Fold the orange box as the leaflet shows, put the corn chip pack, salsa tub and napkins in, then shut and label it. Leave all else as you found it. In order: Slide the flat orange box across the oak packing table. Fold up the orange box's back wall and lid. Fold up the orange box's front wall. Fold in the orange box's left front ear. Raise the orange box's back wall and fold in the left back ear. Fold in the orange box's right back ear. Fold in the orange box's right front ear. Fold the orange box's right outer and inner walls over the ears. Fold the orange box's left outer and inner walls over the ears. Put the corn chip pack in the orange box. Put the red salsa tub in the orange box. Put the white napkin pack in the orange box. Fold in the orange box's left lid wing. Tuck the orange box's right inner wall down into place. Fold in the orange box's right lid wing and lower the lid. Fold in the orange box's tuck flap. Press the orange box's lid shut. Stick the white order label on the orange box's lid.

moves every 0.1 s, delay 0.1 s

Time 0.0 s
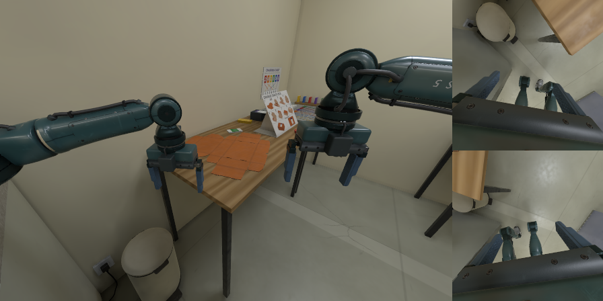C527 R551556326499600500599501489110e610511280 L468574340500600500599500490110e403531307 E507527

hold
E494510
E480534
E464562
E454579
E458572
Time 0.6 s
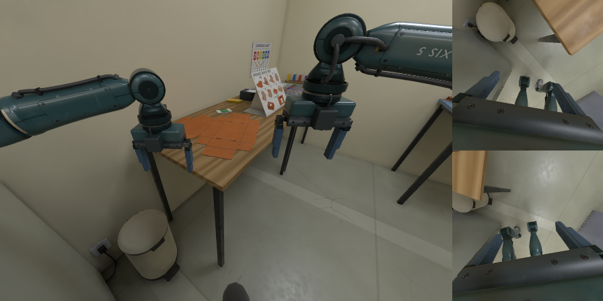C536 R542553331499600500600501498110e605508290 L458571338500600500600500499110e396528298 E501536

E473547
hold
hold
hold
hold
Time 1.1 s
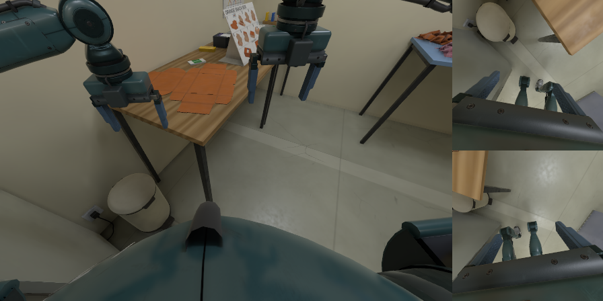C548 R530550337499600500599501511110e597505305 L446568334500600500599500511110e389525287 E494548

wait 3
B501499501
B502497503
B503494504
B504492505
B506491507
B507489509
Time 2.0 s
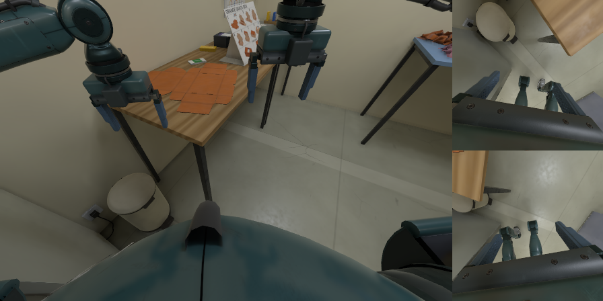C548 R530550337499600500599501511110e597505305 L446568334500600500599500511110e390524287 E494548

B508487511
B509485512
B511483513
B512481515
B513479516
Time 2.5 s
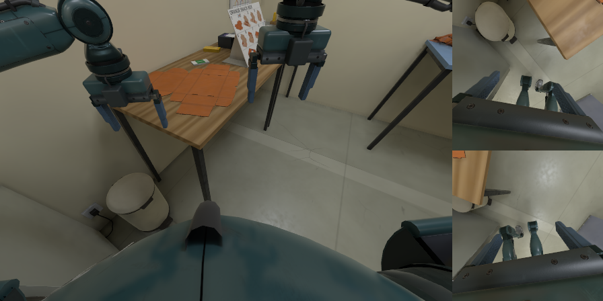C548 R530550337499600500599501511110e597505305 L446568334500600500599500511110e389524287 E494548

B514477518
B515476519
B516475520
B517473521
B518471523
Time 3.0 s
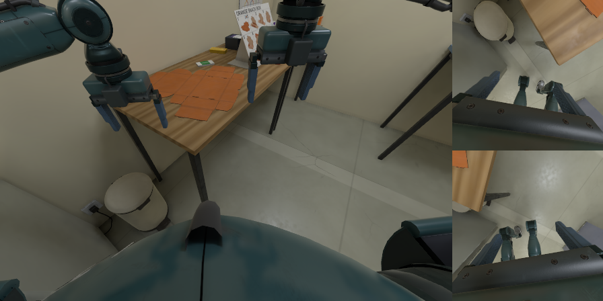C548 R530550337499600500599501511110e597505305 L446568334500600500599500511110e389524287 E494548

B519470524
B520469525
B521468526
B521466526
B522465527
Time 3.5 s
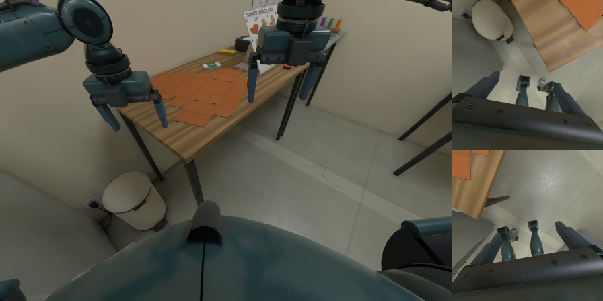C548 R530550337499600500599501511110e597505305 L446568334500600500599500511110e389524287 E494548

B523464528
B524463530
B524463530
B524462531
B524461531
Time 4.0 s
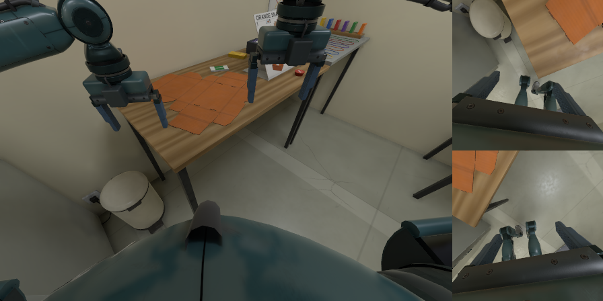C548 R530550337499600500599501511110e597505305 L446568334500600500599500511110e389524287 E494548

B525460531
B526460531
B526460532
B526460533
B526459533
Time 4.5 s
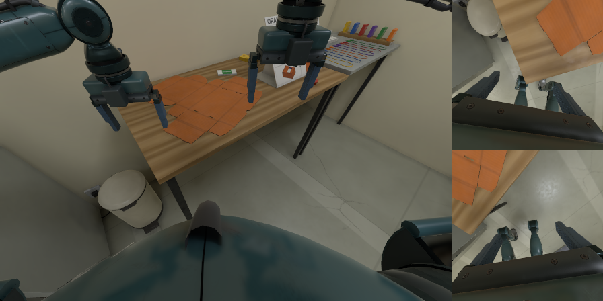C548 R530550337499600500599501511110e597505305 L446568334500600500599500511110e389524287 E494548

B526459532
B526459532
B526460532
B526460532
B526460532
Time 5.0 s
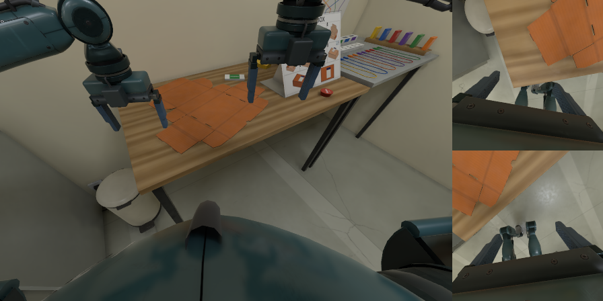C548 R530550337499600500599501511110e597505305 L446568334500600500599500511110e389524287 E494548

B526460531
B525461531
B524462531
B524462530
B524463529
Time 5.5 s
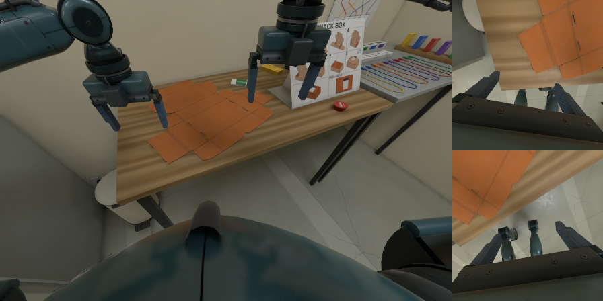C548 R530550337499600500599501511110e597505305 L446568334500600500599500511110e389524287 E494548

B523464528
B522465528
B521466527
B521467526
B520469525
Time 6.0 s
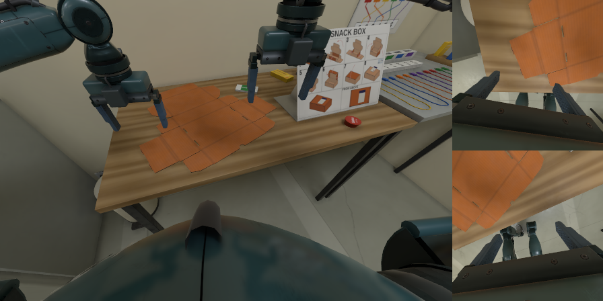C548 R530550337499600500599501511110e598505307 L446568334500600500599500511110e390524287 E494548

B519470524
B518471523
B517472521
B516474520
B515476519
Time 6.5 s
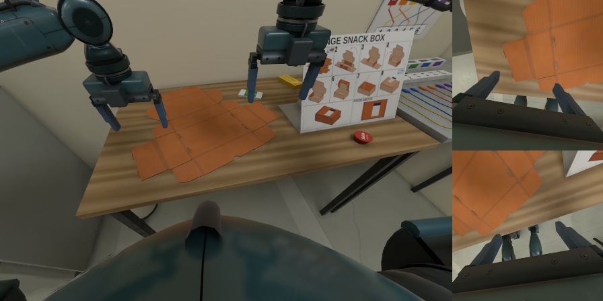C548 R530550337499600500599501511110e598505307 L446568334500600500599500511110e390524287 E494548

B514478518
B513479517
B512481515
B511483514
B510485512
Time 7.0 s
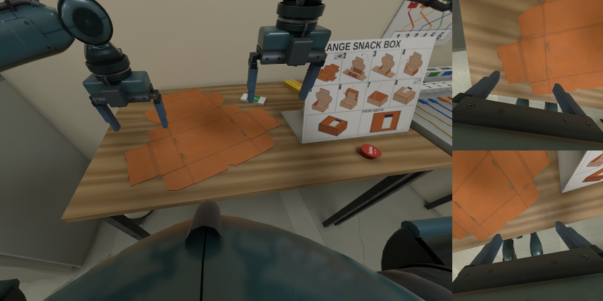C548 R530550337499600500599501511110e597505305 L446568334500600500599500511110e389524287 E494548

B508486511
B507488509
B506490507
B505493506
B503495505
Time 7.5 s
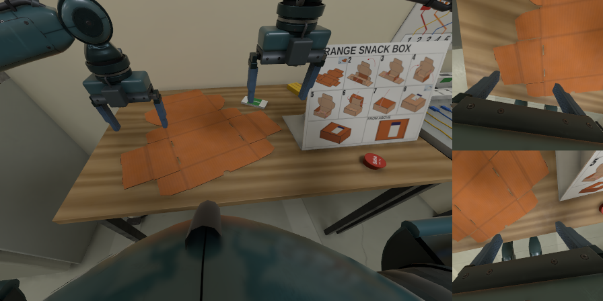C548 R530550337499600500599501511110e597505305 L446568334500600500599500511110e389524287 E494548

B502496503
hold
hold
hold
hold
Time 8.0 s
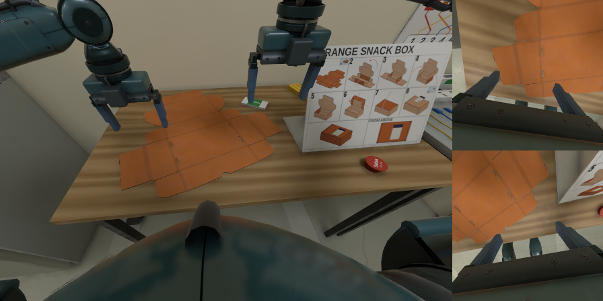C548 R530550337499600500599501511110e597505305 L446568334500600500599500511110e389524287 E494548

L500500501
L501501504502502500500
L501501508505504499500
L502501513507506498500
L502501518510507498500
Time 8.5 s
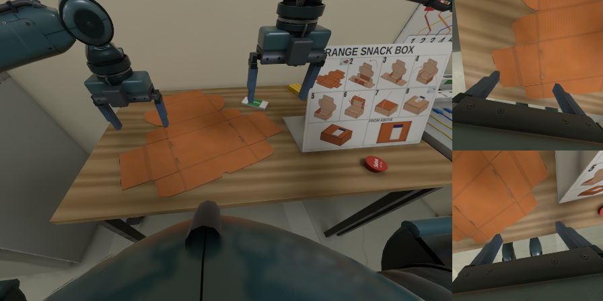C548 R530550337499600500599501511110e597505305 L446568335500600503600500508110e389525287 E494548

L503501522513509498500
L503499526516512499500e497501497
L503496530518515500500e496500496
L503493534521517501500e496502496
L504490536524520502500e495503495
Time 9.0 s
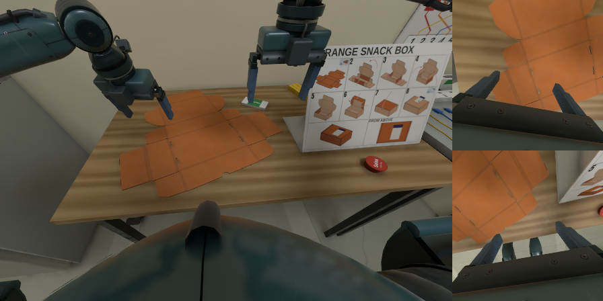C548 R530550337499600500599501511110e597505305 L447568348505596527599498488110e388526286 E494548

L505486537526522505500
L507480538529524508500
L508475537532526511500
L510469533535528514500
L512463528537529518500
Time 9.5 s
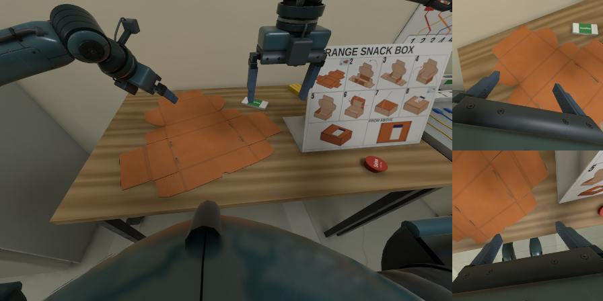C548 R530550337499600500599501511110e597505305 L450559368515574565585524453110e386528284 E494548

L515459522539530521500
L519457514541530525500
L523457503544530529500
L527459492546529532500
L529464482547528534500
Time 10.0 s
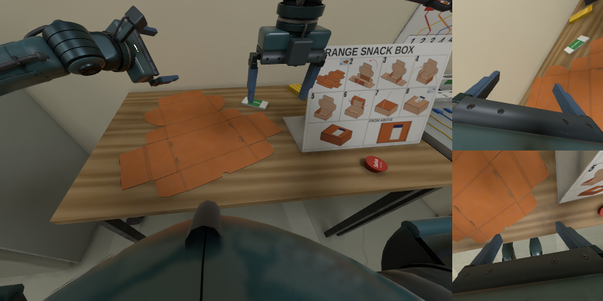C548 R530550337499600500599501511110e597505305 L459538377538527588531586460110e382531280 E494548

L529471474546527533500
L526478470542525529500
L521485469536524524500
L519491468536524524500
L519499466542523529500
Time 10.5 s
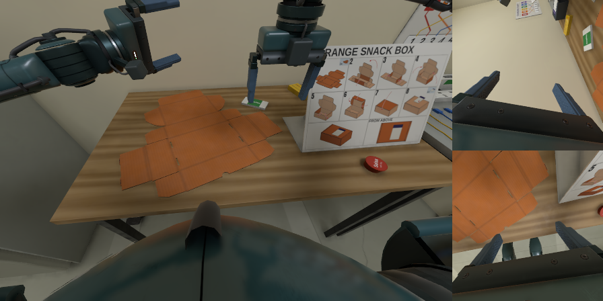C548 R530550337499600500599501511110e597505305 L474524364573494568474590536110e379532276 E494548

L518509466547521534500e500499500
L514518469549520536500e502495502
L509527472547521536500
L502537477545522536500
L495542482542522536500
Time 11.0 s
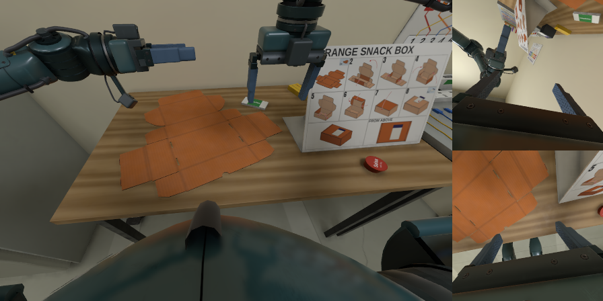C548 R530550337499600500599501511110e597505305 L482530348595509531468510594110e379531276 E494548

L487545487539522536500
L479546492535522535500e503499504
L472546497531523535500e502500503
L467543501527522535500e503498504
L462537504524521534500e501497501
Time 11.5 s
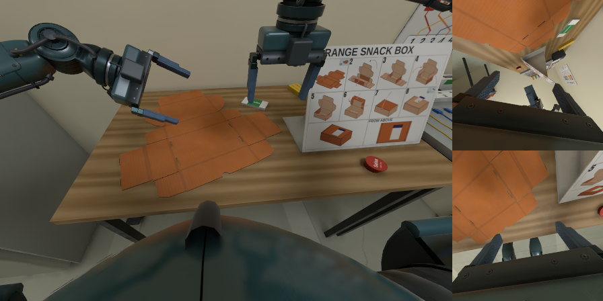C548 R530550337499600500599501511110e597505305 L473554341582555514526442577110e380530277 E494548

L459532507520520532500e501497501
L456527509516518531500e502499503
L456521509513516529500e501498501
L458516509511515527500e501497501
L460511508508513525500e501498501
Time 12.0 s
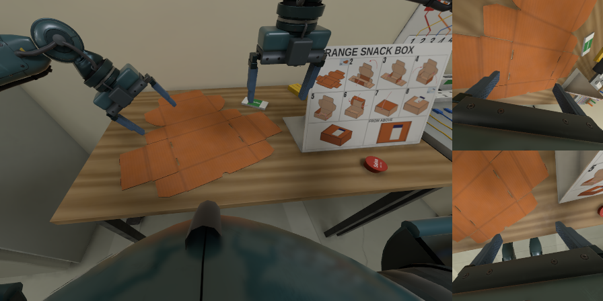C548 R530550337499600500599501511110e597505305 L451570345544588516580453538110e381529278 E494548

L463507508506511523500e501498501
L466504507504509520500e501498501
L471501505503508517500e501498501
L476500504502506514500e501498501
L481500503501504511500e500500500
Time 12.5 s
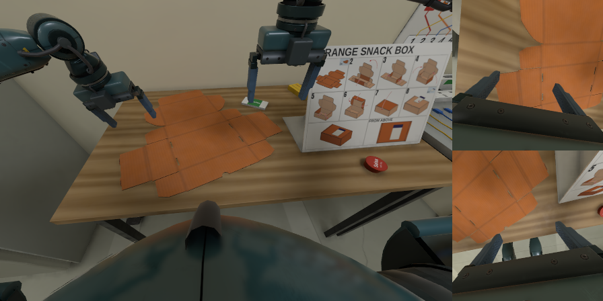C548 R530550337499600500599501511110e597505305 L433574348513597519597484517110e381528278 E494548

L486500503501503509500e500500500
L491500501501502506500e500500500
L496499501
hold
hold
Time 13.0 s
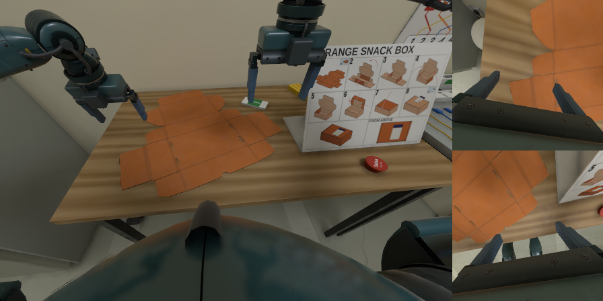C548 R530550337499600500599501511110e597505305 L425573349498598521599500510110e382528279 E494548

hold
R498509519502500500460 L500518499499500500460
R495519539504500500460 L500536500499500500460
R493527553505500500460 L499544501500500500460
R493529558505500501460e477513518 L500537500
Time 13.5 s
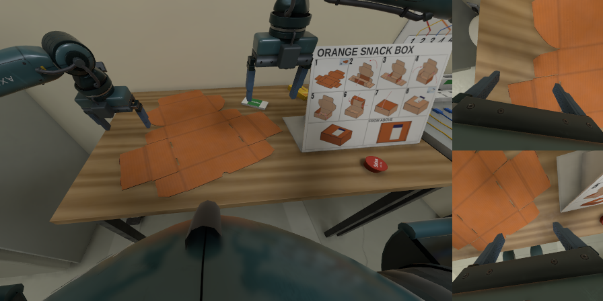C548 R529555348499600503599500511096e594507308 L425583349498598520599500510110e381531279 E494548

R492529560505500501460 L501522499
R492530561506501500460 L500508500500500500460
R492532560506501500460 L500500500500500500460
R492533560507500501460 L500499500500500500460
R492533556507500501460 L500500500500500500460
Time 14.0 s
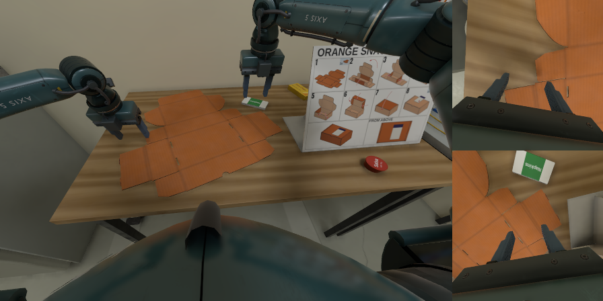C548 R524571379499599512600500510051e579516318 L425591349498598521599500510070e381535279 E494548

R492534549507500500460 L500500500500500500460
R494536533506500500463 L500500500500500500460
R497536519 L500500500500500500460
R500524508 L500500500500500500462
R500509503502500500500
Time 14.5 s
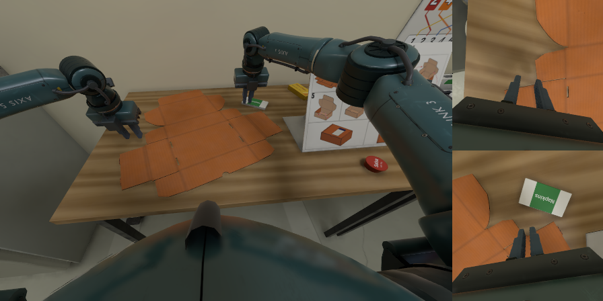C548 R522590398498598519600500510006e563530323 L425591349497598521599500510025e381535279 E494548

hold
hold
R497514499 L496513498
R495528498 L492525497
R496528498 L493526498
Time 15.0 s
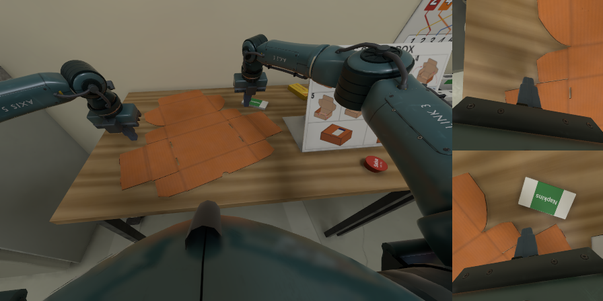C548 R521595398498598521600500510000e563532324 L424594349498598520599500510000e381536278 E494548

R499517499 L497517499
R500507499 L500507499
R500503500
L500505499
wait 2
R500502498 L500503497
R500501495 L500501495
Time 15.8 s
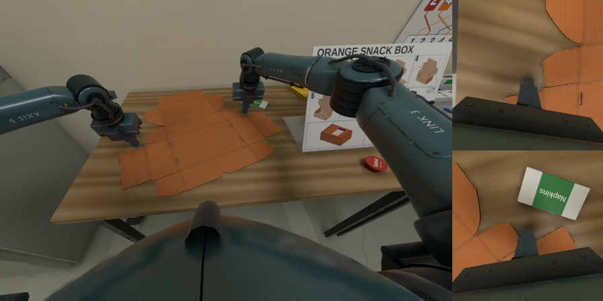C548 R520600397498598521599500510000e562536324 L423599349498598521599500510000e380539277 E494548

R500501491 L501501492
R500501490 L502501490
R500501493 L502501493
hold
hold
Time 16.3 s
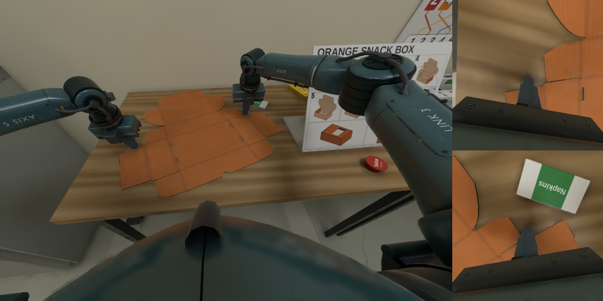C548 R520600394498598521599500510000e566534323 L423599345497598521599500510000e379538276 E494548

hold
B496501500
B485505500
B469510499
B456514499
B451516499
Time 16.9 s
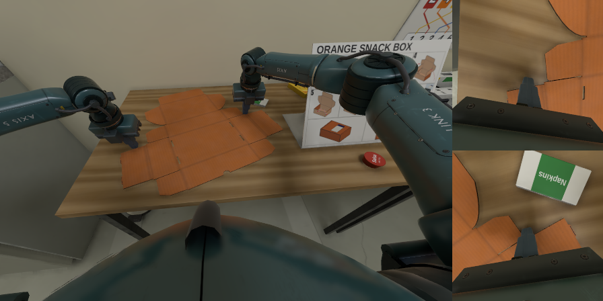C548 R520600394498598522600500510000e566534323 L423599345498598522599500510000e379538275 E494548

B453515499
B462513499
B477508499
L500501501
hold
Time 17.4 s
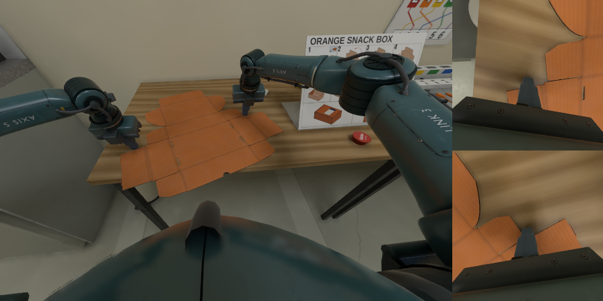C548 R520600394498598521599500510000e566534324 L423599345498598521599500510000e379539276 E494548

hold
hold
hold
hold
R504501492 L501500502
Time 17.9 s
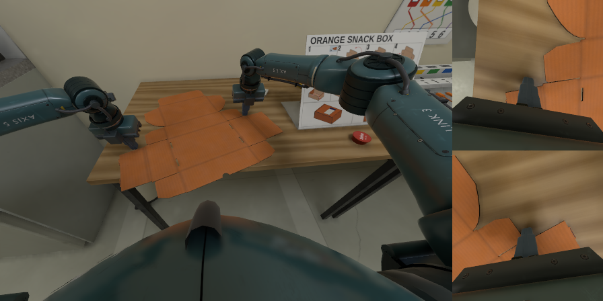C548 R520600394498598521599500510000e566534324 L423599345498598520599500510000e379538276 E494548

R509501482 L503500503
R513502474499499500500 L504501503
R516502469 L505500503
R517502467 L506500503
R516502467 L506500503
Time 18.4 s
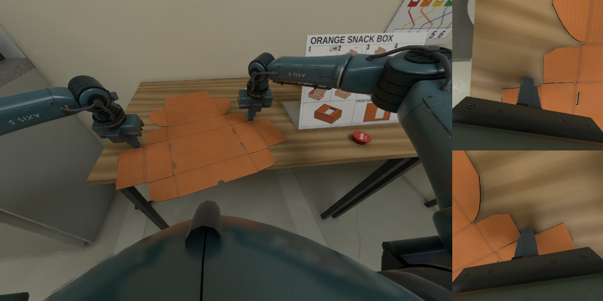C548 R526600382497598521599500511000e579531321 L425599346498598521599500510000e380538277 E494548

R516502467 L505500503
R517502467 L504500503
R517503468 L505500503
R515503469 L505500503
R512503475 L503500501
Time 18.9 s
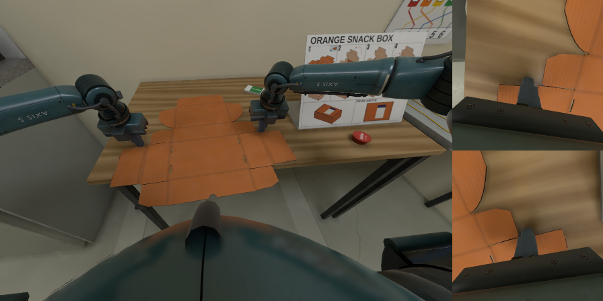C548 R534600366497598521599500511000e595528314 L428599348498598521599500510000e382539280 E494548

R508503484 L501500499
R504503492
hold
hold
hold
R494486494501500501500e500490498 L500492501494490493500
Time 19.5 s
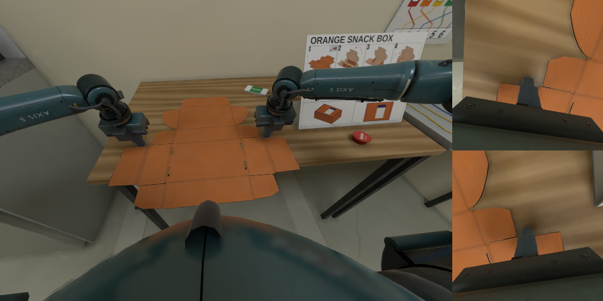C548 R537600360497598521599501511000e601528311 L428599348498598521599500510000e382539280 E494548

R485471487502500503500 L500483502488481486500
R474473477504500504500 L501480506486477483500
R466489466503500504500 L501483510486477483500
R462498461503500504500 L502488515486477483500
R462498461504500504500 L502493519486477483500
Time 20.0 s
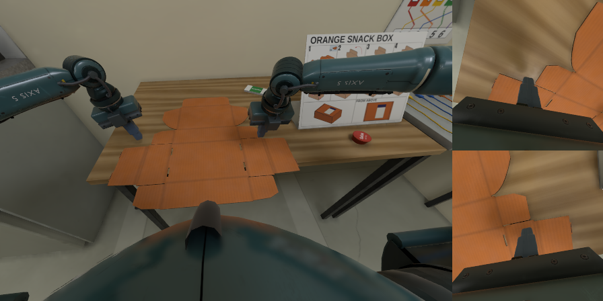C548 R529591352493597525599504511000e600523310 L428593350513599506592485537000e384538283 E494548

R463498461504500504500 L503497520486478483500
R463499460503500504500 L503498521486478483500
R462499460503499504500e469492513 L502498521487477483500
R463501460503499504500 L502499521487477483500
R471512463504500504500 L502500520486477484500
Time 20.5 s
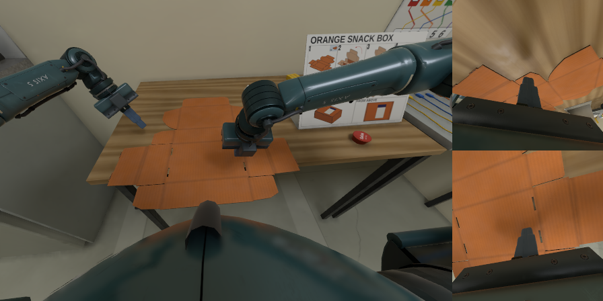C548 R507590328485594531599512512000e588520316 L429589361548588493556475579000e392542291 E494548

R480524469503500504500 L504501521486477484500
R489526482502500503500 L508505518486477483500
R496520494 L510509514486477483500
R500513499 L512513508486477483500
R500508500 L515514503488479484500
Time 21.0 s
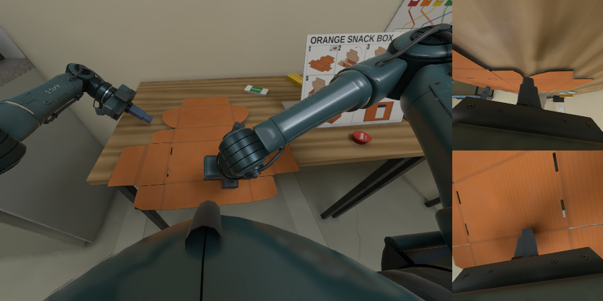C548 R498599315480591536598516512000e575525321 L432591371574567499511488599000e400549297 E494548

R500504500 L522511501493487485500
L531505502498495486500
L536503503500499487500
R501499501 L534503503501500488500
R500489507497500499500 L521502502501500492500
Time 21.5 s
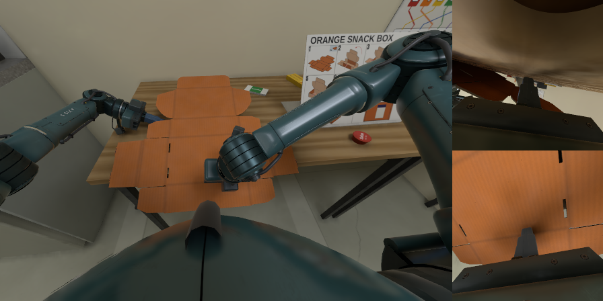C548 R498601315480591536598517513000e575526321 L444596372588547509490500599000e399560294 E494548

R500480515495500498500
R498482526495500498500 L500499500
R498492532495500498500
R498503532495499499500
R498511527495499499500
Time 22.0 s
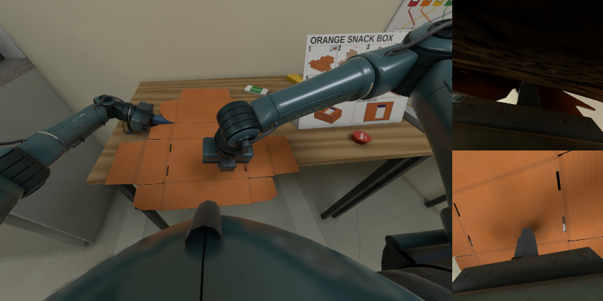C548 R497595325483594529598514512000e578523320 L451596373592539509490500599000e401562294 E494548

R499514516497500499500
R500513505 L500498500
R501511502 L503490499501500495500e497498500
L506481497501501490500
L507473492501502485500
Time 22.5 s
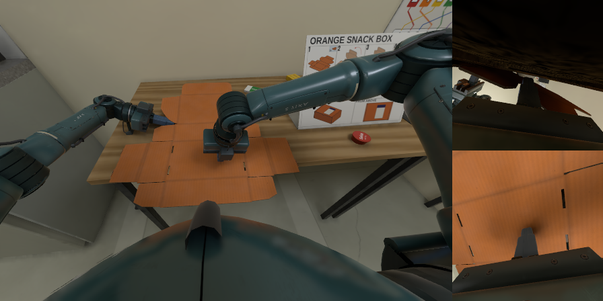C548 R496598332484596524598514512000e578526321 L452595373593536510490500599000e401562294 E494548

L509470486501503481500
L509471480501508479500
R500513502502501501500 L507474475500513481500
R500512502505501502500 L507479471500513489500
R500512502508500503500 L506482468500510497500
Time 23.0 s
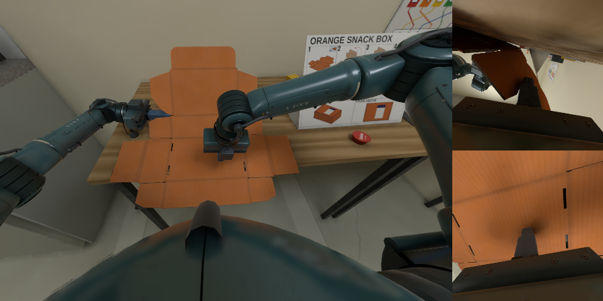C548 R496598332484596525598514512000e578526321 L454582366600509503497500600000e399566291 E494548

R501513503512500504500 L506488465499507501500
R501513503515501505500 L506493464499503503500
R501514503515501505500 L505499465499500504500
R500514504515501505500 L506504465499500504500e475495471
R500515504514502505500 L506508469498499504500
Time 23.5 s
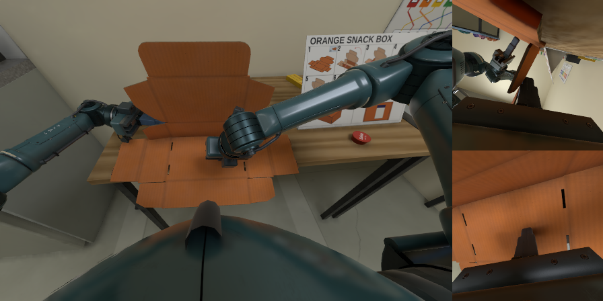C548 R497597332476585546597519516000e580527320 L456575348599508493507500600000e387565279 E494548

R500515505512502504500 L506509473498499505500
R501516507509502503500 L506509479499499506500
R501515508507502502500 L506507486499500505500
R501510504502501500500e497502502 L501502501499501500500
R501510503496501498500 L499495514500503493500
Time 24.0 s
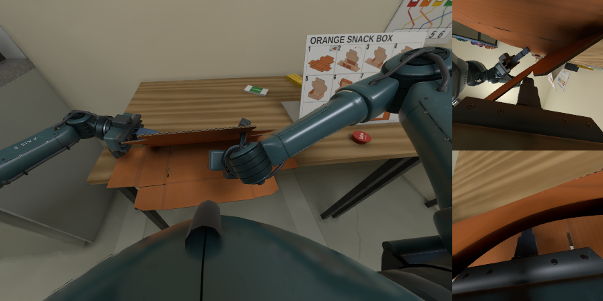C548 R496597332470571563595523519000e579532321 L458579335598518496504502600000e378562268 E494548

R501511503490500497500 L497490529500504491500
R501511503485500495500 L496491541499504493500
R501511503483500494500 L496496547500502494500
R501510502483500494500 L497505547500500494500
R501510502484500494500 L499513541500496496500
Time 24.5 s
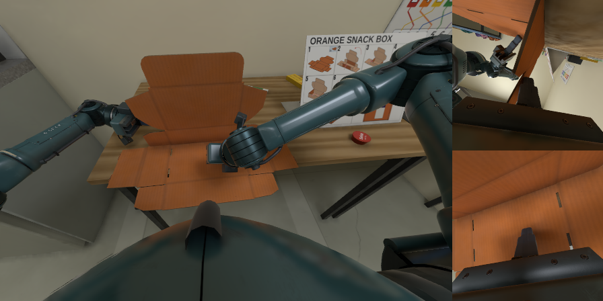C548 R496598332474583550597520516000e579527321 L456575351599506490510501600000e390566283 E494548

R501509501485500494500 L499516534500492499500
R501508501490500496500 L498512520500493500500
hold
hold
hold
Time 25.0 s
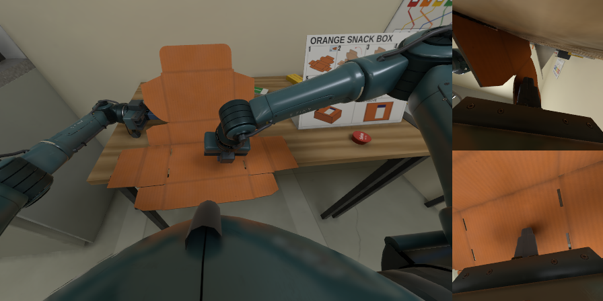C548 R496598332480593532598516513000e578525320 L455580364600502498502501600000e401567292 E494548

L500501501
L496501501500499501500
L474502498500497504500
L450503495499495507500
L437503492499495508500
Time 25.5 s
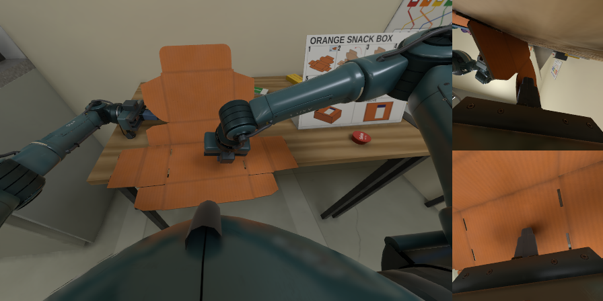C548 R496598332480593532598516513000e578525320 L448580364600506501499501600000e398566290 E494548

R501506500499500500500 L441503487500495507500e474487481
R496498501498500502500 L461501474500495504500
R491489501496499504500 L482499461500495501500
R482484501495498507500 L494497452500495499500
R473489502494497508500e491501503 L500495444501495499500
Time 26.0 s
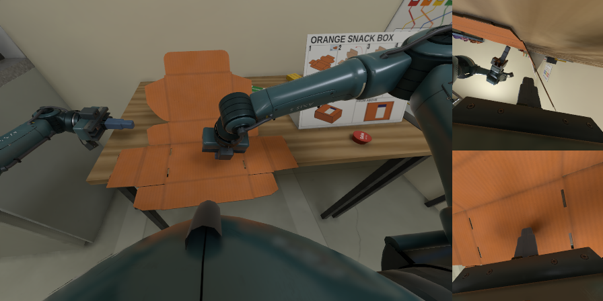C548 R494595332476593528597521513000e579524320 L427580349598514511489501599000e382562273 E494548

R464496502494497508500e481505506 L505496439501495499500
R461498503494497508500e478507506 L507496437501495499500
R461499502493497508500e477513506 L508498436501495498500
R461498503493497508500e479512505 L509500436501495497500
R464503503494497508500e481514504 L510506438501495495500
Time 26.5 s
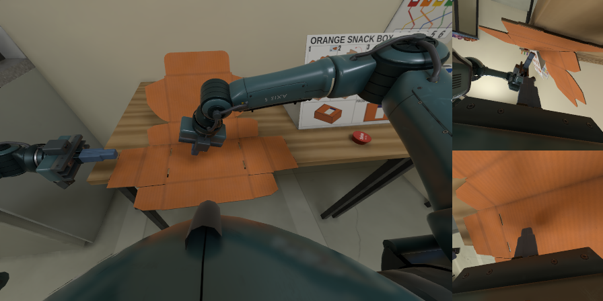C548 R477593334463592517593535515000e570528322 L430579320597512520480500598000e368549239 E494548

R471512503494497508500e487520503 L512514440502494493500
R481519502495498507500e493522502 L513523444502494491500
R491520501e497519502 L515533450501495491500
R497517500e499512501 L515543463501495491500
Re498506501 L515553483501495492500
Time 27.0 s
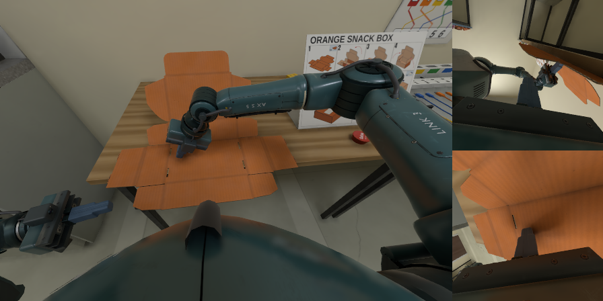C548 R463599335452587507587547515000e563537324 L437590288595498532468501595000e367534225 E494548

R500512500499500499500 L521550502501496493500
L535527515
L545507521
L548499523e506526518
L539495518e505518516
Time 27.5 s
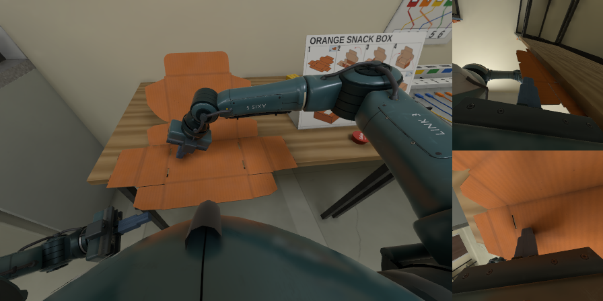C548 R463599335451587506587548515000e563537324 L454605292593490536464502593000e368555234 E494548

L520488510
L504482503499501501500
L498476503499503502500
L499472505500505504500
L499471510500505506500
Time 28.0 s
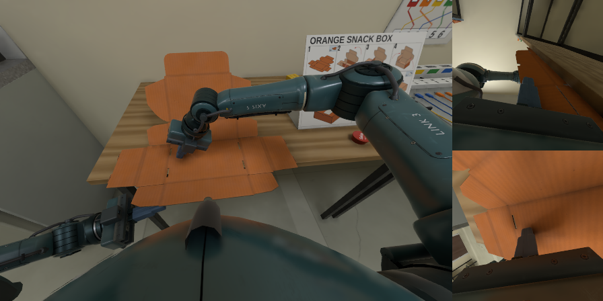C548 R463599335451587506587548514000e563537324 L462597296594493533467502594000e369556237 E494548

L498473515499504508500
L498476519499500510500
L498482523499498512500
L497488527499499512500
L497493529499501513500
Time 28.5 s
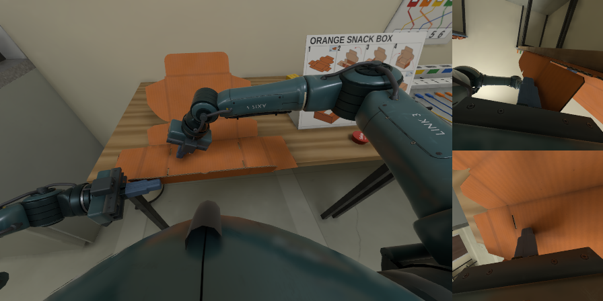C548 R463599335451587506587548514000e564537324 L461587303595510531469499595000e367547235 E494548

L497498529498502516500
L496505527497503517500
L496510526496503515500
L496512522496503512500
L497512517497503510500
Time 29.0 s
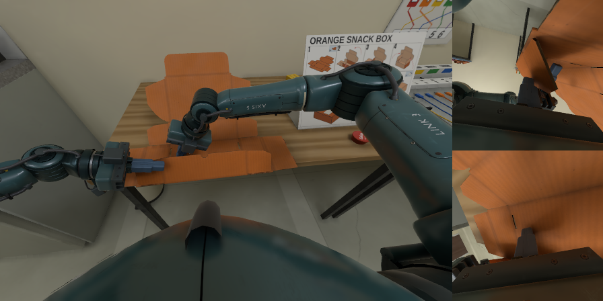C548 R463599335451587506587548515000e563537324 L460587317589539523477495597000e368548245 E494548

L497511513498502508500
hold
L497506507500499501500
hold
hold
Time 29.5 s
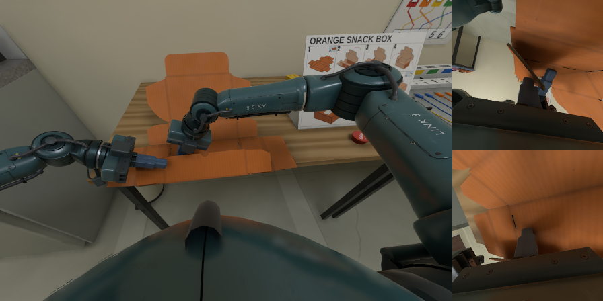C548 R463599336451587507587548515000e563538324 L459589320586547518481496598000e369549251 E494548

R500512499
hold
hold
hold
hold
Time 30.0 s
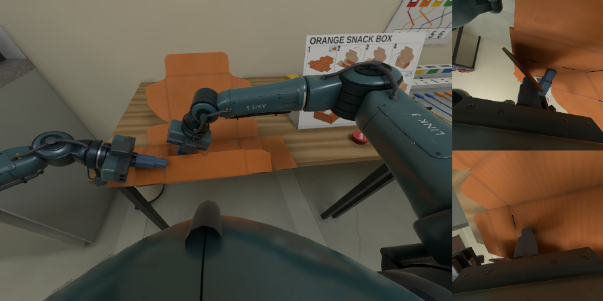C548 R463599336451587507587548515000e563537324 L459589320586547518481496598000e369549251 E494548

hold
L499497495502496493510
L499490484504493485524
L496491473505493482500
L491497467504494481529
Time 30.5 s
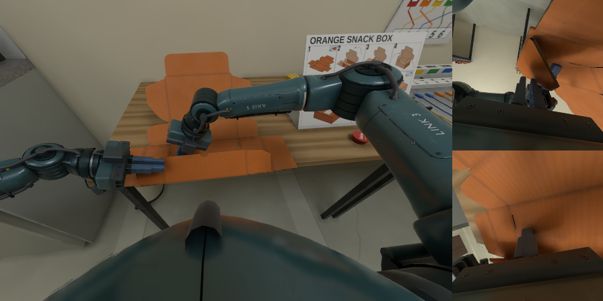C548 R463599335451587506587548515000e563537324 L460585315591534525475495597014e368548245 E494548

L484505465502495483500
L478510467501498487525
L477510472498509501500
L478508480494518515525
L486507502494514516500
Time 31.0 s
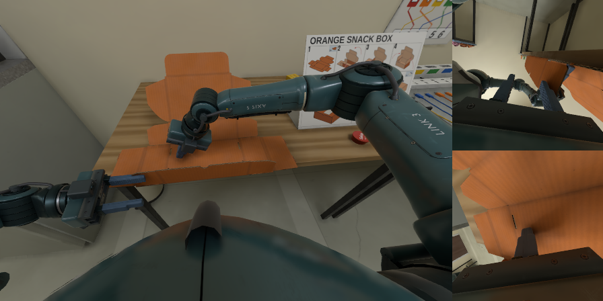C548 R463599335451587507587548515000e563537324 L451587298596520521479497598056e367541230 E494548

L497507524
L509505535
L518502535499501500500
L526501528e506521533
L534503523e507518532
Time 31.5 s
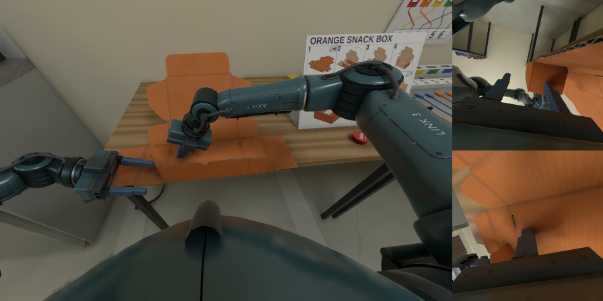C548 R464599336451587507587547515000e564537324 L454588310594531511488499599069e368549240 E494548

L538503514e507515528
L536502505500500500485
L523501500
L509501498500499500470
L501501497
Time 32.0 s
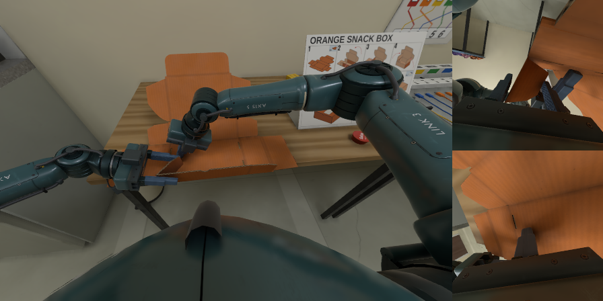C548 R463598335451587507587548515000e563537324 L470588315594531511488499599057e371556253 E494548

L500501497499500500490
L499501498499500500490
L499501498500500500490
L499501498500500500460
L500501499500501500466
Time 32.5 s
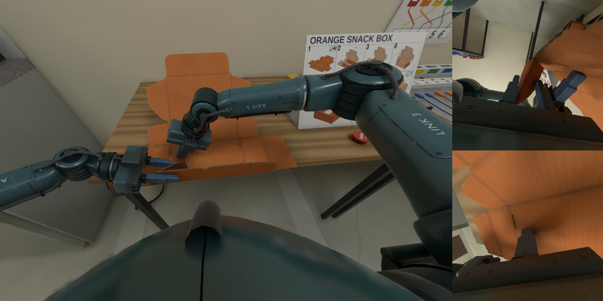C548 R463598336451587507587548515000e563537324 L470588313594531512487500599029e370555252 E494548

hold
hold
hold
hold
L500500499499502500529
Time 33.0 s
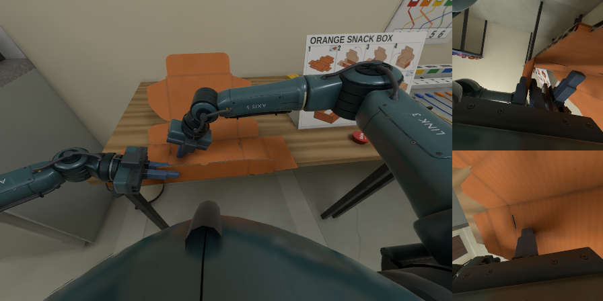C548 R463598335451587507587548515000e563537324 L470589313594531513486499599008e370555251 E494548

hold
hold
hold
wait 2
L500501501500501500500
hold
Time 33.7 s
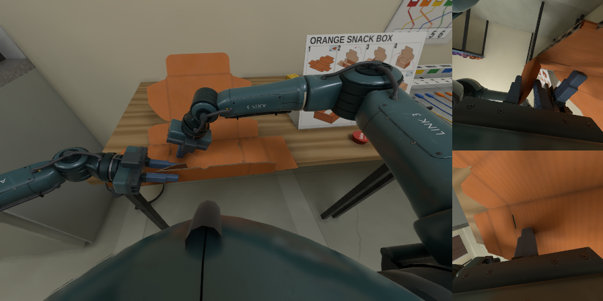C548 R463598335451587507587548515000e563537324 L470588313594531512487500599030e370555251 E494548

hold
hold
L498501501
L493500500
L485500499
L467497497
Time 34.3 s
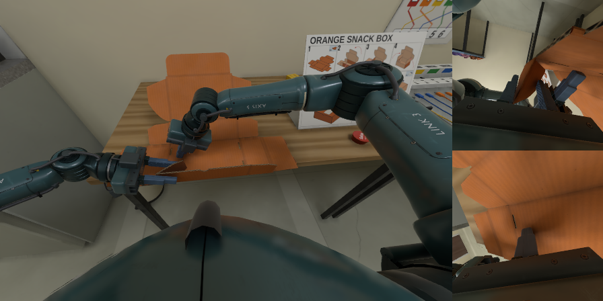C548 R463598335451587507587548515000e563537324 L468588313594531512488500599038e370555251 E494548

R500511498 L449493497500500499538
R500504497 L443492509
R501496496 L446495525
R503494489 L453498537500501499500
R505497484 L460500544500500498500
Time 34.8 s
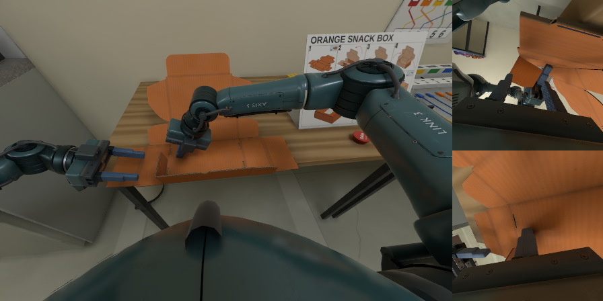C548 R464597334452588506587547514000e564537324 L443585318594531512487500599065e368549242 E494548

R505508488 L473503552e512517542
R503516494 L485504559500500499500e518518551
R501514498 L491505562500500499500e524517557
R501513498 L493507562500500499500
L494506554
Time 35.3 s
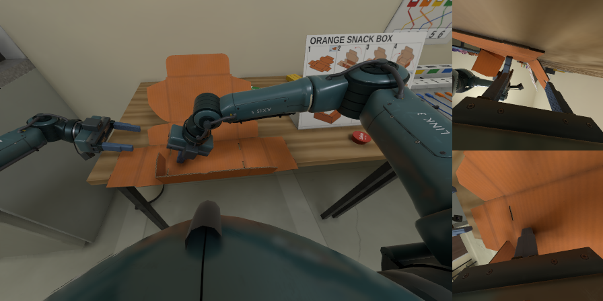C548 R465598330451587507587548515000e565537324 L430587347595528512488500599076e375558264 E494548

L496505546
L497505541500499499500
L513506538
L534508534
L535505514500500498500
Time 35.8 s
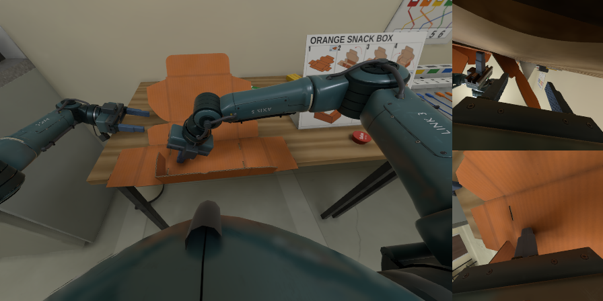C548 R465598330451587507587548515000e565537324 L432589369596526512488500599076e394561289 E494548

L521500488500500496500
L508496470500499495500
L507494464
L511495462e468497462
L517497464501501499500
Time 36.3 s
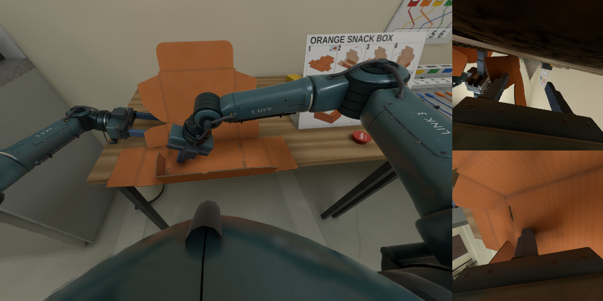C548 R465598330451587507587548515000e565537324 L442588359597521513487500599075e388564281 E494548

L525499469500501497500
L531501477500501495500
L536501487500501494500
L538500498501500494500
L532500503500500495479
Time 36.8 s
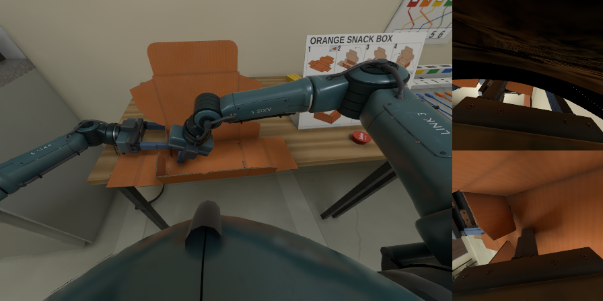C548 R465598330451587507587548515000e565537324 L457588347598514512488500599076e381566270 E494548

L517501504499501497500
L504501503499502499470
L499501503499502500500
L499501503499501500490
L500501502498501500482
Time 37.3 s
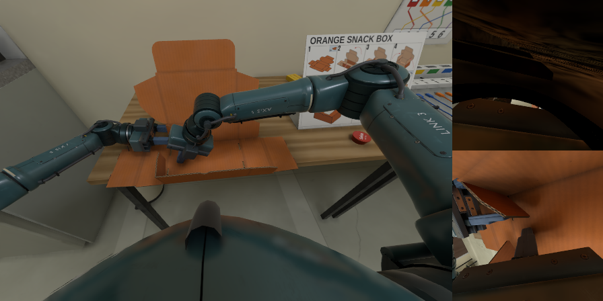C548 R465598330451587507586548515000e565537324 L464588349599511510490501599040e385569274 E494548

L500501502498501500490
L499501502499501500490
L499501502500501500490
L500501501500501500490
L500501501500500500490
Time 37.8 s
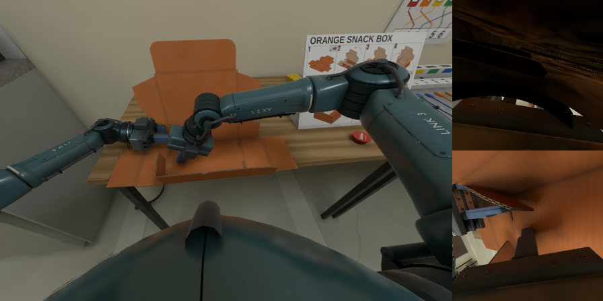C548 R465598330451587507586548515000e565537324 L463588349599511508492503600026e386569275 E494548

L500501500500500500490
L500501500500500500490
L499501500500500500494
L499501500500500500495
L499501500
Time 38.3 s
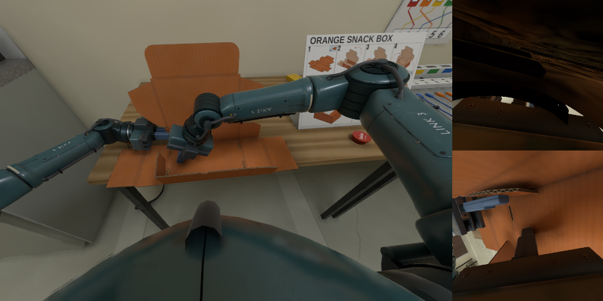C548 R465598330451587507586548515000e565537324 L464588349599511508492503600008e386569275 E494548

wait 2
R505497499493509501500
R510483499488519504500
R522478502486523506500
R532483506486523507500
R538490508486523507500
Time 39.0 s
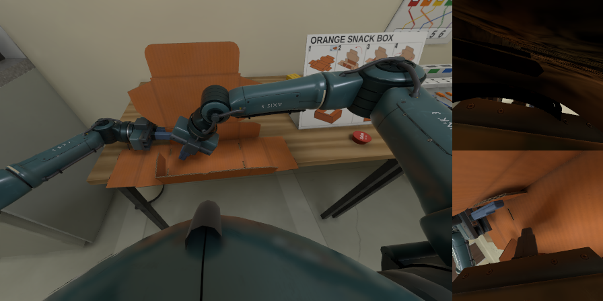C548 R468594330448585506585552494000e572536323 L464587349599510508492503600008e386569275 E494548

R539492507485523507500e544501485
R539493506485523507500e543501482
R539494507486523507500e542502479
R540495507486523507500
R539494508486522506500
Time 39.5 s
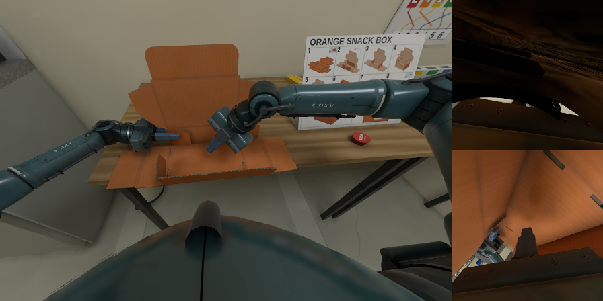C548 R490589334440579508562553442000e596538314 L463588349599510508492503600008e386569275 E494548

R539497510486522506500
R539499512486523507500
R538500512486523507500
R538500512486523507500
R538501513486522507500
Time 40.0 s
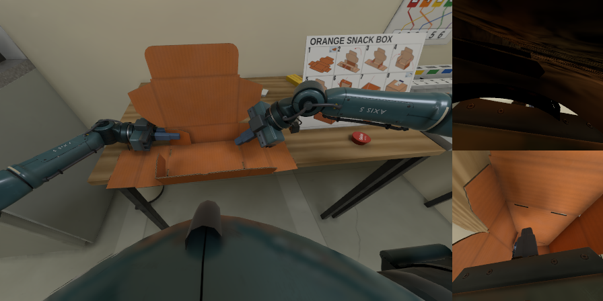C548 R511587340435575514524539411000e615540300 L463588349599510508492503600008e386569275 E494548

R538501514486523507500
R537501515486523506500
R535502517486522506500
R527506525486523507500
R518509530487522506500
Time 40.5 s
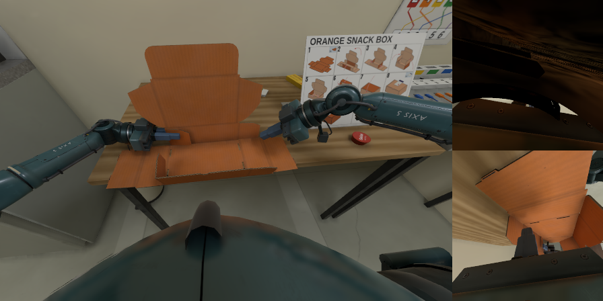C548 R531588348434571523481514403000e625541287 L463588349599510508492503600008e386569275 E494548

R508507520492513504500e497497506
Re498497503
R501499501500501500500
hold
hold
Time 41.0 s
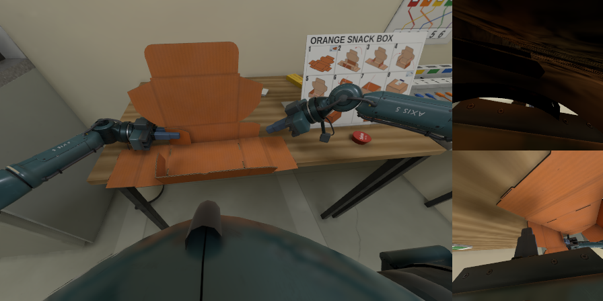C548 R536589356435570528461500408000e624540288 L463588349599510508492503600008e386569275 E494548

R496503517
R491505531
R478506525
R470505508
R476503486501504499500
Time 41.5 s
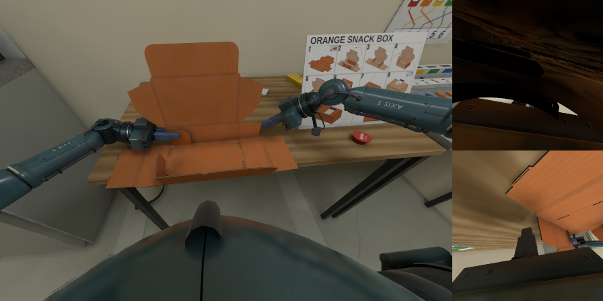C548 R532591364435571527461500408000e619542295 L463588349599510508492504600008e386569275 E494548

R488501468501508499500
R492500460500510500500
R487501461500509500500
R478501468500509500500
R470501476500510500500
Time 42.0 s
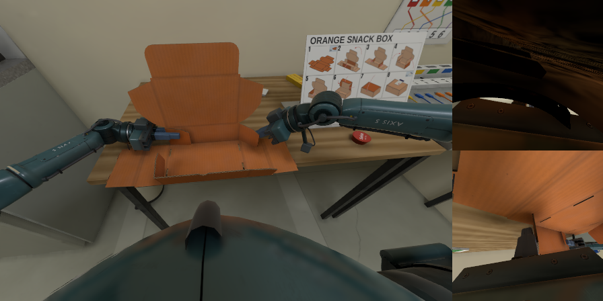C548 R523592350439571536450501413000e620540293 L463588349599510507492503600008e386569275 E494548

R463501488500510500500e476504528
R461500501500509501500
R464499514500509501500
R470500522499509500500
R483500517500506500500
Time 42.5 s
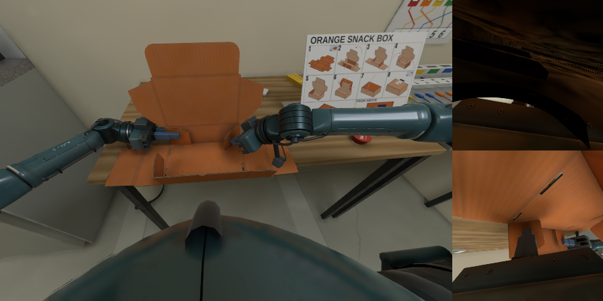C548 R505591345445570545436500423000e608542306 L463587349599510507492504600008e386569275 E494548

R495497505500502500540
R508487490500500500540
R517475479500500500540
R523468475500500500540e525482481
R524467477500498501535e527480476 Le500498500
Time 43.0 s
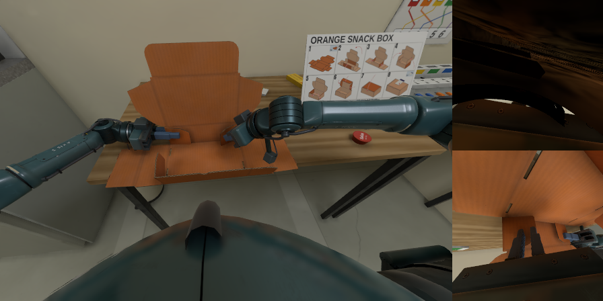C548 R504586345448571548432500427017e606541308 L463587349599510508492503600008e386569275 E494548

R525469477501490505500
R526473475503481510500
R524481473503478512500
R520491470503478512500
R517497468503480511500
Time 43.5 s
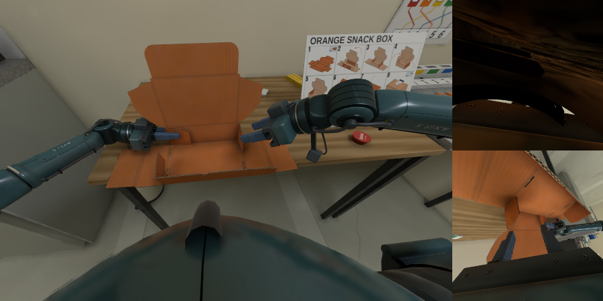C548 R517572332431563537450496414052e625536286 L463588349599510508492503600008e386569275 E494548

R517499468503481511500
R517500469503481511500
R516502468504481511500
R515505467504480511500
R514511466503479512500
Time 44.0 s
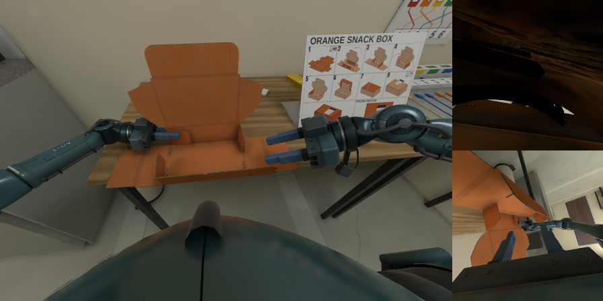C548 R526571315412546513483495402052e634539263 L463588349599510508492503600008e386569275 E494548

R512520467503480512500
R507530475503484510500
R502540488
R496537505501497501518
R491521524
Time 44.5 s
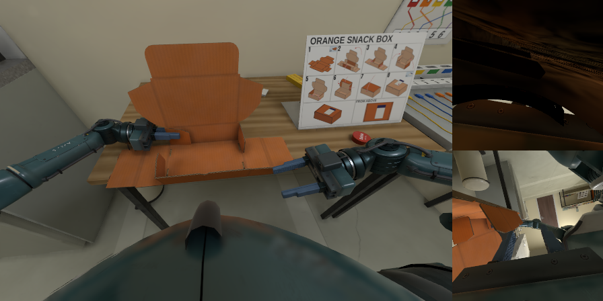C548 R531584301405530488512500401052e635541260 L463588349599510508492503600008e386569275 E494548

R485507536e490509537
R479504538e485507542
R470502533
R464500524
R460500513
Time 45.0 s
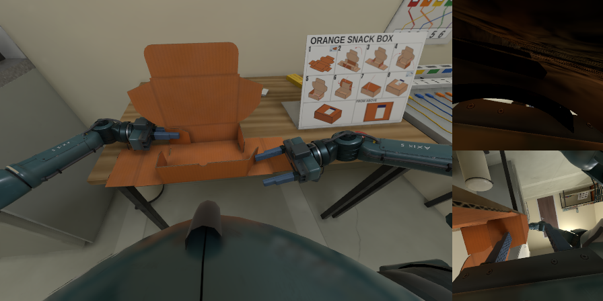C548 R522590317406530487513500401070e628546280 L463588349599510508491503600008e386569275 E494548

R458500502
R465500495500501499485
R482499494
R496499496500500500472
R501500497 L501501500
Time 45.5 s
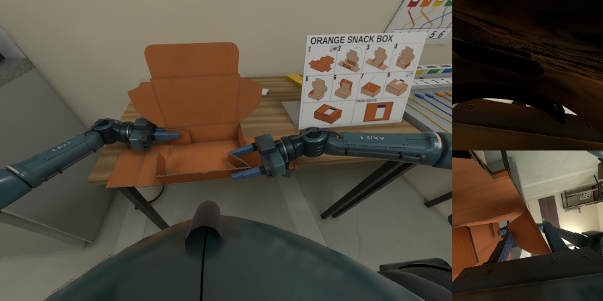C548 R504590319406531488513500401059e620549293 L463588349599510508492503600008e386569275 E494548

R501500497500500500490
R501500498500500500490
R501500498500500500490
R501501499500500500490
R500501499500500500490
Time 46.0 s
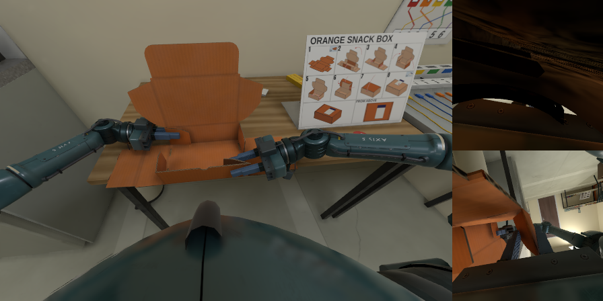C548 R504589317406531488513500401030e620549292 L463588349599510508492503600008e386569275 E494548

R500500499500500500490
R500500500500500500490
R500500500499500500492
R500500500499499500494
R500500499500499500495
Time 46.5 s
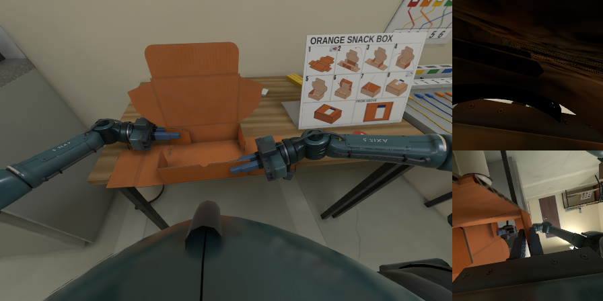C548 R505589317406531489512500401009e620549292 L463588349599510508492503600008e386569275 E494548

R499500499500499500495
hold
hold
R499500499500498500529
hold
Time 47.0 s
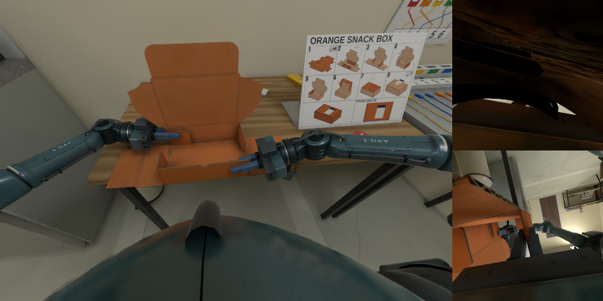C548 R505589317406531490511500401009e620549292 L463588349599510508492503600008e386569275 E494548

hold
hold
hold
hold
R503500501
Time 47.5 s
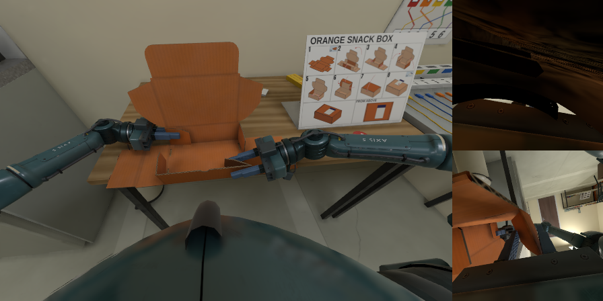C548 R504589317406531488513500401038e620549292 L463588349599510508492503600008e386569275 E494548

R510500501
R524498503
R542493506e519489472
R545492516499502502538
R527495535500506506500
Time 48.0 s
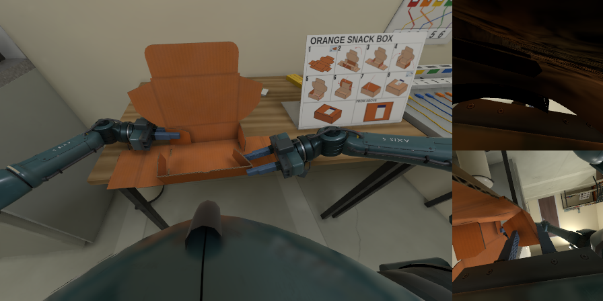C548 R517588319406531489512501401039e625546285 L463588349599510508492503600008e386569275 E494548

R509500550500509509500
R502502556500511510500
R499502557500511510500
R496503557500511510500e481517523
R489503545500507508500
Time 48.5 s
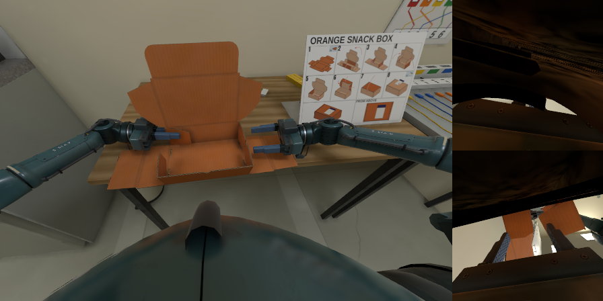C548 R521588346401515505495501400076e622552288 L463588349599510508492503600008e386569275 E494548

R480502522500499504500
R473500503500493501500
R471499495500490499500
R471500495500489499500
R471501497500489500500
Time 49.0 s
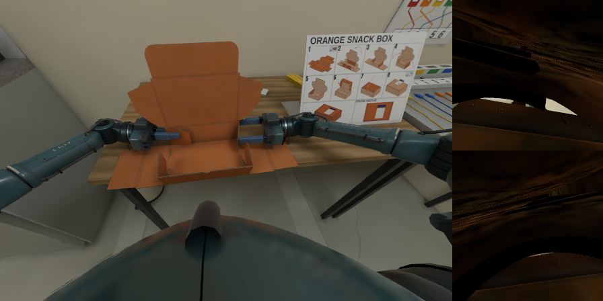C548 R510588353401510497503500400076e611557300 L464588349599510508492503600008e386569275 E494548

R476501499500491500479
R488500500
R497500502500499500467
hold
R500500502500501500470
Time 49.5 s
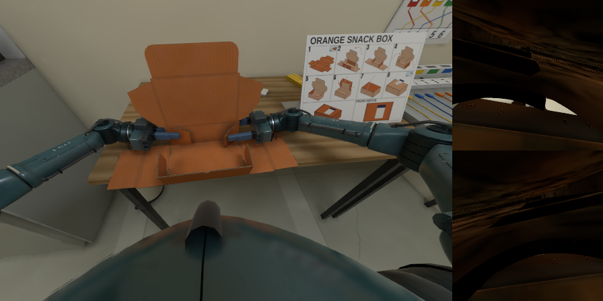C548 R502588353401510487513500401051e603558307 L463588349599510508492503600008e386569275 E494548

R500500502
R500500502500500500463
R500500502
hold
hold
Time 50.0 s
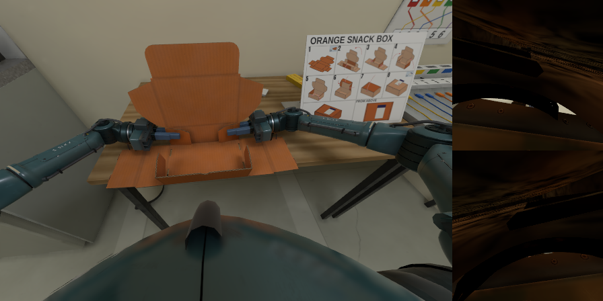C548 R502588354401510487513500401009e602558307 L464588349599510507492503600008e386569275 E494548

hold
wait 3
R499500501501501500532
hold
hold
R500501500500500500500
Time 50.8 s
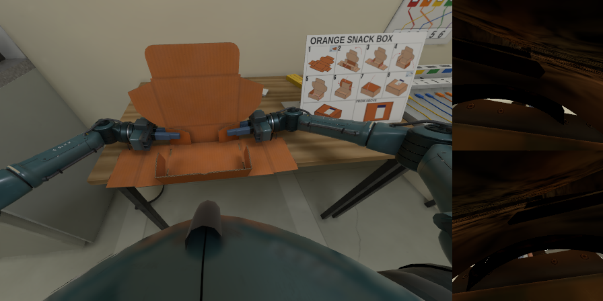C548 R502588354401510487513500401019e602558307 L464588349599510507492503600008e386569275 E494548

hold
hold
R504500501500501500500
R511500501500504500500e510496494
R523499502500509500500e522494484
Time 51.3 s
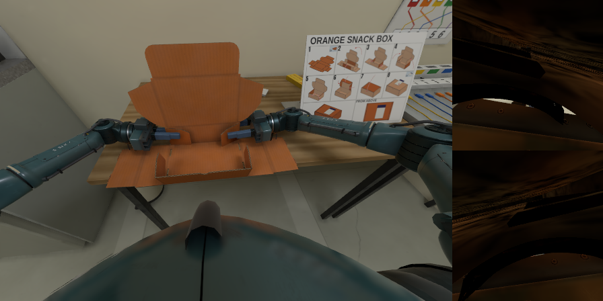C548 R502588354401510487513500401040e603558307 L464588349599510507492503600008e386569275 E494548

R537496503500515500500e534492472
R542493493500513500500
R532491472500501500500
R519482464501492500538
R509467476502491499500
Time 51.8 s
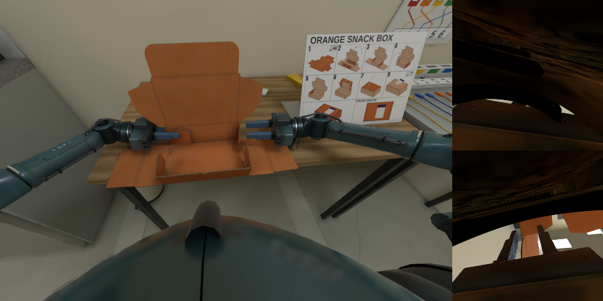C548 R519586349401511503497500400040e618554293 L463587349599510508492503600008e386569275 E494548

R496464485503493499500
R478477480504494499500
R468495474504495499500
R467507473504495499500
R475513480503496499500e492503510
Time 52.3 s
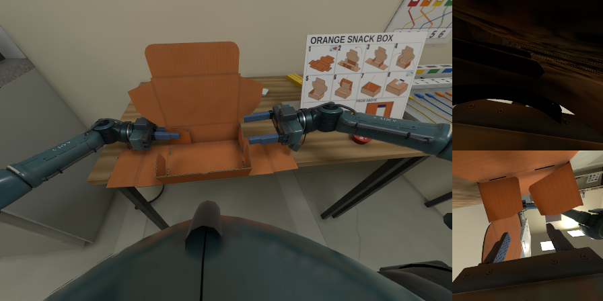C548 R513573337401513492509506401078e621549291 L464587349599510508492503600008e386569275 E494548

R488514490
R496512500
R498509509499500500500
R496510512498500499500
R495510512497500499500
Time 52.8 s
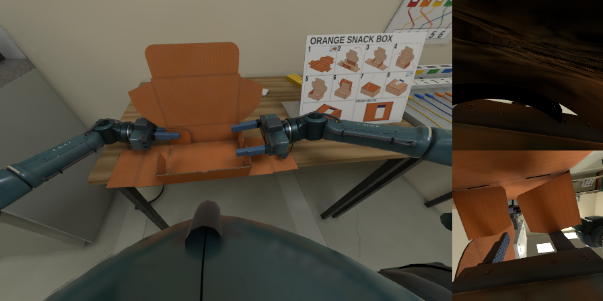C548 R506579333402513489512508401077e618551295 L464588349599510508492503600008e386569275 E494548

R495508509497500499500
R495507505497500499500
R496506501
hold
R500504500
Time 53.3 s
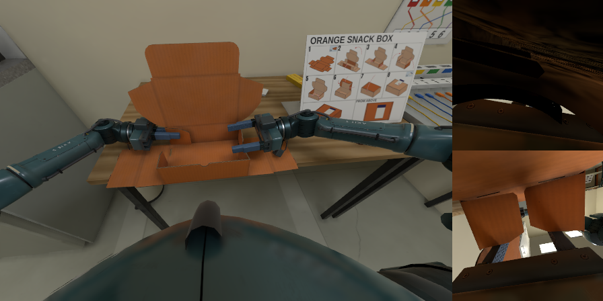C548 R504581337402514487513502401077e614552299 L464588349599510508492503600008e386569275 E494548

R500504500500500500500
hold
L500501500500500500530
hold
hold
hold
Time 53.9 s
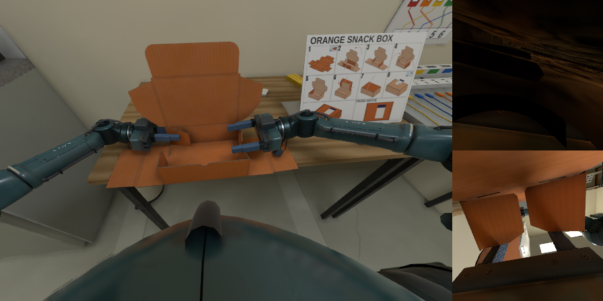C548 R504581337402514487513502401077e614552299 L464588349599510508492503600023e386569275 E494548

hold
hold
L497499500
L490500500
L477498498499500503500
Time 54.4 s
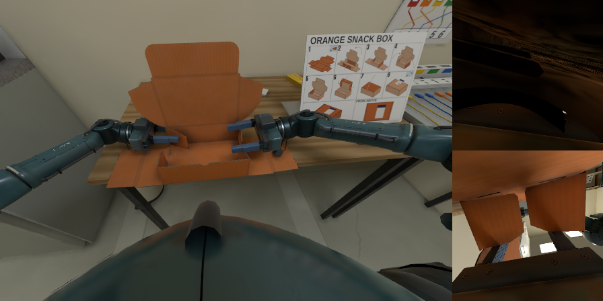C548 R504581337402514487513502401077e614552299 L463588349599510507492503600038e386569275 E494548

L458494496498500510500
L454491491503503516503
L468493485512510521500
L485496481518517524500
L490497479520519525500e492474498
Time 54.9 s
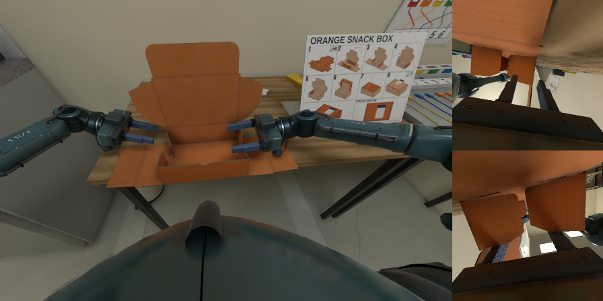C548 R504581337402514487513502401077e614552299 L445585344594535501501492600041e379560270 E494548

L490497479521519525500
L489496479521519525500
L490496480520518524500
L492494480520518524500
L496490481521519524500
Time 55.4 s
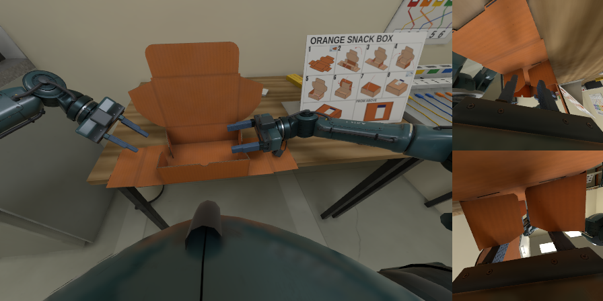C548 R504581337402514487513502401077e614552299 L440583333567574494544467584041e375548268 E494548

L501486484521519525500
L507483489520518525500
L512482494520518524500
L516484498520518524523
L519487500520518524500
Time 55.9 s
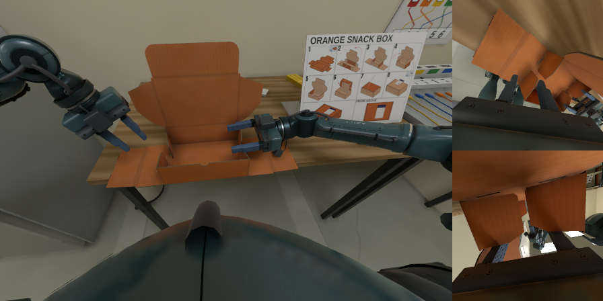C548 R504581337402514487513502401077e614552299 L443574326527596511582471549041e375540269 E494548

L521491501521519524500
L522497503521519524500
L523501504517515520500
L523504505509508512500
L518514506504503505500
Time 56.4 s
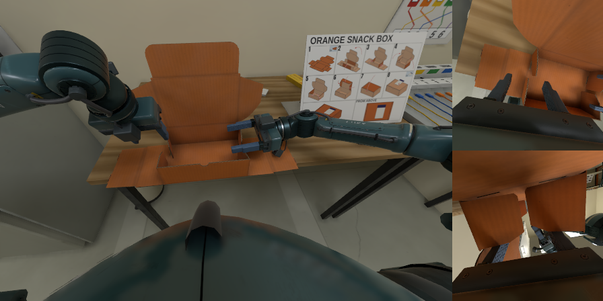C548 R504581337402514487513502401077e614552299 L455572328496591540599498514064e385534284 E494548

L509532506501501501500e506510507
Re501501499 L503546506e500519501
L500551506
L500542504500500499466
L498521501
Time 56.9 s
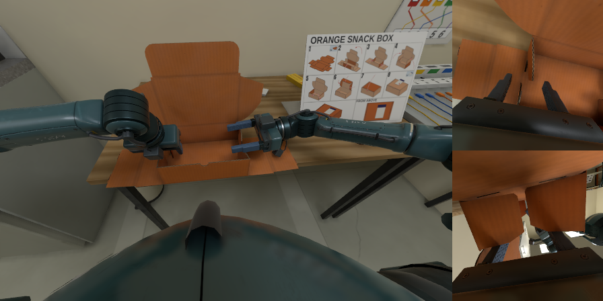C548 R504581337402514487513502401077e614552299 L458591331494591542599500513064e389541289 E494548

L497505500500500500460
L498500500500500500460
L499500500500500500460
L500500500500500500466
L500500500
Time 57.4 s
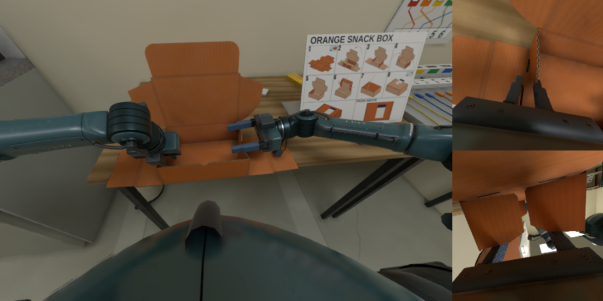C548 R504581337402514487513502401077e614552299 L457594331495591542599500513021e388544288 E494548

hold
hold
hold
L500502501
L499506500
L499509500
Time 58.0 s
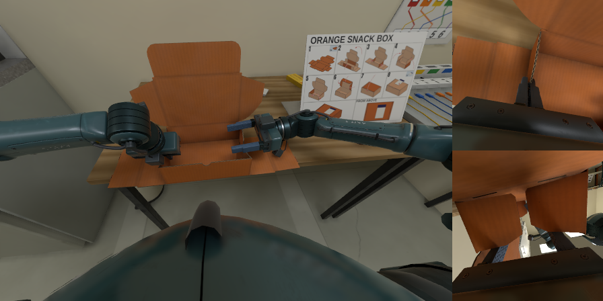C548 R504581337402514487513502401077e614552299 L457594331495591542599500512002e388544287 E494548

hold
hold
R501491501
R504480501500500500460
R522480502501500500460
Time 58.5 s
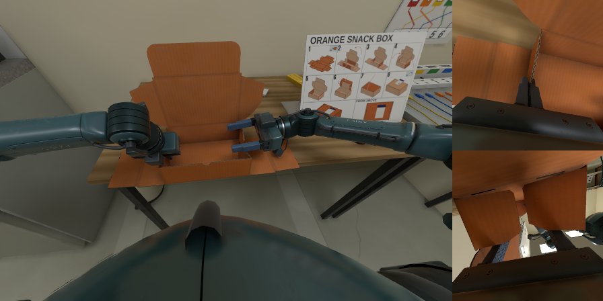C548 R504578337402514487513502401077e614551299 L457594331495591542599500513002e388544287 E494548

R542490503502500499460
R553496505511498493460 L499509501
R553498504521495486460e519478476 L499509501500501500500
R552502499527493482460 L499509502500502500500
R551507493528492481463
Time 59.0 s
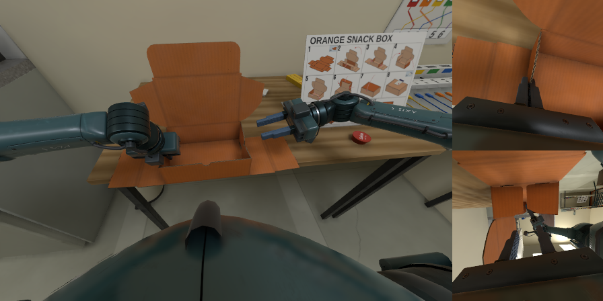C548 R527574338405530488518521404032e623544289 L457594331495591542599500512002e388544287 E494548

R548514487528493481500 L499509502500502500500
R545519481528493481500
R543522478528493481500
R543524478529493481500
R539528480528493481500
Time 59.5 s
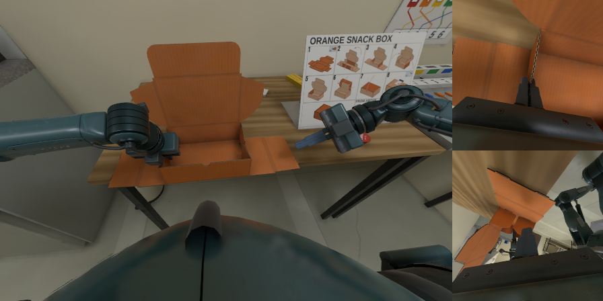C548 R552583329422563502543556429000e633539267 L457594331496591542599500511002e387544287 E494548

R533534483525494483500
R520543490515496489500
R508547496
R502532500
hold
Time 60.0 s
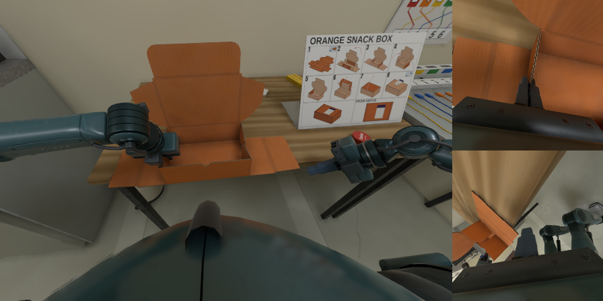C548 R564603322435574517559564451000e636539251 L457594331496591542599500510002e387544287 E494548

R499501501
hold
R499500502
R496500507500499500500
R492500512
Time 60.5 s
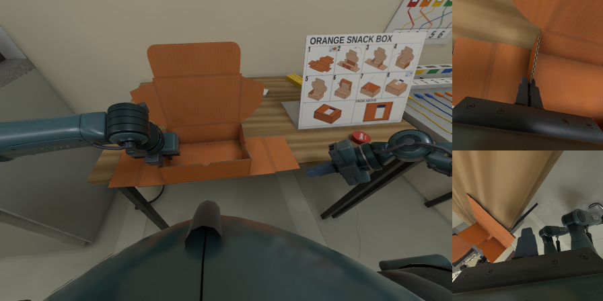C548 R564603323435574517559563451000e636539252 L457594331496591542599500510002e387544287 E494548

R483500509500499500500
R476498503499498500500
R475488499498492501500
R479478499498487501514
R479475500500485501500
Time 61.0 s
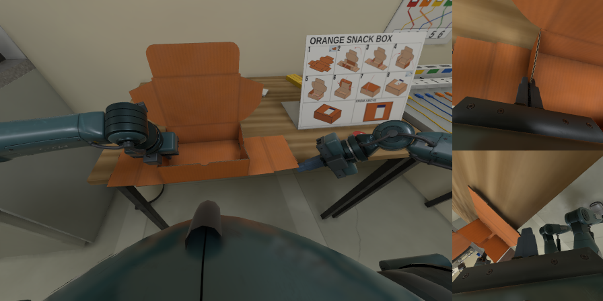C548 R556600326434574511563563455000e635540260 L456594331496591542599500510002e387544286 E494548

R484480502501487500500
R490482504502489500500
R490482506503490500531
R485482509507491501500e496495514 Le501505501
R480481511511493502500
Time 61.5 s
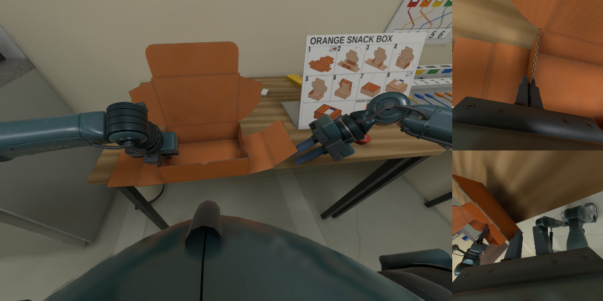C548 R549589327433574500571564472027e633540269 L456594332495591542599500511002e387544287 E494548

R475479513513493503500
R474480513513493502540
R473484514513495501540
R471488515514497501500
R470491516514498501500
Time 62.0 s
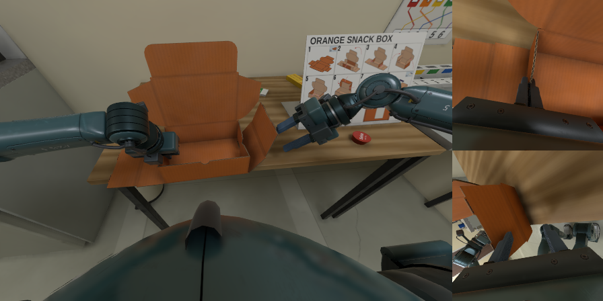C548 R535579333430571509571570496067e630538277 L456594332495590542599500511002e387544287 E494548

R470492515513499501500
R473496511510501501500
R477501508506503500500e492495515
R479503506504504500500e491495515
R478503506504505500500e490497516
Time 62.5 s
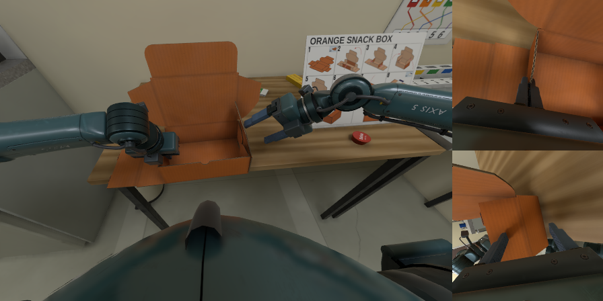C548 R521577339429567522570571509084e624537287 L456595332495590542599500511002e387544287 E494548

R474503504504505500500e487496519
R470501502504504499488
R478503501504503493500
R490506502504502487500
R496508502504502483500
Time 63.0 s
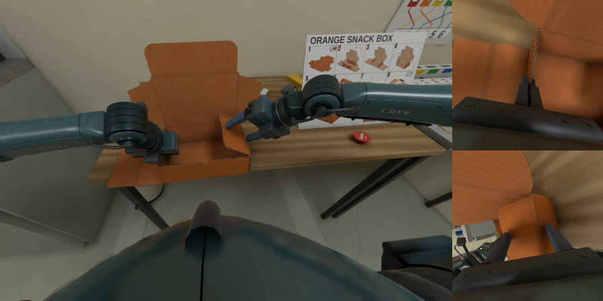C548 R509578340435569531575565510072e616534298 L456594332495590542599500511002e387544287 E494548

R497508502505503482488
R499508502505502481500
R499508502505501481500
R499509503506501479500
R500510503506501479495
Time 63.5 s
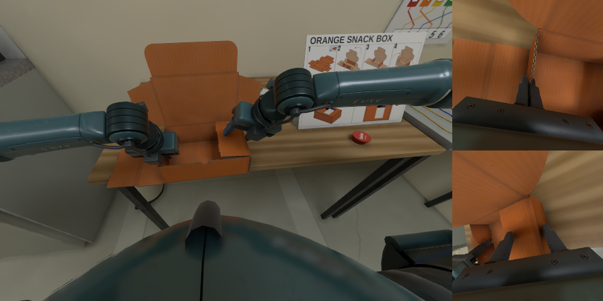C548 R508581340463583541593536512060e604527308 L456594332495590542599500511002e387544287 E494548

R501515502504501476500e459483520
R503521502503501475496e455486519
R505528502501500483500
R507530502500500493478
R511521502
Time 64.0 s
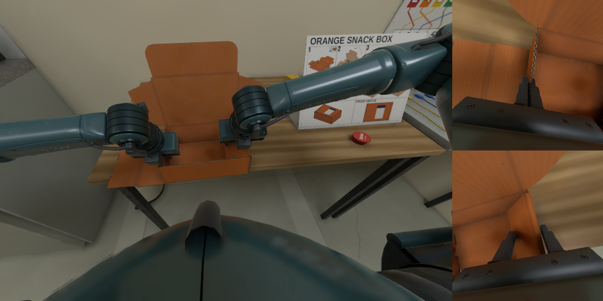C548 R509591341493588547599501512048e585521317 L456594332495590543599500511002e388544287 E494548

R514510502499500499470
R515504502
R512502502500500500474
R507501501500500500500
hold
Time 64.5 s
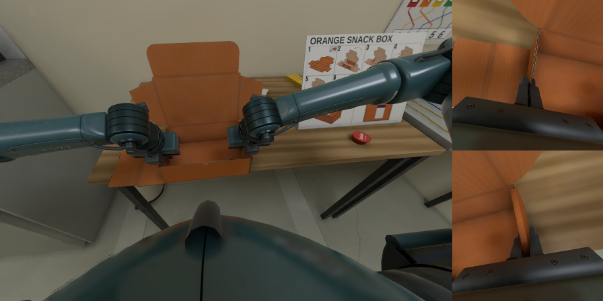C548 R514595341493588547599501513009e590524316 L457594332495590543599500511002e388544287 E494548

hold
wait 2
R504501503500501499508
hold
R504505503
R505510503
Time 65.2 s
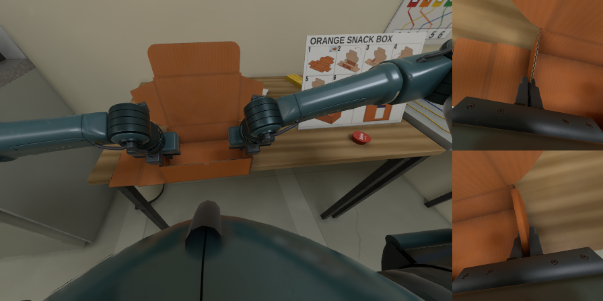C548 R515595341493588547599501514009e590524316 L457594332495590543599500511002e388544287 E494548

R505515503
R505518502
R505519502
R505520502
R505520502
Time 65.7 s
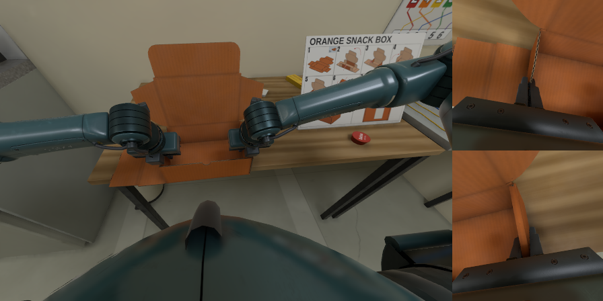C548 R515597342492588547599501514009e590526317 L457595332495590543599500511002e388544288 E494548

hold
hold
hold
R505518503501502499490 L497505501498501500538
L496501503
L497499505
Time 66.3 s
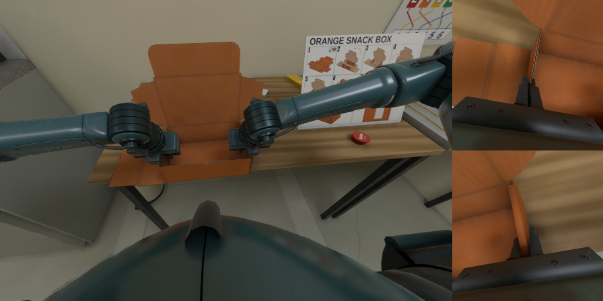C548 R515597342492588546599501514009e590526317 L456595332494590542599501511005e388544288 E494548

L499495503500501499500
L500483500
L501468498
L501461498
L498462497499500500460
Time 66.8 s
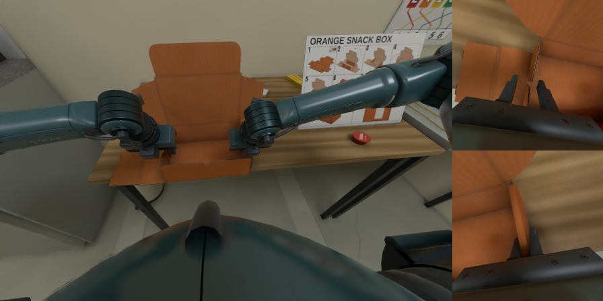C548 R515597342493588546599501513009e591526317 L456587332496590542599500510040e387541287 E494548

L484472493
L469483489499499499500
L461493485497494490500
L461501482494489481500
L461509481492486476500
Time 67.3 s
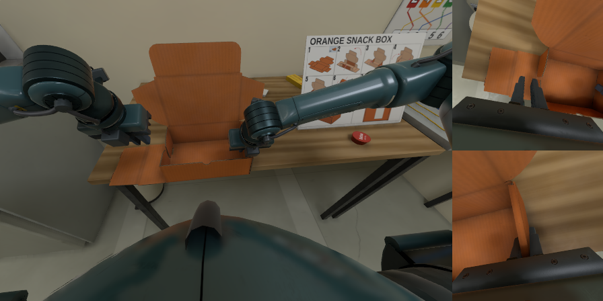C548 R515597342493588546599502513009e590526316 L445574326500591541599494514009e378536274 E494548

L464515480492485475500
L465518480492485475500
L465519479492485475500
L465519479492485475500
L466521480492486475500e504493444
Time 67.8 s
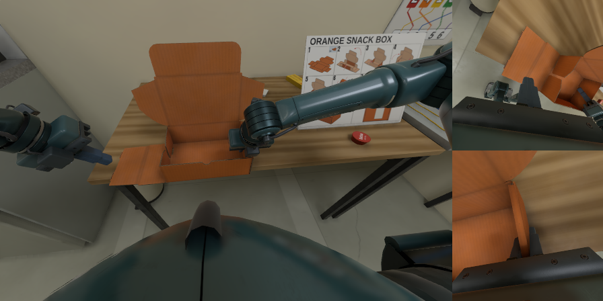C548 R515597342493588546599501513009e591526317 L426581314532589533579456542000e367538235 E494548

L471527483492486476500e506495460
L478533487492487478500e504499475
L488540493495492486500
L495541498498497495500
L500528500
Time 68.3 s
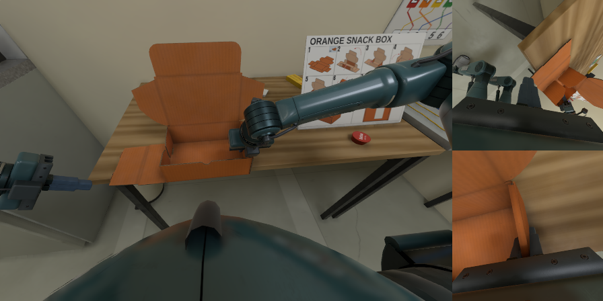C548 R515597342493588546599501513009e591526317 L412596306558574534545436563000e369536216 E494548

L501510501
hold
hold
hold
hold
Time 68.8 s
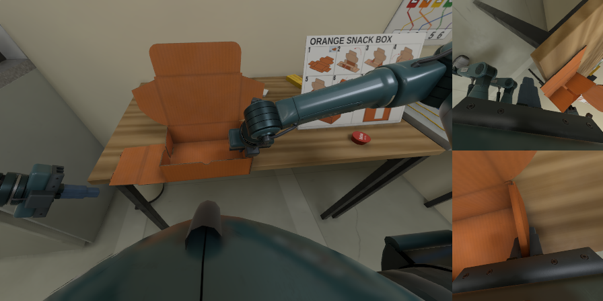C548 R515597342493588546599501513009e591526317 L412603305558574533545437563000e369537218 E494548

L500501503
L501501504
hold
hold
hold
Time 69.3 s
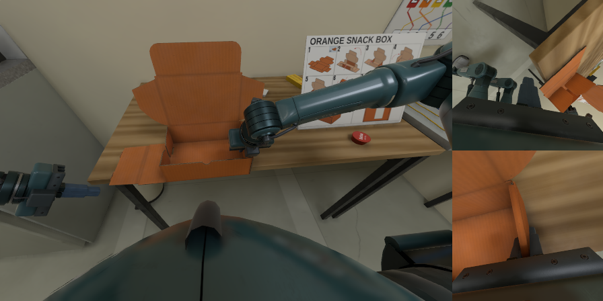C548 R515597342493588546599501513009e591526317 L412603306558574533545437563000e369537219 E494548

hold
L506501510500501500500
L513501518500503500500
L520501516
L525498509499502500500
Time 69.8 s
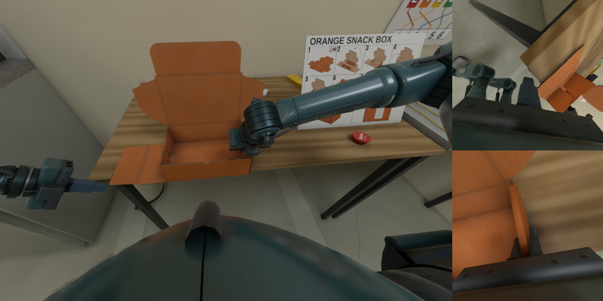C548 R515597342493588546599501513009e590526316 L416603310559574532546437562000e368538223 E494548

L525488505499507499500
L522478504498514498514
L522476506499515498500
L513481507501512500500
L509482507502511500500
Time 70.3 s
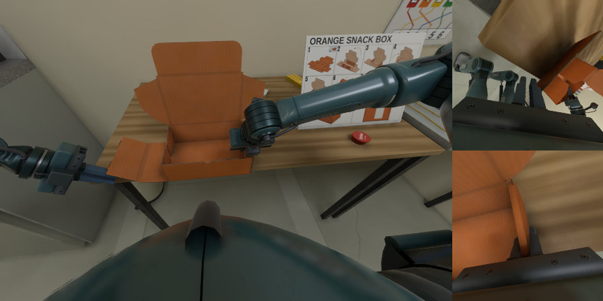C548 R516597342494588546599501512009e591526316 L425594313564574521556437554013e367540232 E494548

L509483508503510501531
L513482513507509501500
L518481516511508501500
L522480519513507501500
L522481519513506501540
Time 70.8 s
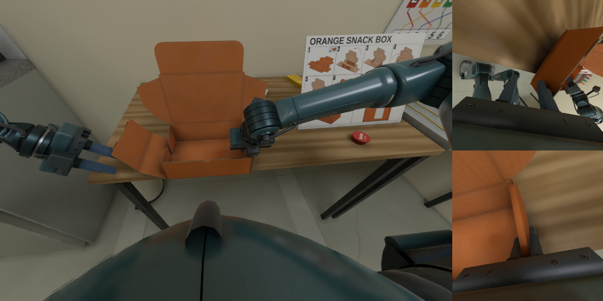C548 R516597342495589546600500510009e590526317 L432584318566573519565432535044e367540239 E494548

L523485520513505501540
L525489522513503502500
L526491523513502502500
L526492522513502502500
L524496517510499502500
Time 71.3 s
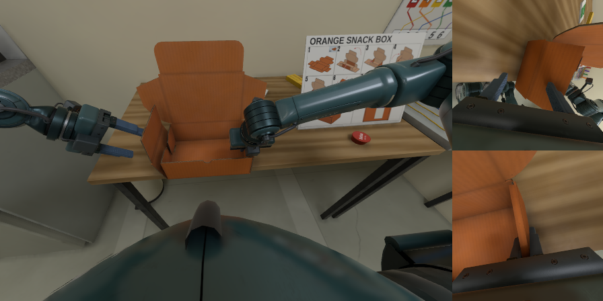C548 R516597342495589546599500510009e590526316 L445577328565569531569429513084e368541248 E494548

L521500513506497501500
L519503511504496500500e504498515
L520504512504495500500
L525503511504495500500
L529503510503496502488
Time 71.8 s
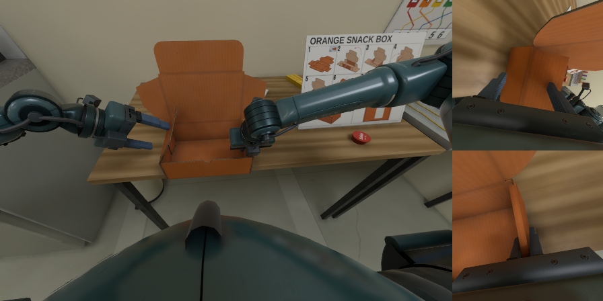C548 R516597342494589546599501511009e590526316 L456576335562566543570429509084e370540257 E494548

L522504507502497508500
L511507504501498514500
L504508503500498517500
L505509504500498518487
L503510504501498519500
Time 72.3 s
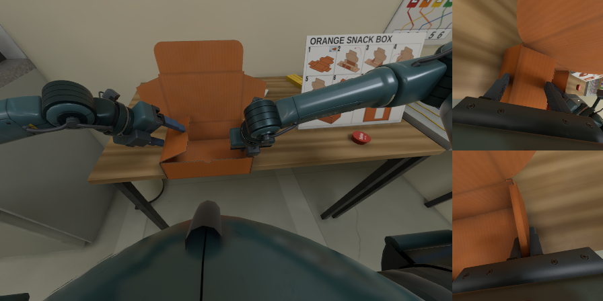C548 R516597342495589546599500511009e590526317 L463578337547575547581442510072e375538270 E494548

L504509504501499520500
L504510503501500520500e523488530
L503512504500500520494e524487529
L501518503498500523500
L501524503497501524496
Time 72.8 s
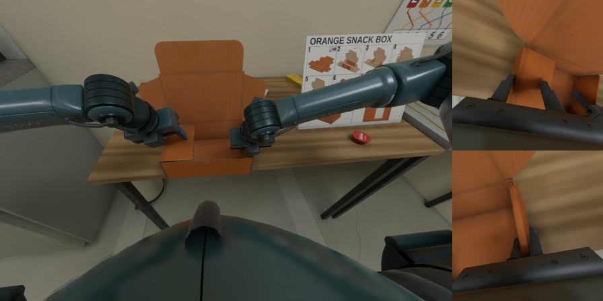C548 R516597342495589546599500510009e590526317 L463582337510587549597481513055e386532285 E494548

L499530502497501515500
L496535501498501505477
L491528500
L490514499499500499469
L489509498
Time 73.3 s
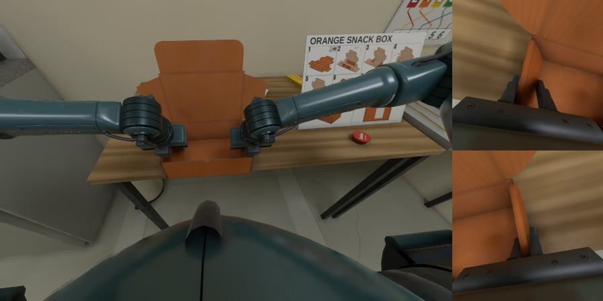C548 R516597342495589546599500510009e591526317 L460592338494588548599500513031e393533293 E494548

L489507498499500500473
L489507499
hold
hold
hold
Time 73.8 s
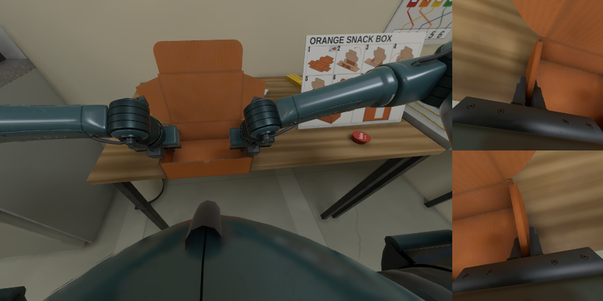C548 R516597342495589546599501511009e590526317 L457592337496587549599498512009e389533289 E494548

hold
L496509500497499501497
L496510500
L496514500
L496519500497498501508
L496523500
L496522500498499500508
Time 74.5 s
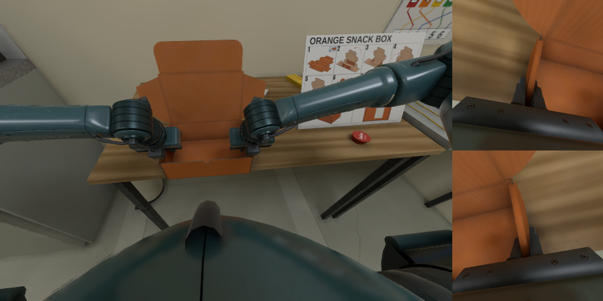C548 R516597342495589546599500511009e590526317 L457593337495587548599499511010e389534290 E494548

L496521500
L496518500
L496518501
hold
hold
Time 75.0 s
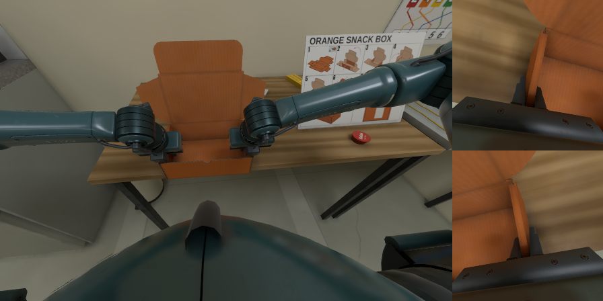C548 R516597343495589546599501511009e590526317 L457597337496588546599499512010e389536290 E494548

hold
hold
R499509500 L498508502500499501490
R498501502 L498501504500498501500
R492495511501496500500 L490495513501495501500
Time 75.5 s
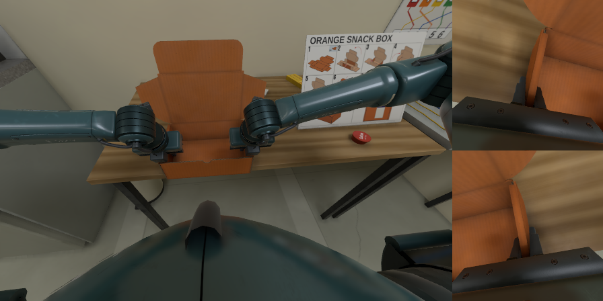C548 R516597342495589546599500511009e590525316 L457596336495589546599499512009e390535289 E494548

R484490522501493500500e491491503 L480490523501491501500
R478492527500492500500 L471492530500488500500
R476497530500491500500 L465497535500486501500
R476501531499490500500 L461501537499484501500
R477501531500488500500 L460503536499483502500
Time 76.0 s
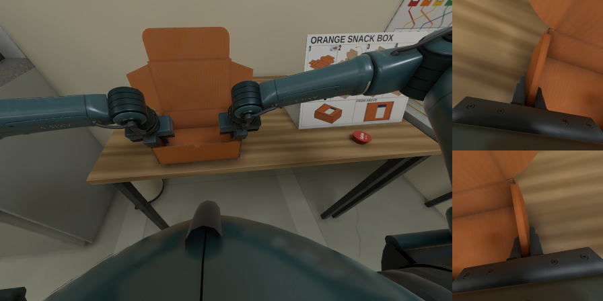C548 R506594356492588547599500517009e583524318 L448593348492588546598498520010e388534287 E494548

R478500531500488500500 L460509533500483503500
R479499531500488501500 L463514528500483504524
R479498531500488502500 L470513518499486504500
R478498531499488503500 L481509508
R479503529499489504500 L494500501e502495502
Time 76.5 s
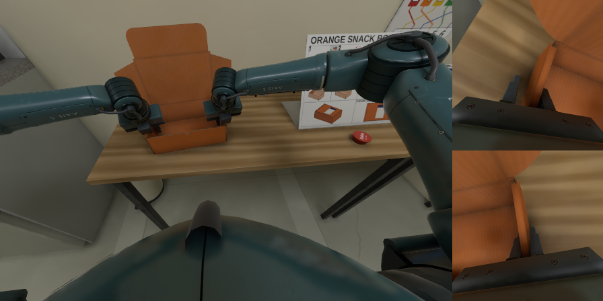C548 R495595374488588545595497530009e570527322 L435596361485589544593498537035e388536288 E494548

R480508525500492503527 L498495500
R488507516500496502500 L499495500
L499499500500499501500
hold
hold
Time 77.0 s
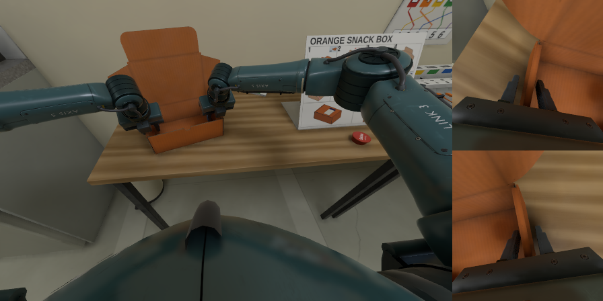C548 R488597382482588543592500539036e563532324 L434595361482588543592500539036e389535288 E494548

hold
hold
R499498500
R499494500
R499493500
hold
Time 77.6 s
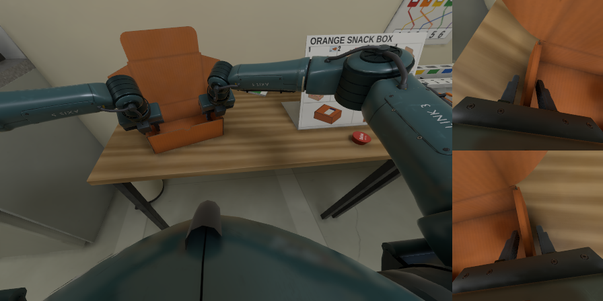C548 R488595382481588543592500539036e563531323 L434595361481588543592500540036e389535288 E494548

hold
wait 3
L499500498
hold
hold
hold
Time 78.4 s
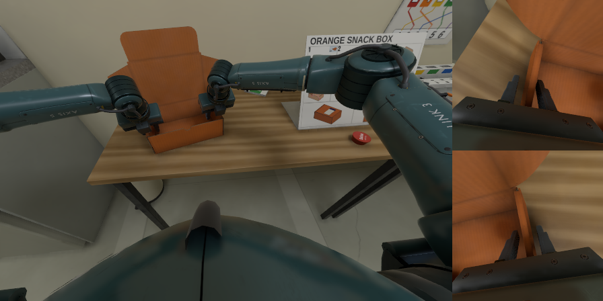C548 R488595382481588543592500539036e563531323 L433595361481588543592500540036e389535288 E494548

R500499500 L500499500
R500494500e500493500 L500495500e501494500
R500488500e500486500 L500488500e501487500
R500481500e499480500 L501481500e501481501
R500477499e500478500 L501476500e500478500
R500474500e500476500 L500473500e500477500
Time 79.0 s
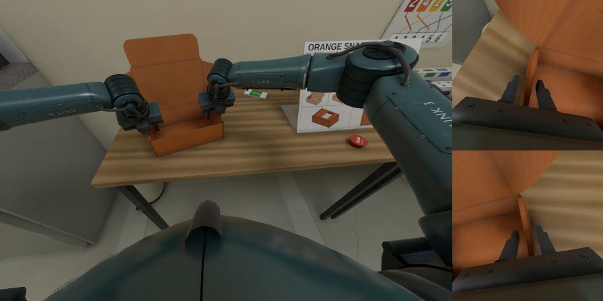C548 R488594382481588543592500539036e563530323 L433594361481588543592500540036e389534288 E494548

R500475500e500476500 L500474500e500477500
R500476500e500477500 L500477500e500477500
R500478500e500478500 L500479500e500478500
R500479500e500479500 L500479500e500478500
R500480500e500479500 L500480500e500479500
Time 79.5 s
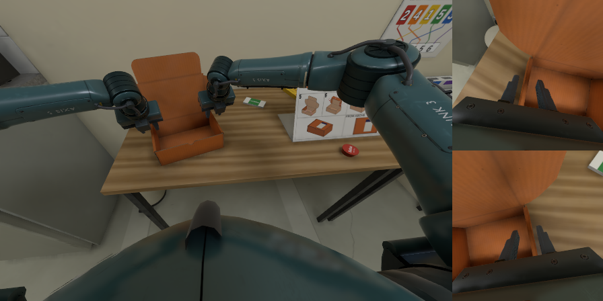C548 R488593382481588543592500539036e563531323 L434593361481588543592500540036e389535288 E494548

R500479500e500478500 L500479500e500478500
R500478500e500478500 L500478500e500478500
R500479500e500479500 L500478500e500478500
R500479500e500479500 L500479500e500479500
R500479500e500479500 L500480500e500479500
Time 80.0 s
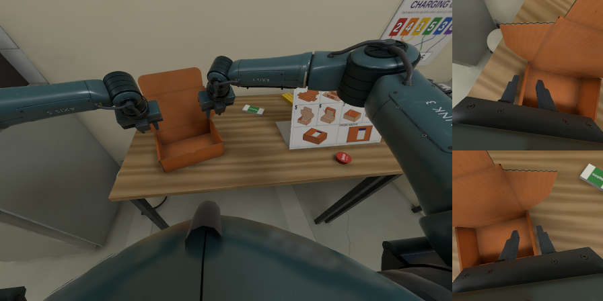C548 R488593382481588543592500539036e563531323 L433593361481588543592500540036e389535288 E494548

R500482500e500481500 L500483500e500481500
R500489500e499485500 L500488500e500485501
R500496500 Le501491501
hold
hold
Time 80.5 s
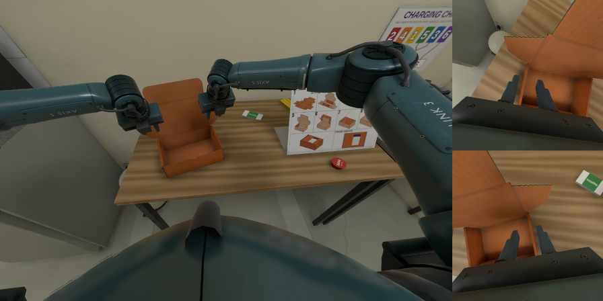C548 R488595382481588543592500539036e563530323 L434595361481588543592500540036e389534288 E494548

hold
hold
R512506490494505498500 L504494484497490497500
R524513479487510497500 L509488466494480494500
R533517472484512497500 L513483454493477494500
R536519469484512497500 L515481448493477494500
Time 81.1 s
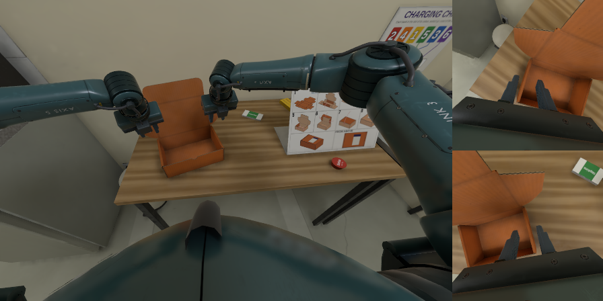C548 R493597378486592536595501533036e565530323 L436592354480591537585498552036e389533288 E494548

R538520467484512496500 L515480445493476494500
R537520467484512496500 L514481445492476493500
R534519470484512496500 L513482449492476493500
R529516474484512496500 L512485457492477494500
R518509485489508498500 L507491474495485496500
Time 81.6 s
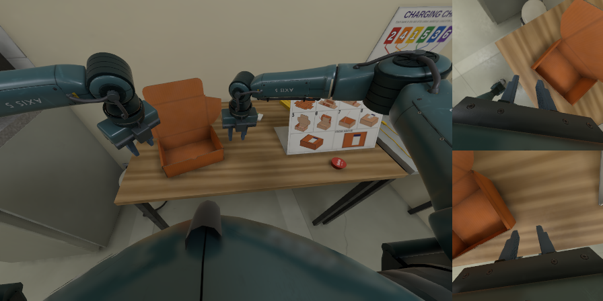C548 R512608361498599510599501510036e577533321 L443582326480597516556498583036e387529286 E494548

R507503495
hold
R499500500 L500500500499500500500
hold
hold
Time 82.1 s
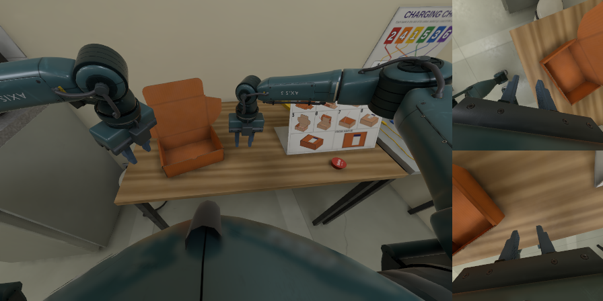C548 R517610357500600500600500503036e580535321 L445580320481598509544500590036e387528285 E494548

E508499
E531496
E564493
E597489
E616487
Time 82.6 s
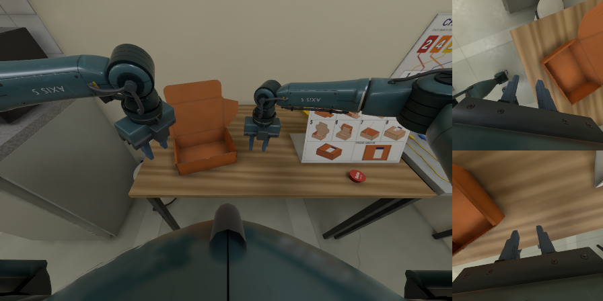C547 R536610353500600500599500488036e592535308 L459580327483598512558500582036e396528302 E503547

E618486
E602488
E570492
hold
hold
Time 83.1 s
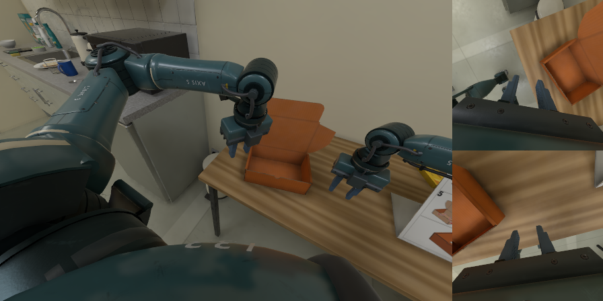C543 R591611319500600500579500439036e616536251 L512581336491598519591500541036e445529346 E534544

hold
hold
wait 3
B503498497
B507494490
B513489479
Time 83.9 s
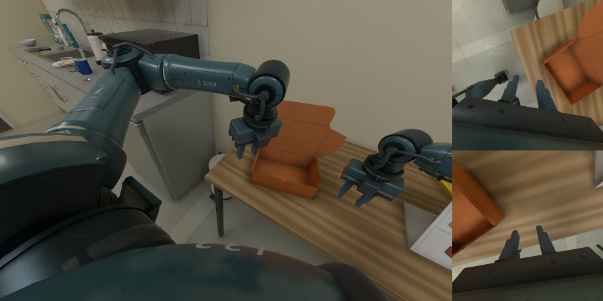C543 R594611316500600500577500437036e617536248 L515581335492598519592500538036e449529348 E536544

B520484469
B526479461
B531475453
B535470445
B539466438
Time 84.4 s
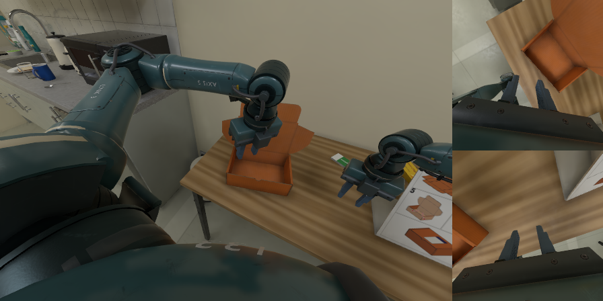C543 R594611316500600500577500437036e617536247 L515581335492598519592500538036e449529348 E536544

B542463433
B544462430
B545460427
B546459426
B547459425
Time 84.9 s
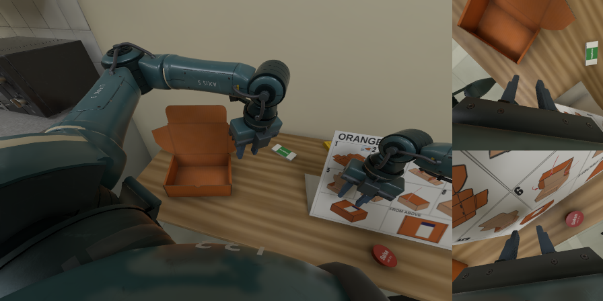C543 R594611316500600500577500437036e617536247 L515581335492598519592500538036e449529348 E536544

B546460427
B544461430
B541464435
B537468440
B534471446
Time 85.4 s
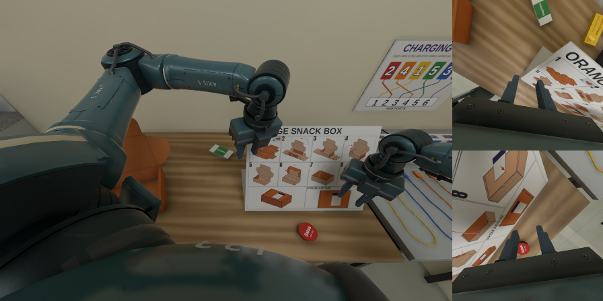C543 R594611316500600500577500437036e616536247 L515581335492598519592500538036e448529348 E536544

B530475453
B525480462
B518485471
B512490481
B506495490
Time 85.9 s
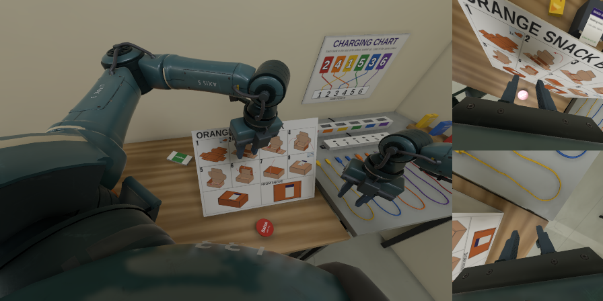C543 R594611316500600500577500437036e616536247 L515581335492598519592500538036e448529348 E536544

hold
hold
hold
hold
R481505497500500500540 L500483510500500500540
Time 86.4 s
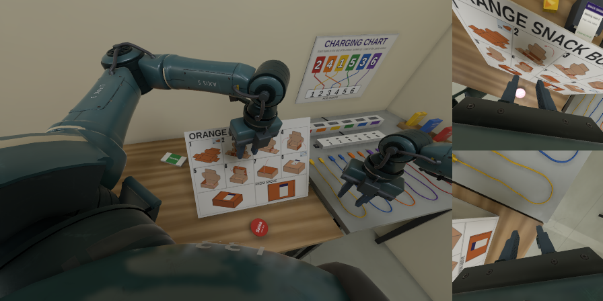C543 R594611316500600500577500437036e617536248 L515581335492598519592500538036e449529348 E536544

R460508494500499500540 L500466523500500500540
R445508491500499500540 L497461536500499499540
R441506490500500500535 L494466547500499500534e488484495
R438504489 L491479555e487486495
R437501488500499500500 L489494559501500500500e488497497
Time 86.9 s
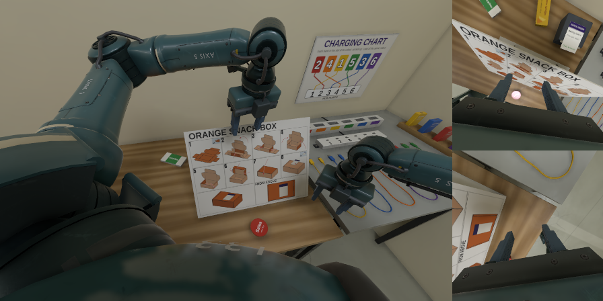C543 R573614313500600501578500437063e613537253 L514567350492598519592500539066e445524346 E536544

R437500488 L486511560e491508500
R437499488 L485524558e493512501
R441499488 L485534553500499500500
R447501488 L485540549
R461511491 L486545546
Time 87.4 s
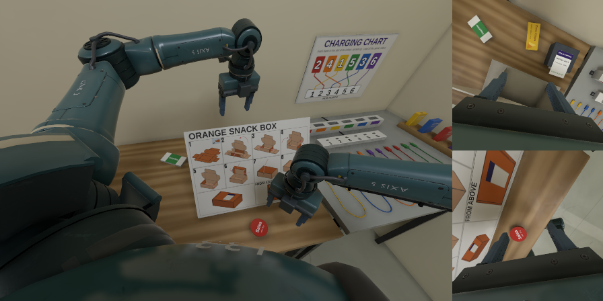C543 R540614306500600500578500438080e600537266 L507573380492598518592500540082e441527346 E536544

R475519495500499500500 L486548543
R488515498 L487551539
R496505500500500500500 L487552536
L488552531501500500500
L490551526
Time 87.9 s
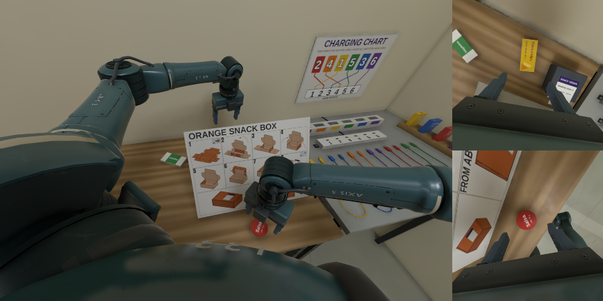C543 R527619303500600500579500438080e591540272 L499597402492598518592500540082e444537348 E536544

L493547518
L496540510
L499525504
L500510501
hold
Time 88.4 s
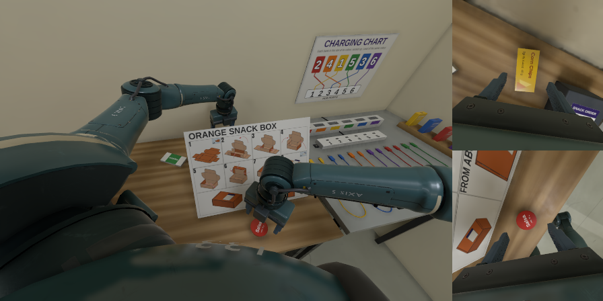C543 R527619303500600500579500438080e591540272 L495618411492598519592500540082e449547348 E536544

hold
hold
hold
L500500499
hold
hold
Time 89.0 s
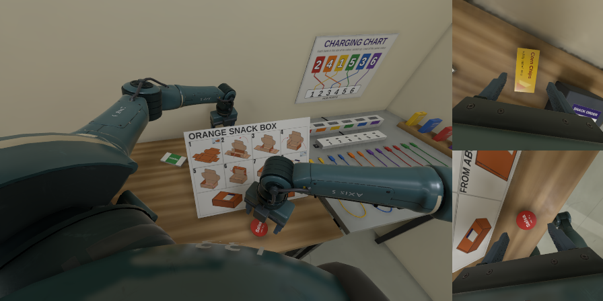C543 R527619303500600500579500438080e591540272 L495619410492598519592500540082e449547348 E536544

hold
R500514501 L498514502500496500500
R501528502 L496528504500493500500
R501534503 L495535504499493500500
R501532504 L496532505500493500500
R500528502 L497528503
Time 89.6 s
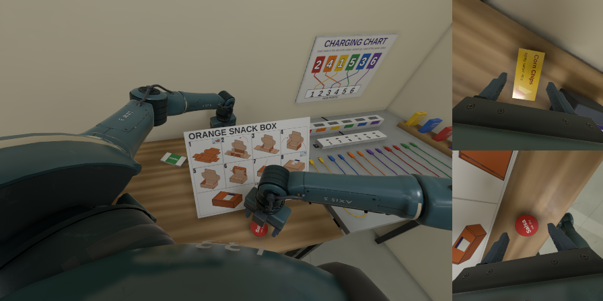C543 R528629304500600500579500438080e590546273 L494628412490598518588500547082e453552348 E536544

R500522501 L499523501
R500512500 L500512500
R500504500 L501504499500500500500
L500500500
R500500500500500500495 L500500500500500500495
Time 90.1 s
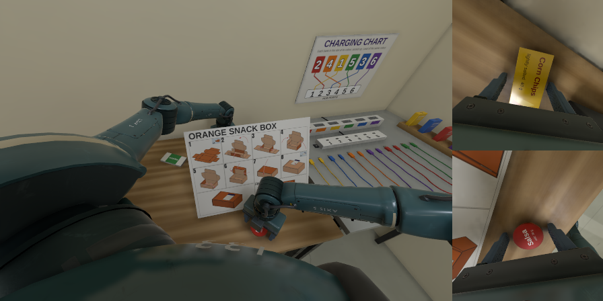C543 R528638305500600500579500438080e588552273 L493638412490598518586500550082e457557347 E536544

hold
hold
R500499500500500500495
hold
R500500500500500500495
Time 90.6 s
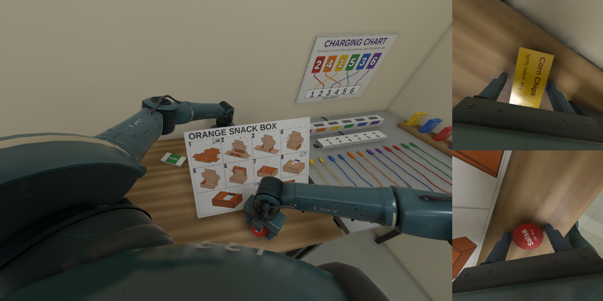C543 R528638305500600500579500438070e588552273 L493638412490598518586500550081e457557347 E536544

L500500500500500500495
R500500500500500500495
L500500500500500500495
R500500500500500500495
L500500500500500500495
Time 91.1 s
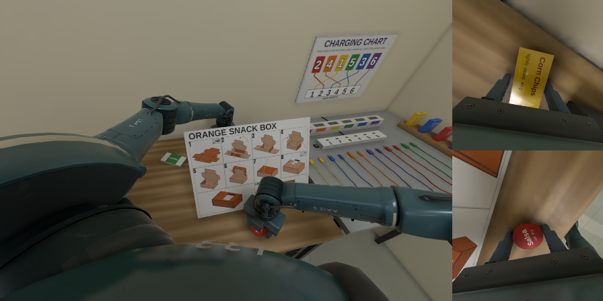C543 R528638305500600500579500438060e588552273 L493638412490598518586500550067e457557347 E536544

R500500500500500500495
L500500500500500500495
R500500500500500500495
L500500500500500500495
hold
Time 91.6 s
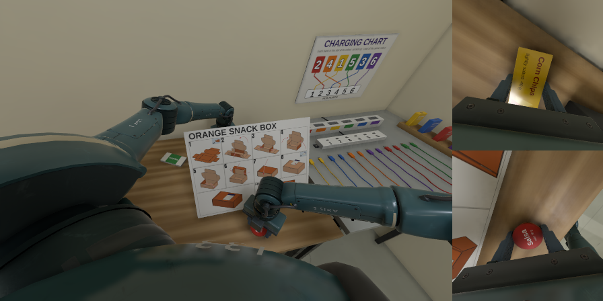C543 R528638305500600500579500438054e588552273 L493638412490598518586500550058e457557347 E536544

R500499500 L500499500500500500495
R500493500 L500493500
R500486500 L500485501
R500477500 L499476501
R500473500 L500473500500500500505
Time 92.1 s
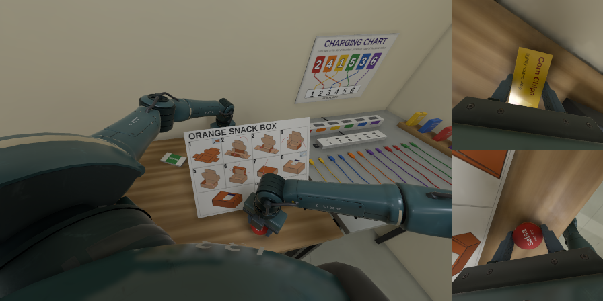C543 R528634305500600500579500438055e589550273 L493633413490598518586500550056e456555347 E536544

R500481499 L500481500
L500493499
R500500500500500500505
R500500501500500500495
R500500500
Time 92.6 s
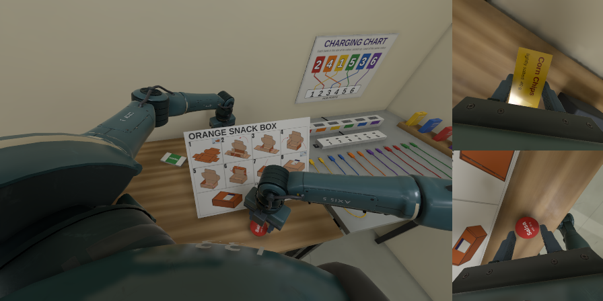C543 R528628305500600500579500438051e590545273 L493627412490598518586500550056e453551348 E536544

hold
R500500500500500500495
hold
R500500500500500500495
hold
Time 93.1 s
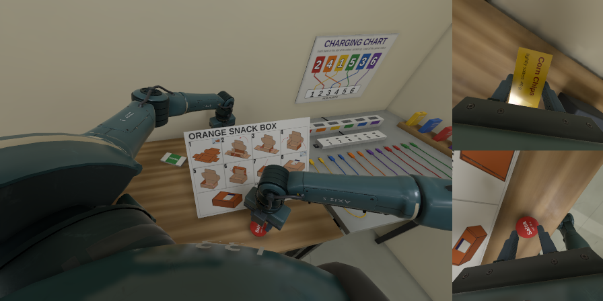C543 R528628305500600500579500438035e590545273 L493627412490598518586500550056e453551348 E536544

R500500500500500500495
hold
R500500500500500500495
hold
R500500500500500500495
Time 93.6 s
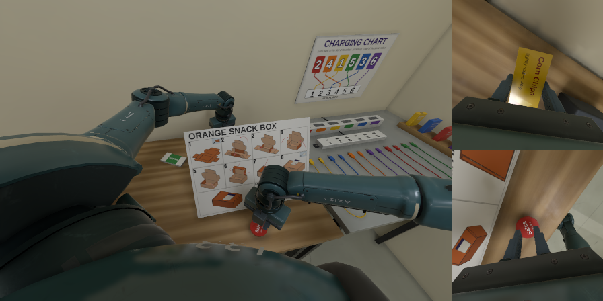C543 R528628305500600500579500438025e590545273 L493627412490598518586500550056e453551348 E536544

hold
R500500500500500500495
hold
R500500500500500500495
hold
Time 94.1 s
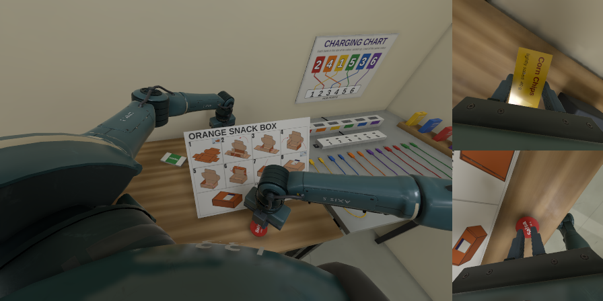C543 R528628305500600500579500438010e590545273 L493627412490598518586500550056e453551348 E536544

R500500500500500500497
hold
R500500500500500500540
R500500500500500500540
R500500500500500500540
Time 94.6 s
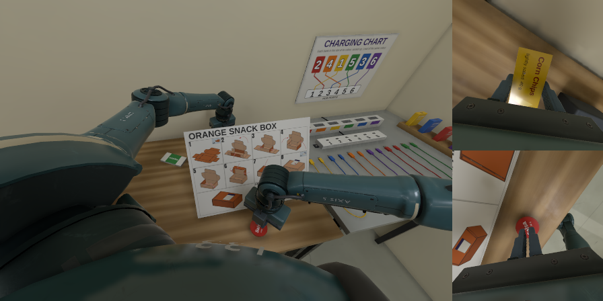C543 R528628305500600500579500438012e590545273 L493627412490598518586500550056e453551348 E536544

R500500500500500500540
R500500500500500500540
R500500500500500500540
R500500500500500500537
hold
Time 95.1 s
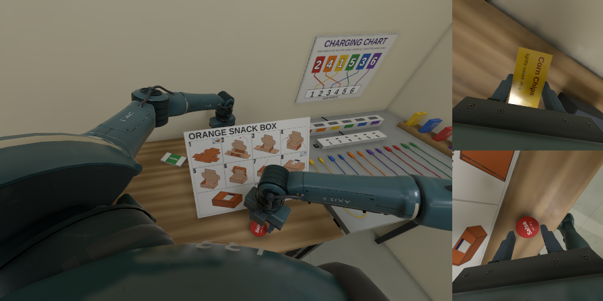C543 R528628305500600500579500438057e590545273 L493627412490598518586500550056e453551348 E536544

hold
hold
hold
hold
R500502500
R499511499
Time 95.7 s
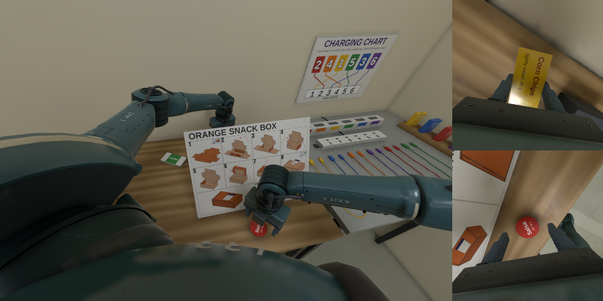C543 R528628305500600500579500438080e590545273 L493627412490598518586500550056e453551348 E536544

R498520498
R498523499
R499520501
R500513500
hold
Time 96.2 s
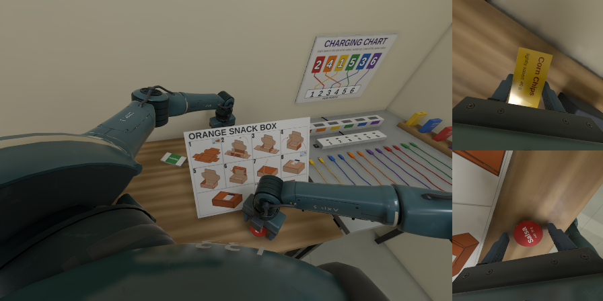C543 R527637304500600500578500438080e588551273 L493627412490598518586500550056e453551348 E536544

hold
R500500500500500500494
hold
R500500500500500500494
R500499500500500500494
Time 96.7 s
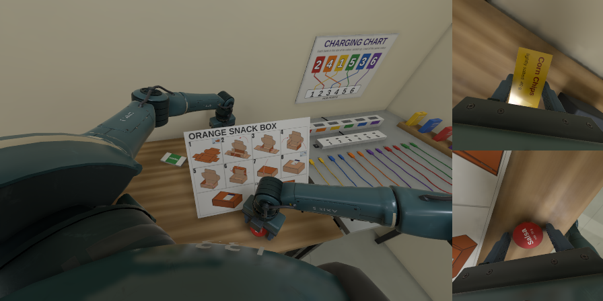C543 R527638304500600500578500438071e588552273 L493627412490598518586500550056e453551348 E536544

R500499500500500500494
R500500500500500500494
R500500500500500500494
R500500500500500500494
R500500500500500500494
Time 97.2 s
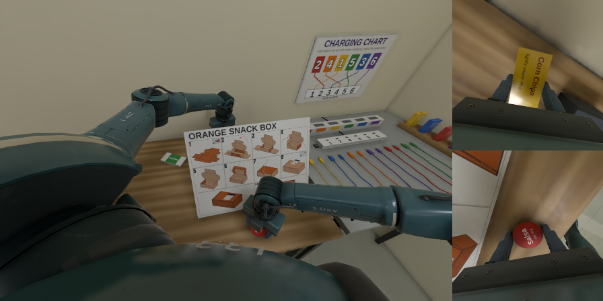C543 R527638304500600500579500438056e588552273 L493627412490598518586500550056e453551348 E536544

R500500500500500500494
hold
R500500500500500500494
R500499500
R500493500
R500486500
R500477500
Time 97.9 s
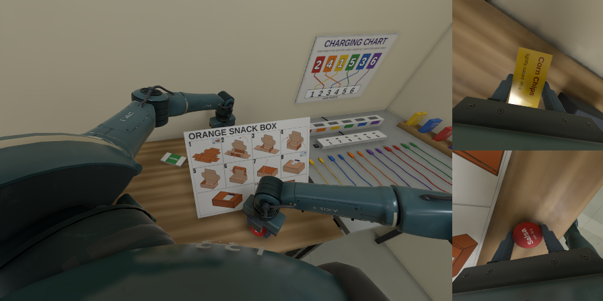C543 R527637304500600500579500438054e588551273 L493627412490598518586500550056e453551348 E536544

R500473499
R500481499
hold
hold
hold
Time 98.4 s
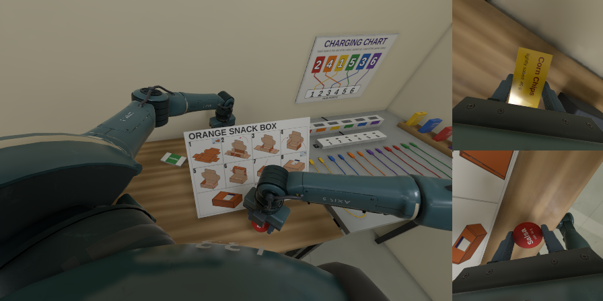C543 R527627304500600500579500438054e590545273 L493627412490598518586500550056e453551348 E536544

R514494488501498500500 L504480496500506500500
R531488475501497501500 L509460491500512500500
R544483467500497501500 L514446485500514499500
R550481466 L516443481500514499500
R553479469499498499500 L516442478500513499500
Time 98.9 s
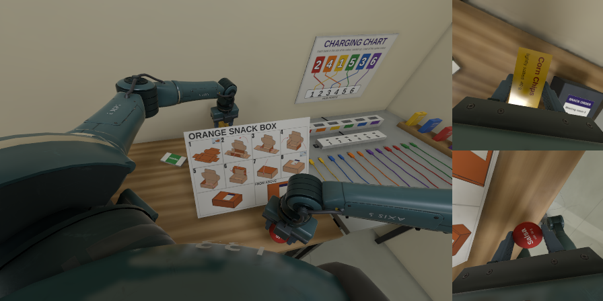C543 R541622294499600501581502441054e602541265 L497610408493598520593499536056e447545348 E536544

R554479471 L517442474500513500500
R552480474e532480449 L518444470500513500500
R545483479499499500500 L519447466499514500500
R527489488 L520451462499514500500
R510496496 L521454458500515499500
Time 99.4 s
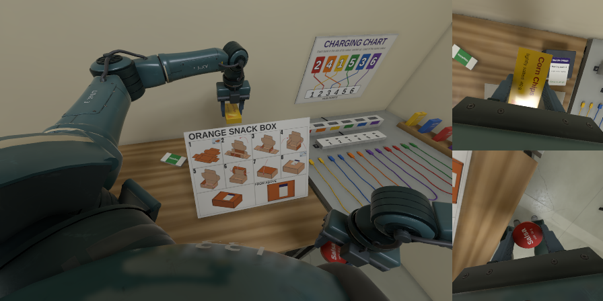C543 R567612281499600501582501443054e621531239 L507581393499598521599498511056e441533347 E536544

R502500500499500499500 L521459454500515500500
L521465450499516500500
L523472445499516500500e509485499
L523478441500516500500e511485499
L522487439500517501500e514488500
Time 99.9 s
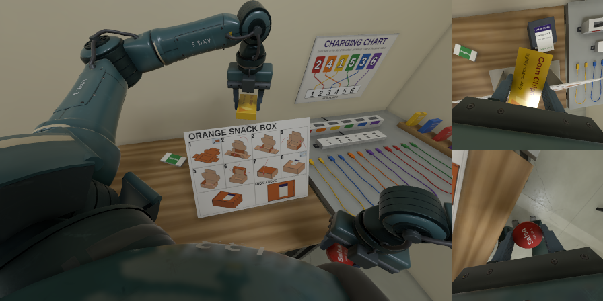C543 R568612281500600500582500443054e622530236 L518562366506598521598498483056e442525346 E536544

L521495438499517501500e517492501
L520504438499517501500e520493501
L518510439499517501500
L515516444499517501500
L512518453499516500500
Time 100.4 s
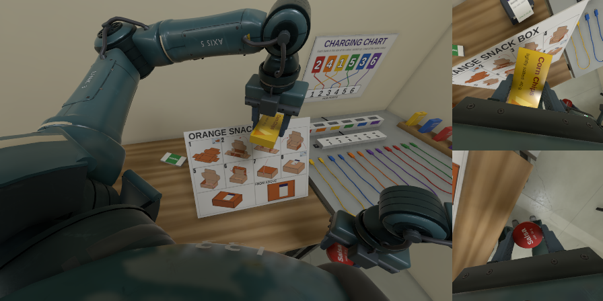C543 R568611281500600500582500443054e622530236 L529562334510598519588500453056e452520346 E536544

L507513472499511500500
L503505490
hold
hold
hold
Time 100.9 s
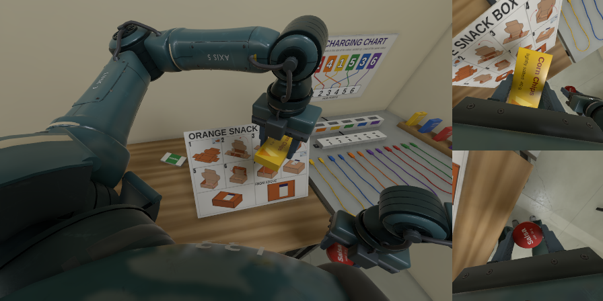C543 R568611281500600500582500443054e622530236 L531567325512598517582500442056e457521347 E536544

hold
L501499500
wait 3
E491502
E468509
E435518
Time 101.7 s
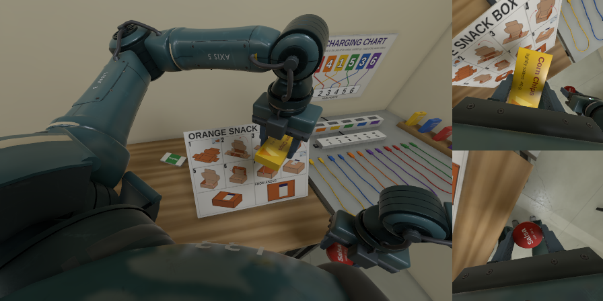C543 R567611281500600500582500443054e622530237 L531566325512598517582500443056e457521347 E535544

E403527
E383533
E380534
E396529
E427520
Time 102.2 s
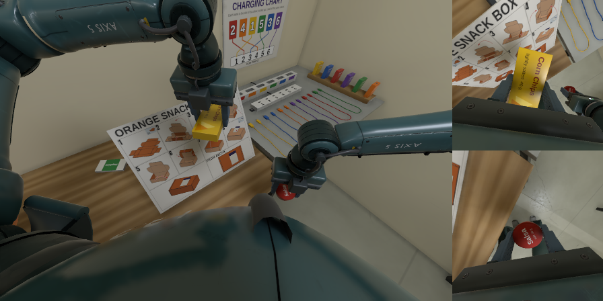C551 R539609307500600500599500487054e608528293 L486564330503598520599500487056e410519315 E508551

hold
hold
hold
hold
hold
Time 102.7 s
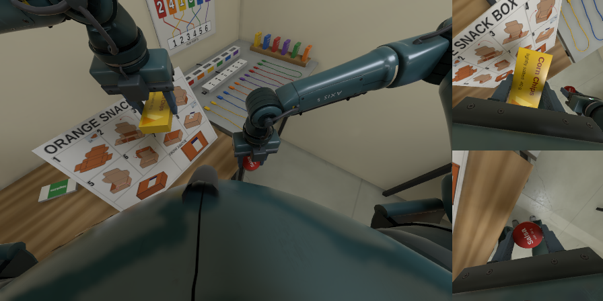C555 R519608315500600500599500513054e590527319 L463563323498598520599500512056e394518290 E493555

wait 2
B500500501
B500501503
B499503505
B498504508
B498505511
B498506513
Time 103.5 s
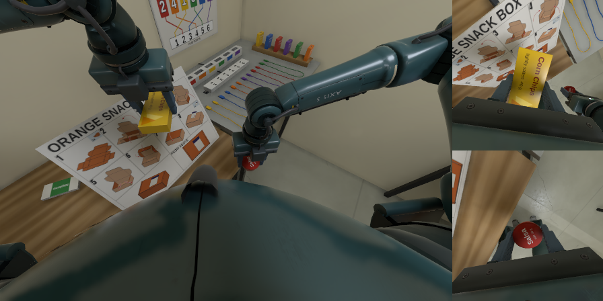C555 R519608315500600500599500513054e590527319 L463563323498598520599500513056e393518290 E493555

B498507514
B498508515
B497508517
B497508517
B497508517
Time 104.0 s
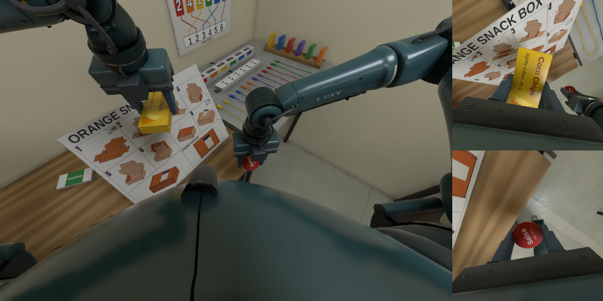C555 R519608315500600500599500513054e590527319 L463563323498598520599500513056e393518290 E493555

B498508516
B498507515
B498506513
B498505512
B498504510
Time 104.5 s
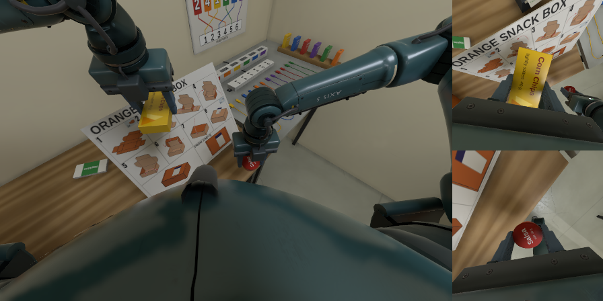C555 R519608315500600500599500513054e590527319 L463563323498598520599500513056e394518290 E493555

B499503507
B499502504
R500500500
hold
hold
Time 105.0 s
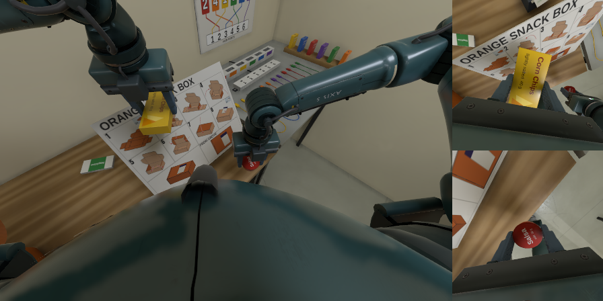C555 R519608315500600500599500513054e590527319 L463563323498598521599500513056e393518290 E493555

hold
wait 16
B499501502
B494504512
B485509529
B475514546
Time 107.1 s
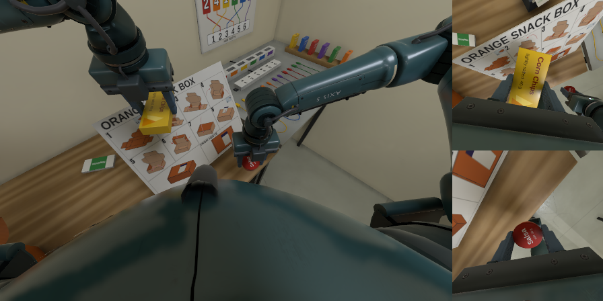C555 R519609315500600500599500513054e589527319 L463563323498598520599500513056e393518290 E493555

B468517559
B465519565
B465519565
B469517559
B475513547
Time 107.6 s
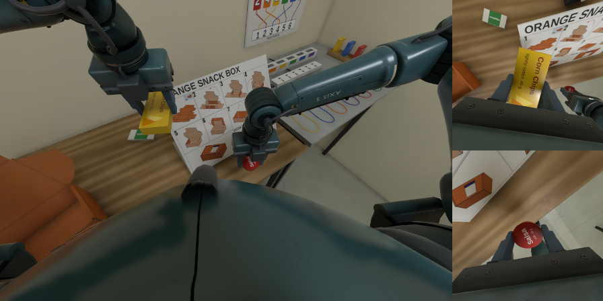C555 R519608315500600500599500513054e590527319 L463563323498598521599499513056e394518290 E493555

B484509531
B493504514
B500503509
B502507517
B502515531
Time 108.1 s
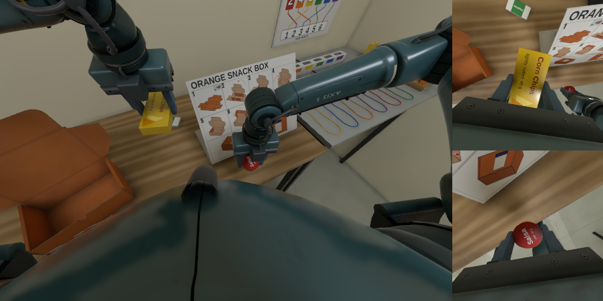C555 R519608315500600500599500513054e589527319 L463563323498598521599500513056e393518290 E493555

B502521544
B502526555
B502530565
B501533571
B501535575
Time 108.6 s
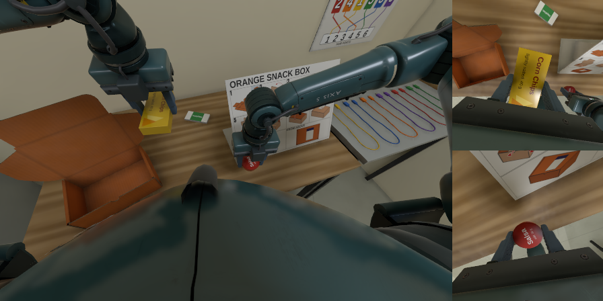C555 R519609315500600500599500513054e589527319 L463563323498598520599500513056e393518290 E493555

B501536577
B502535576
B502534573
B502531568
B501528560
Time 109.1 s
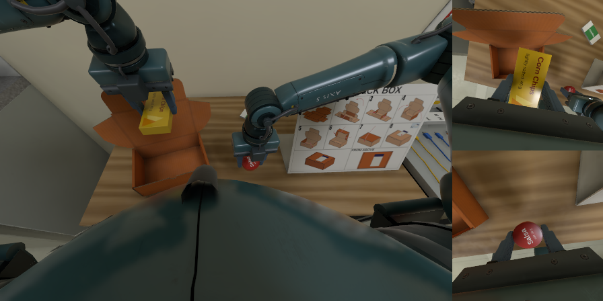C555 R519608315500600500599500513054e590527319 L463563323498598520599499513056e393518290 E493555

B501523551
B501518539
B501512526
B501505512
hold
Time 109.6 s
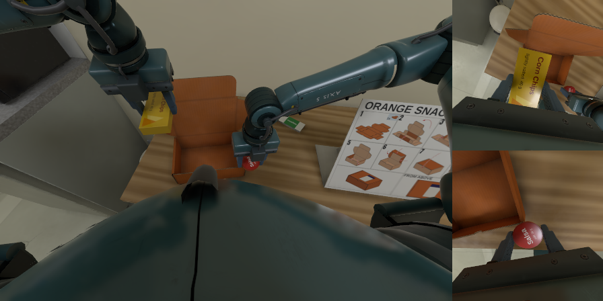C555 R519608315500600500599500513054e589527320 L463563323498598521599499513056e393518289 E493555

hold
hold
hold
hold
hold
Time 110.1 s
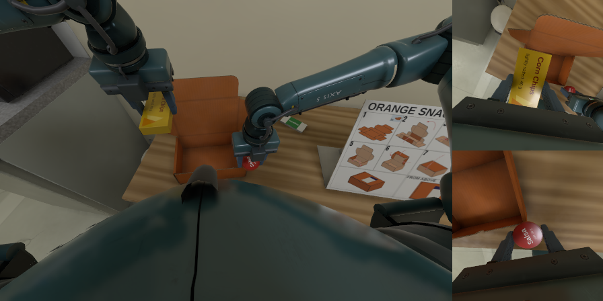C555 R519608315500600500599500513054e590527319 L463563323498598520599500513056e394518290 E493555

L504514500
L508529500
L512541500
L515547501
L516552501
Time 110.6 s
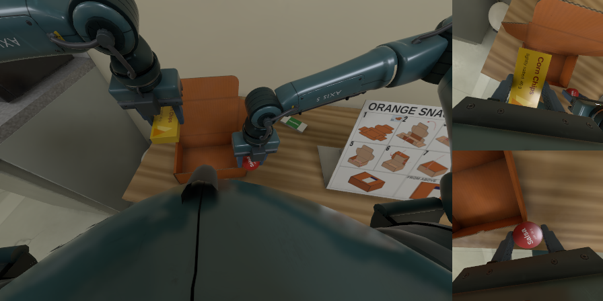C555 R519608315500600500599500513054e590527319 L466574324497598520599500513056e395523293 E493555

L516553500
L515550500
L514546500
L512540500501501500500e512517508
L510532501e510515506
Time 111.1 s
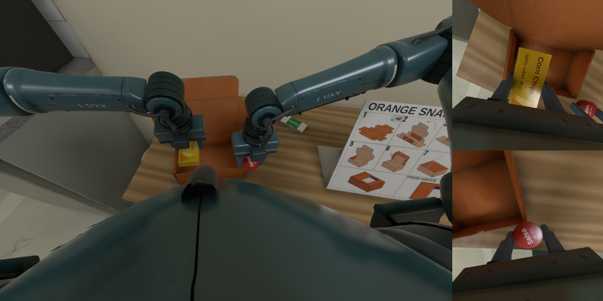C555 R519608315500600500599500513054e590527319 L474601324497598520599500513056e403537300 E493555

L506518500e506511503
Le502504501
L500500500
hold
L499500503
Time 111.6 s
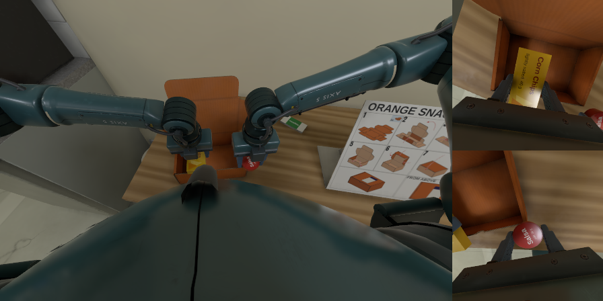C555 R519609315500600500599500513054e590528319 L477610324498598521599500512056e406541302 E493555

L497502518500499500500
L495506531
L496518528500499500500
L498531517500499500500
L499540508500499500500
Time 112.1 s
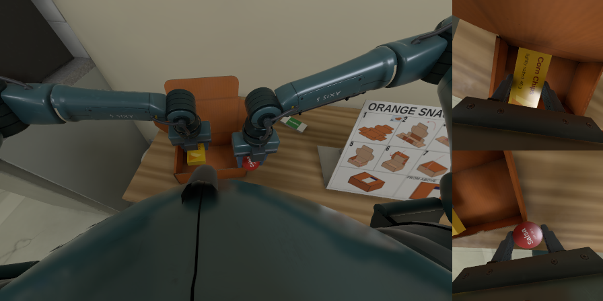C555 R519609315500600500599500513054e590528319 L475612333497598521599500513056e407543302 E493555

L500540502500499500500
L500530500
L501518500
L500512499
L500510500501499500514
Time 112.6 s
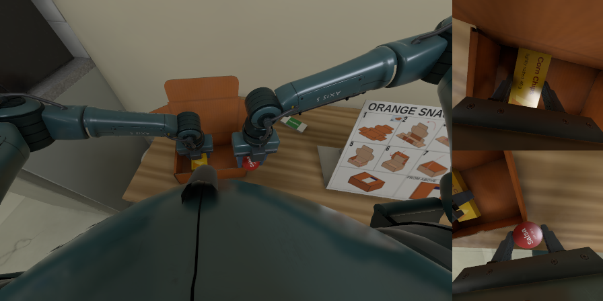C555 R519609315500600500599500513054e590528319 L475631336497598520599500514056e410552302 E493555

L500506500
L500502499500500500500
hold
L500497500
L500481500
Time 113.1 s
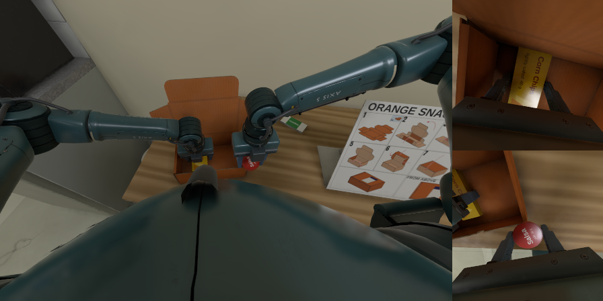C555 R519609315500600500599500513054e590528319 L475634335497598521599500515070e410554302 E493555

L500463500
L499449500
R498500501 L495447498
R489501506 L477459492
R478501511 L457476484
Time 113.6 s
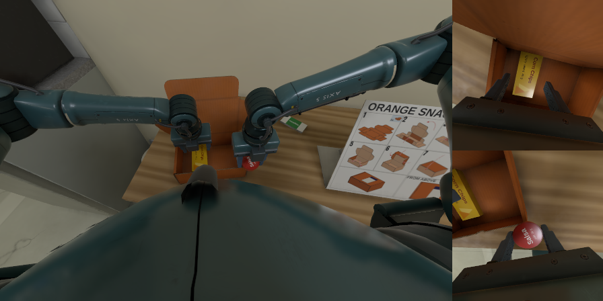C555 R519609315500600500599500513054e589528319 L474614335497598521599500515070e406543302 E493555

R470502515 L446488479
R467502517 L446491476
R470502517 L452491476
R474502514 L459490478
R484501509 L475494486
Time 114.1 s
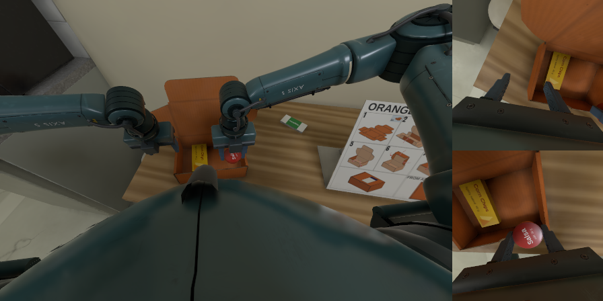C555 R505610323500600500599500513054e575530324 L449605324497598521599500515070e384538283 E493555

R495500503
hold
hold
hold
hold
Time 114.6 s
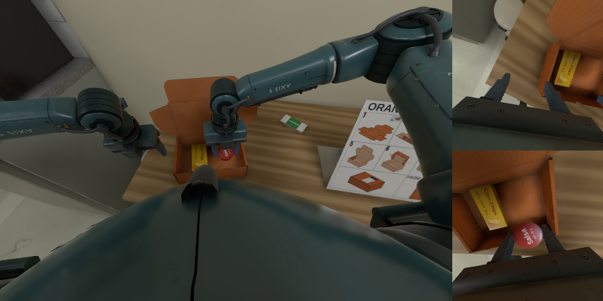C555 R501610325500600500599500513054e571531325 L443604320497598521599500515070e379537276 E493555

R498503517
R496508531
R497521527
R498534514
R500541505e492521501
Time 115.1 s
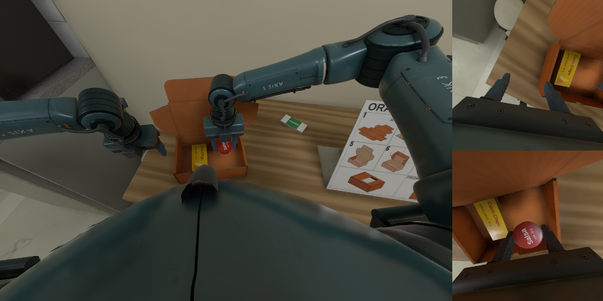C555 R499614334500600500599500513054e570534326 L443604320497598521599500515070e379537276 E493555

R500539501e491518501
R500529500e494515500 Le500497500
R500518500
R500511500
R500512499500500500513
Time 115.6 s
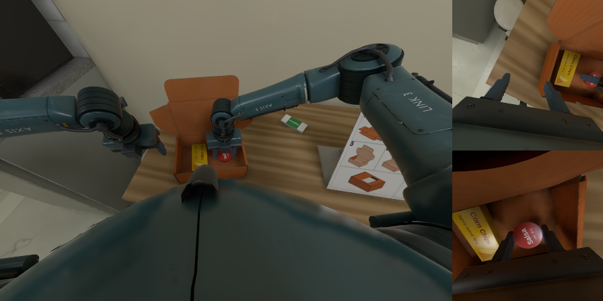C555 R499631335500600500599500513054e566543326 L443603321497598521599500515070e379536277 E493555

hold
R500502500
hold
R500497500
R500480500
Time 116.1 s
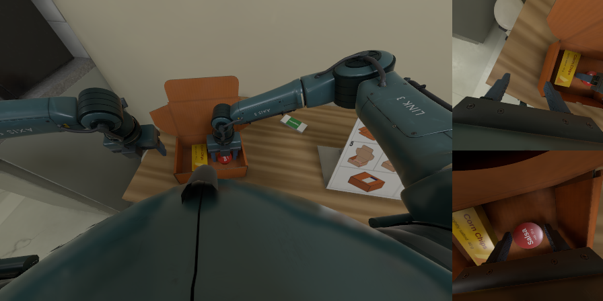C555 R499634335500600500599500513067e565545326 L443604320497598521599500515070e379536277 E493555

R500461500500501500500
R500448500500502500500
R504445499500505500500
R520454496500516499500
R539467493501527497512e535474490
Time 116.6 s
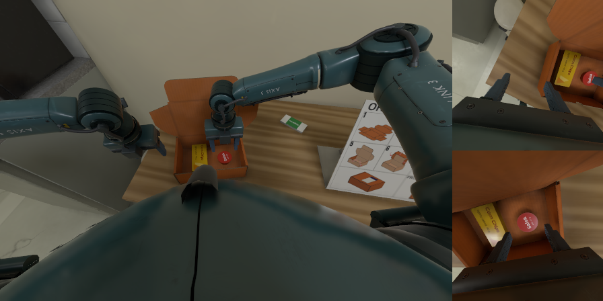C555 R500614335500600501600500509067e570534326 L443604320497598521599500515070e379536277 E493555

R552477494501533497500e544479485
R559482497501535497500e550485480
R561486503501535497500e548491477
R559489509501534497500e545495475 L500500500
R556492515501534497500e537497476
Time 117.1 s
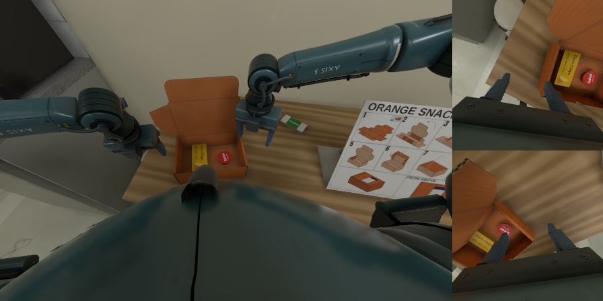C555 R526601334505600501589496454079e593524317 L443604320497598521599500515070e379536277 E493555

R553495519501534496500
R550498524501534496500
R546500528501534496500
R542502532501534496500
R539504535501534496500
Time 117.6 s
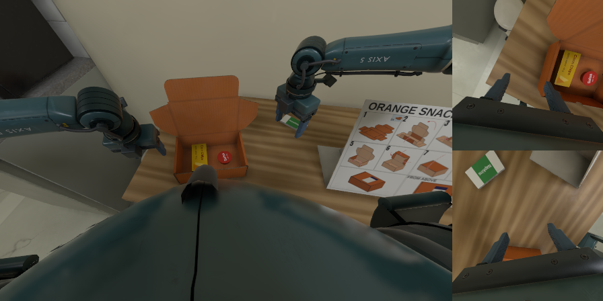C555 R554598345511599498544493410079e608524307 L443603320497598521599500515070e379536277 E493555

R535506538502533496500
R531508539502533495500e487504512
R527511541502534495500e480505517
R523513543502533496500e474510521
R519517543502533496500e468516523
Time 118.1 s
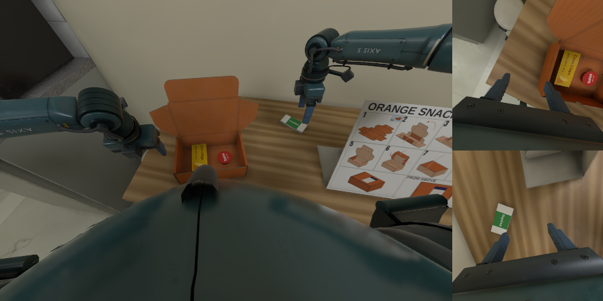C555 R572602366515598491482494402079e604527311 L443603320497598521599500515070e379536277 E493555

R514521539503532496500
R508527528503526496500
R503529517502519497500
R500520508501510499500
R499508503501503500500
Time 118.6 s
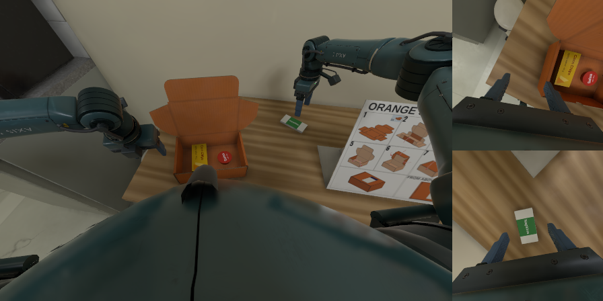C555 R579613382516598486437499422079e588537321 L443603320497598521599500515070e379536277 E493555

hold
hold
R500514502
R499528504500498500500
R498534505500497500500
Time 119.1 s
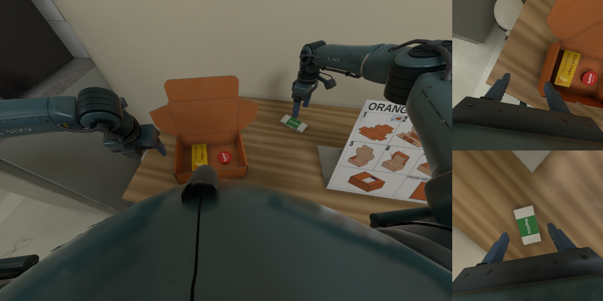C555 R579618383515598486433500426079e586540322 L443603320497598521599500515070e379536277 E493555

R498532505
R499528503501499500500
R500522501
R500513501
hold
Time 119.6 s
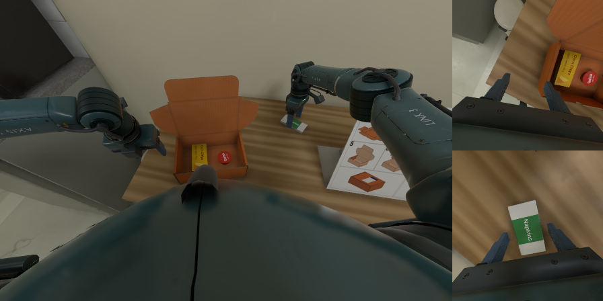C555 R579634385516598486435500424079e577552323 L443603320497598521599500515070e379536277 E493555

hold
R500499500500500500495
hold
R500500500500500500495
hold
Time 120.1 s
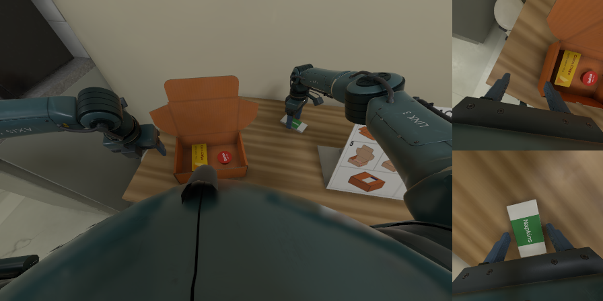C555 R579635385516598486435500424074e576553323 L443603320497598521599500515070e379536277 E493555

R500500500500500500495
hold
R500500500500500500495
hold
R500500500500500500495
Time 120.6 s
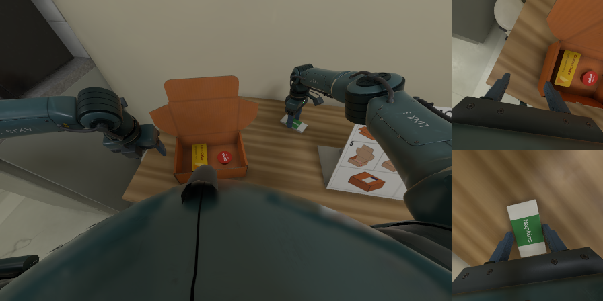C555 R579635385516598486435500424060e576553323 L443603320497598521599500515070e379536277 E493555

hold
R500500500500500500495
hold
R500499500500500500495
R500493500
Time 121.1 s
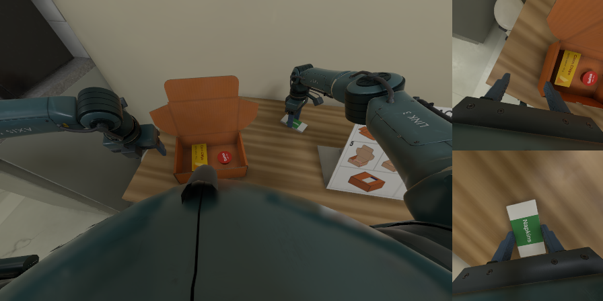C555 R578635385516598486435500424054e576553323 L443603320497598521599500515070e379536277 E493555

R500485500
R500477500
R501473499
R501481499
hold
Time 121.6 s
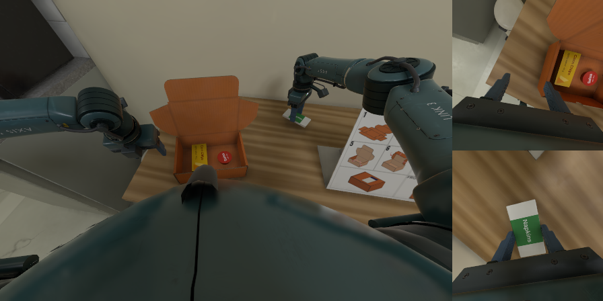C555 R579625385516598487435500424054e581546323 L443603320497598521599500515070e379536277 E493555

hold
hold
R497486494500491500500 L481500498
R493472486500481500500 L463500496
R487464476500476500500 L456500494
R482467469499474500500e530466484 L459500495
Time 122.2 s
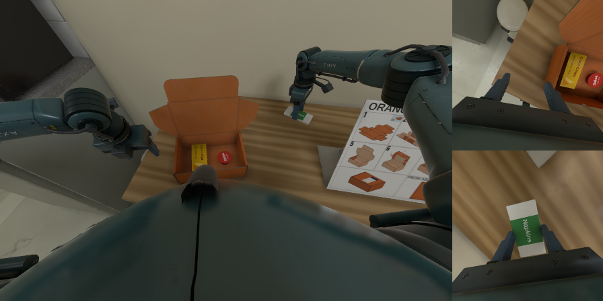C555 R577619382517598489446500416054e588539320 L435603319497598521599500515070e375536269 E493555

R477470464498471501500 L470500497
R470470459498469501500 L486500498
R464471456499467501500
R459475456499466501500
R455480458499467501500
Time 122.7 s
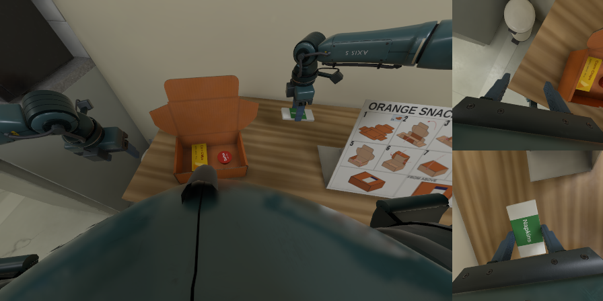C555 R563601363519598500498500400054e602524312 L423603318497598521599500515070e370536257 E493555

R451484460499467501500
R447488462500468501500e484488508
R445493464500468500500e474489514
R442498468500468500500e466492518
R441503472500469500500e460497520
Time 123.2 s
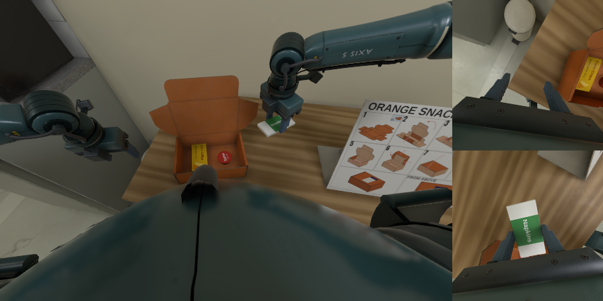C555 R537594341515598511555501417054e597518313 L423603318497598521599500515070e370536258 E493555

R440507475500470500500e453500520
R440511478500471500500e449502518
R439515481500471500500
R439518485501472500500
R442520489501473500500
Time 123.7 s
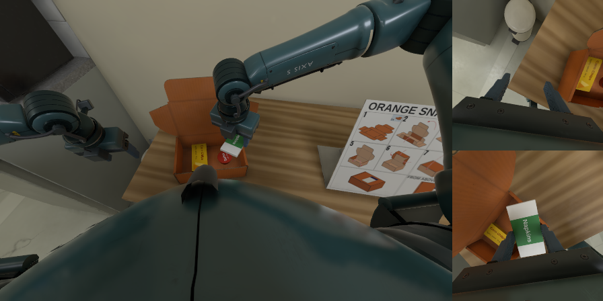C555 R505598328508598518591500459054e571518323 L423603318497598521599500515070e370536258 E493555

R447521493500475500500
R455521496500475500500
R463519499500475500500
R476513500501481500500
R490505501
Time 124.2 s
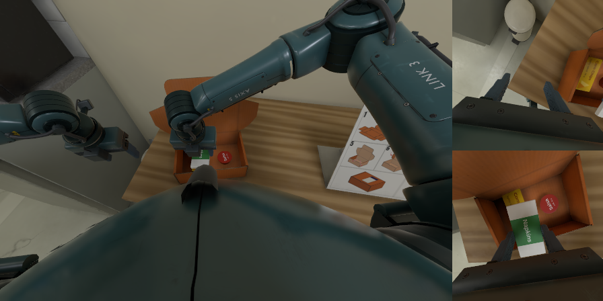C555 R479608324499598520600500505054e548526325 L423603318497598521599500515070e370536258 E493555

R498501501
hold
hold
hold
R499501513 L500498498494487505500
R498504525 L500496496488474510500
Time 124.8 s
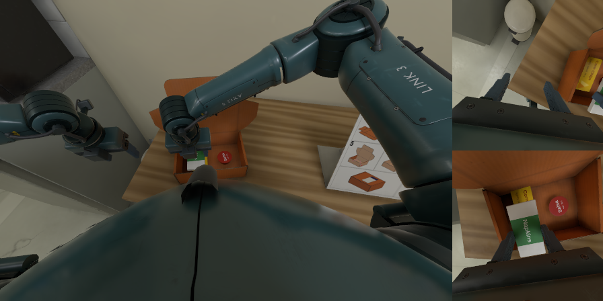C555 R476610324498598521599500512054e546528325 L423603318497598521599500515070e370536257 E493555

R499514526499500500500 L501493496487468512500e519491542
R499523517 L501492494489467511500e518490535
R499528508 L500491493490466509500
R499529502 L500492494490466507500
R500524500 L501492495489466506500
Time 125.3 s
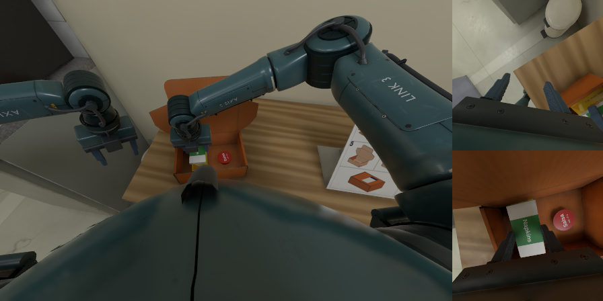C555 R476619333498598520599500512054e545534325 L423600315476597492575524562070e378533275 E493555

R500516500 L502492496489465505500
R500512500 L502492497490465504500
R500511500500500500514 L501492498490466502500
L501492499488466500500
R500498500 L502493500488466499500e501501501
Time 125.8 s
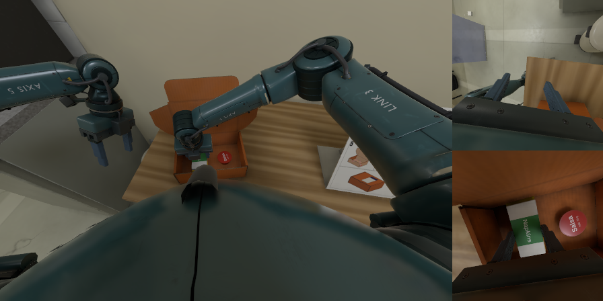C555 R476628333498598520599500512057e544540325 L424596313484590459522543587070e383534282 E493555

R500478500 L502493502487467499500
R502458499500501501500 L502493504486467498500
R510448496496508504500e524467502 L503494505485467496500
R522449494491517507500 L503494506485468495500
R537453492487523510500 L503494508484469495500
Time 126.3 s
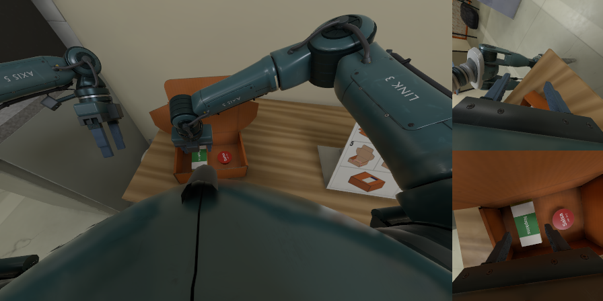C555 R477614333496598519600502508068e549531326 L425592315521576439472565571070e383536282 E493555

R550457490485527511495 L503495511482469495500
R556459492484529512500 L504496513480470494500
R555460497484530513495 L504497514479471494500
R551463503483531513500 L504497516478472495500
R547464509483531513495e562501466 L504498518477473495500
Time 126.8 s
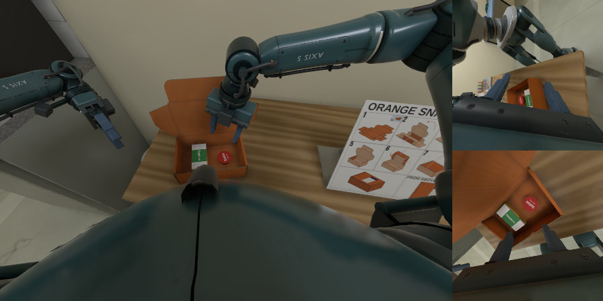C555 R502590330480598499589518458059e586524320 L427589321563550441452585522070e383542282 E493555

R540467518483531513500e549503468 L505499521475474496500
R532470526483531514495e535506474 L505500523474475497500
R521475536482531514500e519506485 L505500525473477498500
R510480543483530513495 L506501527471478499500
R499487543484528512500 L506502529470479501500
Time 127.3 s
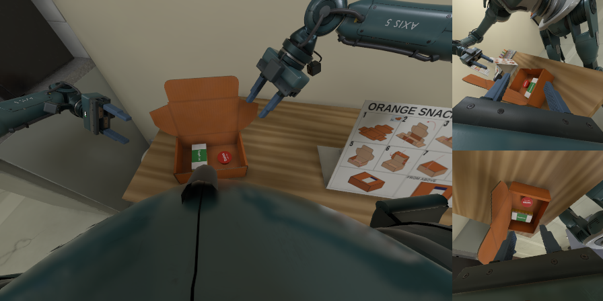C555 R521573341452587489546514412049e610526306 L429588332590522461462583459070e386550284 E493555

R492492538486525511495 L506503531470480503500e509504508
R493497523492515507500 L506504532470481505500
R497499509498506503495 L506504533470481507500
R499500501500501500500 L506505532470482509500
R500500499500500500496 L505505532470481510500
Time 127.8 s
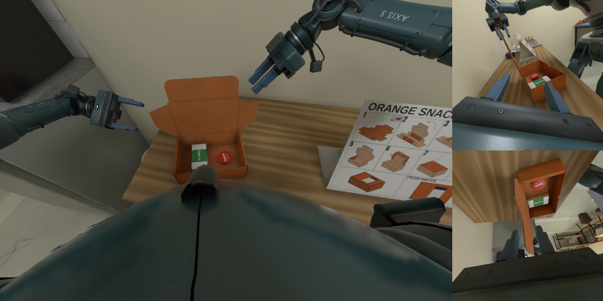C555 R520569357436576492512500401034e608528308 L432590349598513488483544412070e391553288 E493555

L505505529472480512500
L504504523476480512500
L501502513486486508500
R500500500
L500501500499499501500
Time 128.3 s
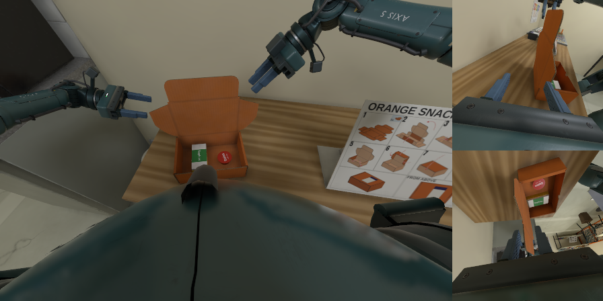C555 R519569357436576492512500401030e608528308 L434592362595530511511501401070e389547288 E493555

L500500500
hold
hold
R487516499
R475532498500500500470 L503500500
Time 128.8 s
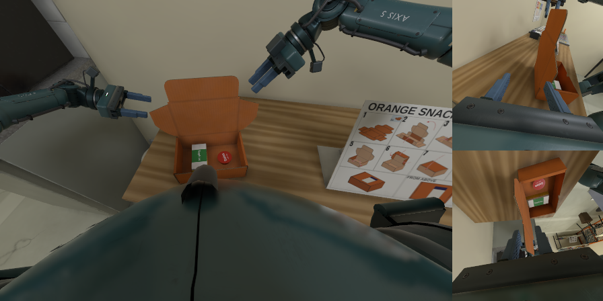C555 R520569357436576492512500401030e608528308 L434593362594531512512500401070e388546287 E493555

R469539497500500499500 L516501501
R471535498 L530500499
R482523498 L531499488
R493517496 L523500477e485489485
L520502471e483489482
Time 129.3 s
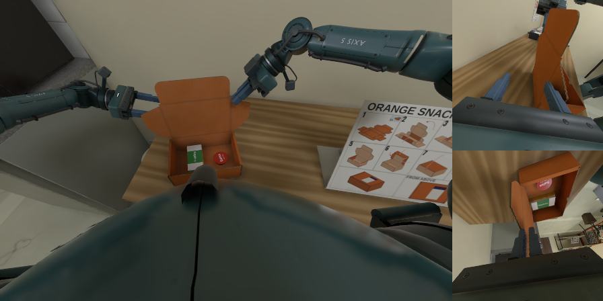C555 R507582357435576494511502401002e601533314 L444592361594531511512500401070e387545287 E493555

L522501471e485493482
L528501476
L533500484
L537500494
L535500502500501500476
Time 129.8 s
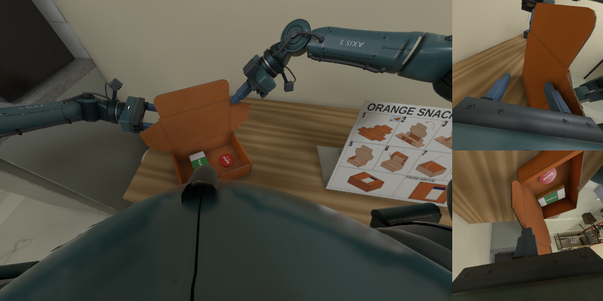C555 R506582357435576494512502401000e601533314 L457593347594531512512500401070e381542280 E493555

L522501506
L507499505500500500465
L499499505
L499500505
hold
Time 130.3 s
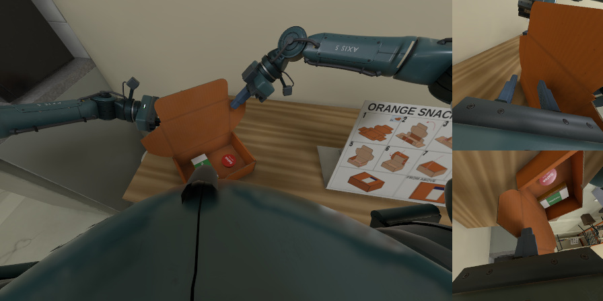C555 R506586355436577492512500401000e600534314 L467593349595531511511500401042e384543284 E493555

L500500501
hold
L500500500500500500470
hold
hold
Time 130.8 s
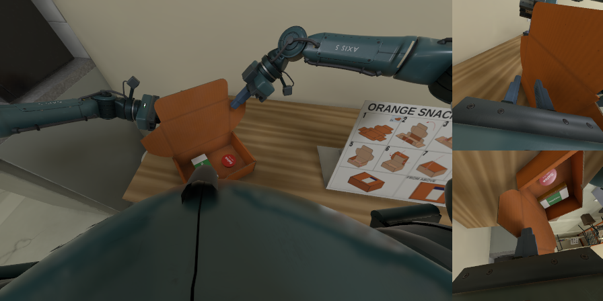C555 R506586355436577492512500401000e600534314 L467593350595531511511500401025e385543284 E493555

hold
hold
hold
hold
hold
R507492501500494500540 L484500497500495500540
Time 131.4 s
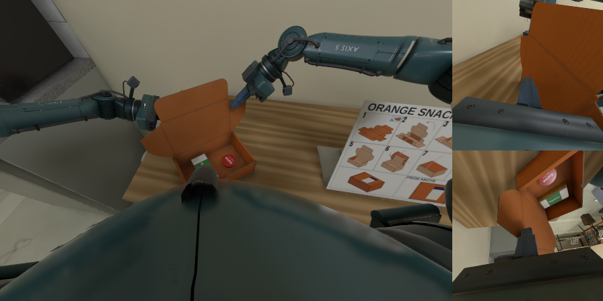C555 R506586355436577492512500401000e600534314 L467593350595531511512500401000e385543284 E493555

R513484502500488500540 L469500493500490500540
R515480501500486501540 L462500489500489500540
R513481501500486501540 L464500487500489500540
R510481505500486500536 L465501485500489500540
R505480508500486499500 L466501483500489500540
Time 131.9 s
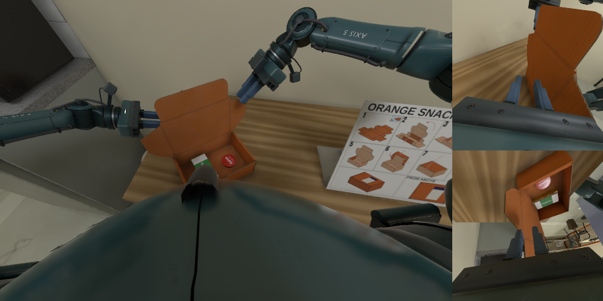C555 R512579356438576481530500405024e600534314 L453593345592531525527500404030e376542271 E493555

R498480510500486499500 L467501480500489500500
R493483510500487500500 L468501478500489500500
R493490507500492500500 L469501477500489500500
R497497503500497500500 L472500479500490500500
L483500487500494500500
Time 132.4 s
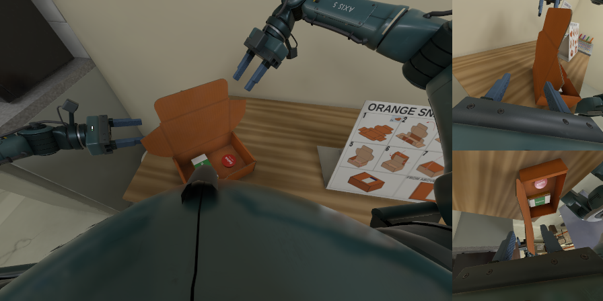C555 R512570361445577467551500414051e589531320 L436593334584531544546500411070e368541248 E493555

L494500496
hold
R500500500
R499501499
R492510496e498501501
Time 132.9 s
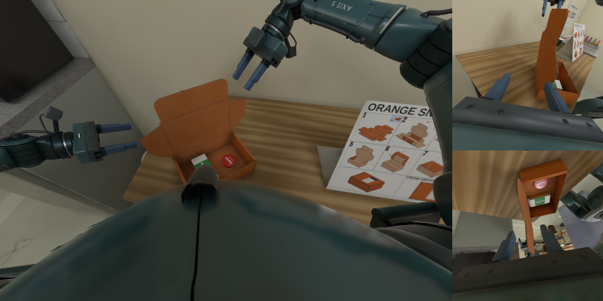C555 R511570361445577467551500414051e588531320 L431593331582531549551500414070e367540241 E493555

R484521493e496506502
R481525492e494508503
R480526491
R480526491
R482524492500499500500
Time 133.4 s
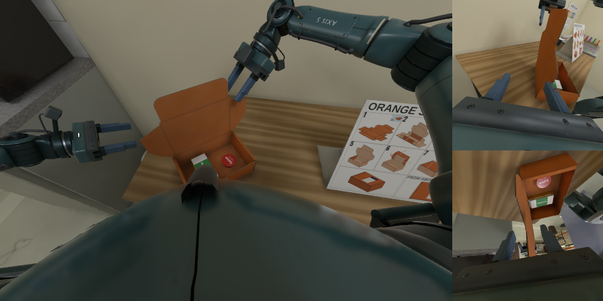C555 R504579357445577467551500414051e586533321 L431592331582531549551500414070e367540241 E493555

R489515495
hold
hold
R500500501500501500460
R500500501500501500460
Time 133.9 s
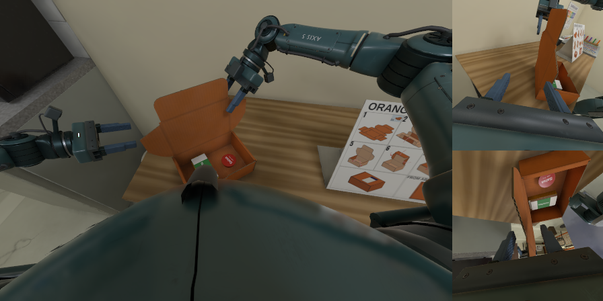C555 R499586355445577466552500415051e583537322 L431592331582531549551500414070e367540241 E493555

R500500500500500500460
R501500500500500500463
R500500500
hold
hold
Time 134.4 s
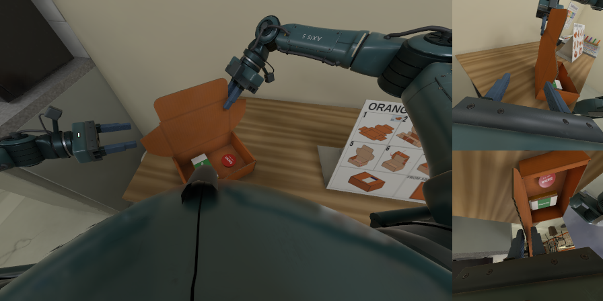C555 R499586355445577467551500414010e584537322 L431592331582531549551500414070e367540241 E493555

hold
hold
R500500500
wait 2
R501500499 L514500507
R502500497 L527500512e502498521
L533500502
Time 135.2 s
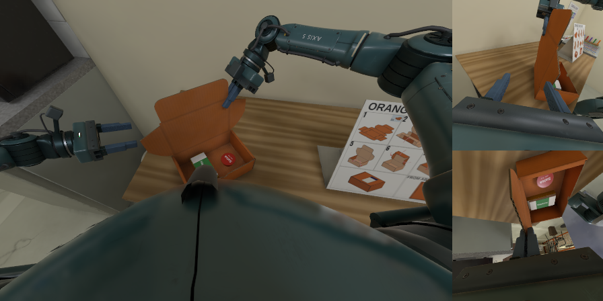C555 R499586355445577467551500414002e584537322 L433592332582531549551500414070e368540243 E493555

L531500487
L531501480
R499500499500500500500 L534500481
L538500489
L539499497
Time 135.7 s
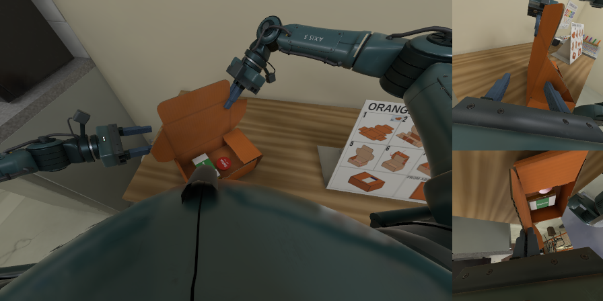C555 R500586354446577466553500415002e584537322 L450593328582531549551500414070e368541246 E493555

L537499507
L533499515500500500476
L519500514
R499500500 L504500509500499500461
L497500506
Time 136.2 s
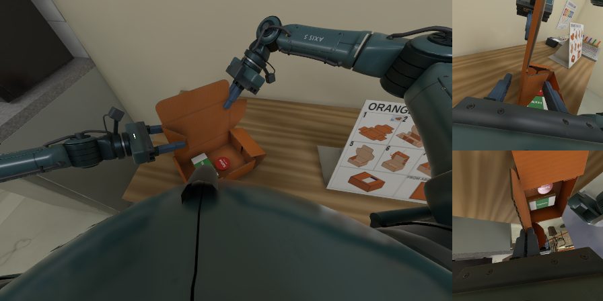C555 R500586354445577467552500414002e585536322 L467592331582531548551500414059e371545258 E493555

L497500504
L498500503
L498500502500500500500
L499500501
L500500500500500500470
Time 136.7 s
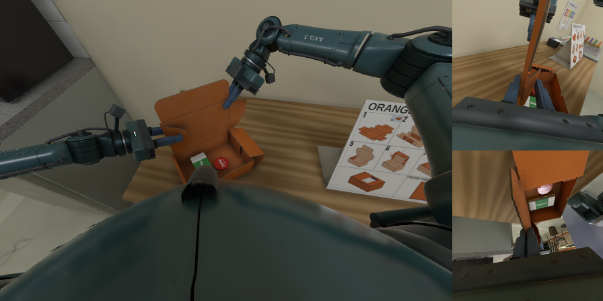C555 R499586354445577467551500414002e585536322 L466593333582531549551500414030e371545259 E493555

L500500500
hold
hold
hold
hold
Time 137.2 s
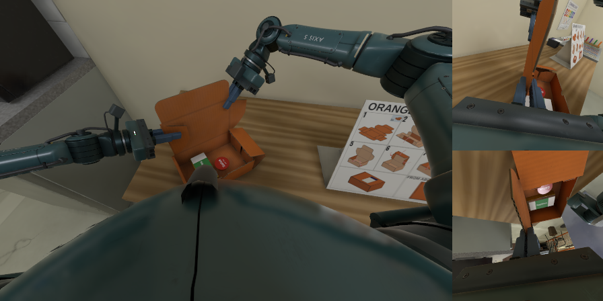C555 R499586354445577467552500414002e585537322 L466593333582531549551500414008e371545259 E493555

hold
hold
R500500500500500500521
hold
hold
hold
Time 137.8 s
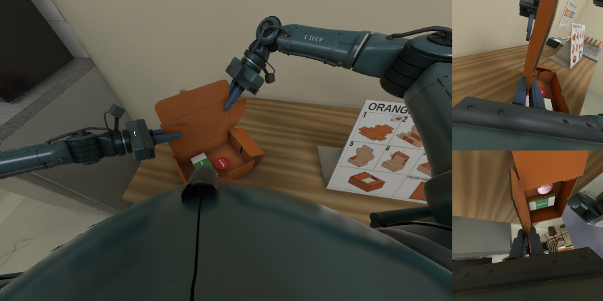C555 R499586354445577467552500415016e585537322 L466593333582531548551500414007e371545259 E493555

hold
hold
R505493503
R514480508
R521471513
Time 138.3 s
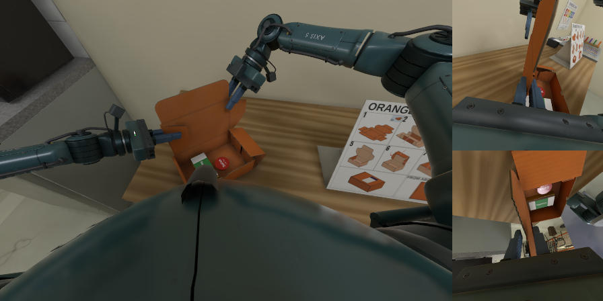C555 R501584355445577467552500415023e585536322 L466593333582531548551500414007e371545259 E493555

R523468513
R523477509506495501527
R524490501517486503500
R526504493525480504540
R527510490528478505540
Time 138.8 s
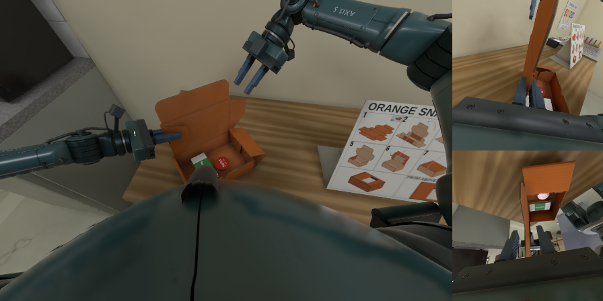C555 R512573359446579471559510420037e591531319 L466593333582531548551500414007e372545259 E493555

R524515489528477505540e534506479
R519520490527477505540e530507479
R513525490527477505532
R508528490527477505500
R503531491528477505500
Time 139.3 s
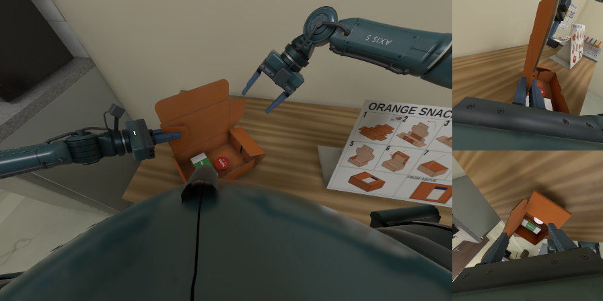C555 R524583353446584493582551473086e608535308 L466592333582531548551500414007e371545259 E493555

R499536491528477506500
R494542492526478506500
R490548494524480505500
R489550496519485503500e498521498
R490546497509493502500e494516503
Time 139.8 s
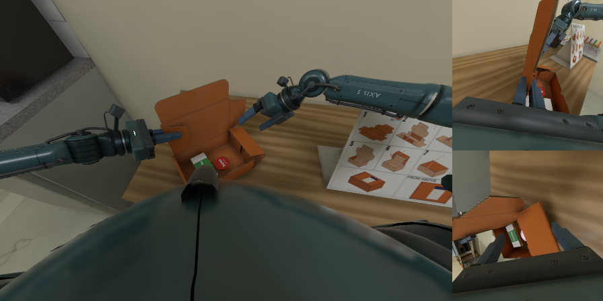C555 R521605349437577509575558532096e615546301 L466592333582531548551500414007e371545259 E493555

R493533498
R497517499500500500500
hold
hold
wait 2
R493499497
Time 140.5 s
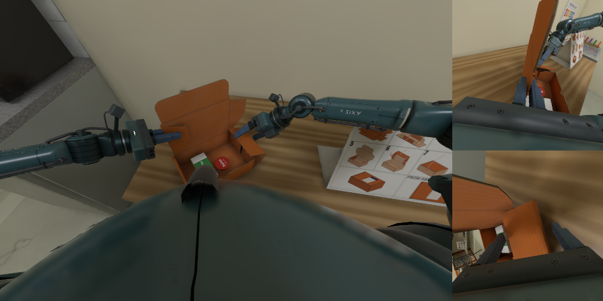C555 R519616348436576510573557537096e613552302 L466592333582531548551500414007e371545259 E493555

R487499494
R484499492
R485499492500500500496
R484498491501499499500
R485498491503497499490
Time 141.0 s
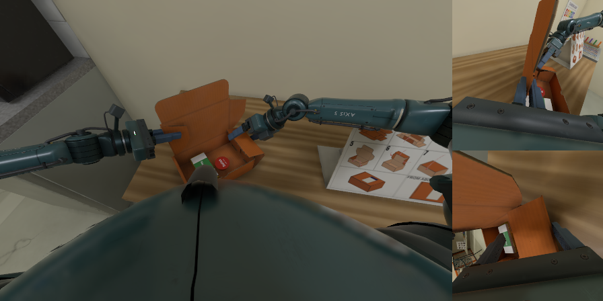C555 R513615345436576510573557537096e610552304 L466592333582531548551500414007e371545259 E493555

R486499491503496500500
R489500492503497499486
R493503496505498494500
R496505500507499489482
R498506502509500488500
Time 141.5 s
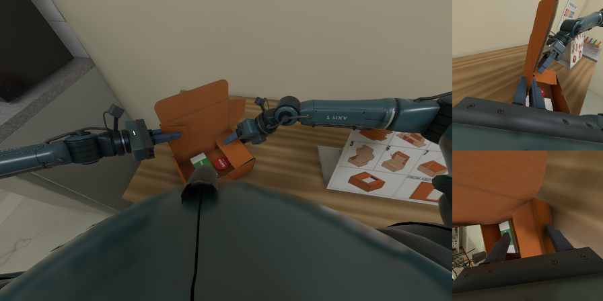C555 R507616342439578512574551544073e607552307 L465592333582531548551501414007e371544259 E493555

R497505502511500488500
R498505501511501488500
R499507501511501488494 L503501500499500499511
R500513502512500484500
R500519501513500481497
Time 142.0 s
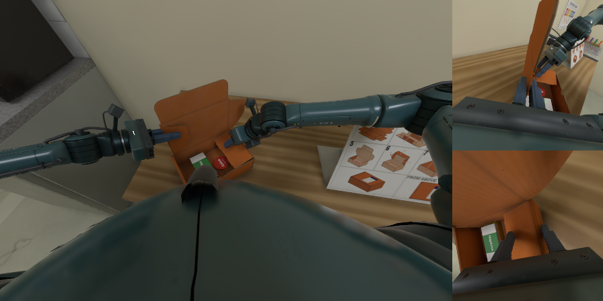C555 R507619343460587529584522550055e601551312 L465592333582531549551501414008e371544259 E493555

R502524502509500486500
R503527502503500494490 L500500500500500500497
R507520504500500499478
R510509505500500500470 L500500500500500500491
R512503506500500500500
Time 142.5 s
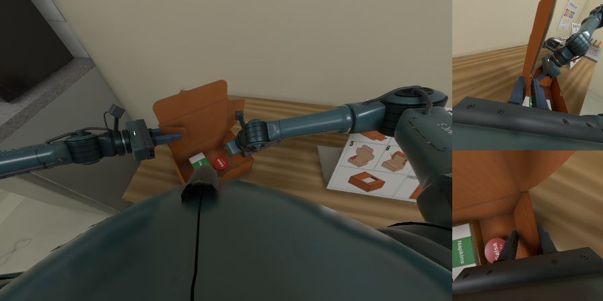C555 R508629344476588540586500552035e592556316 L466592333582531548551500414016e371545259 E493555

R511501506500500500490 L500500500500500500508
R507500505500500500484
hold
hold
hold
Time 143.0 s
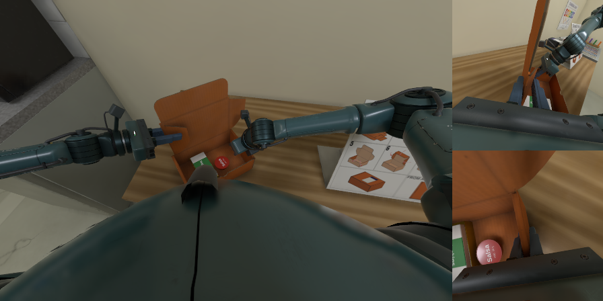C555 R512630346475588540585500552009e596556314 L466592333582531548551500414018e371545259 E493555

hold
R500500500500501500497
R500501500
R500505500
R500510500500500499508 L500500500
R501514500
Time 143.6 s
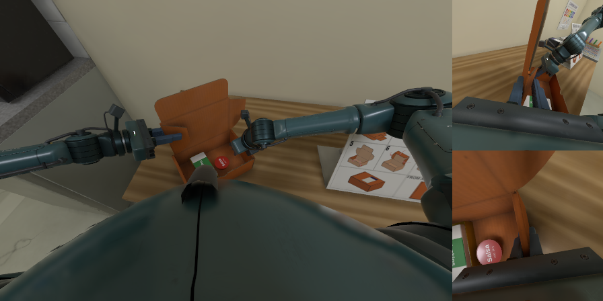C555 R512631346475588540585501552009e595556314 L466592333582531549551500414018e371545260 E493555

R501517500500501500500
R501518500
R501519500
hold
hold
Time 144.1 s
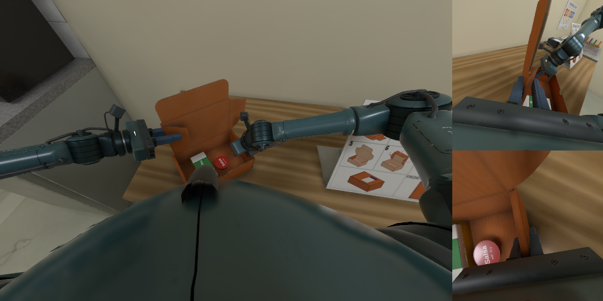C555 R512633347476589539585500552010e595557315 L466593333582531549551500414018e371545260 E493555

R501517500501500500490
hold
hold
R501516500501500500521
R501512500
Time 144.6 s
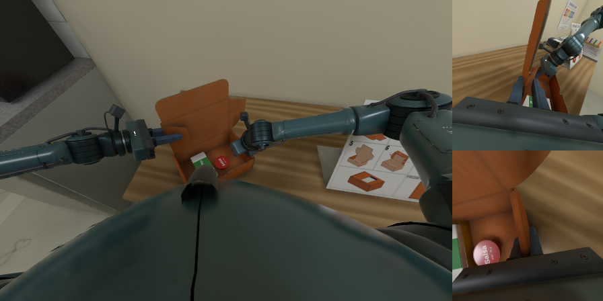C555 R512633347476589539585500552009e595557315 L466592333582531549551500414018e371545260 E493555

R501507500
R500499501
R500493501
R499492501
hold
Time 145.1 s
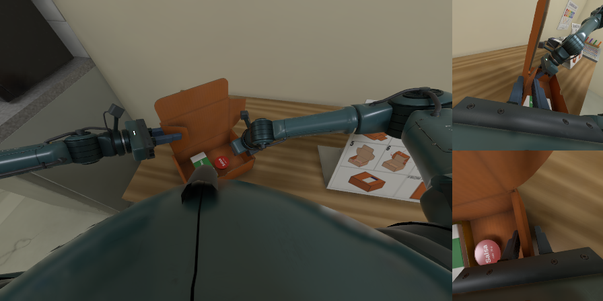C555 R513631346476589539585500552030e595556314 L466592333582531548551500414018e371545259 E493555

hold
R500500499
R500497499
R501480498
R502460497499501500500e508477501
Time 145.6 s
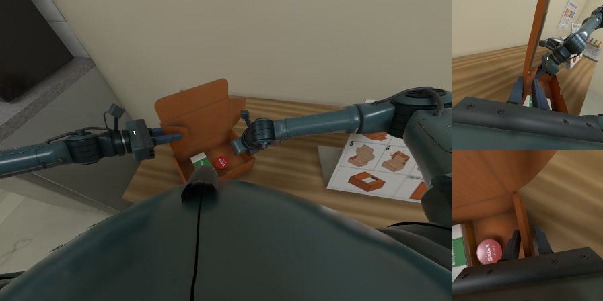C555 R513629346476588540585500552030e596556314 L466592333582531548551500414018e371545259 E493555

R505451496496505501500e510472500
R510453497492510502500e511471498 L500500500500500500491
R518464501485516504500e513478494 L500500500500500500491
R525475507479522506470 L500500500500500500493
R527482512476526507500
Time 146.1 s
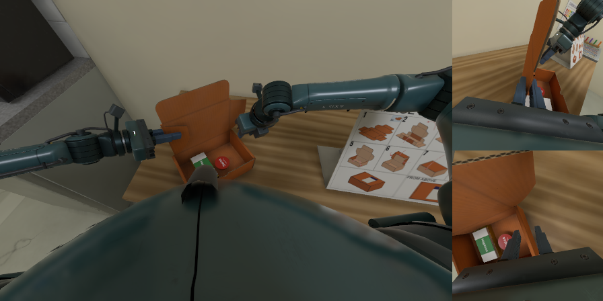C555 R519607345478593530593511535030e601543313 L466593333582531548551500414009e371545259 E493555

R525483516476526507500
R520482520476526506500
R516482522476526506500
R509483524476525506500
R504483526476525506500
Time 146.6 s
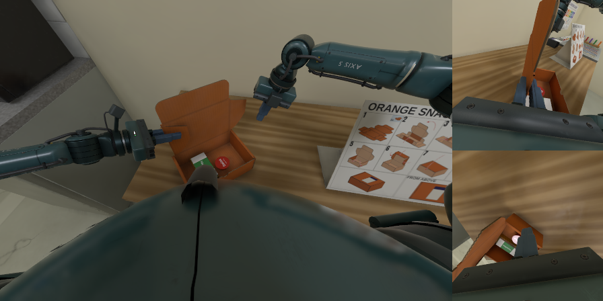C555 R529598354475597501596525485000e604540311 L466593333582531548551500414008e371545259 E493555

R497482528477525506500
R492482529477526506500
R486483530476526506500
R481486528477525506500
R475493518479523505500
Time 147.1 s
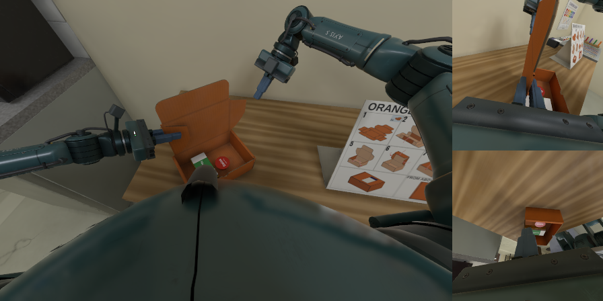C555 R526588371456585472570513430000e589540320 L466593333582531548551500414008e371545259 E493555

R472501506483519504500
R470511493490511502500
R473516483497505501500
R489513474
R507507468e538500487
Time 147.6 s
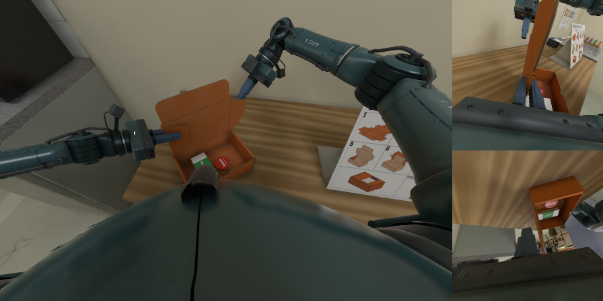C555 R512592369445576466552499414000e579545323 L466593333582531548551500414008e372545259 E493555

R510503463e540497484
R503502460500499500500e532500485
R490502461
R482502465 L501500501501498500495
R489505474 L504501496507498504495
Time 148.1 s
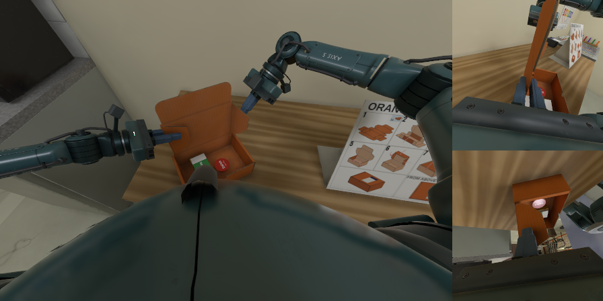C555 R512592350445577467551500414000e595545317 L466592332583531547550501413009e371544260 E493555

R501509481 L508502489514498508500
R508513484 L510505486519498511500
R509517485 L511507485521498512500
R508519486 L510509484522498513500
R508522487 L510513483524498514500e506535478
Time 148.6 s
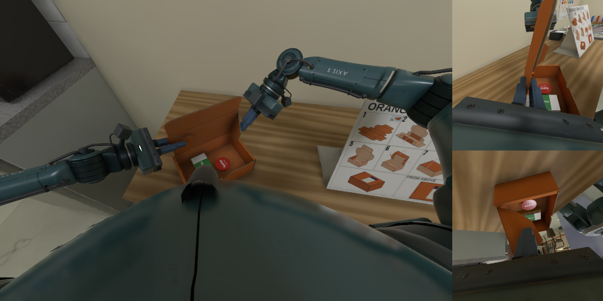C555 R513597341445577467552500414000e601547313 L469594327578529556548529418008e371554252 E493555

R507525487 L510515483525499514500e509536477
R506526489 L509516485524499513500
R504521493 L507515488520499511500
R502512497 L503510494511499506500
hold
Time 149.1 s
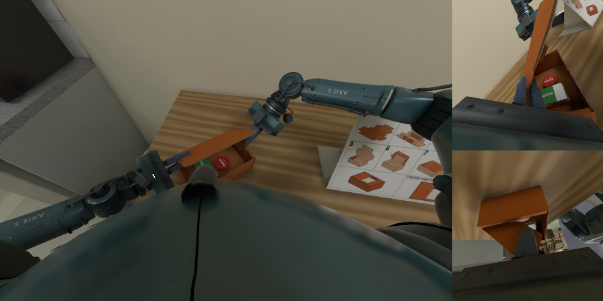C555 R517609335445576467552500414000e605552309 L475600318570521568534574442007e375571241 E493555

hold
hold
R513481502503501500500 L501505498504499502500
R525461503507502499500 L503508496508499504500
R519449497509503499500 L503508496507499504500
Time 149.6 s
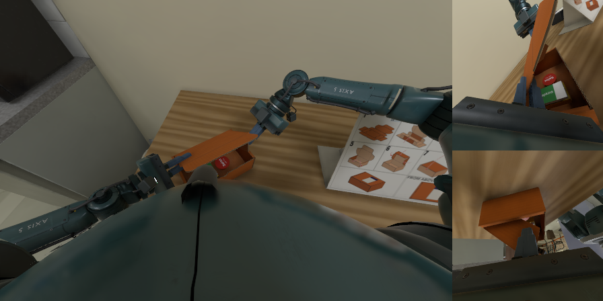C555 R521605335445578470551503414000e607551307 L475601317569519569532578446007e376573238 E493555

R502449488508503499500e517474487 L502506498504500502500
R483459478508502499500 L501504499502500500500
R469473470508502499500
R459486465508502499500
R456494464508503499500
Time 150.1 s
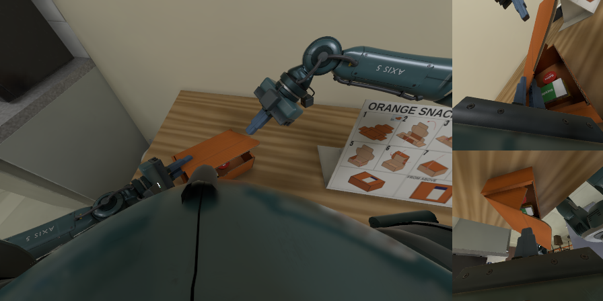C555 R517584327445582484547514413000e614539303 L476603316568518571529583451007e378577236 E493555

R455497463508503499500
R455498463508502499500
R455498463508502499500
R458499466507503500500
R475509476505502500500e466498518
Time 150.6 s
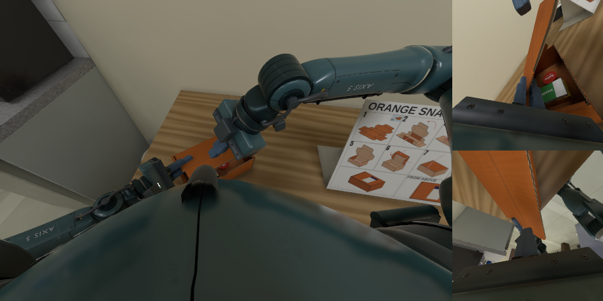C555 R493582307446584499544527415000e597535316 L476603316568518571529582451007e378577236 E493555

R494522487e487509506
R505532492e501519499
R507536493
R503537499
R499535505
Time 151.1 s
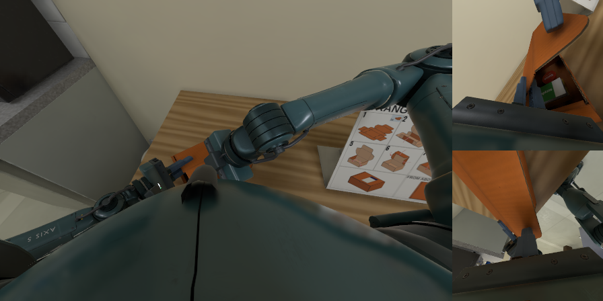C555 R488595298445584503543531415000e588540320 L476604316568518571528583452007e378577235 E493555

R495531512
R493527516 L500499501499500498500
R492524516 L500500500501500499500
R493521514e493507502 L502502498503500500500
R497517508e496505501 L503505495506500502500
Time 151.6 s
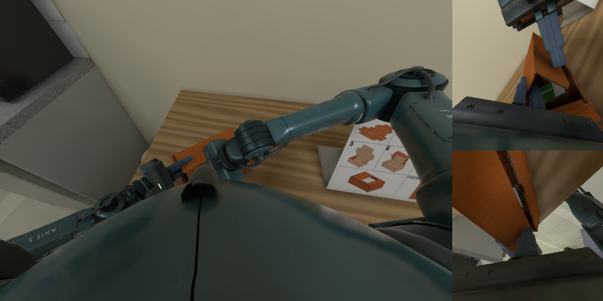C555 R484608303446584503543531415000e586549320 L475604316568517571527585454007e379578235 E493555

R501515502 L504508494508500504500
R503511498 L504509494509500504500e513517481
R504504496 L504509495508501504500e516517479
R506488496 L503507496505501503500e512513483
R508473498 Le507507491
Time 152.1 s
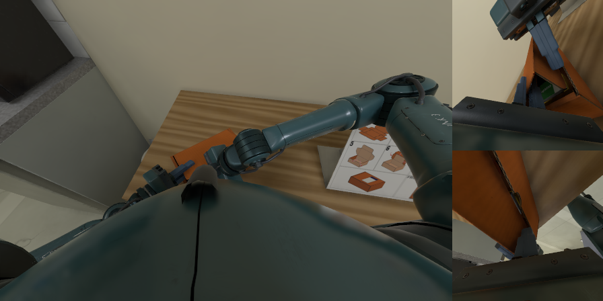C555 R485613302446584502543530415000e586552320 L477608315567512574519593468007e384585227 E493555

R512468507 L502503498
R514472516 L501503499499500499500
R509485525 L501502499
R500497531
R493507533
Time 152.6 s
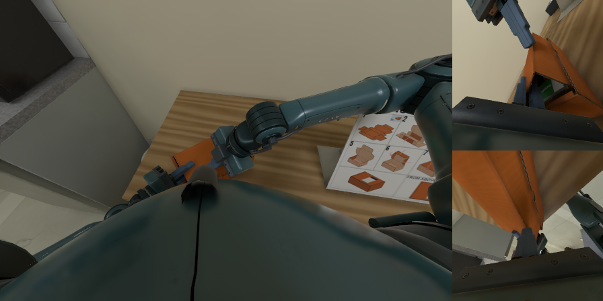C555 R490600308446584503543531415000e593543318 L477608314567511574519593469007e385586225 E493555

R490511533e490500505 L502502498499501499514
R493510520
R498505507 L500501497e501500497
L491499490e492488493
L482497481e480471493
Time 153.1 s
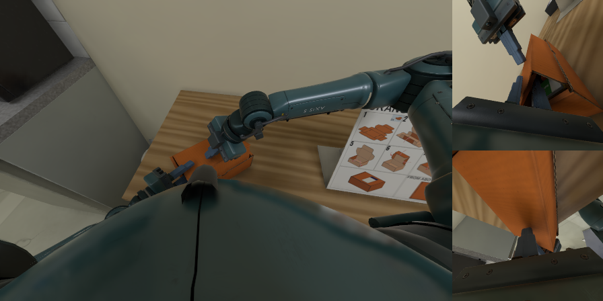C555 R487604320446584503543531415000e590543319 L476609313567512574519593468022e386586224 E493555

L478496475
R500503499 L479495475
R502509497 L487497485
R503516494 L496499495
R503520494
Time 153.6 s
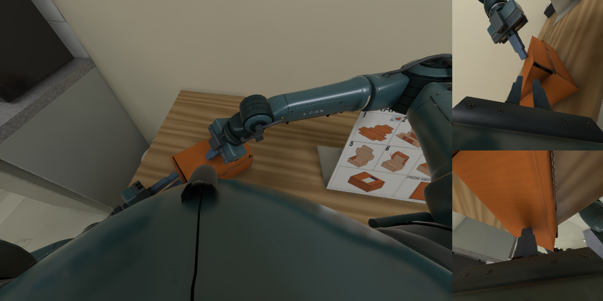C555 R488606319446584503543531415000e590544319 L467607303567512573519593468021e375570223 E493555

R503519495
R502518497
R501516498
R501512498
R501507499
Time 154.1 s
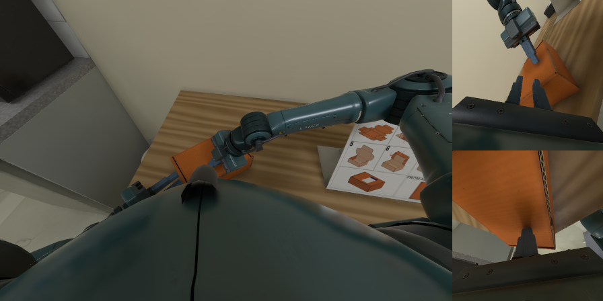C555 R488615317446584503543531415000e591550318 L467607303567512573519593468021e375570223 E493555

R501506499
hold
hold
R501486499497502500526 L491490493502502503478
R504469499495506502500 L483482487505504508500
R516465500490515507500 L483485493509508516500
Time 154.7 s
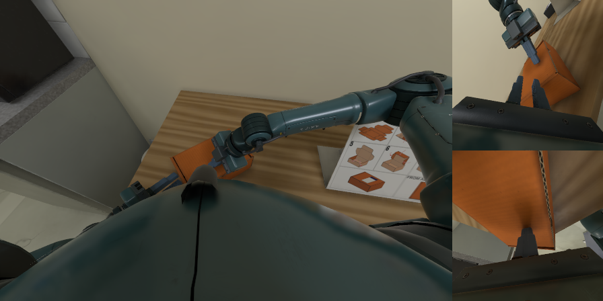C555 R489614317446584503542530414000e592549318 L466606302567512573518593469015e374566223 E493555

R532476501483523510500e545493472 L487494505513511524500
R545484501479527512500 L488499514514511528500
R551486500479528512500 L486502518513510529500
R555489497479528512500 L484503520512510529500
R558491497480528512500 L482504521511511530500
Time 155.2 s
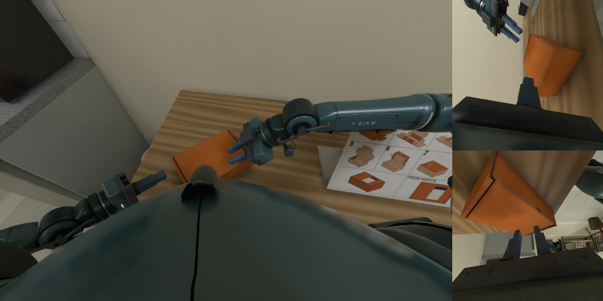C555 R504602317435576503506509401026e615546301 L459602303572525565478597487000e369550227 E493555

R560492496480528511500 L480503522510511530500
R561493495480528511500 L477503523510512530500e500501504
R561494494480529511500 L474503524508514530500e500505506
R560495493480529511500 L472503523507515529500
R559495492481529512500e502484430 L467501524507517528500
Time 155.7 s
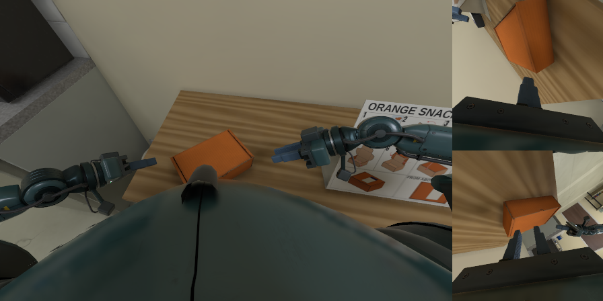C555 R539597315424563516453465419026e635538261 L447604316562554556427566517000e368549230 E493555

R559496491482529512500e495486434 L463500522506520527500
R558497491482529512500e491489438 L459497521506523524500
R557498490482529511500e487489446 L455496519507525521500
R555498490482530512500e484491454 L452493517507527518500
R552500489482530512500e484489462 L452491513507528515500
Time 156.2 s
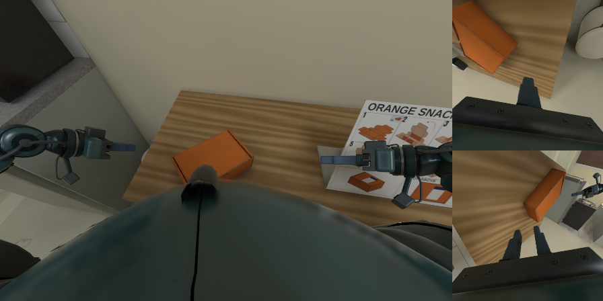C555 R571595311427556538433433469026e632531226 L426603328551575543419525553000e369553236 E493555

R549500489482529512500e485488470 L457491508507527513500
R545500489482529512500 L464491504508523512500
R537501491482529512500 L479496501505514508500
R528501493484527512500
R515501496490517508500
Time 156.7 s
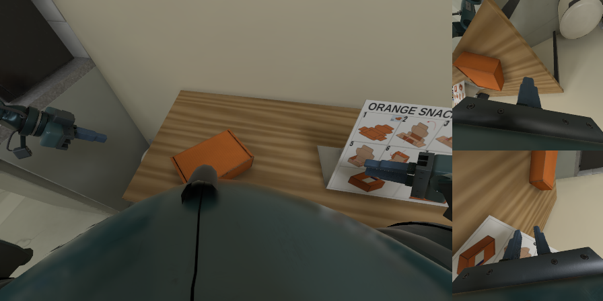C555 R596594305440557556449419529026e625523211 L406598332549581531446501584000e369555240 E493555

R505501498
R500500500499501500500
hold
hold
hold
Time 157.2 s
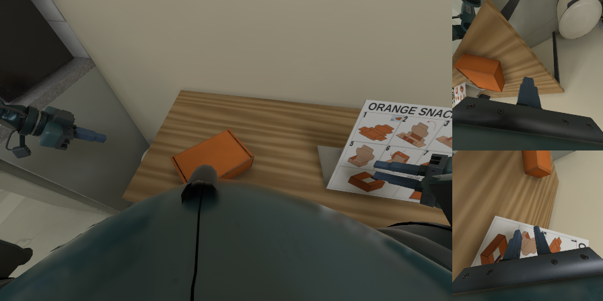C555 R600594304446559560461419544026e623520210 L406598332549582531446501584000e369555240 E493555

B499498500
B499494500
B498489500
B497485500
B495481500
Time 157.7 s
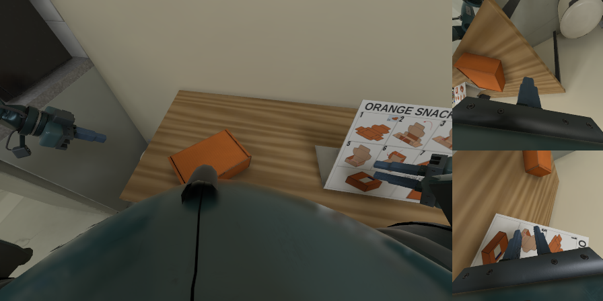C555 R600594304446559560461419544026e622520210 L406599332549582531446501584000e369555240 E493555

B494477500
B494474500
B493471500
B493468500
B492465500
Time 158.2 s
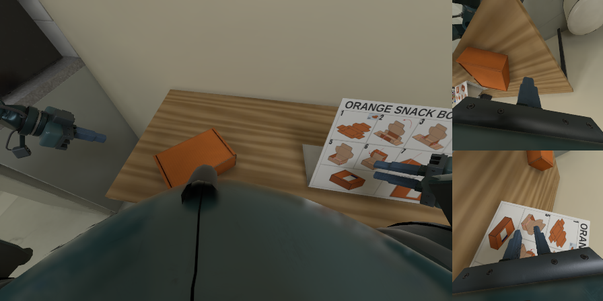C555 R600594304446559560460419544026e622520210 L406599331549582531446501584000e368555240 E493555

B492463500
B491462500
B491462500
B491462500
B491462501
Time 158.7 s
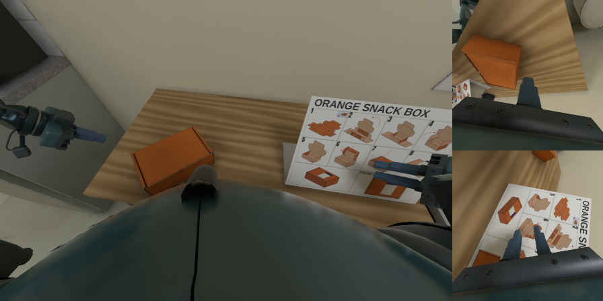C555 R600594304446559560461419544026e621520210 L405599332549582531446501584000e367555241 E493555

B491462501
B492463500
B492465500
B492468500
R500500500 B493470500
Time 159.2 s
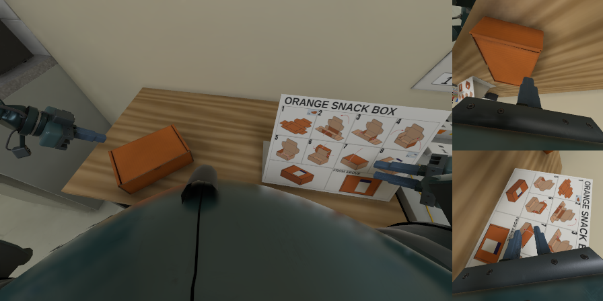C555 R600595304445559560461419544026e621520210 L405599331549582531446501584000e367555241 E493555

B494473500
B495476500
B495480500
L499500500 B496484500
B497488500
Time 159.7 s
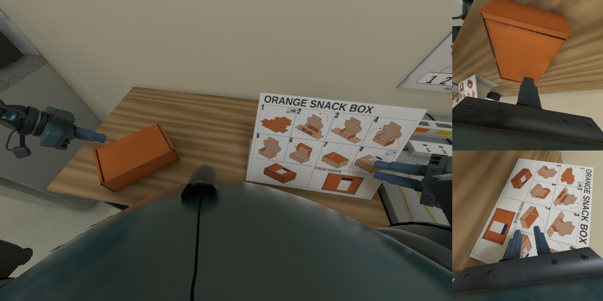C555 R600595304445559560461419544026e623520210 L405598332549582531446501584000e369555240 E493555

B498493500
hold
hold
hold
hold
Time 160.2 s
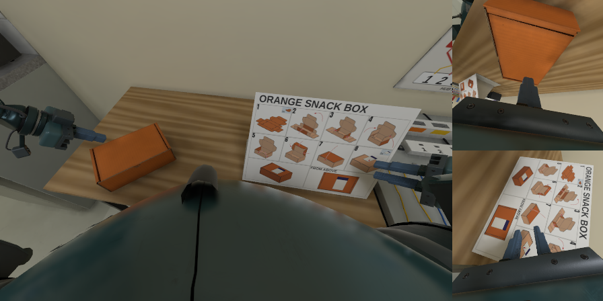C555 R600594304446559560461419544026e623520210 L405598332549582531446501584000e370555240 E493555

hold
hold
R520497497
R542494495
R557493499
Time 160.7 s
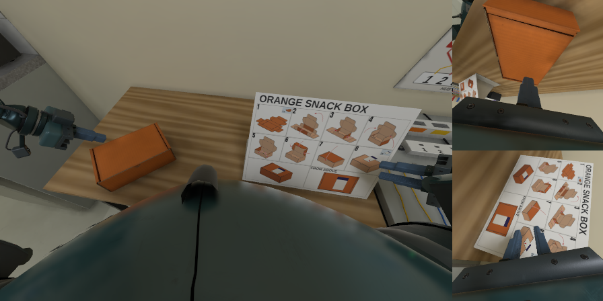C555 R605594303446559560461419544026e623520209 L405599332549582531446501584000e369555240 E493555

R561495507500500499500
R559500522
R552505536
R536511550
R520515559e518522553
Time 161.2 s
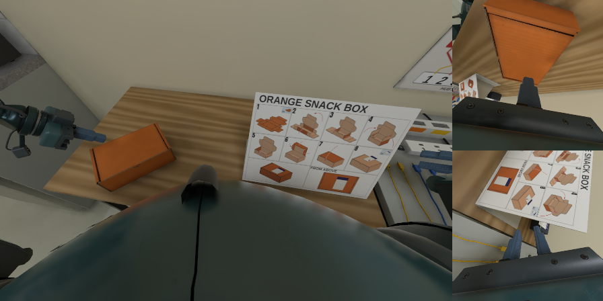C555 R635594314446559559460420544026e630525221 L405598332549582531446501584000e369555240 E493555

R503518563
R491519563
R481519559
R475516552
R469510538501501500500
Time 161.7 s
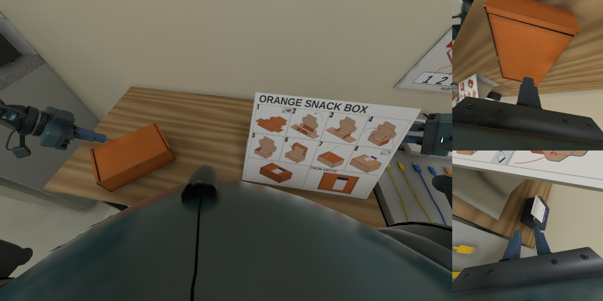C555 R632603345445559559460419544026e636535250 L405599332549582531446501584000e369555240 E493555

R466505525
R477501512500500500500
R491500503
hold
hold
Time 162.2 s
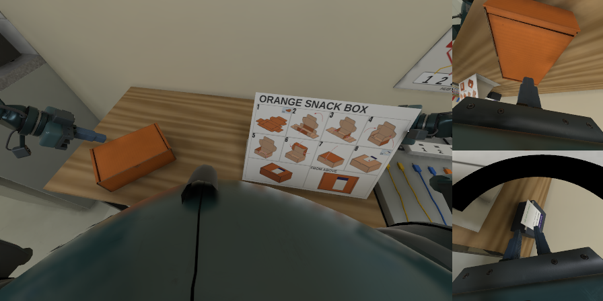C555 R622605354445559560460419544026e635537258 L405599332549582531446501584000e369555240 E493555

R493512503506501505504
R487523507512501511500
R487530508514502512500
R489527508514502511500
R493516505509502507500
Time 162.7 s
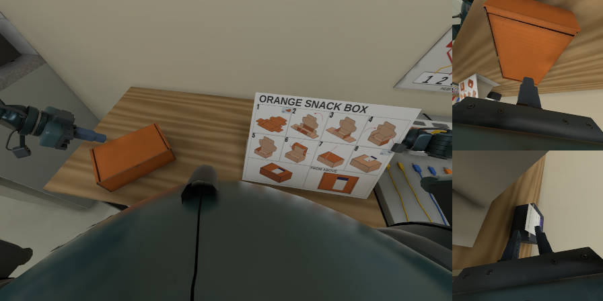C555 R617615357439541568473409531030e634541264 L405599332549582531446501584000e369555240 E493555

R498505502
hold
hold
R495501508504500503496
R491501515507499506500
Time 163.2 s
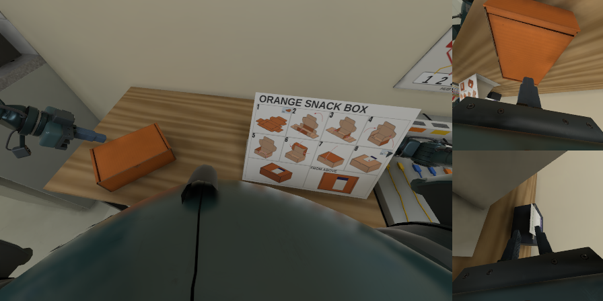C555 R615617358438534571478406526030e633544269 L405599332549582531446501584000e369555240 E493555

R489502518508498507500
R490501516508499506500
R493501509
R498500503502500501500
hold
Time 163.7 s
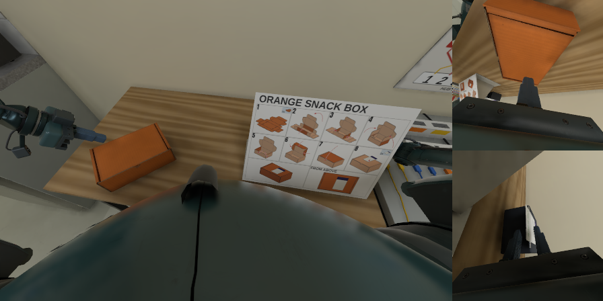C555 R611618365434520573487402514026e629551278 L405599332549582531446501584000e369555240 E493555

R500500500500500500474
hold
hold
hold
hold
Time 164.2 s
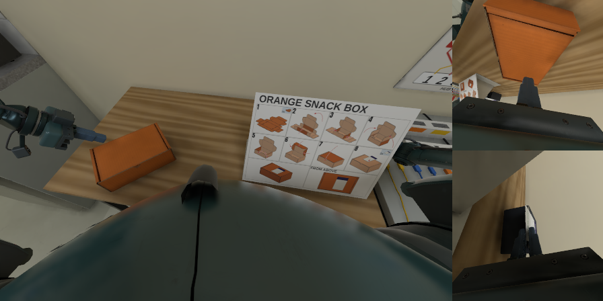C555 R611618365434519573487402514004e629552278 L405599332549582531446501584000e369555240 E493555

hold
R500503500
R500498500
R501490500
R501479500499500500500
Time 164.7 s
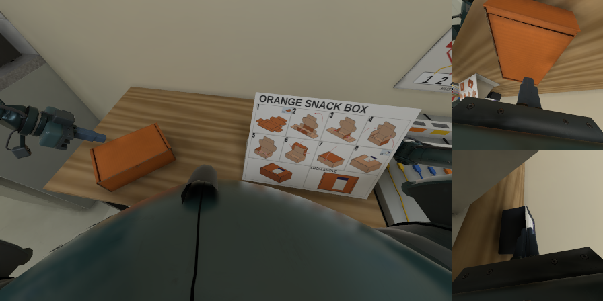C555 R611616365434519573487402514000e629551277 L405599332549582531446501584000e369555240 E493555

R501472499
R500470499
R500472500
R500483500
hold
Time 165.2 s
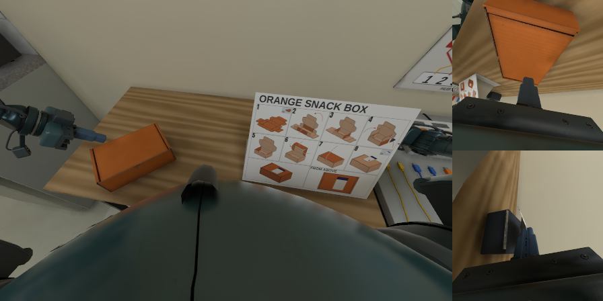C555 R611602365434519573487402514000e633544270 L405599332549582531446501584000e369555240 E493555

hold
hold
hold
R496481506498494499500
R493461513496488498500
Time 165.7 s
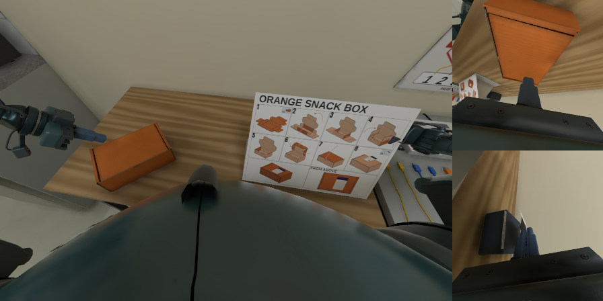C555 R611601365434520572487402515000e633543269 L405599332549582531446501584000e369555240 E493555

R489447517496486497500
R483444517496485496500e497490513
R478442517497485496500e495488519 Le499498500
R473442516497485496500
R467444514496486495500
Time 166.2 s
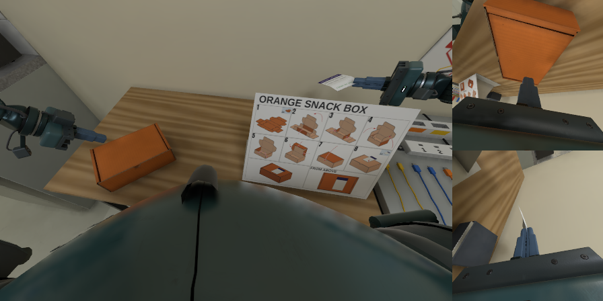C555 R602573374419528551477404516000e632538274 L405598332549582531446501584000e369554240 E493555

R461447512496486496500
R455453509497487496500
R450458506497487496500
R445465502496488497500
R441472499496490497500
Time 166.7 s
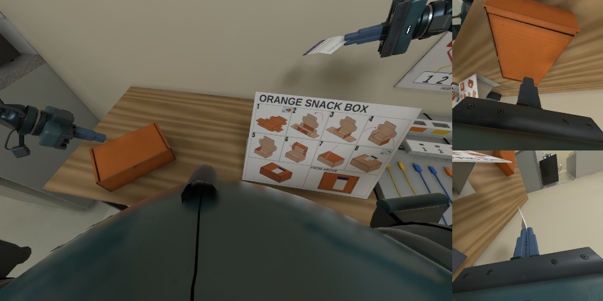C555 R579547379412537528466407515000e625530288 L405598332549582531446501584000e369554240 E493555

R439480496497492498500e487484517
R437486493498493498500
R436493490498494499500
R436499488497495499500
R437505487497497500500
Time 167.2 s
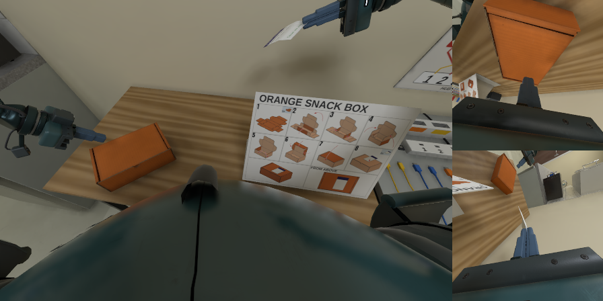C555 R545539376410542513460410515000e618523297 L405598332549582531446501584000e369554240 E493555

R437508485498498500500
R438513484498498500500e487496513
R439516483e484494515
R440519482498500501500e483496515
R441521481e480498517
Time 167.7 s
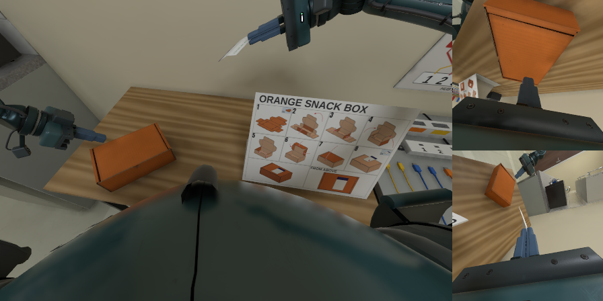C555 R512545367410542508459410517000e611521304 L405599332549582531446501584000e369554240 E493555

R442524481499501501500
R443525480499501502500
R444528480498502502500
R445529480
R446531479499502501500
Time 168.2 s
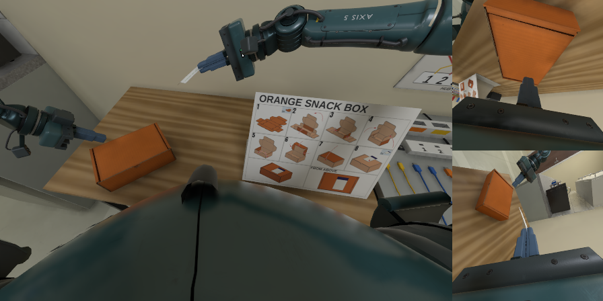C555 R481558356409540508462410520000e597521314 L405598332549582531446501584000e369554240 E493555

R447531479499503501500
R448533479499503502500
R448534479
R450535479500502501500
R451535479500503501500
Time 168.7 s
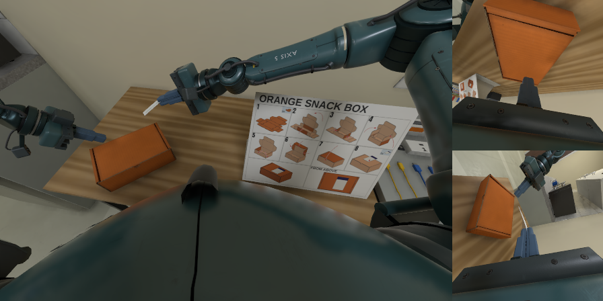C555 R453574344408538510465409523000e574525324 L405598332548582531446501584000e369554240 E493555

R456533480499503501500
R462531483499502501500
R468527486500502501500
R474522488
R485512493
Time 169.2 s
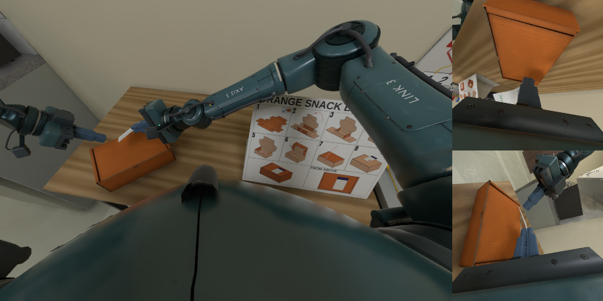C555 R432590333408536513468409526000e551535326 L405598332549582531446501584000e369554240 E493555

R495504498
hold
hold
R496506504
R492513508
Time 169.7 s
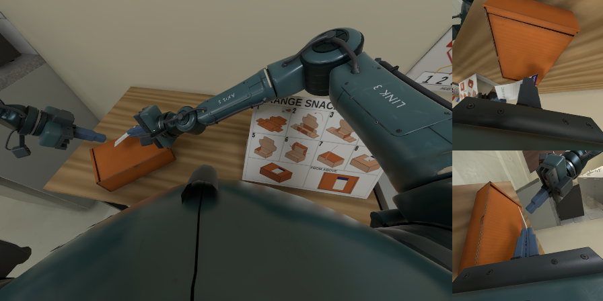C555 R429592332408536514468409525000e546537326 L405598332549582531446501584000e369554240 E493555

R493516507
R497516503
R503518497
R509522494
R511525493
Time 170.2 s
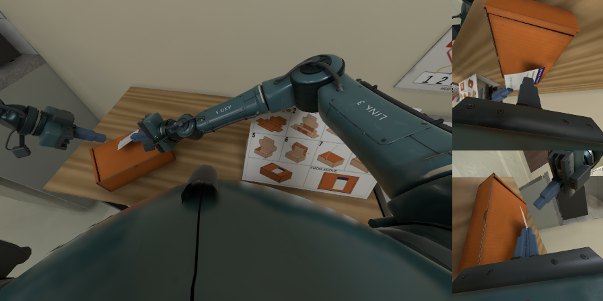C555 R428602334408536514468409526000e545546325 L405598332549582531446501584000e369554240 E493555

R510525494
R506521495
R504517498
R502510500
hold
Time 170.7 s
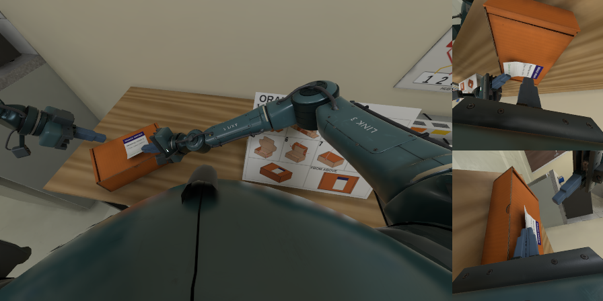C555 R432613331408536514468409526000e549558323 L405598332549582531446501584000e369554240 E493555

hold
hold
L509509511497500504500
L518518523495500508500
L523522529494500510500
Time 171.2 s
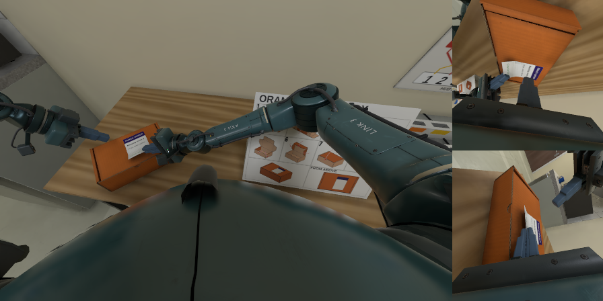C555 R432613332408536514468409525000e549559323 L408601335546584529446501584000e370556243 E493555

L521522527494499511500
L517525522494499511500
L513528517494500510500
L508524509497500506500
L503516503
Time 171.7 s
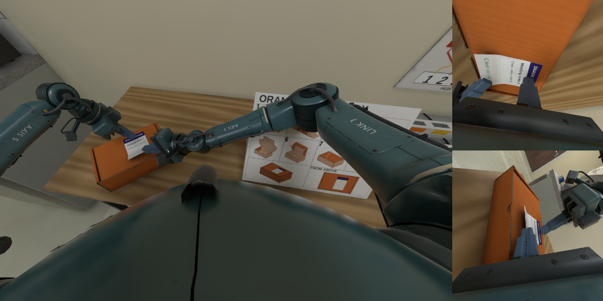C555 R432613332408536514468409525000e549559323 L416613346531593519445500584000e380568263 E493555

L499509499
R501501500499500500500 L499509499499500500500
hold
hold
R500501500500500500514 L499505499
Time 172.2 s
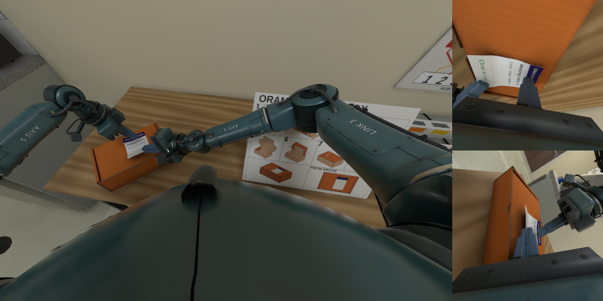C555 R431613332408536514468409526000e549559323 L417615347529594520445499584000e381569265 E493555

L499502499
hold
R503500500
R513500498
R521499494499500500486
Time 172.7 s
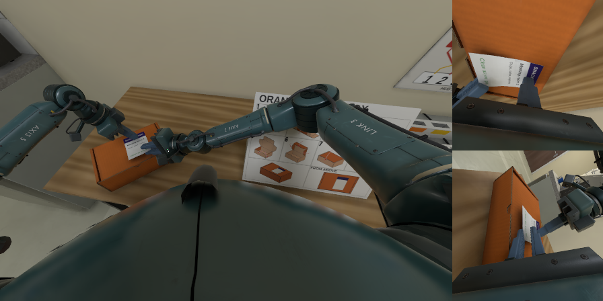C555 R432612331408535514469409526014e550559323 L417615347529594519445500584000e381569265 E493555

R516497481e510487504
R505498469500500500500e496485504 Le501503499
R499508468e491498500
R499520477e494514496
R496526493e496525492
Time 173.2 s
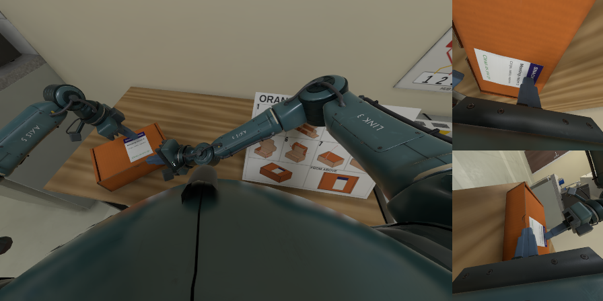C555 R438613321408536514469409526000e553556324 L417615347529594519445500584000e381570265 E493555

R492525507 L500502498
R493515508 L504502492
R498506503 L509502484
L512502480
L513502480
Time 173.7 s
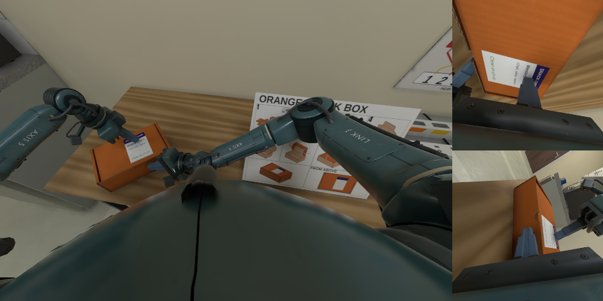C555 R435622320407535513469409526000e551566321 L419615343529594519445499583000e380570263 E493555

L513502481
L512502481
L512502480
L513502480
L512501481499500500500
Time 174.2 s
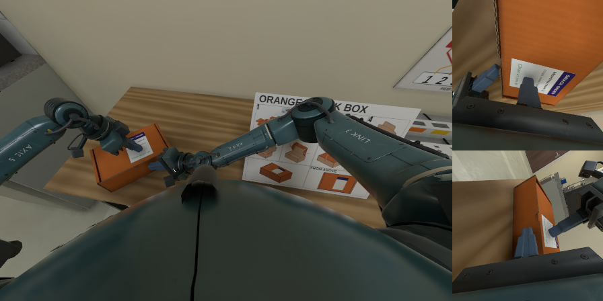C555 R436623320408536514469409526000e551566321 L426616333528594520445499583000e377569256 E493555

L512501483
L507501490
L503501496
hold
hold
L493497512
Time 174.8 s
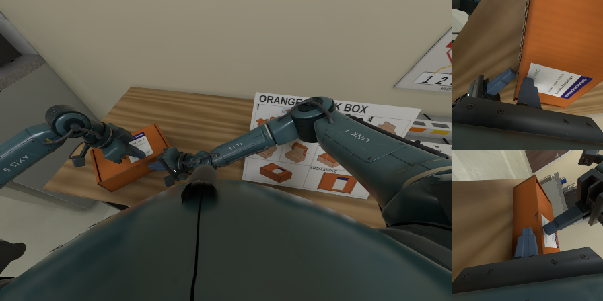C555 R436622321408536514469409526000e551566321 L430616327528594519445500583000e376568253 E493555

L485494524
L478495535
L477500536
L484503525
L494505509
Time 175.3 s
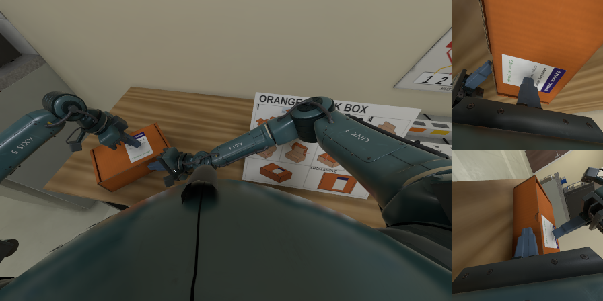C555 R436622320408536514469409526000e551566321 L421615340529594519445500584000e379569260 E493555

L503504495
L508503486
L511503482
L513503480
L513503480
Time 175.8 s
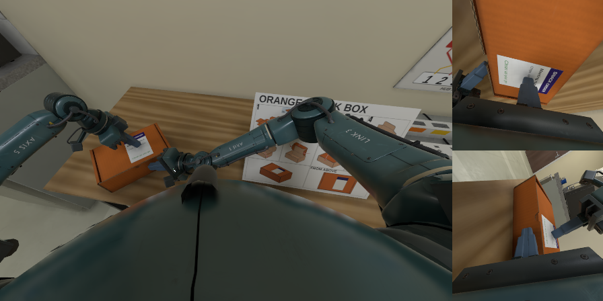C555 R436623320408536514469409526000e551566321 L422615338528594519445499583000e378569259 E493555

R499500501 L512503481
L512503481
L512503482
L508503488
hold
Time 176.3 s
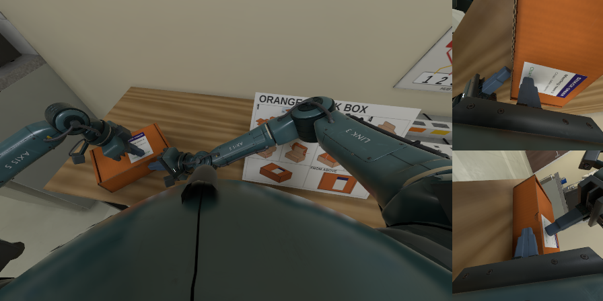C555 R436622320408536514469409526000e551566321 L429616329528594520445499583000e376568253 E493555

hold
hold
L501488499
R501499499500500499540 L500473498499500499540
R510493490500500499540 L494462497500500500540
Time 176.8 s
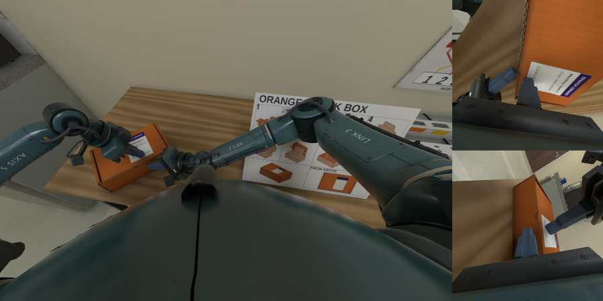C555 R436622321408536514469409526000e551566321 L430612327528594519445500584000e376567253 E493555

R520485482500500500540 L486463492500500500540
R526478489500500500540 L476470485500500500540
R527473502500500500540 L467480479500500500540
R527471509500499500539 L463485476500500500539
R527471510 L462487476
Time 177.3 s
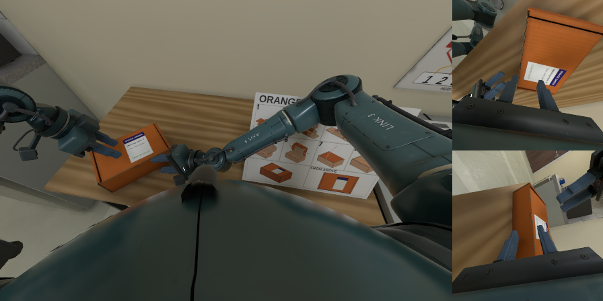C555 R447612317408536514468409526044e560555324 L418597319528594519445500583044e370555245 E493555

R527471511 L462487476
R525474510 L465487478
R515483507 L477491486
R505494502
hold
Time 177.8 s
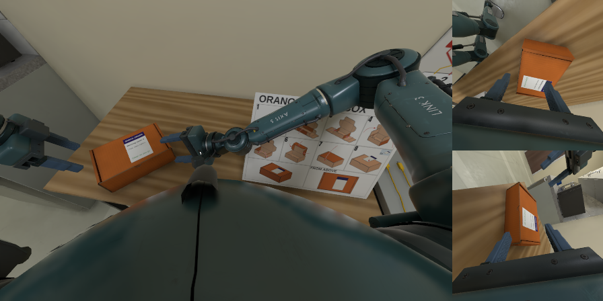C555 R458600322408536513468409526070e574544325 L402591309528594519445500583070e367532227 E493555

L500501500500500500500
hold
hold
hold
hold
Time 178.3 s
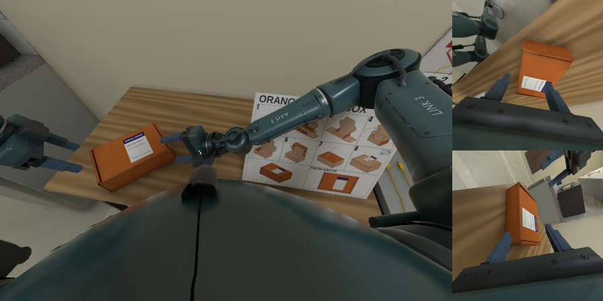C555 R458600322408536513468409526070e574544325 L402591309528594519445500583070e367532227 E493555

hold
hold
hold
hold
hold
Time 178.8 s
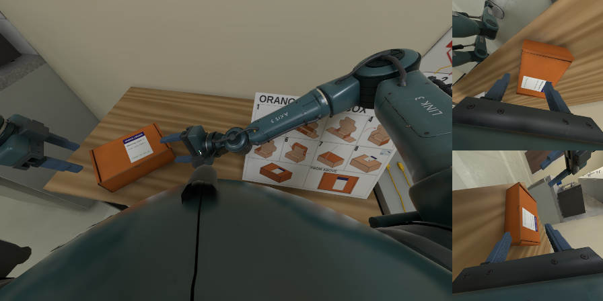C555 R458600322408536513468409526070e574544325 L402591309528594519445500583070e367532227 E493555

done
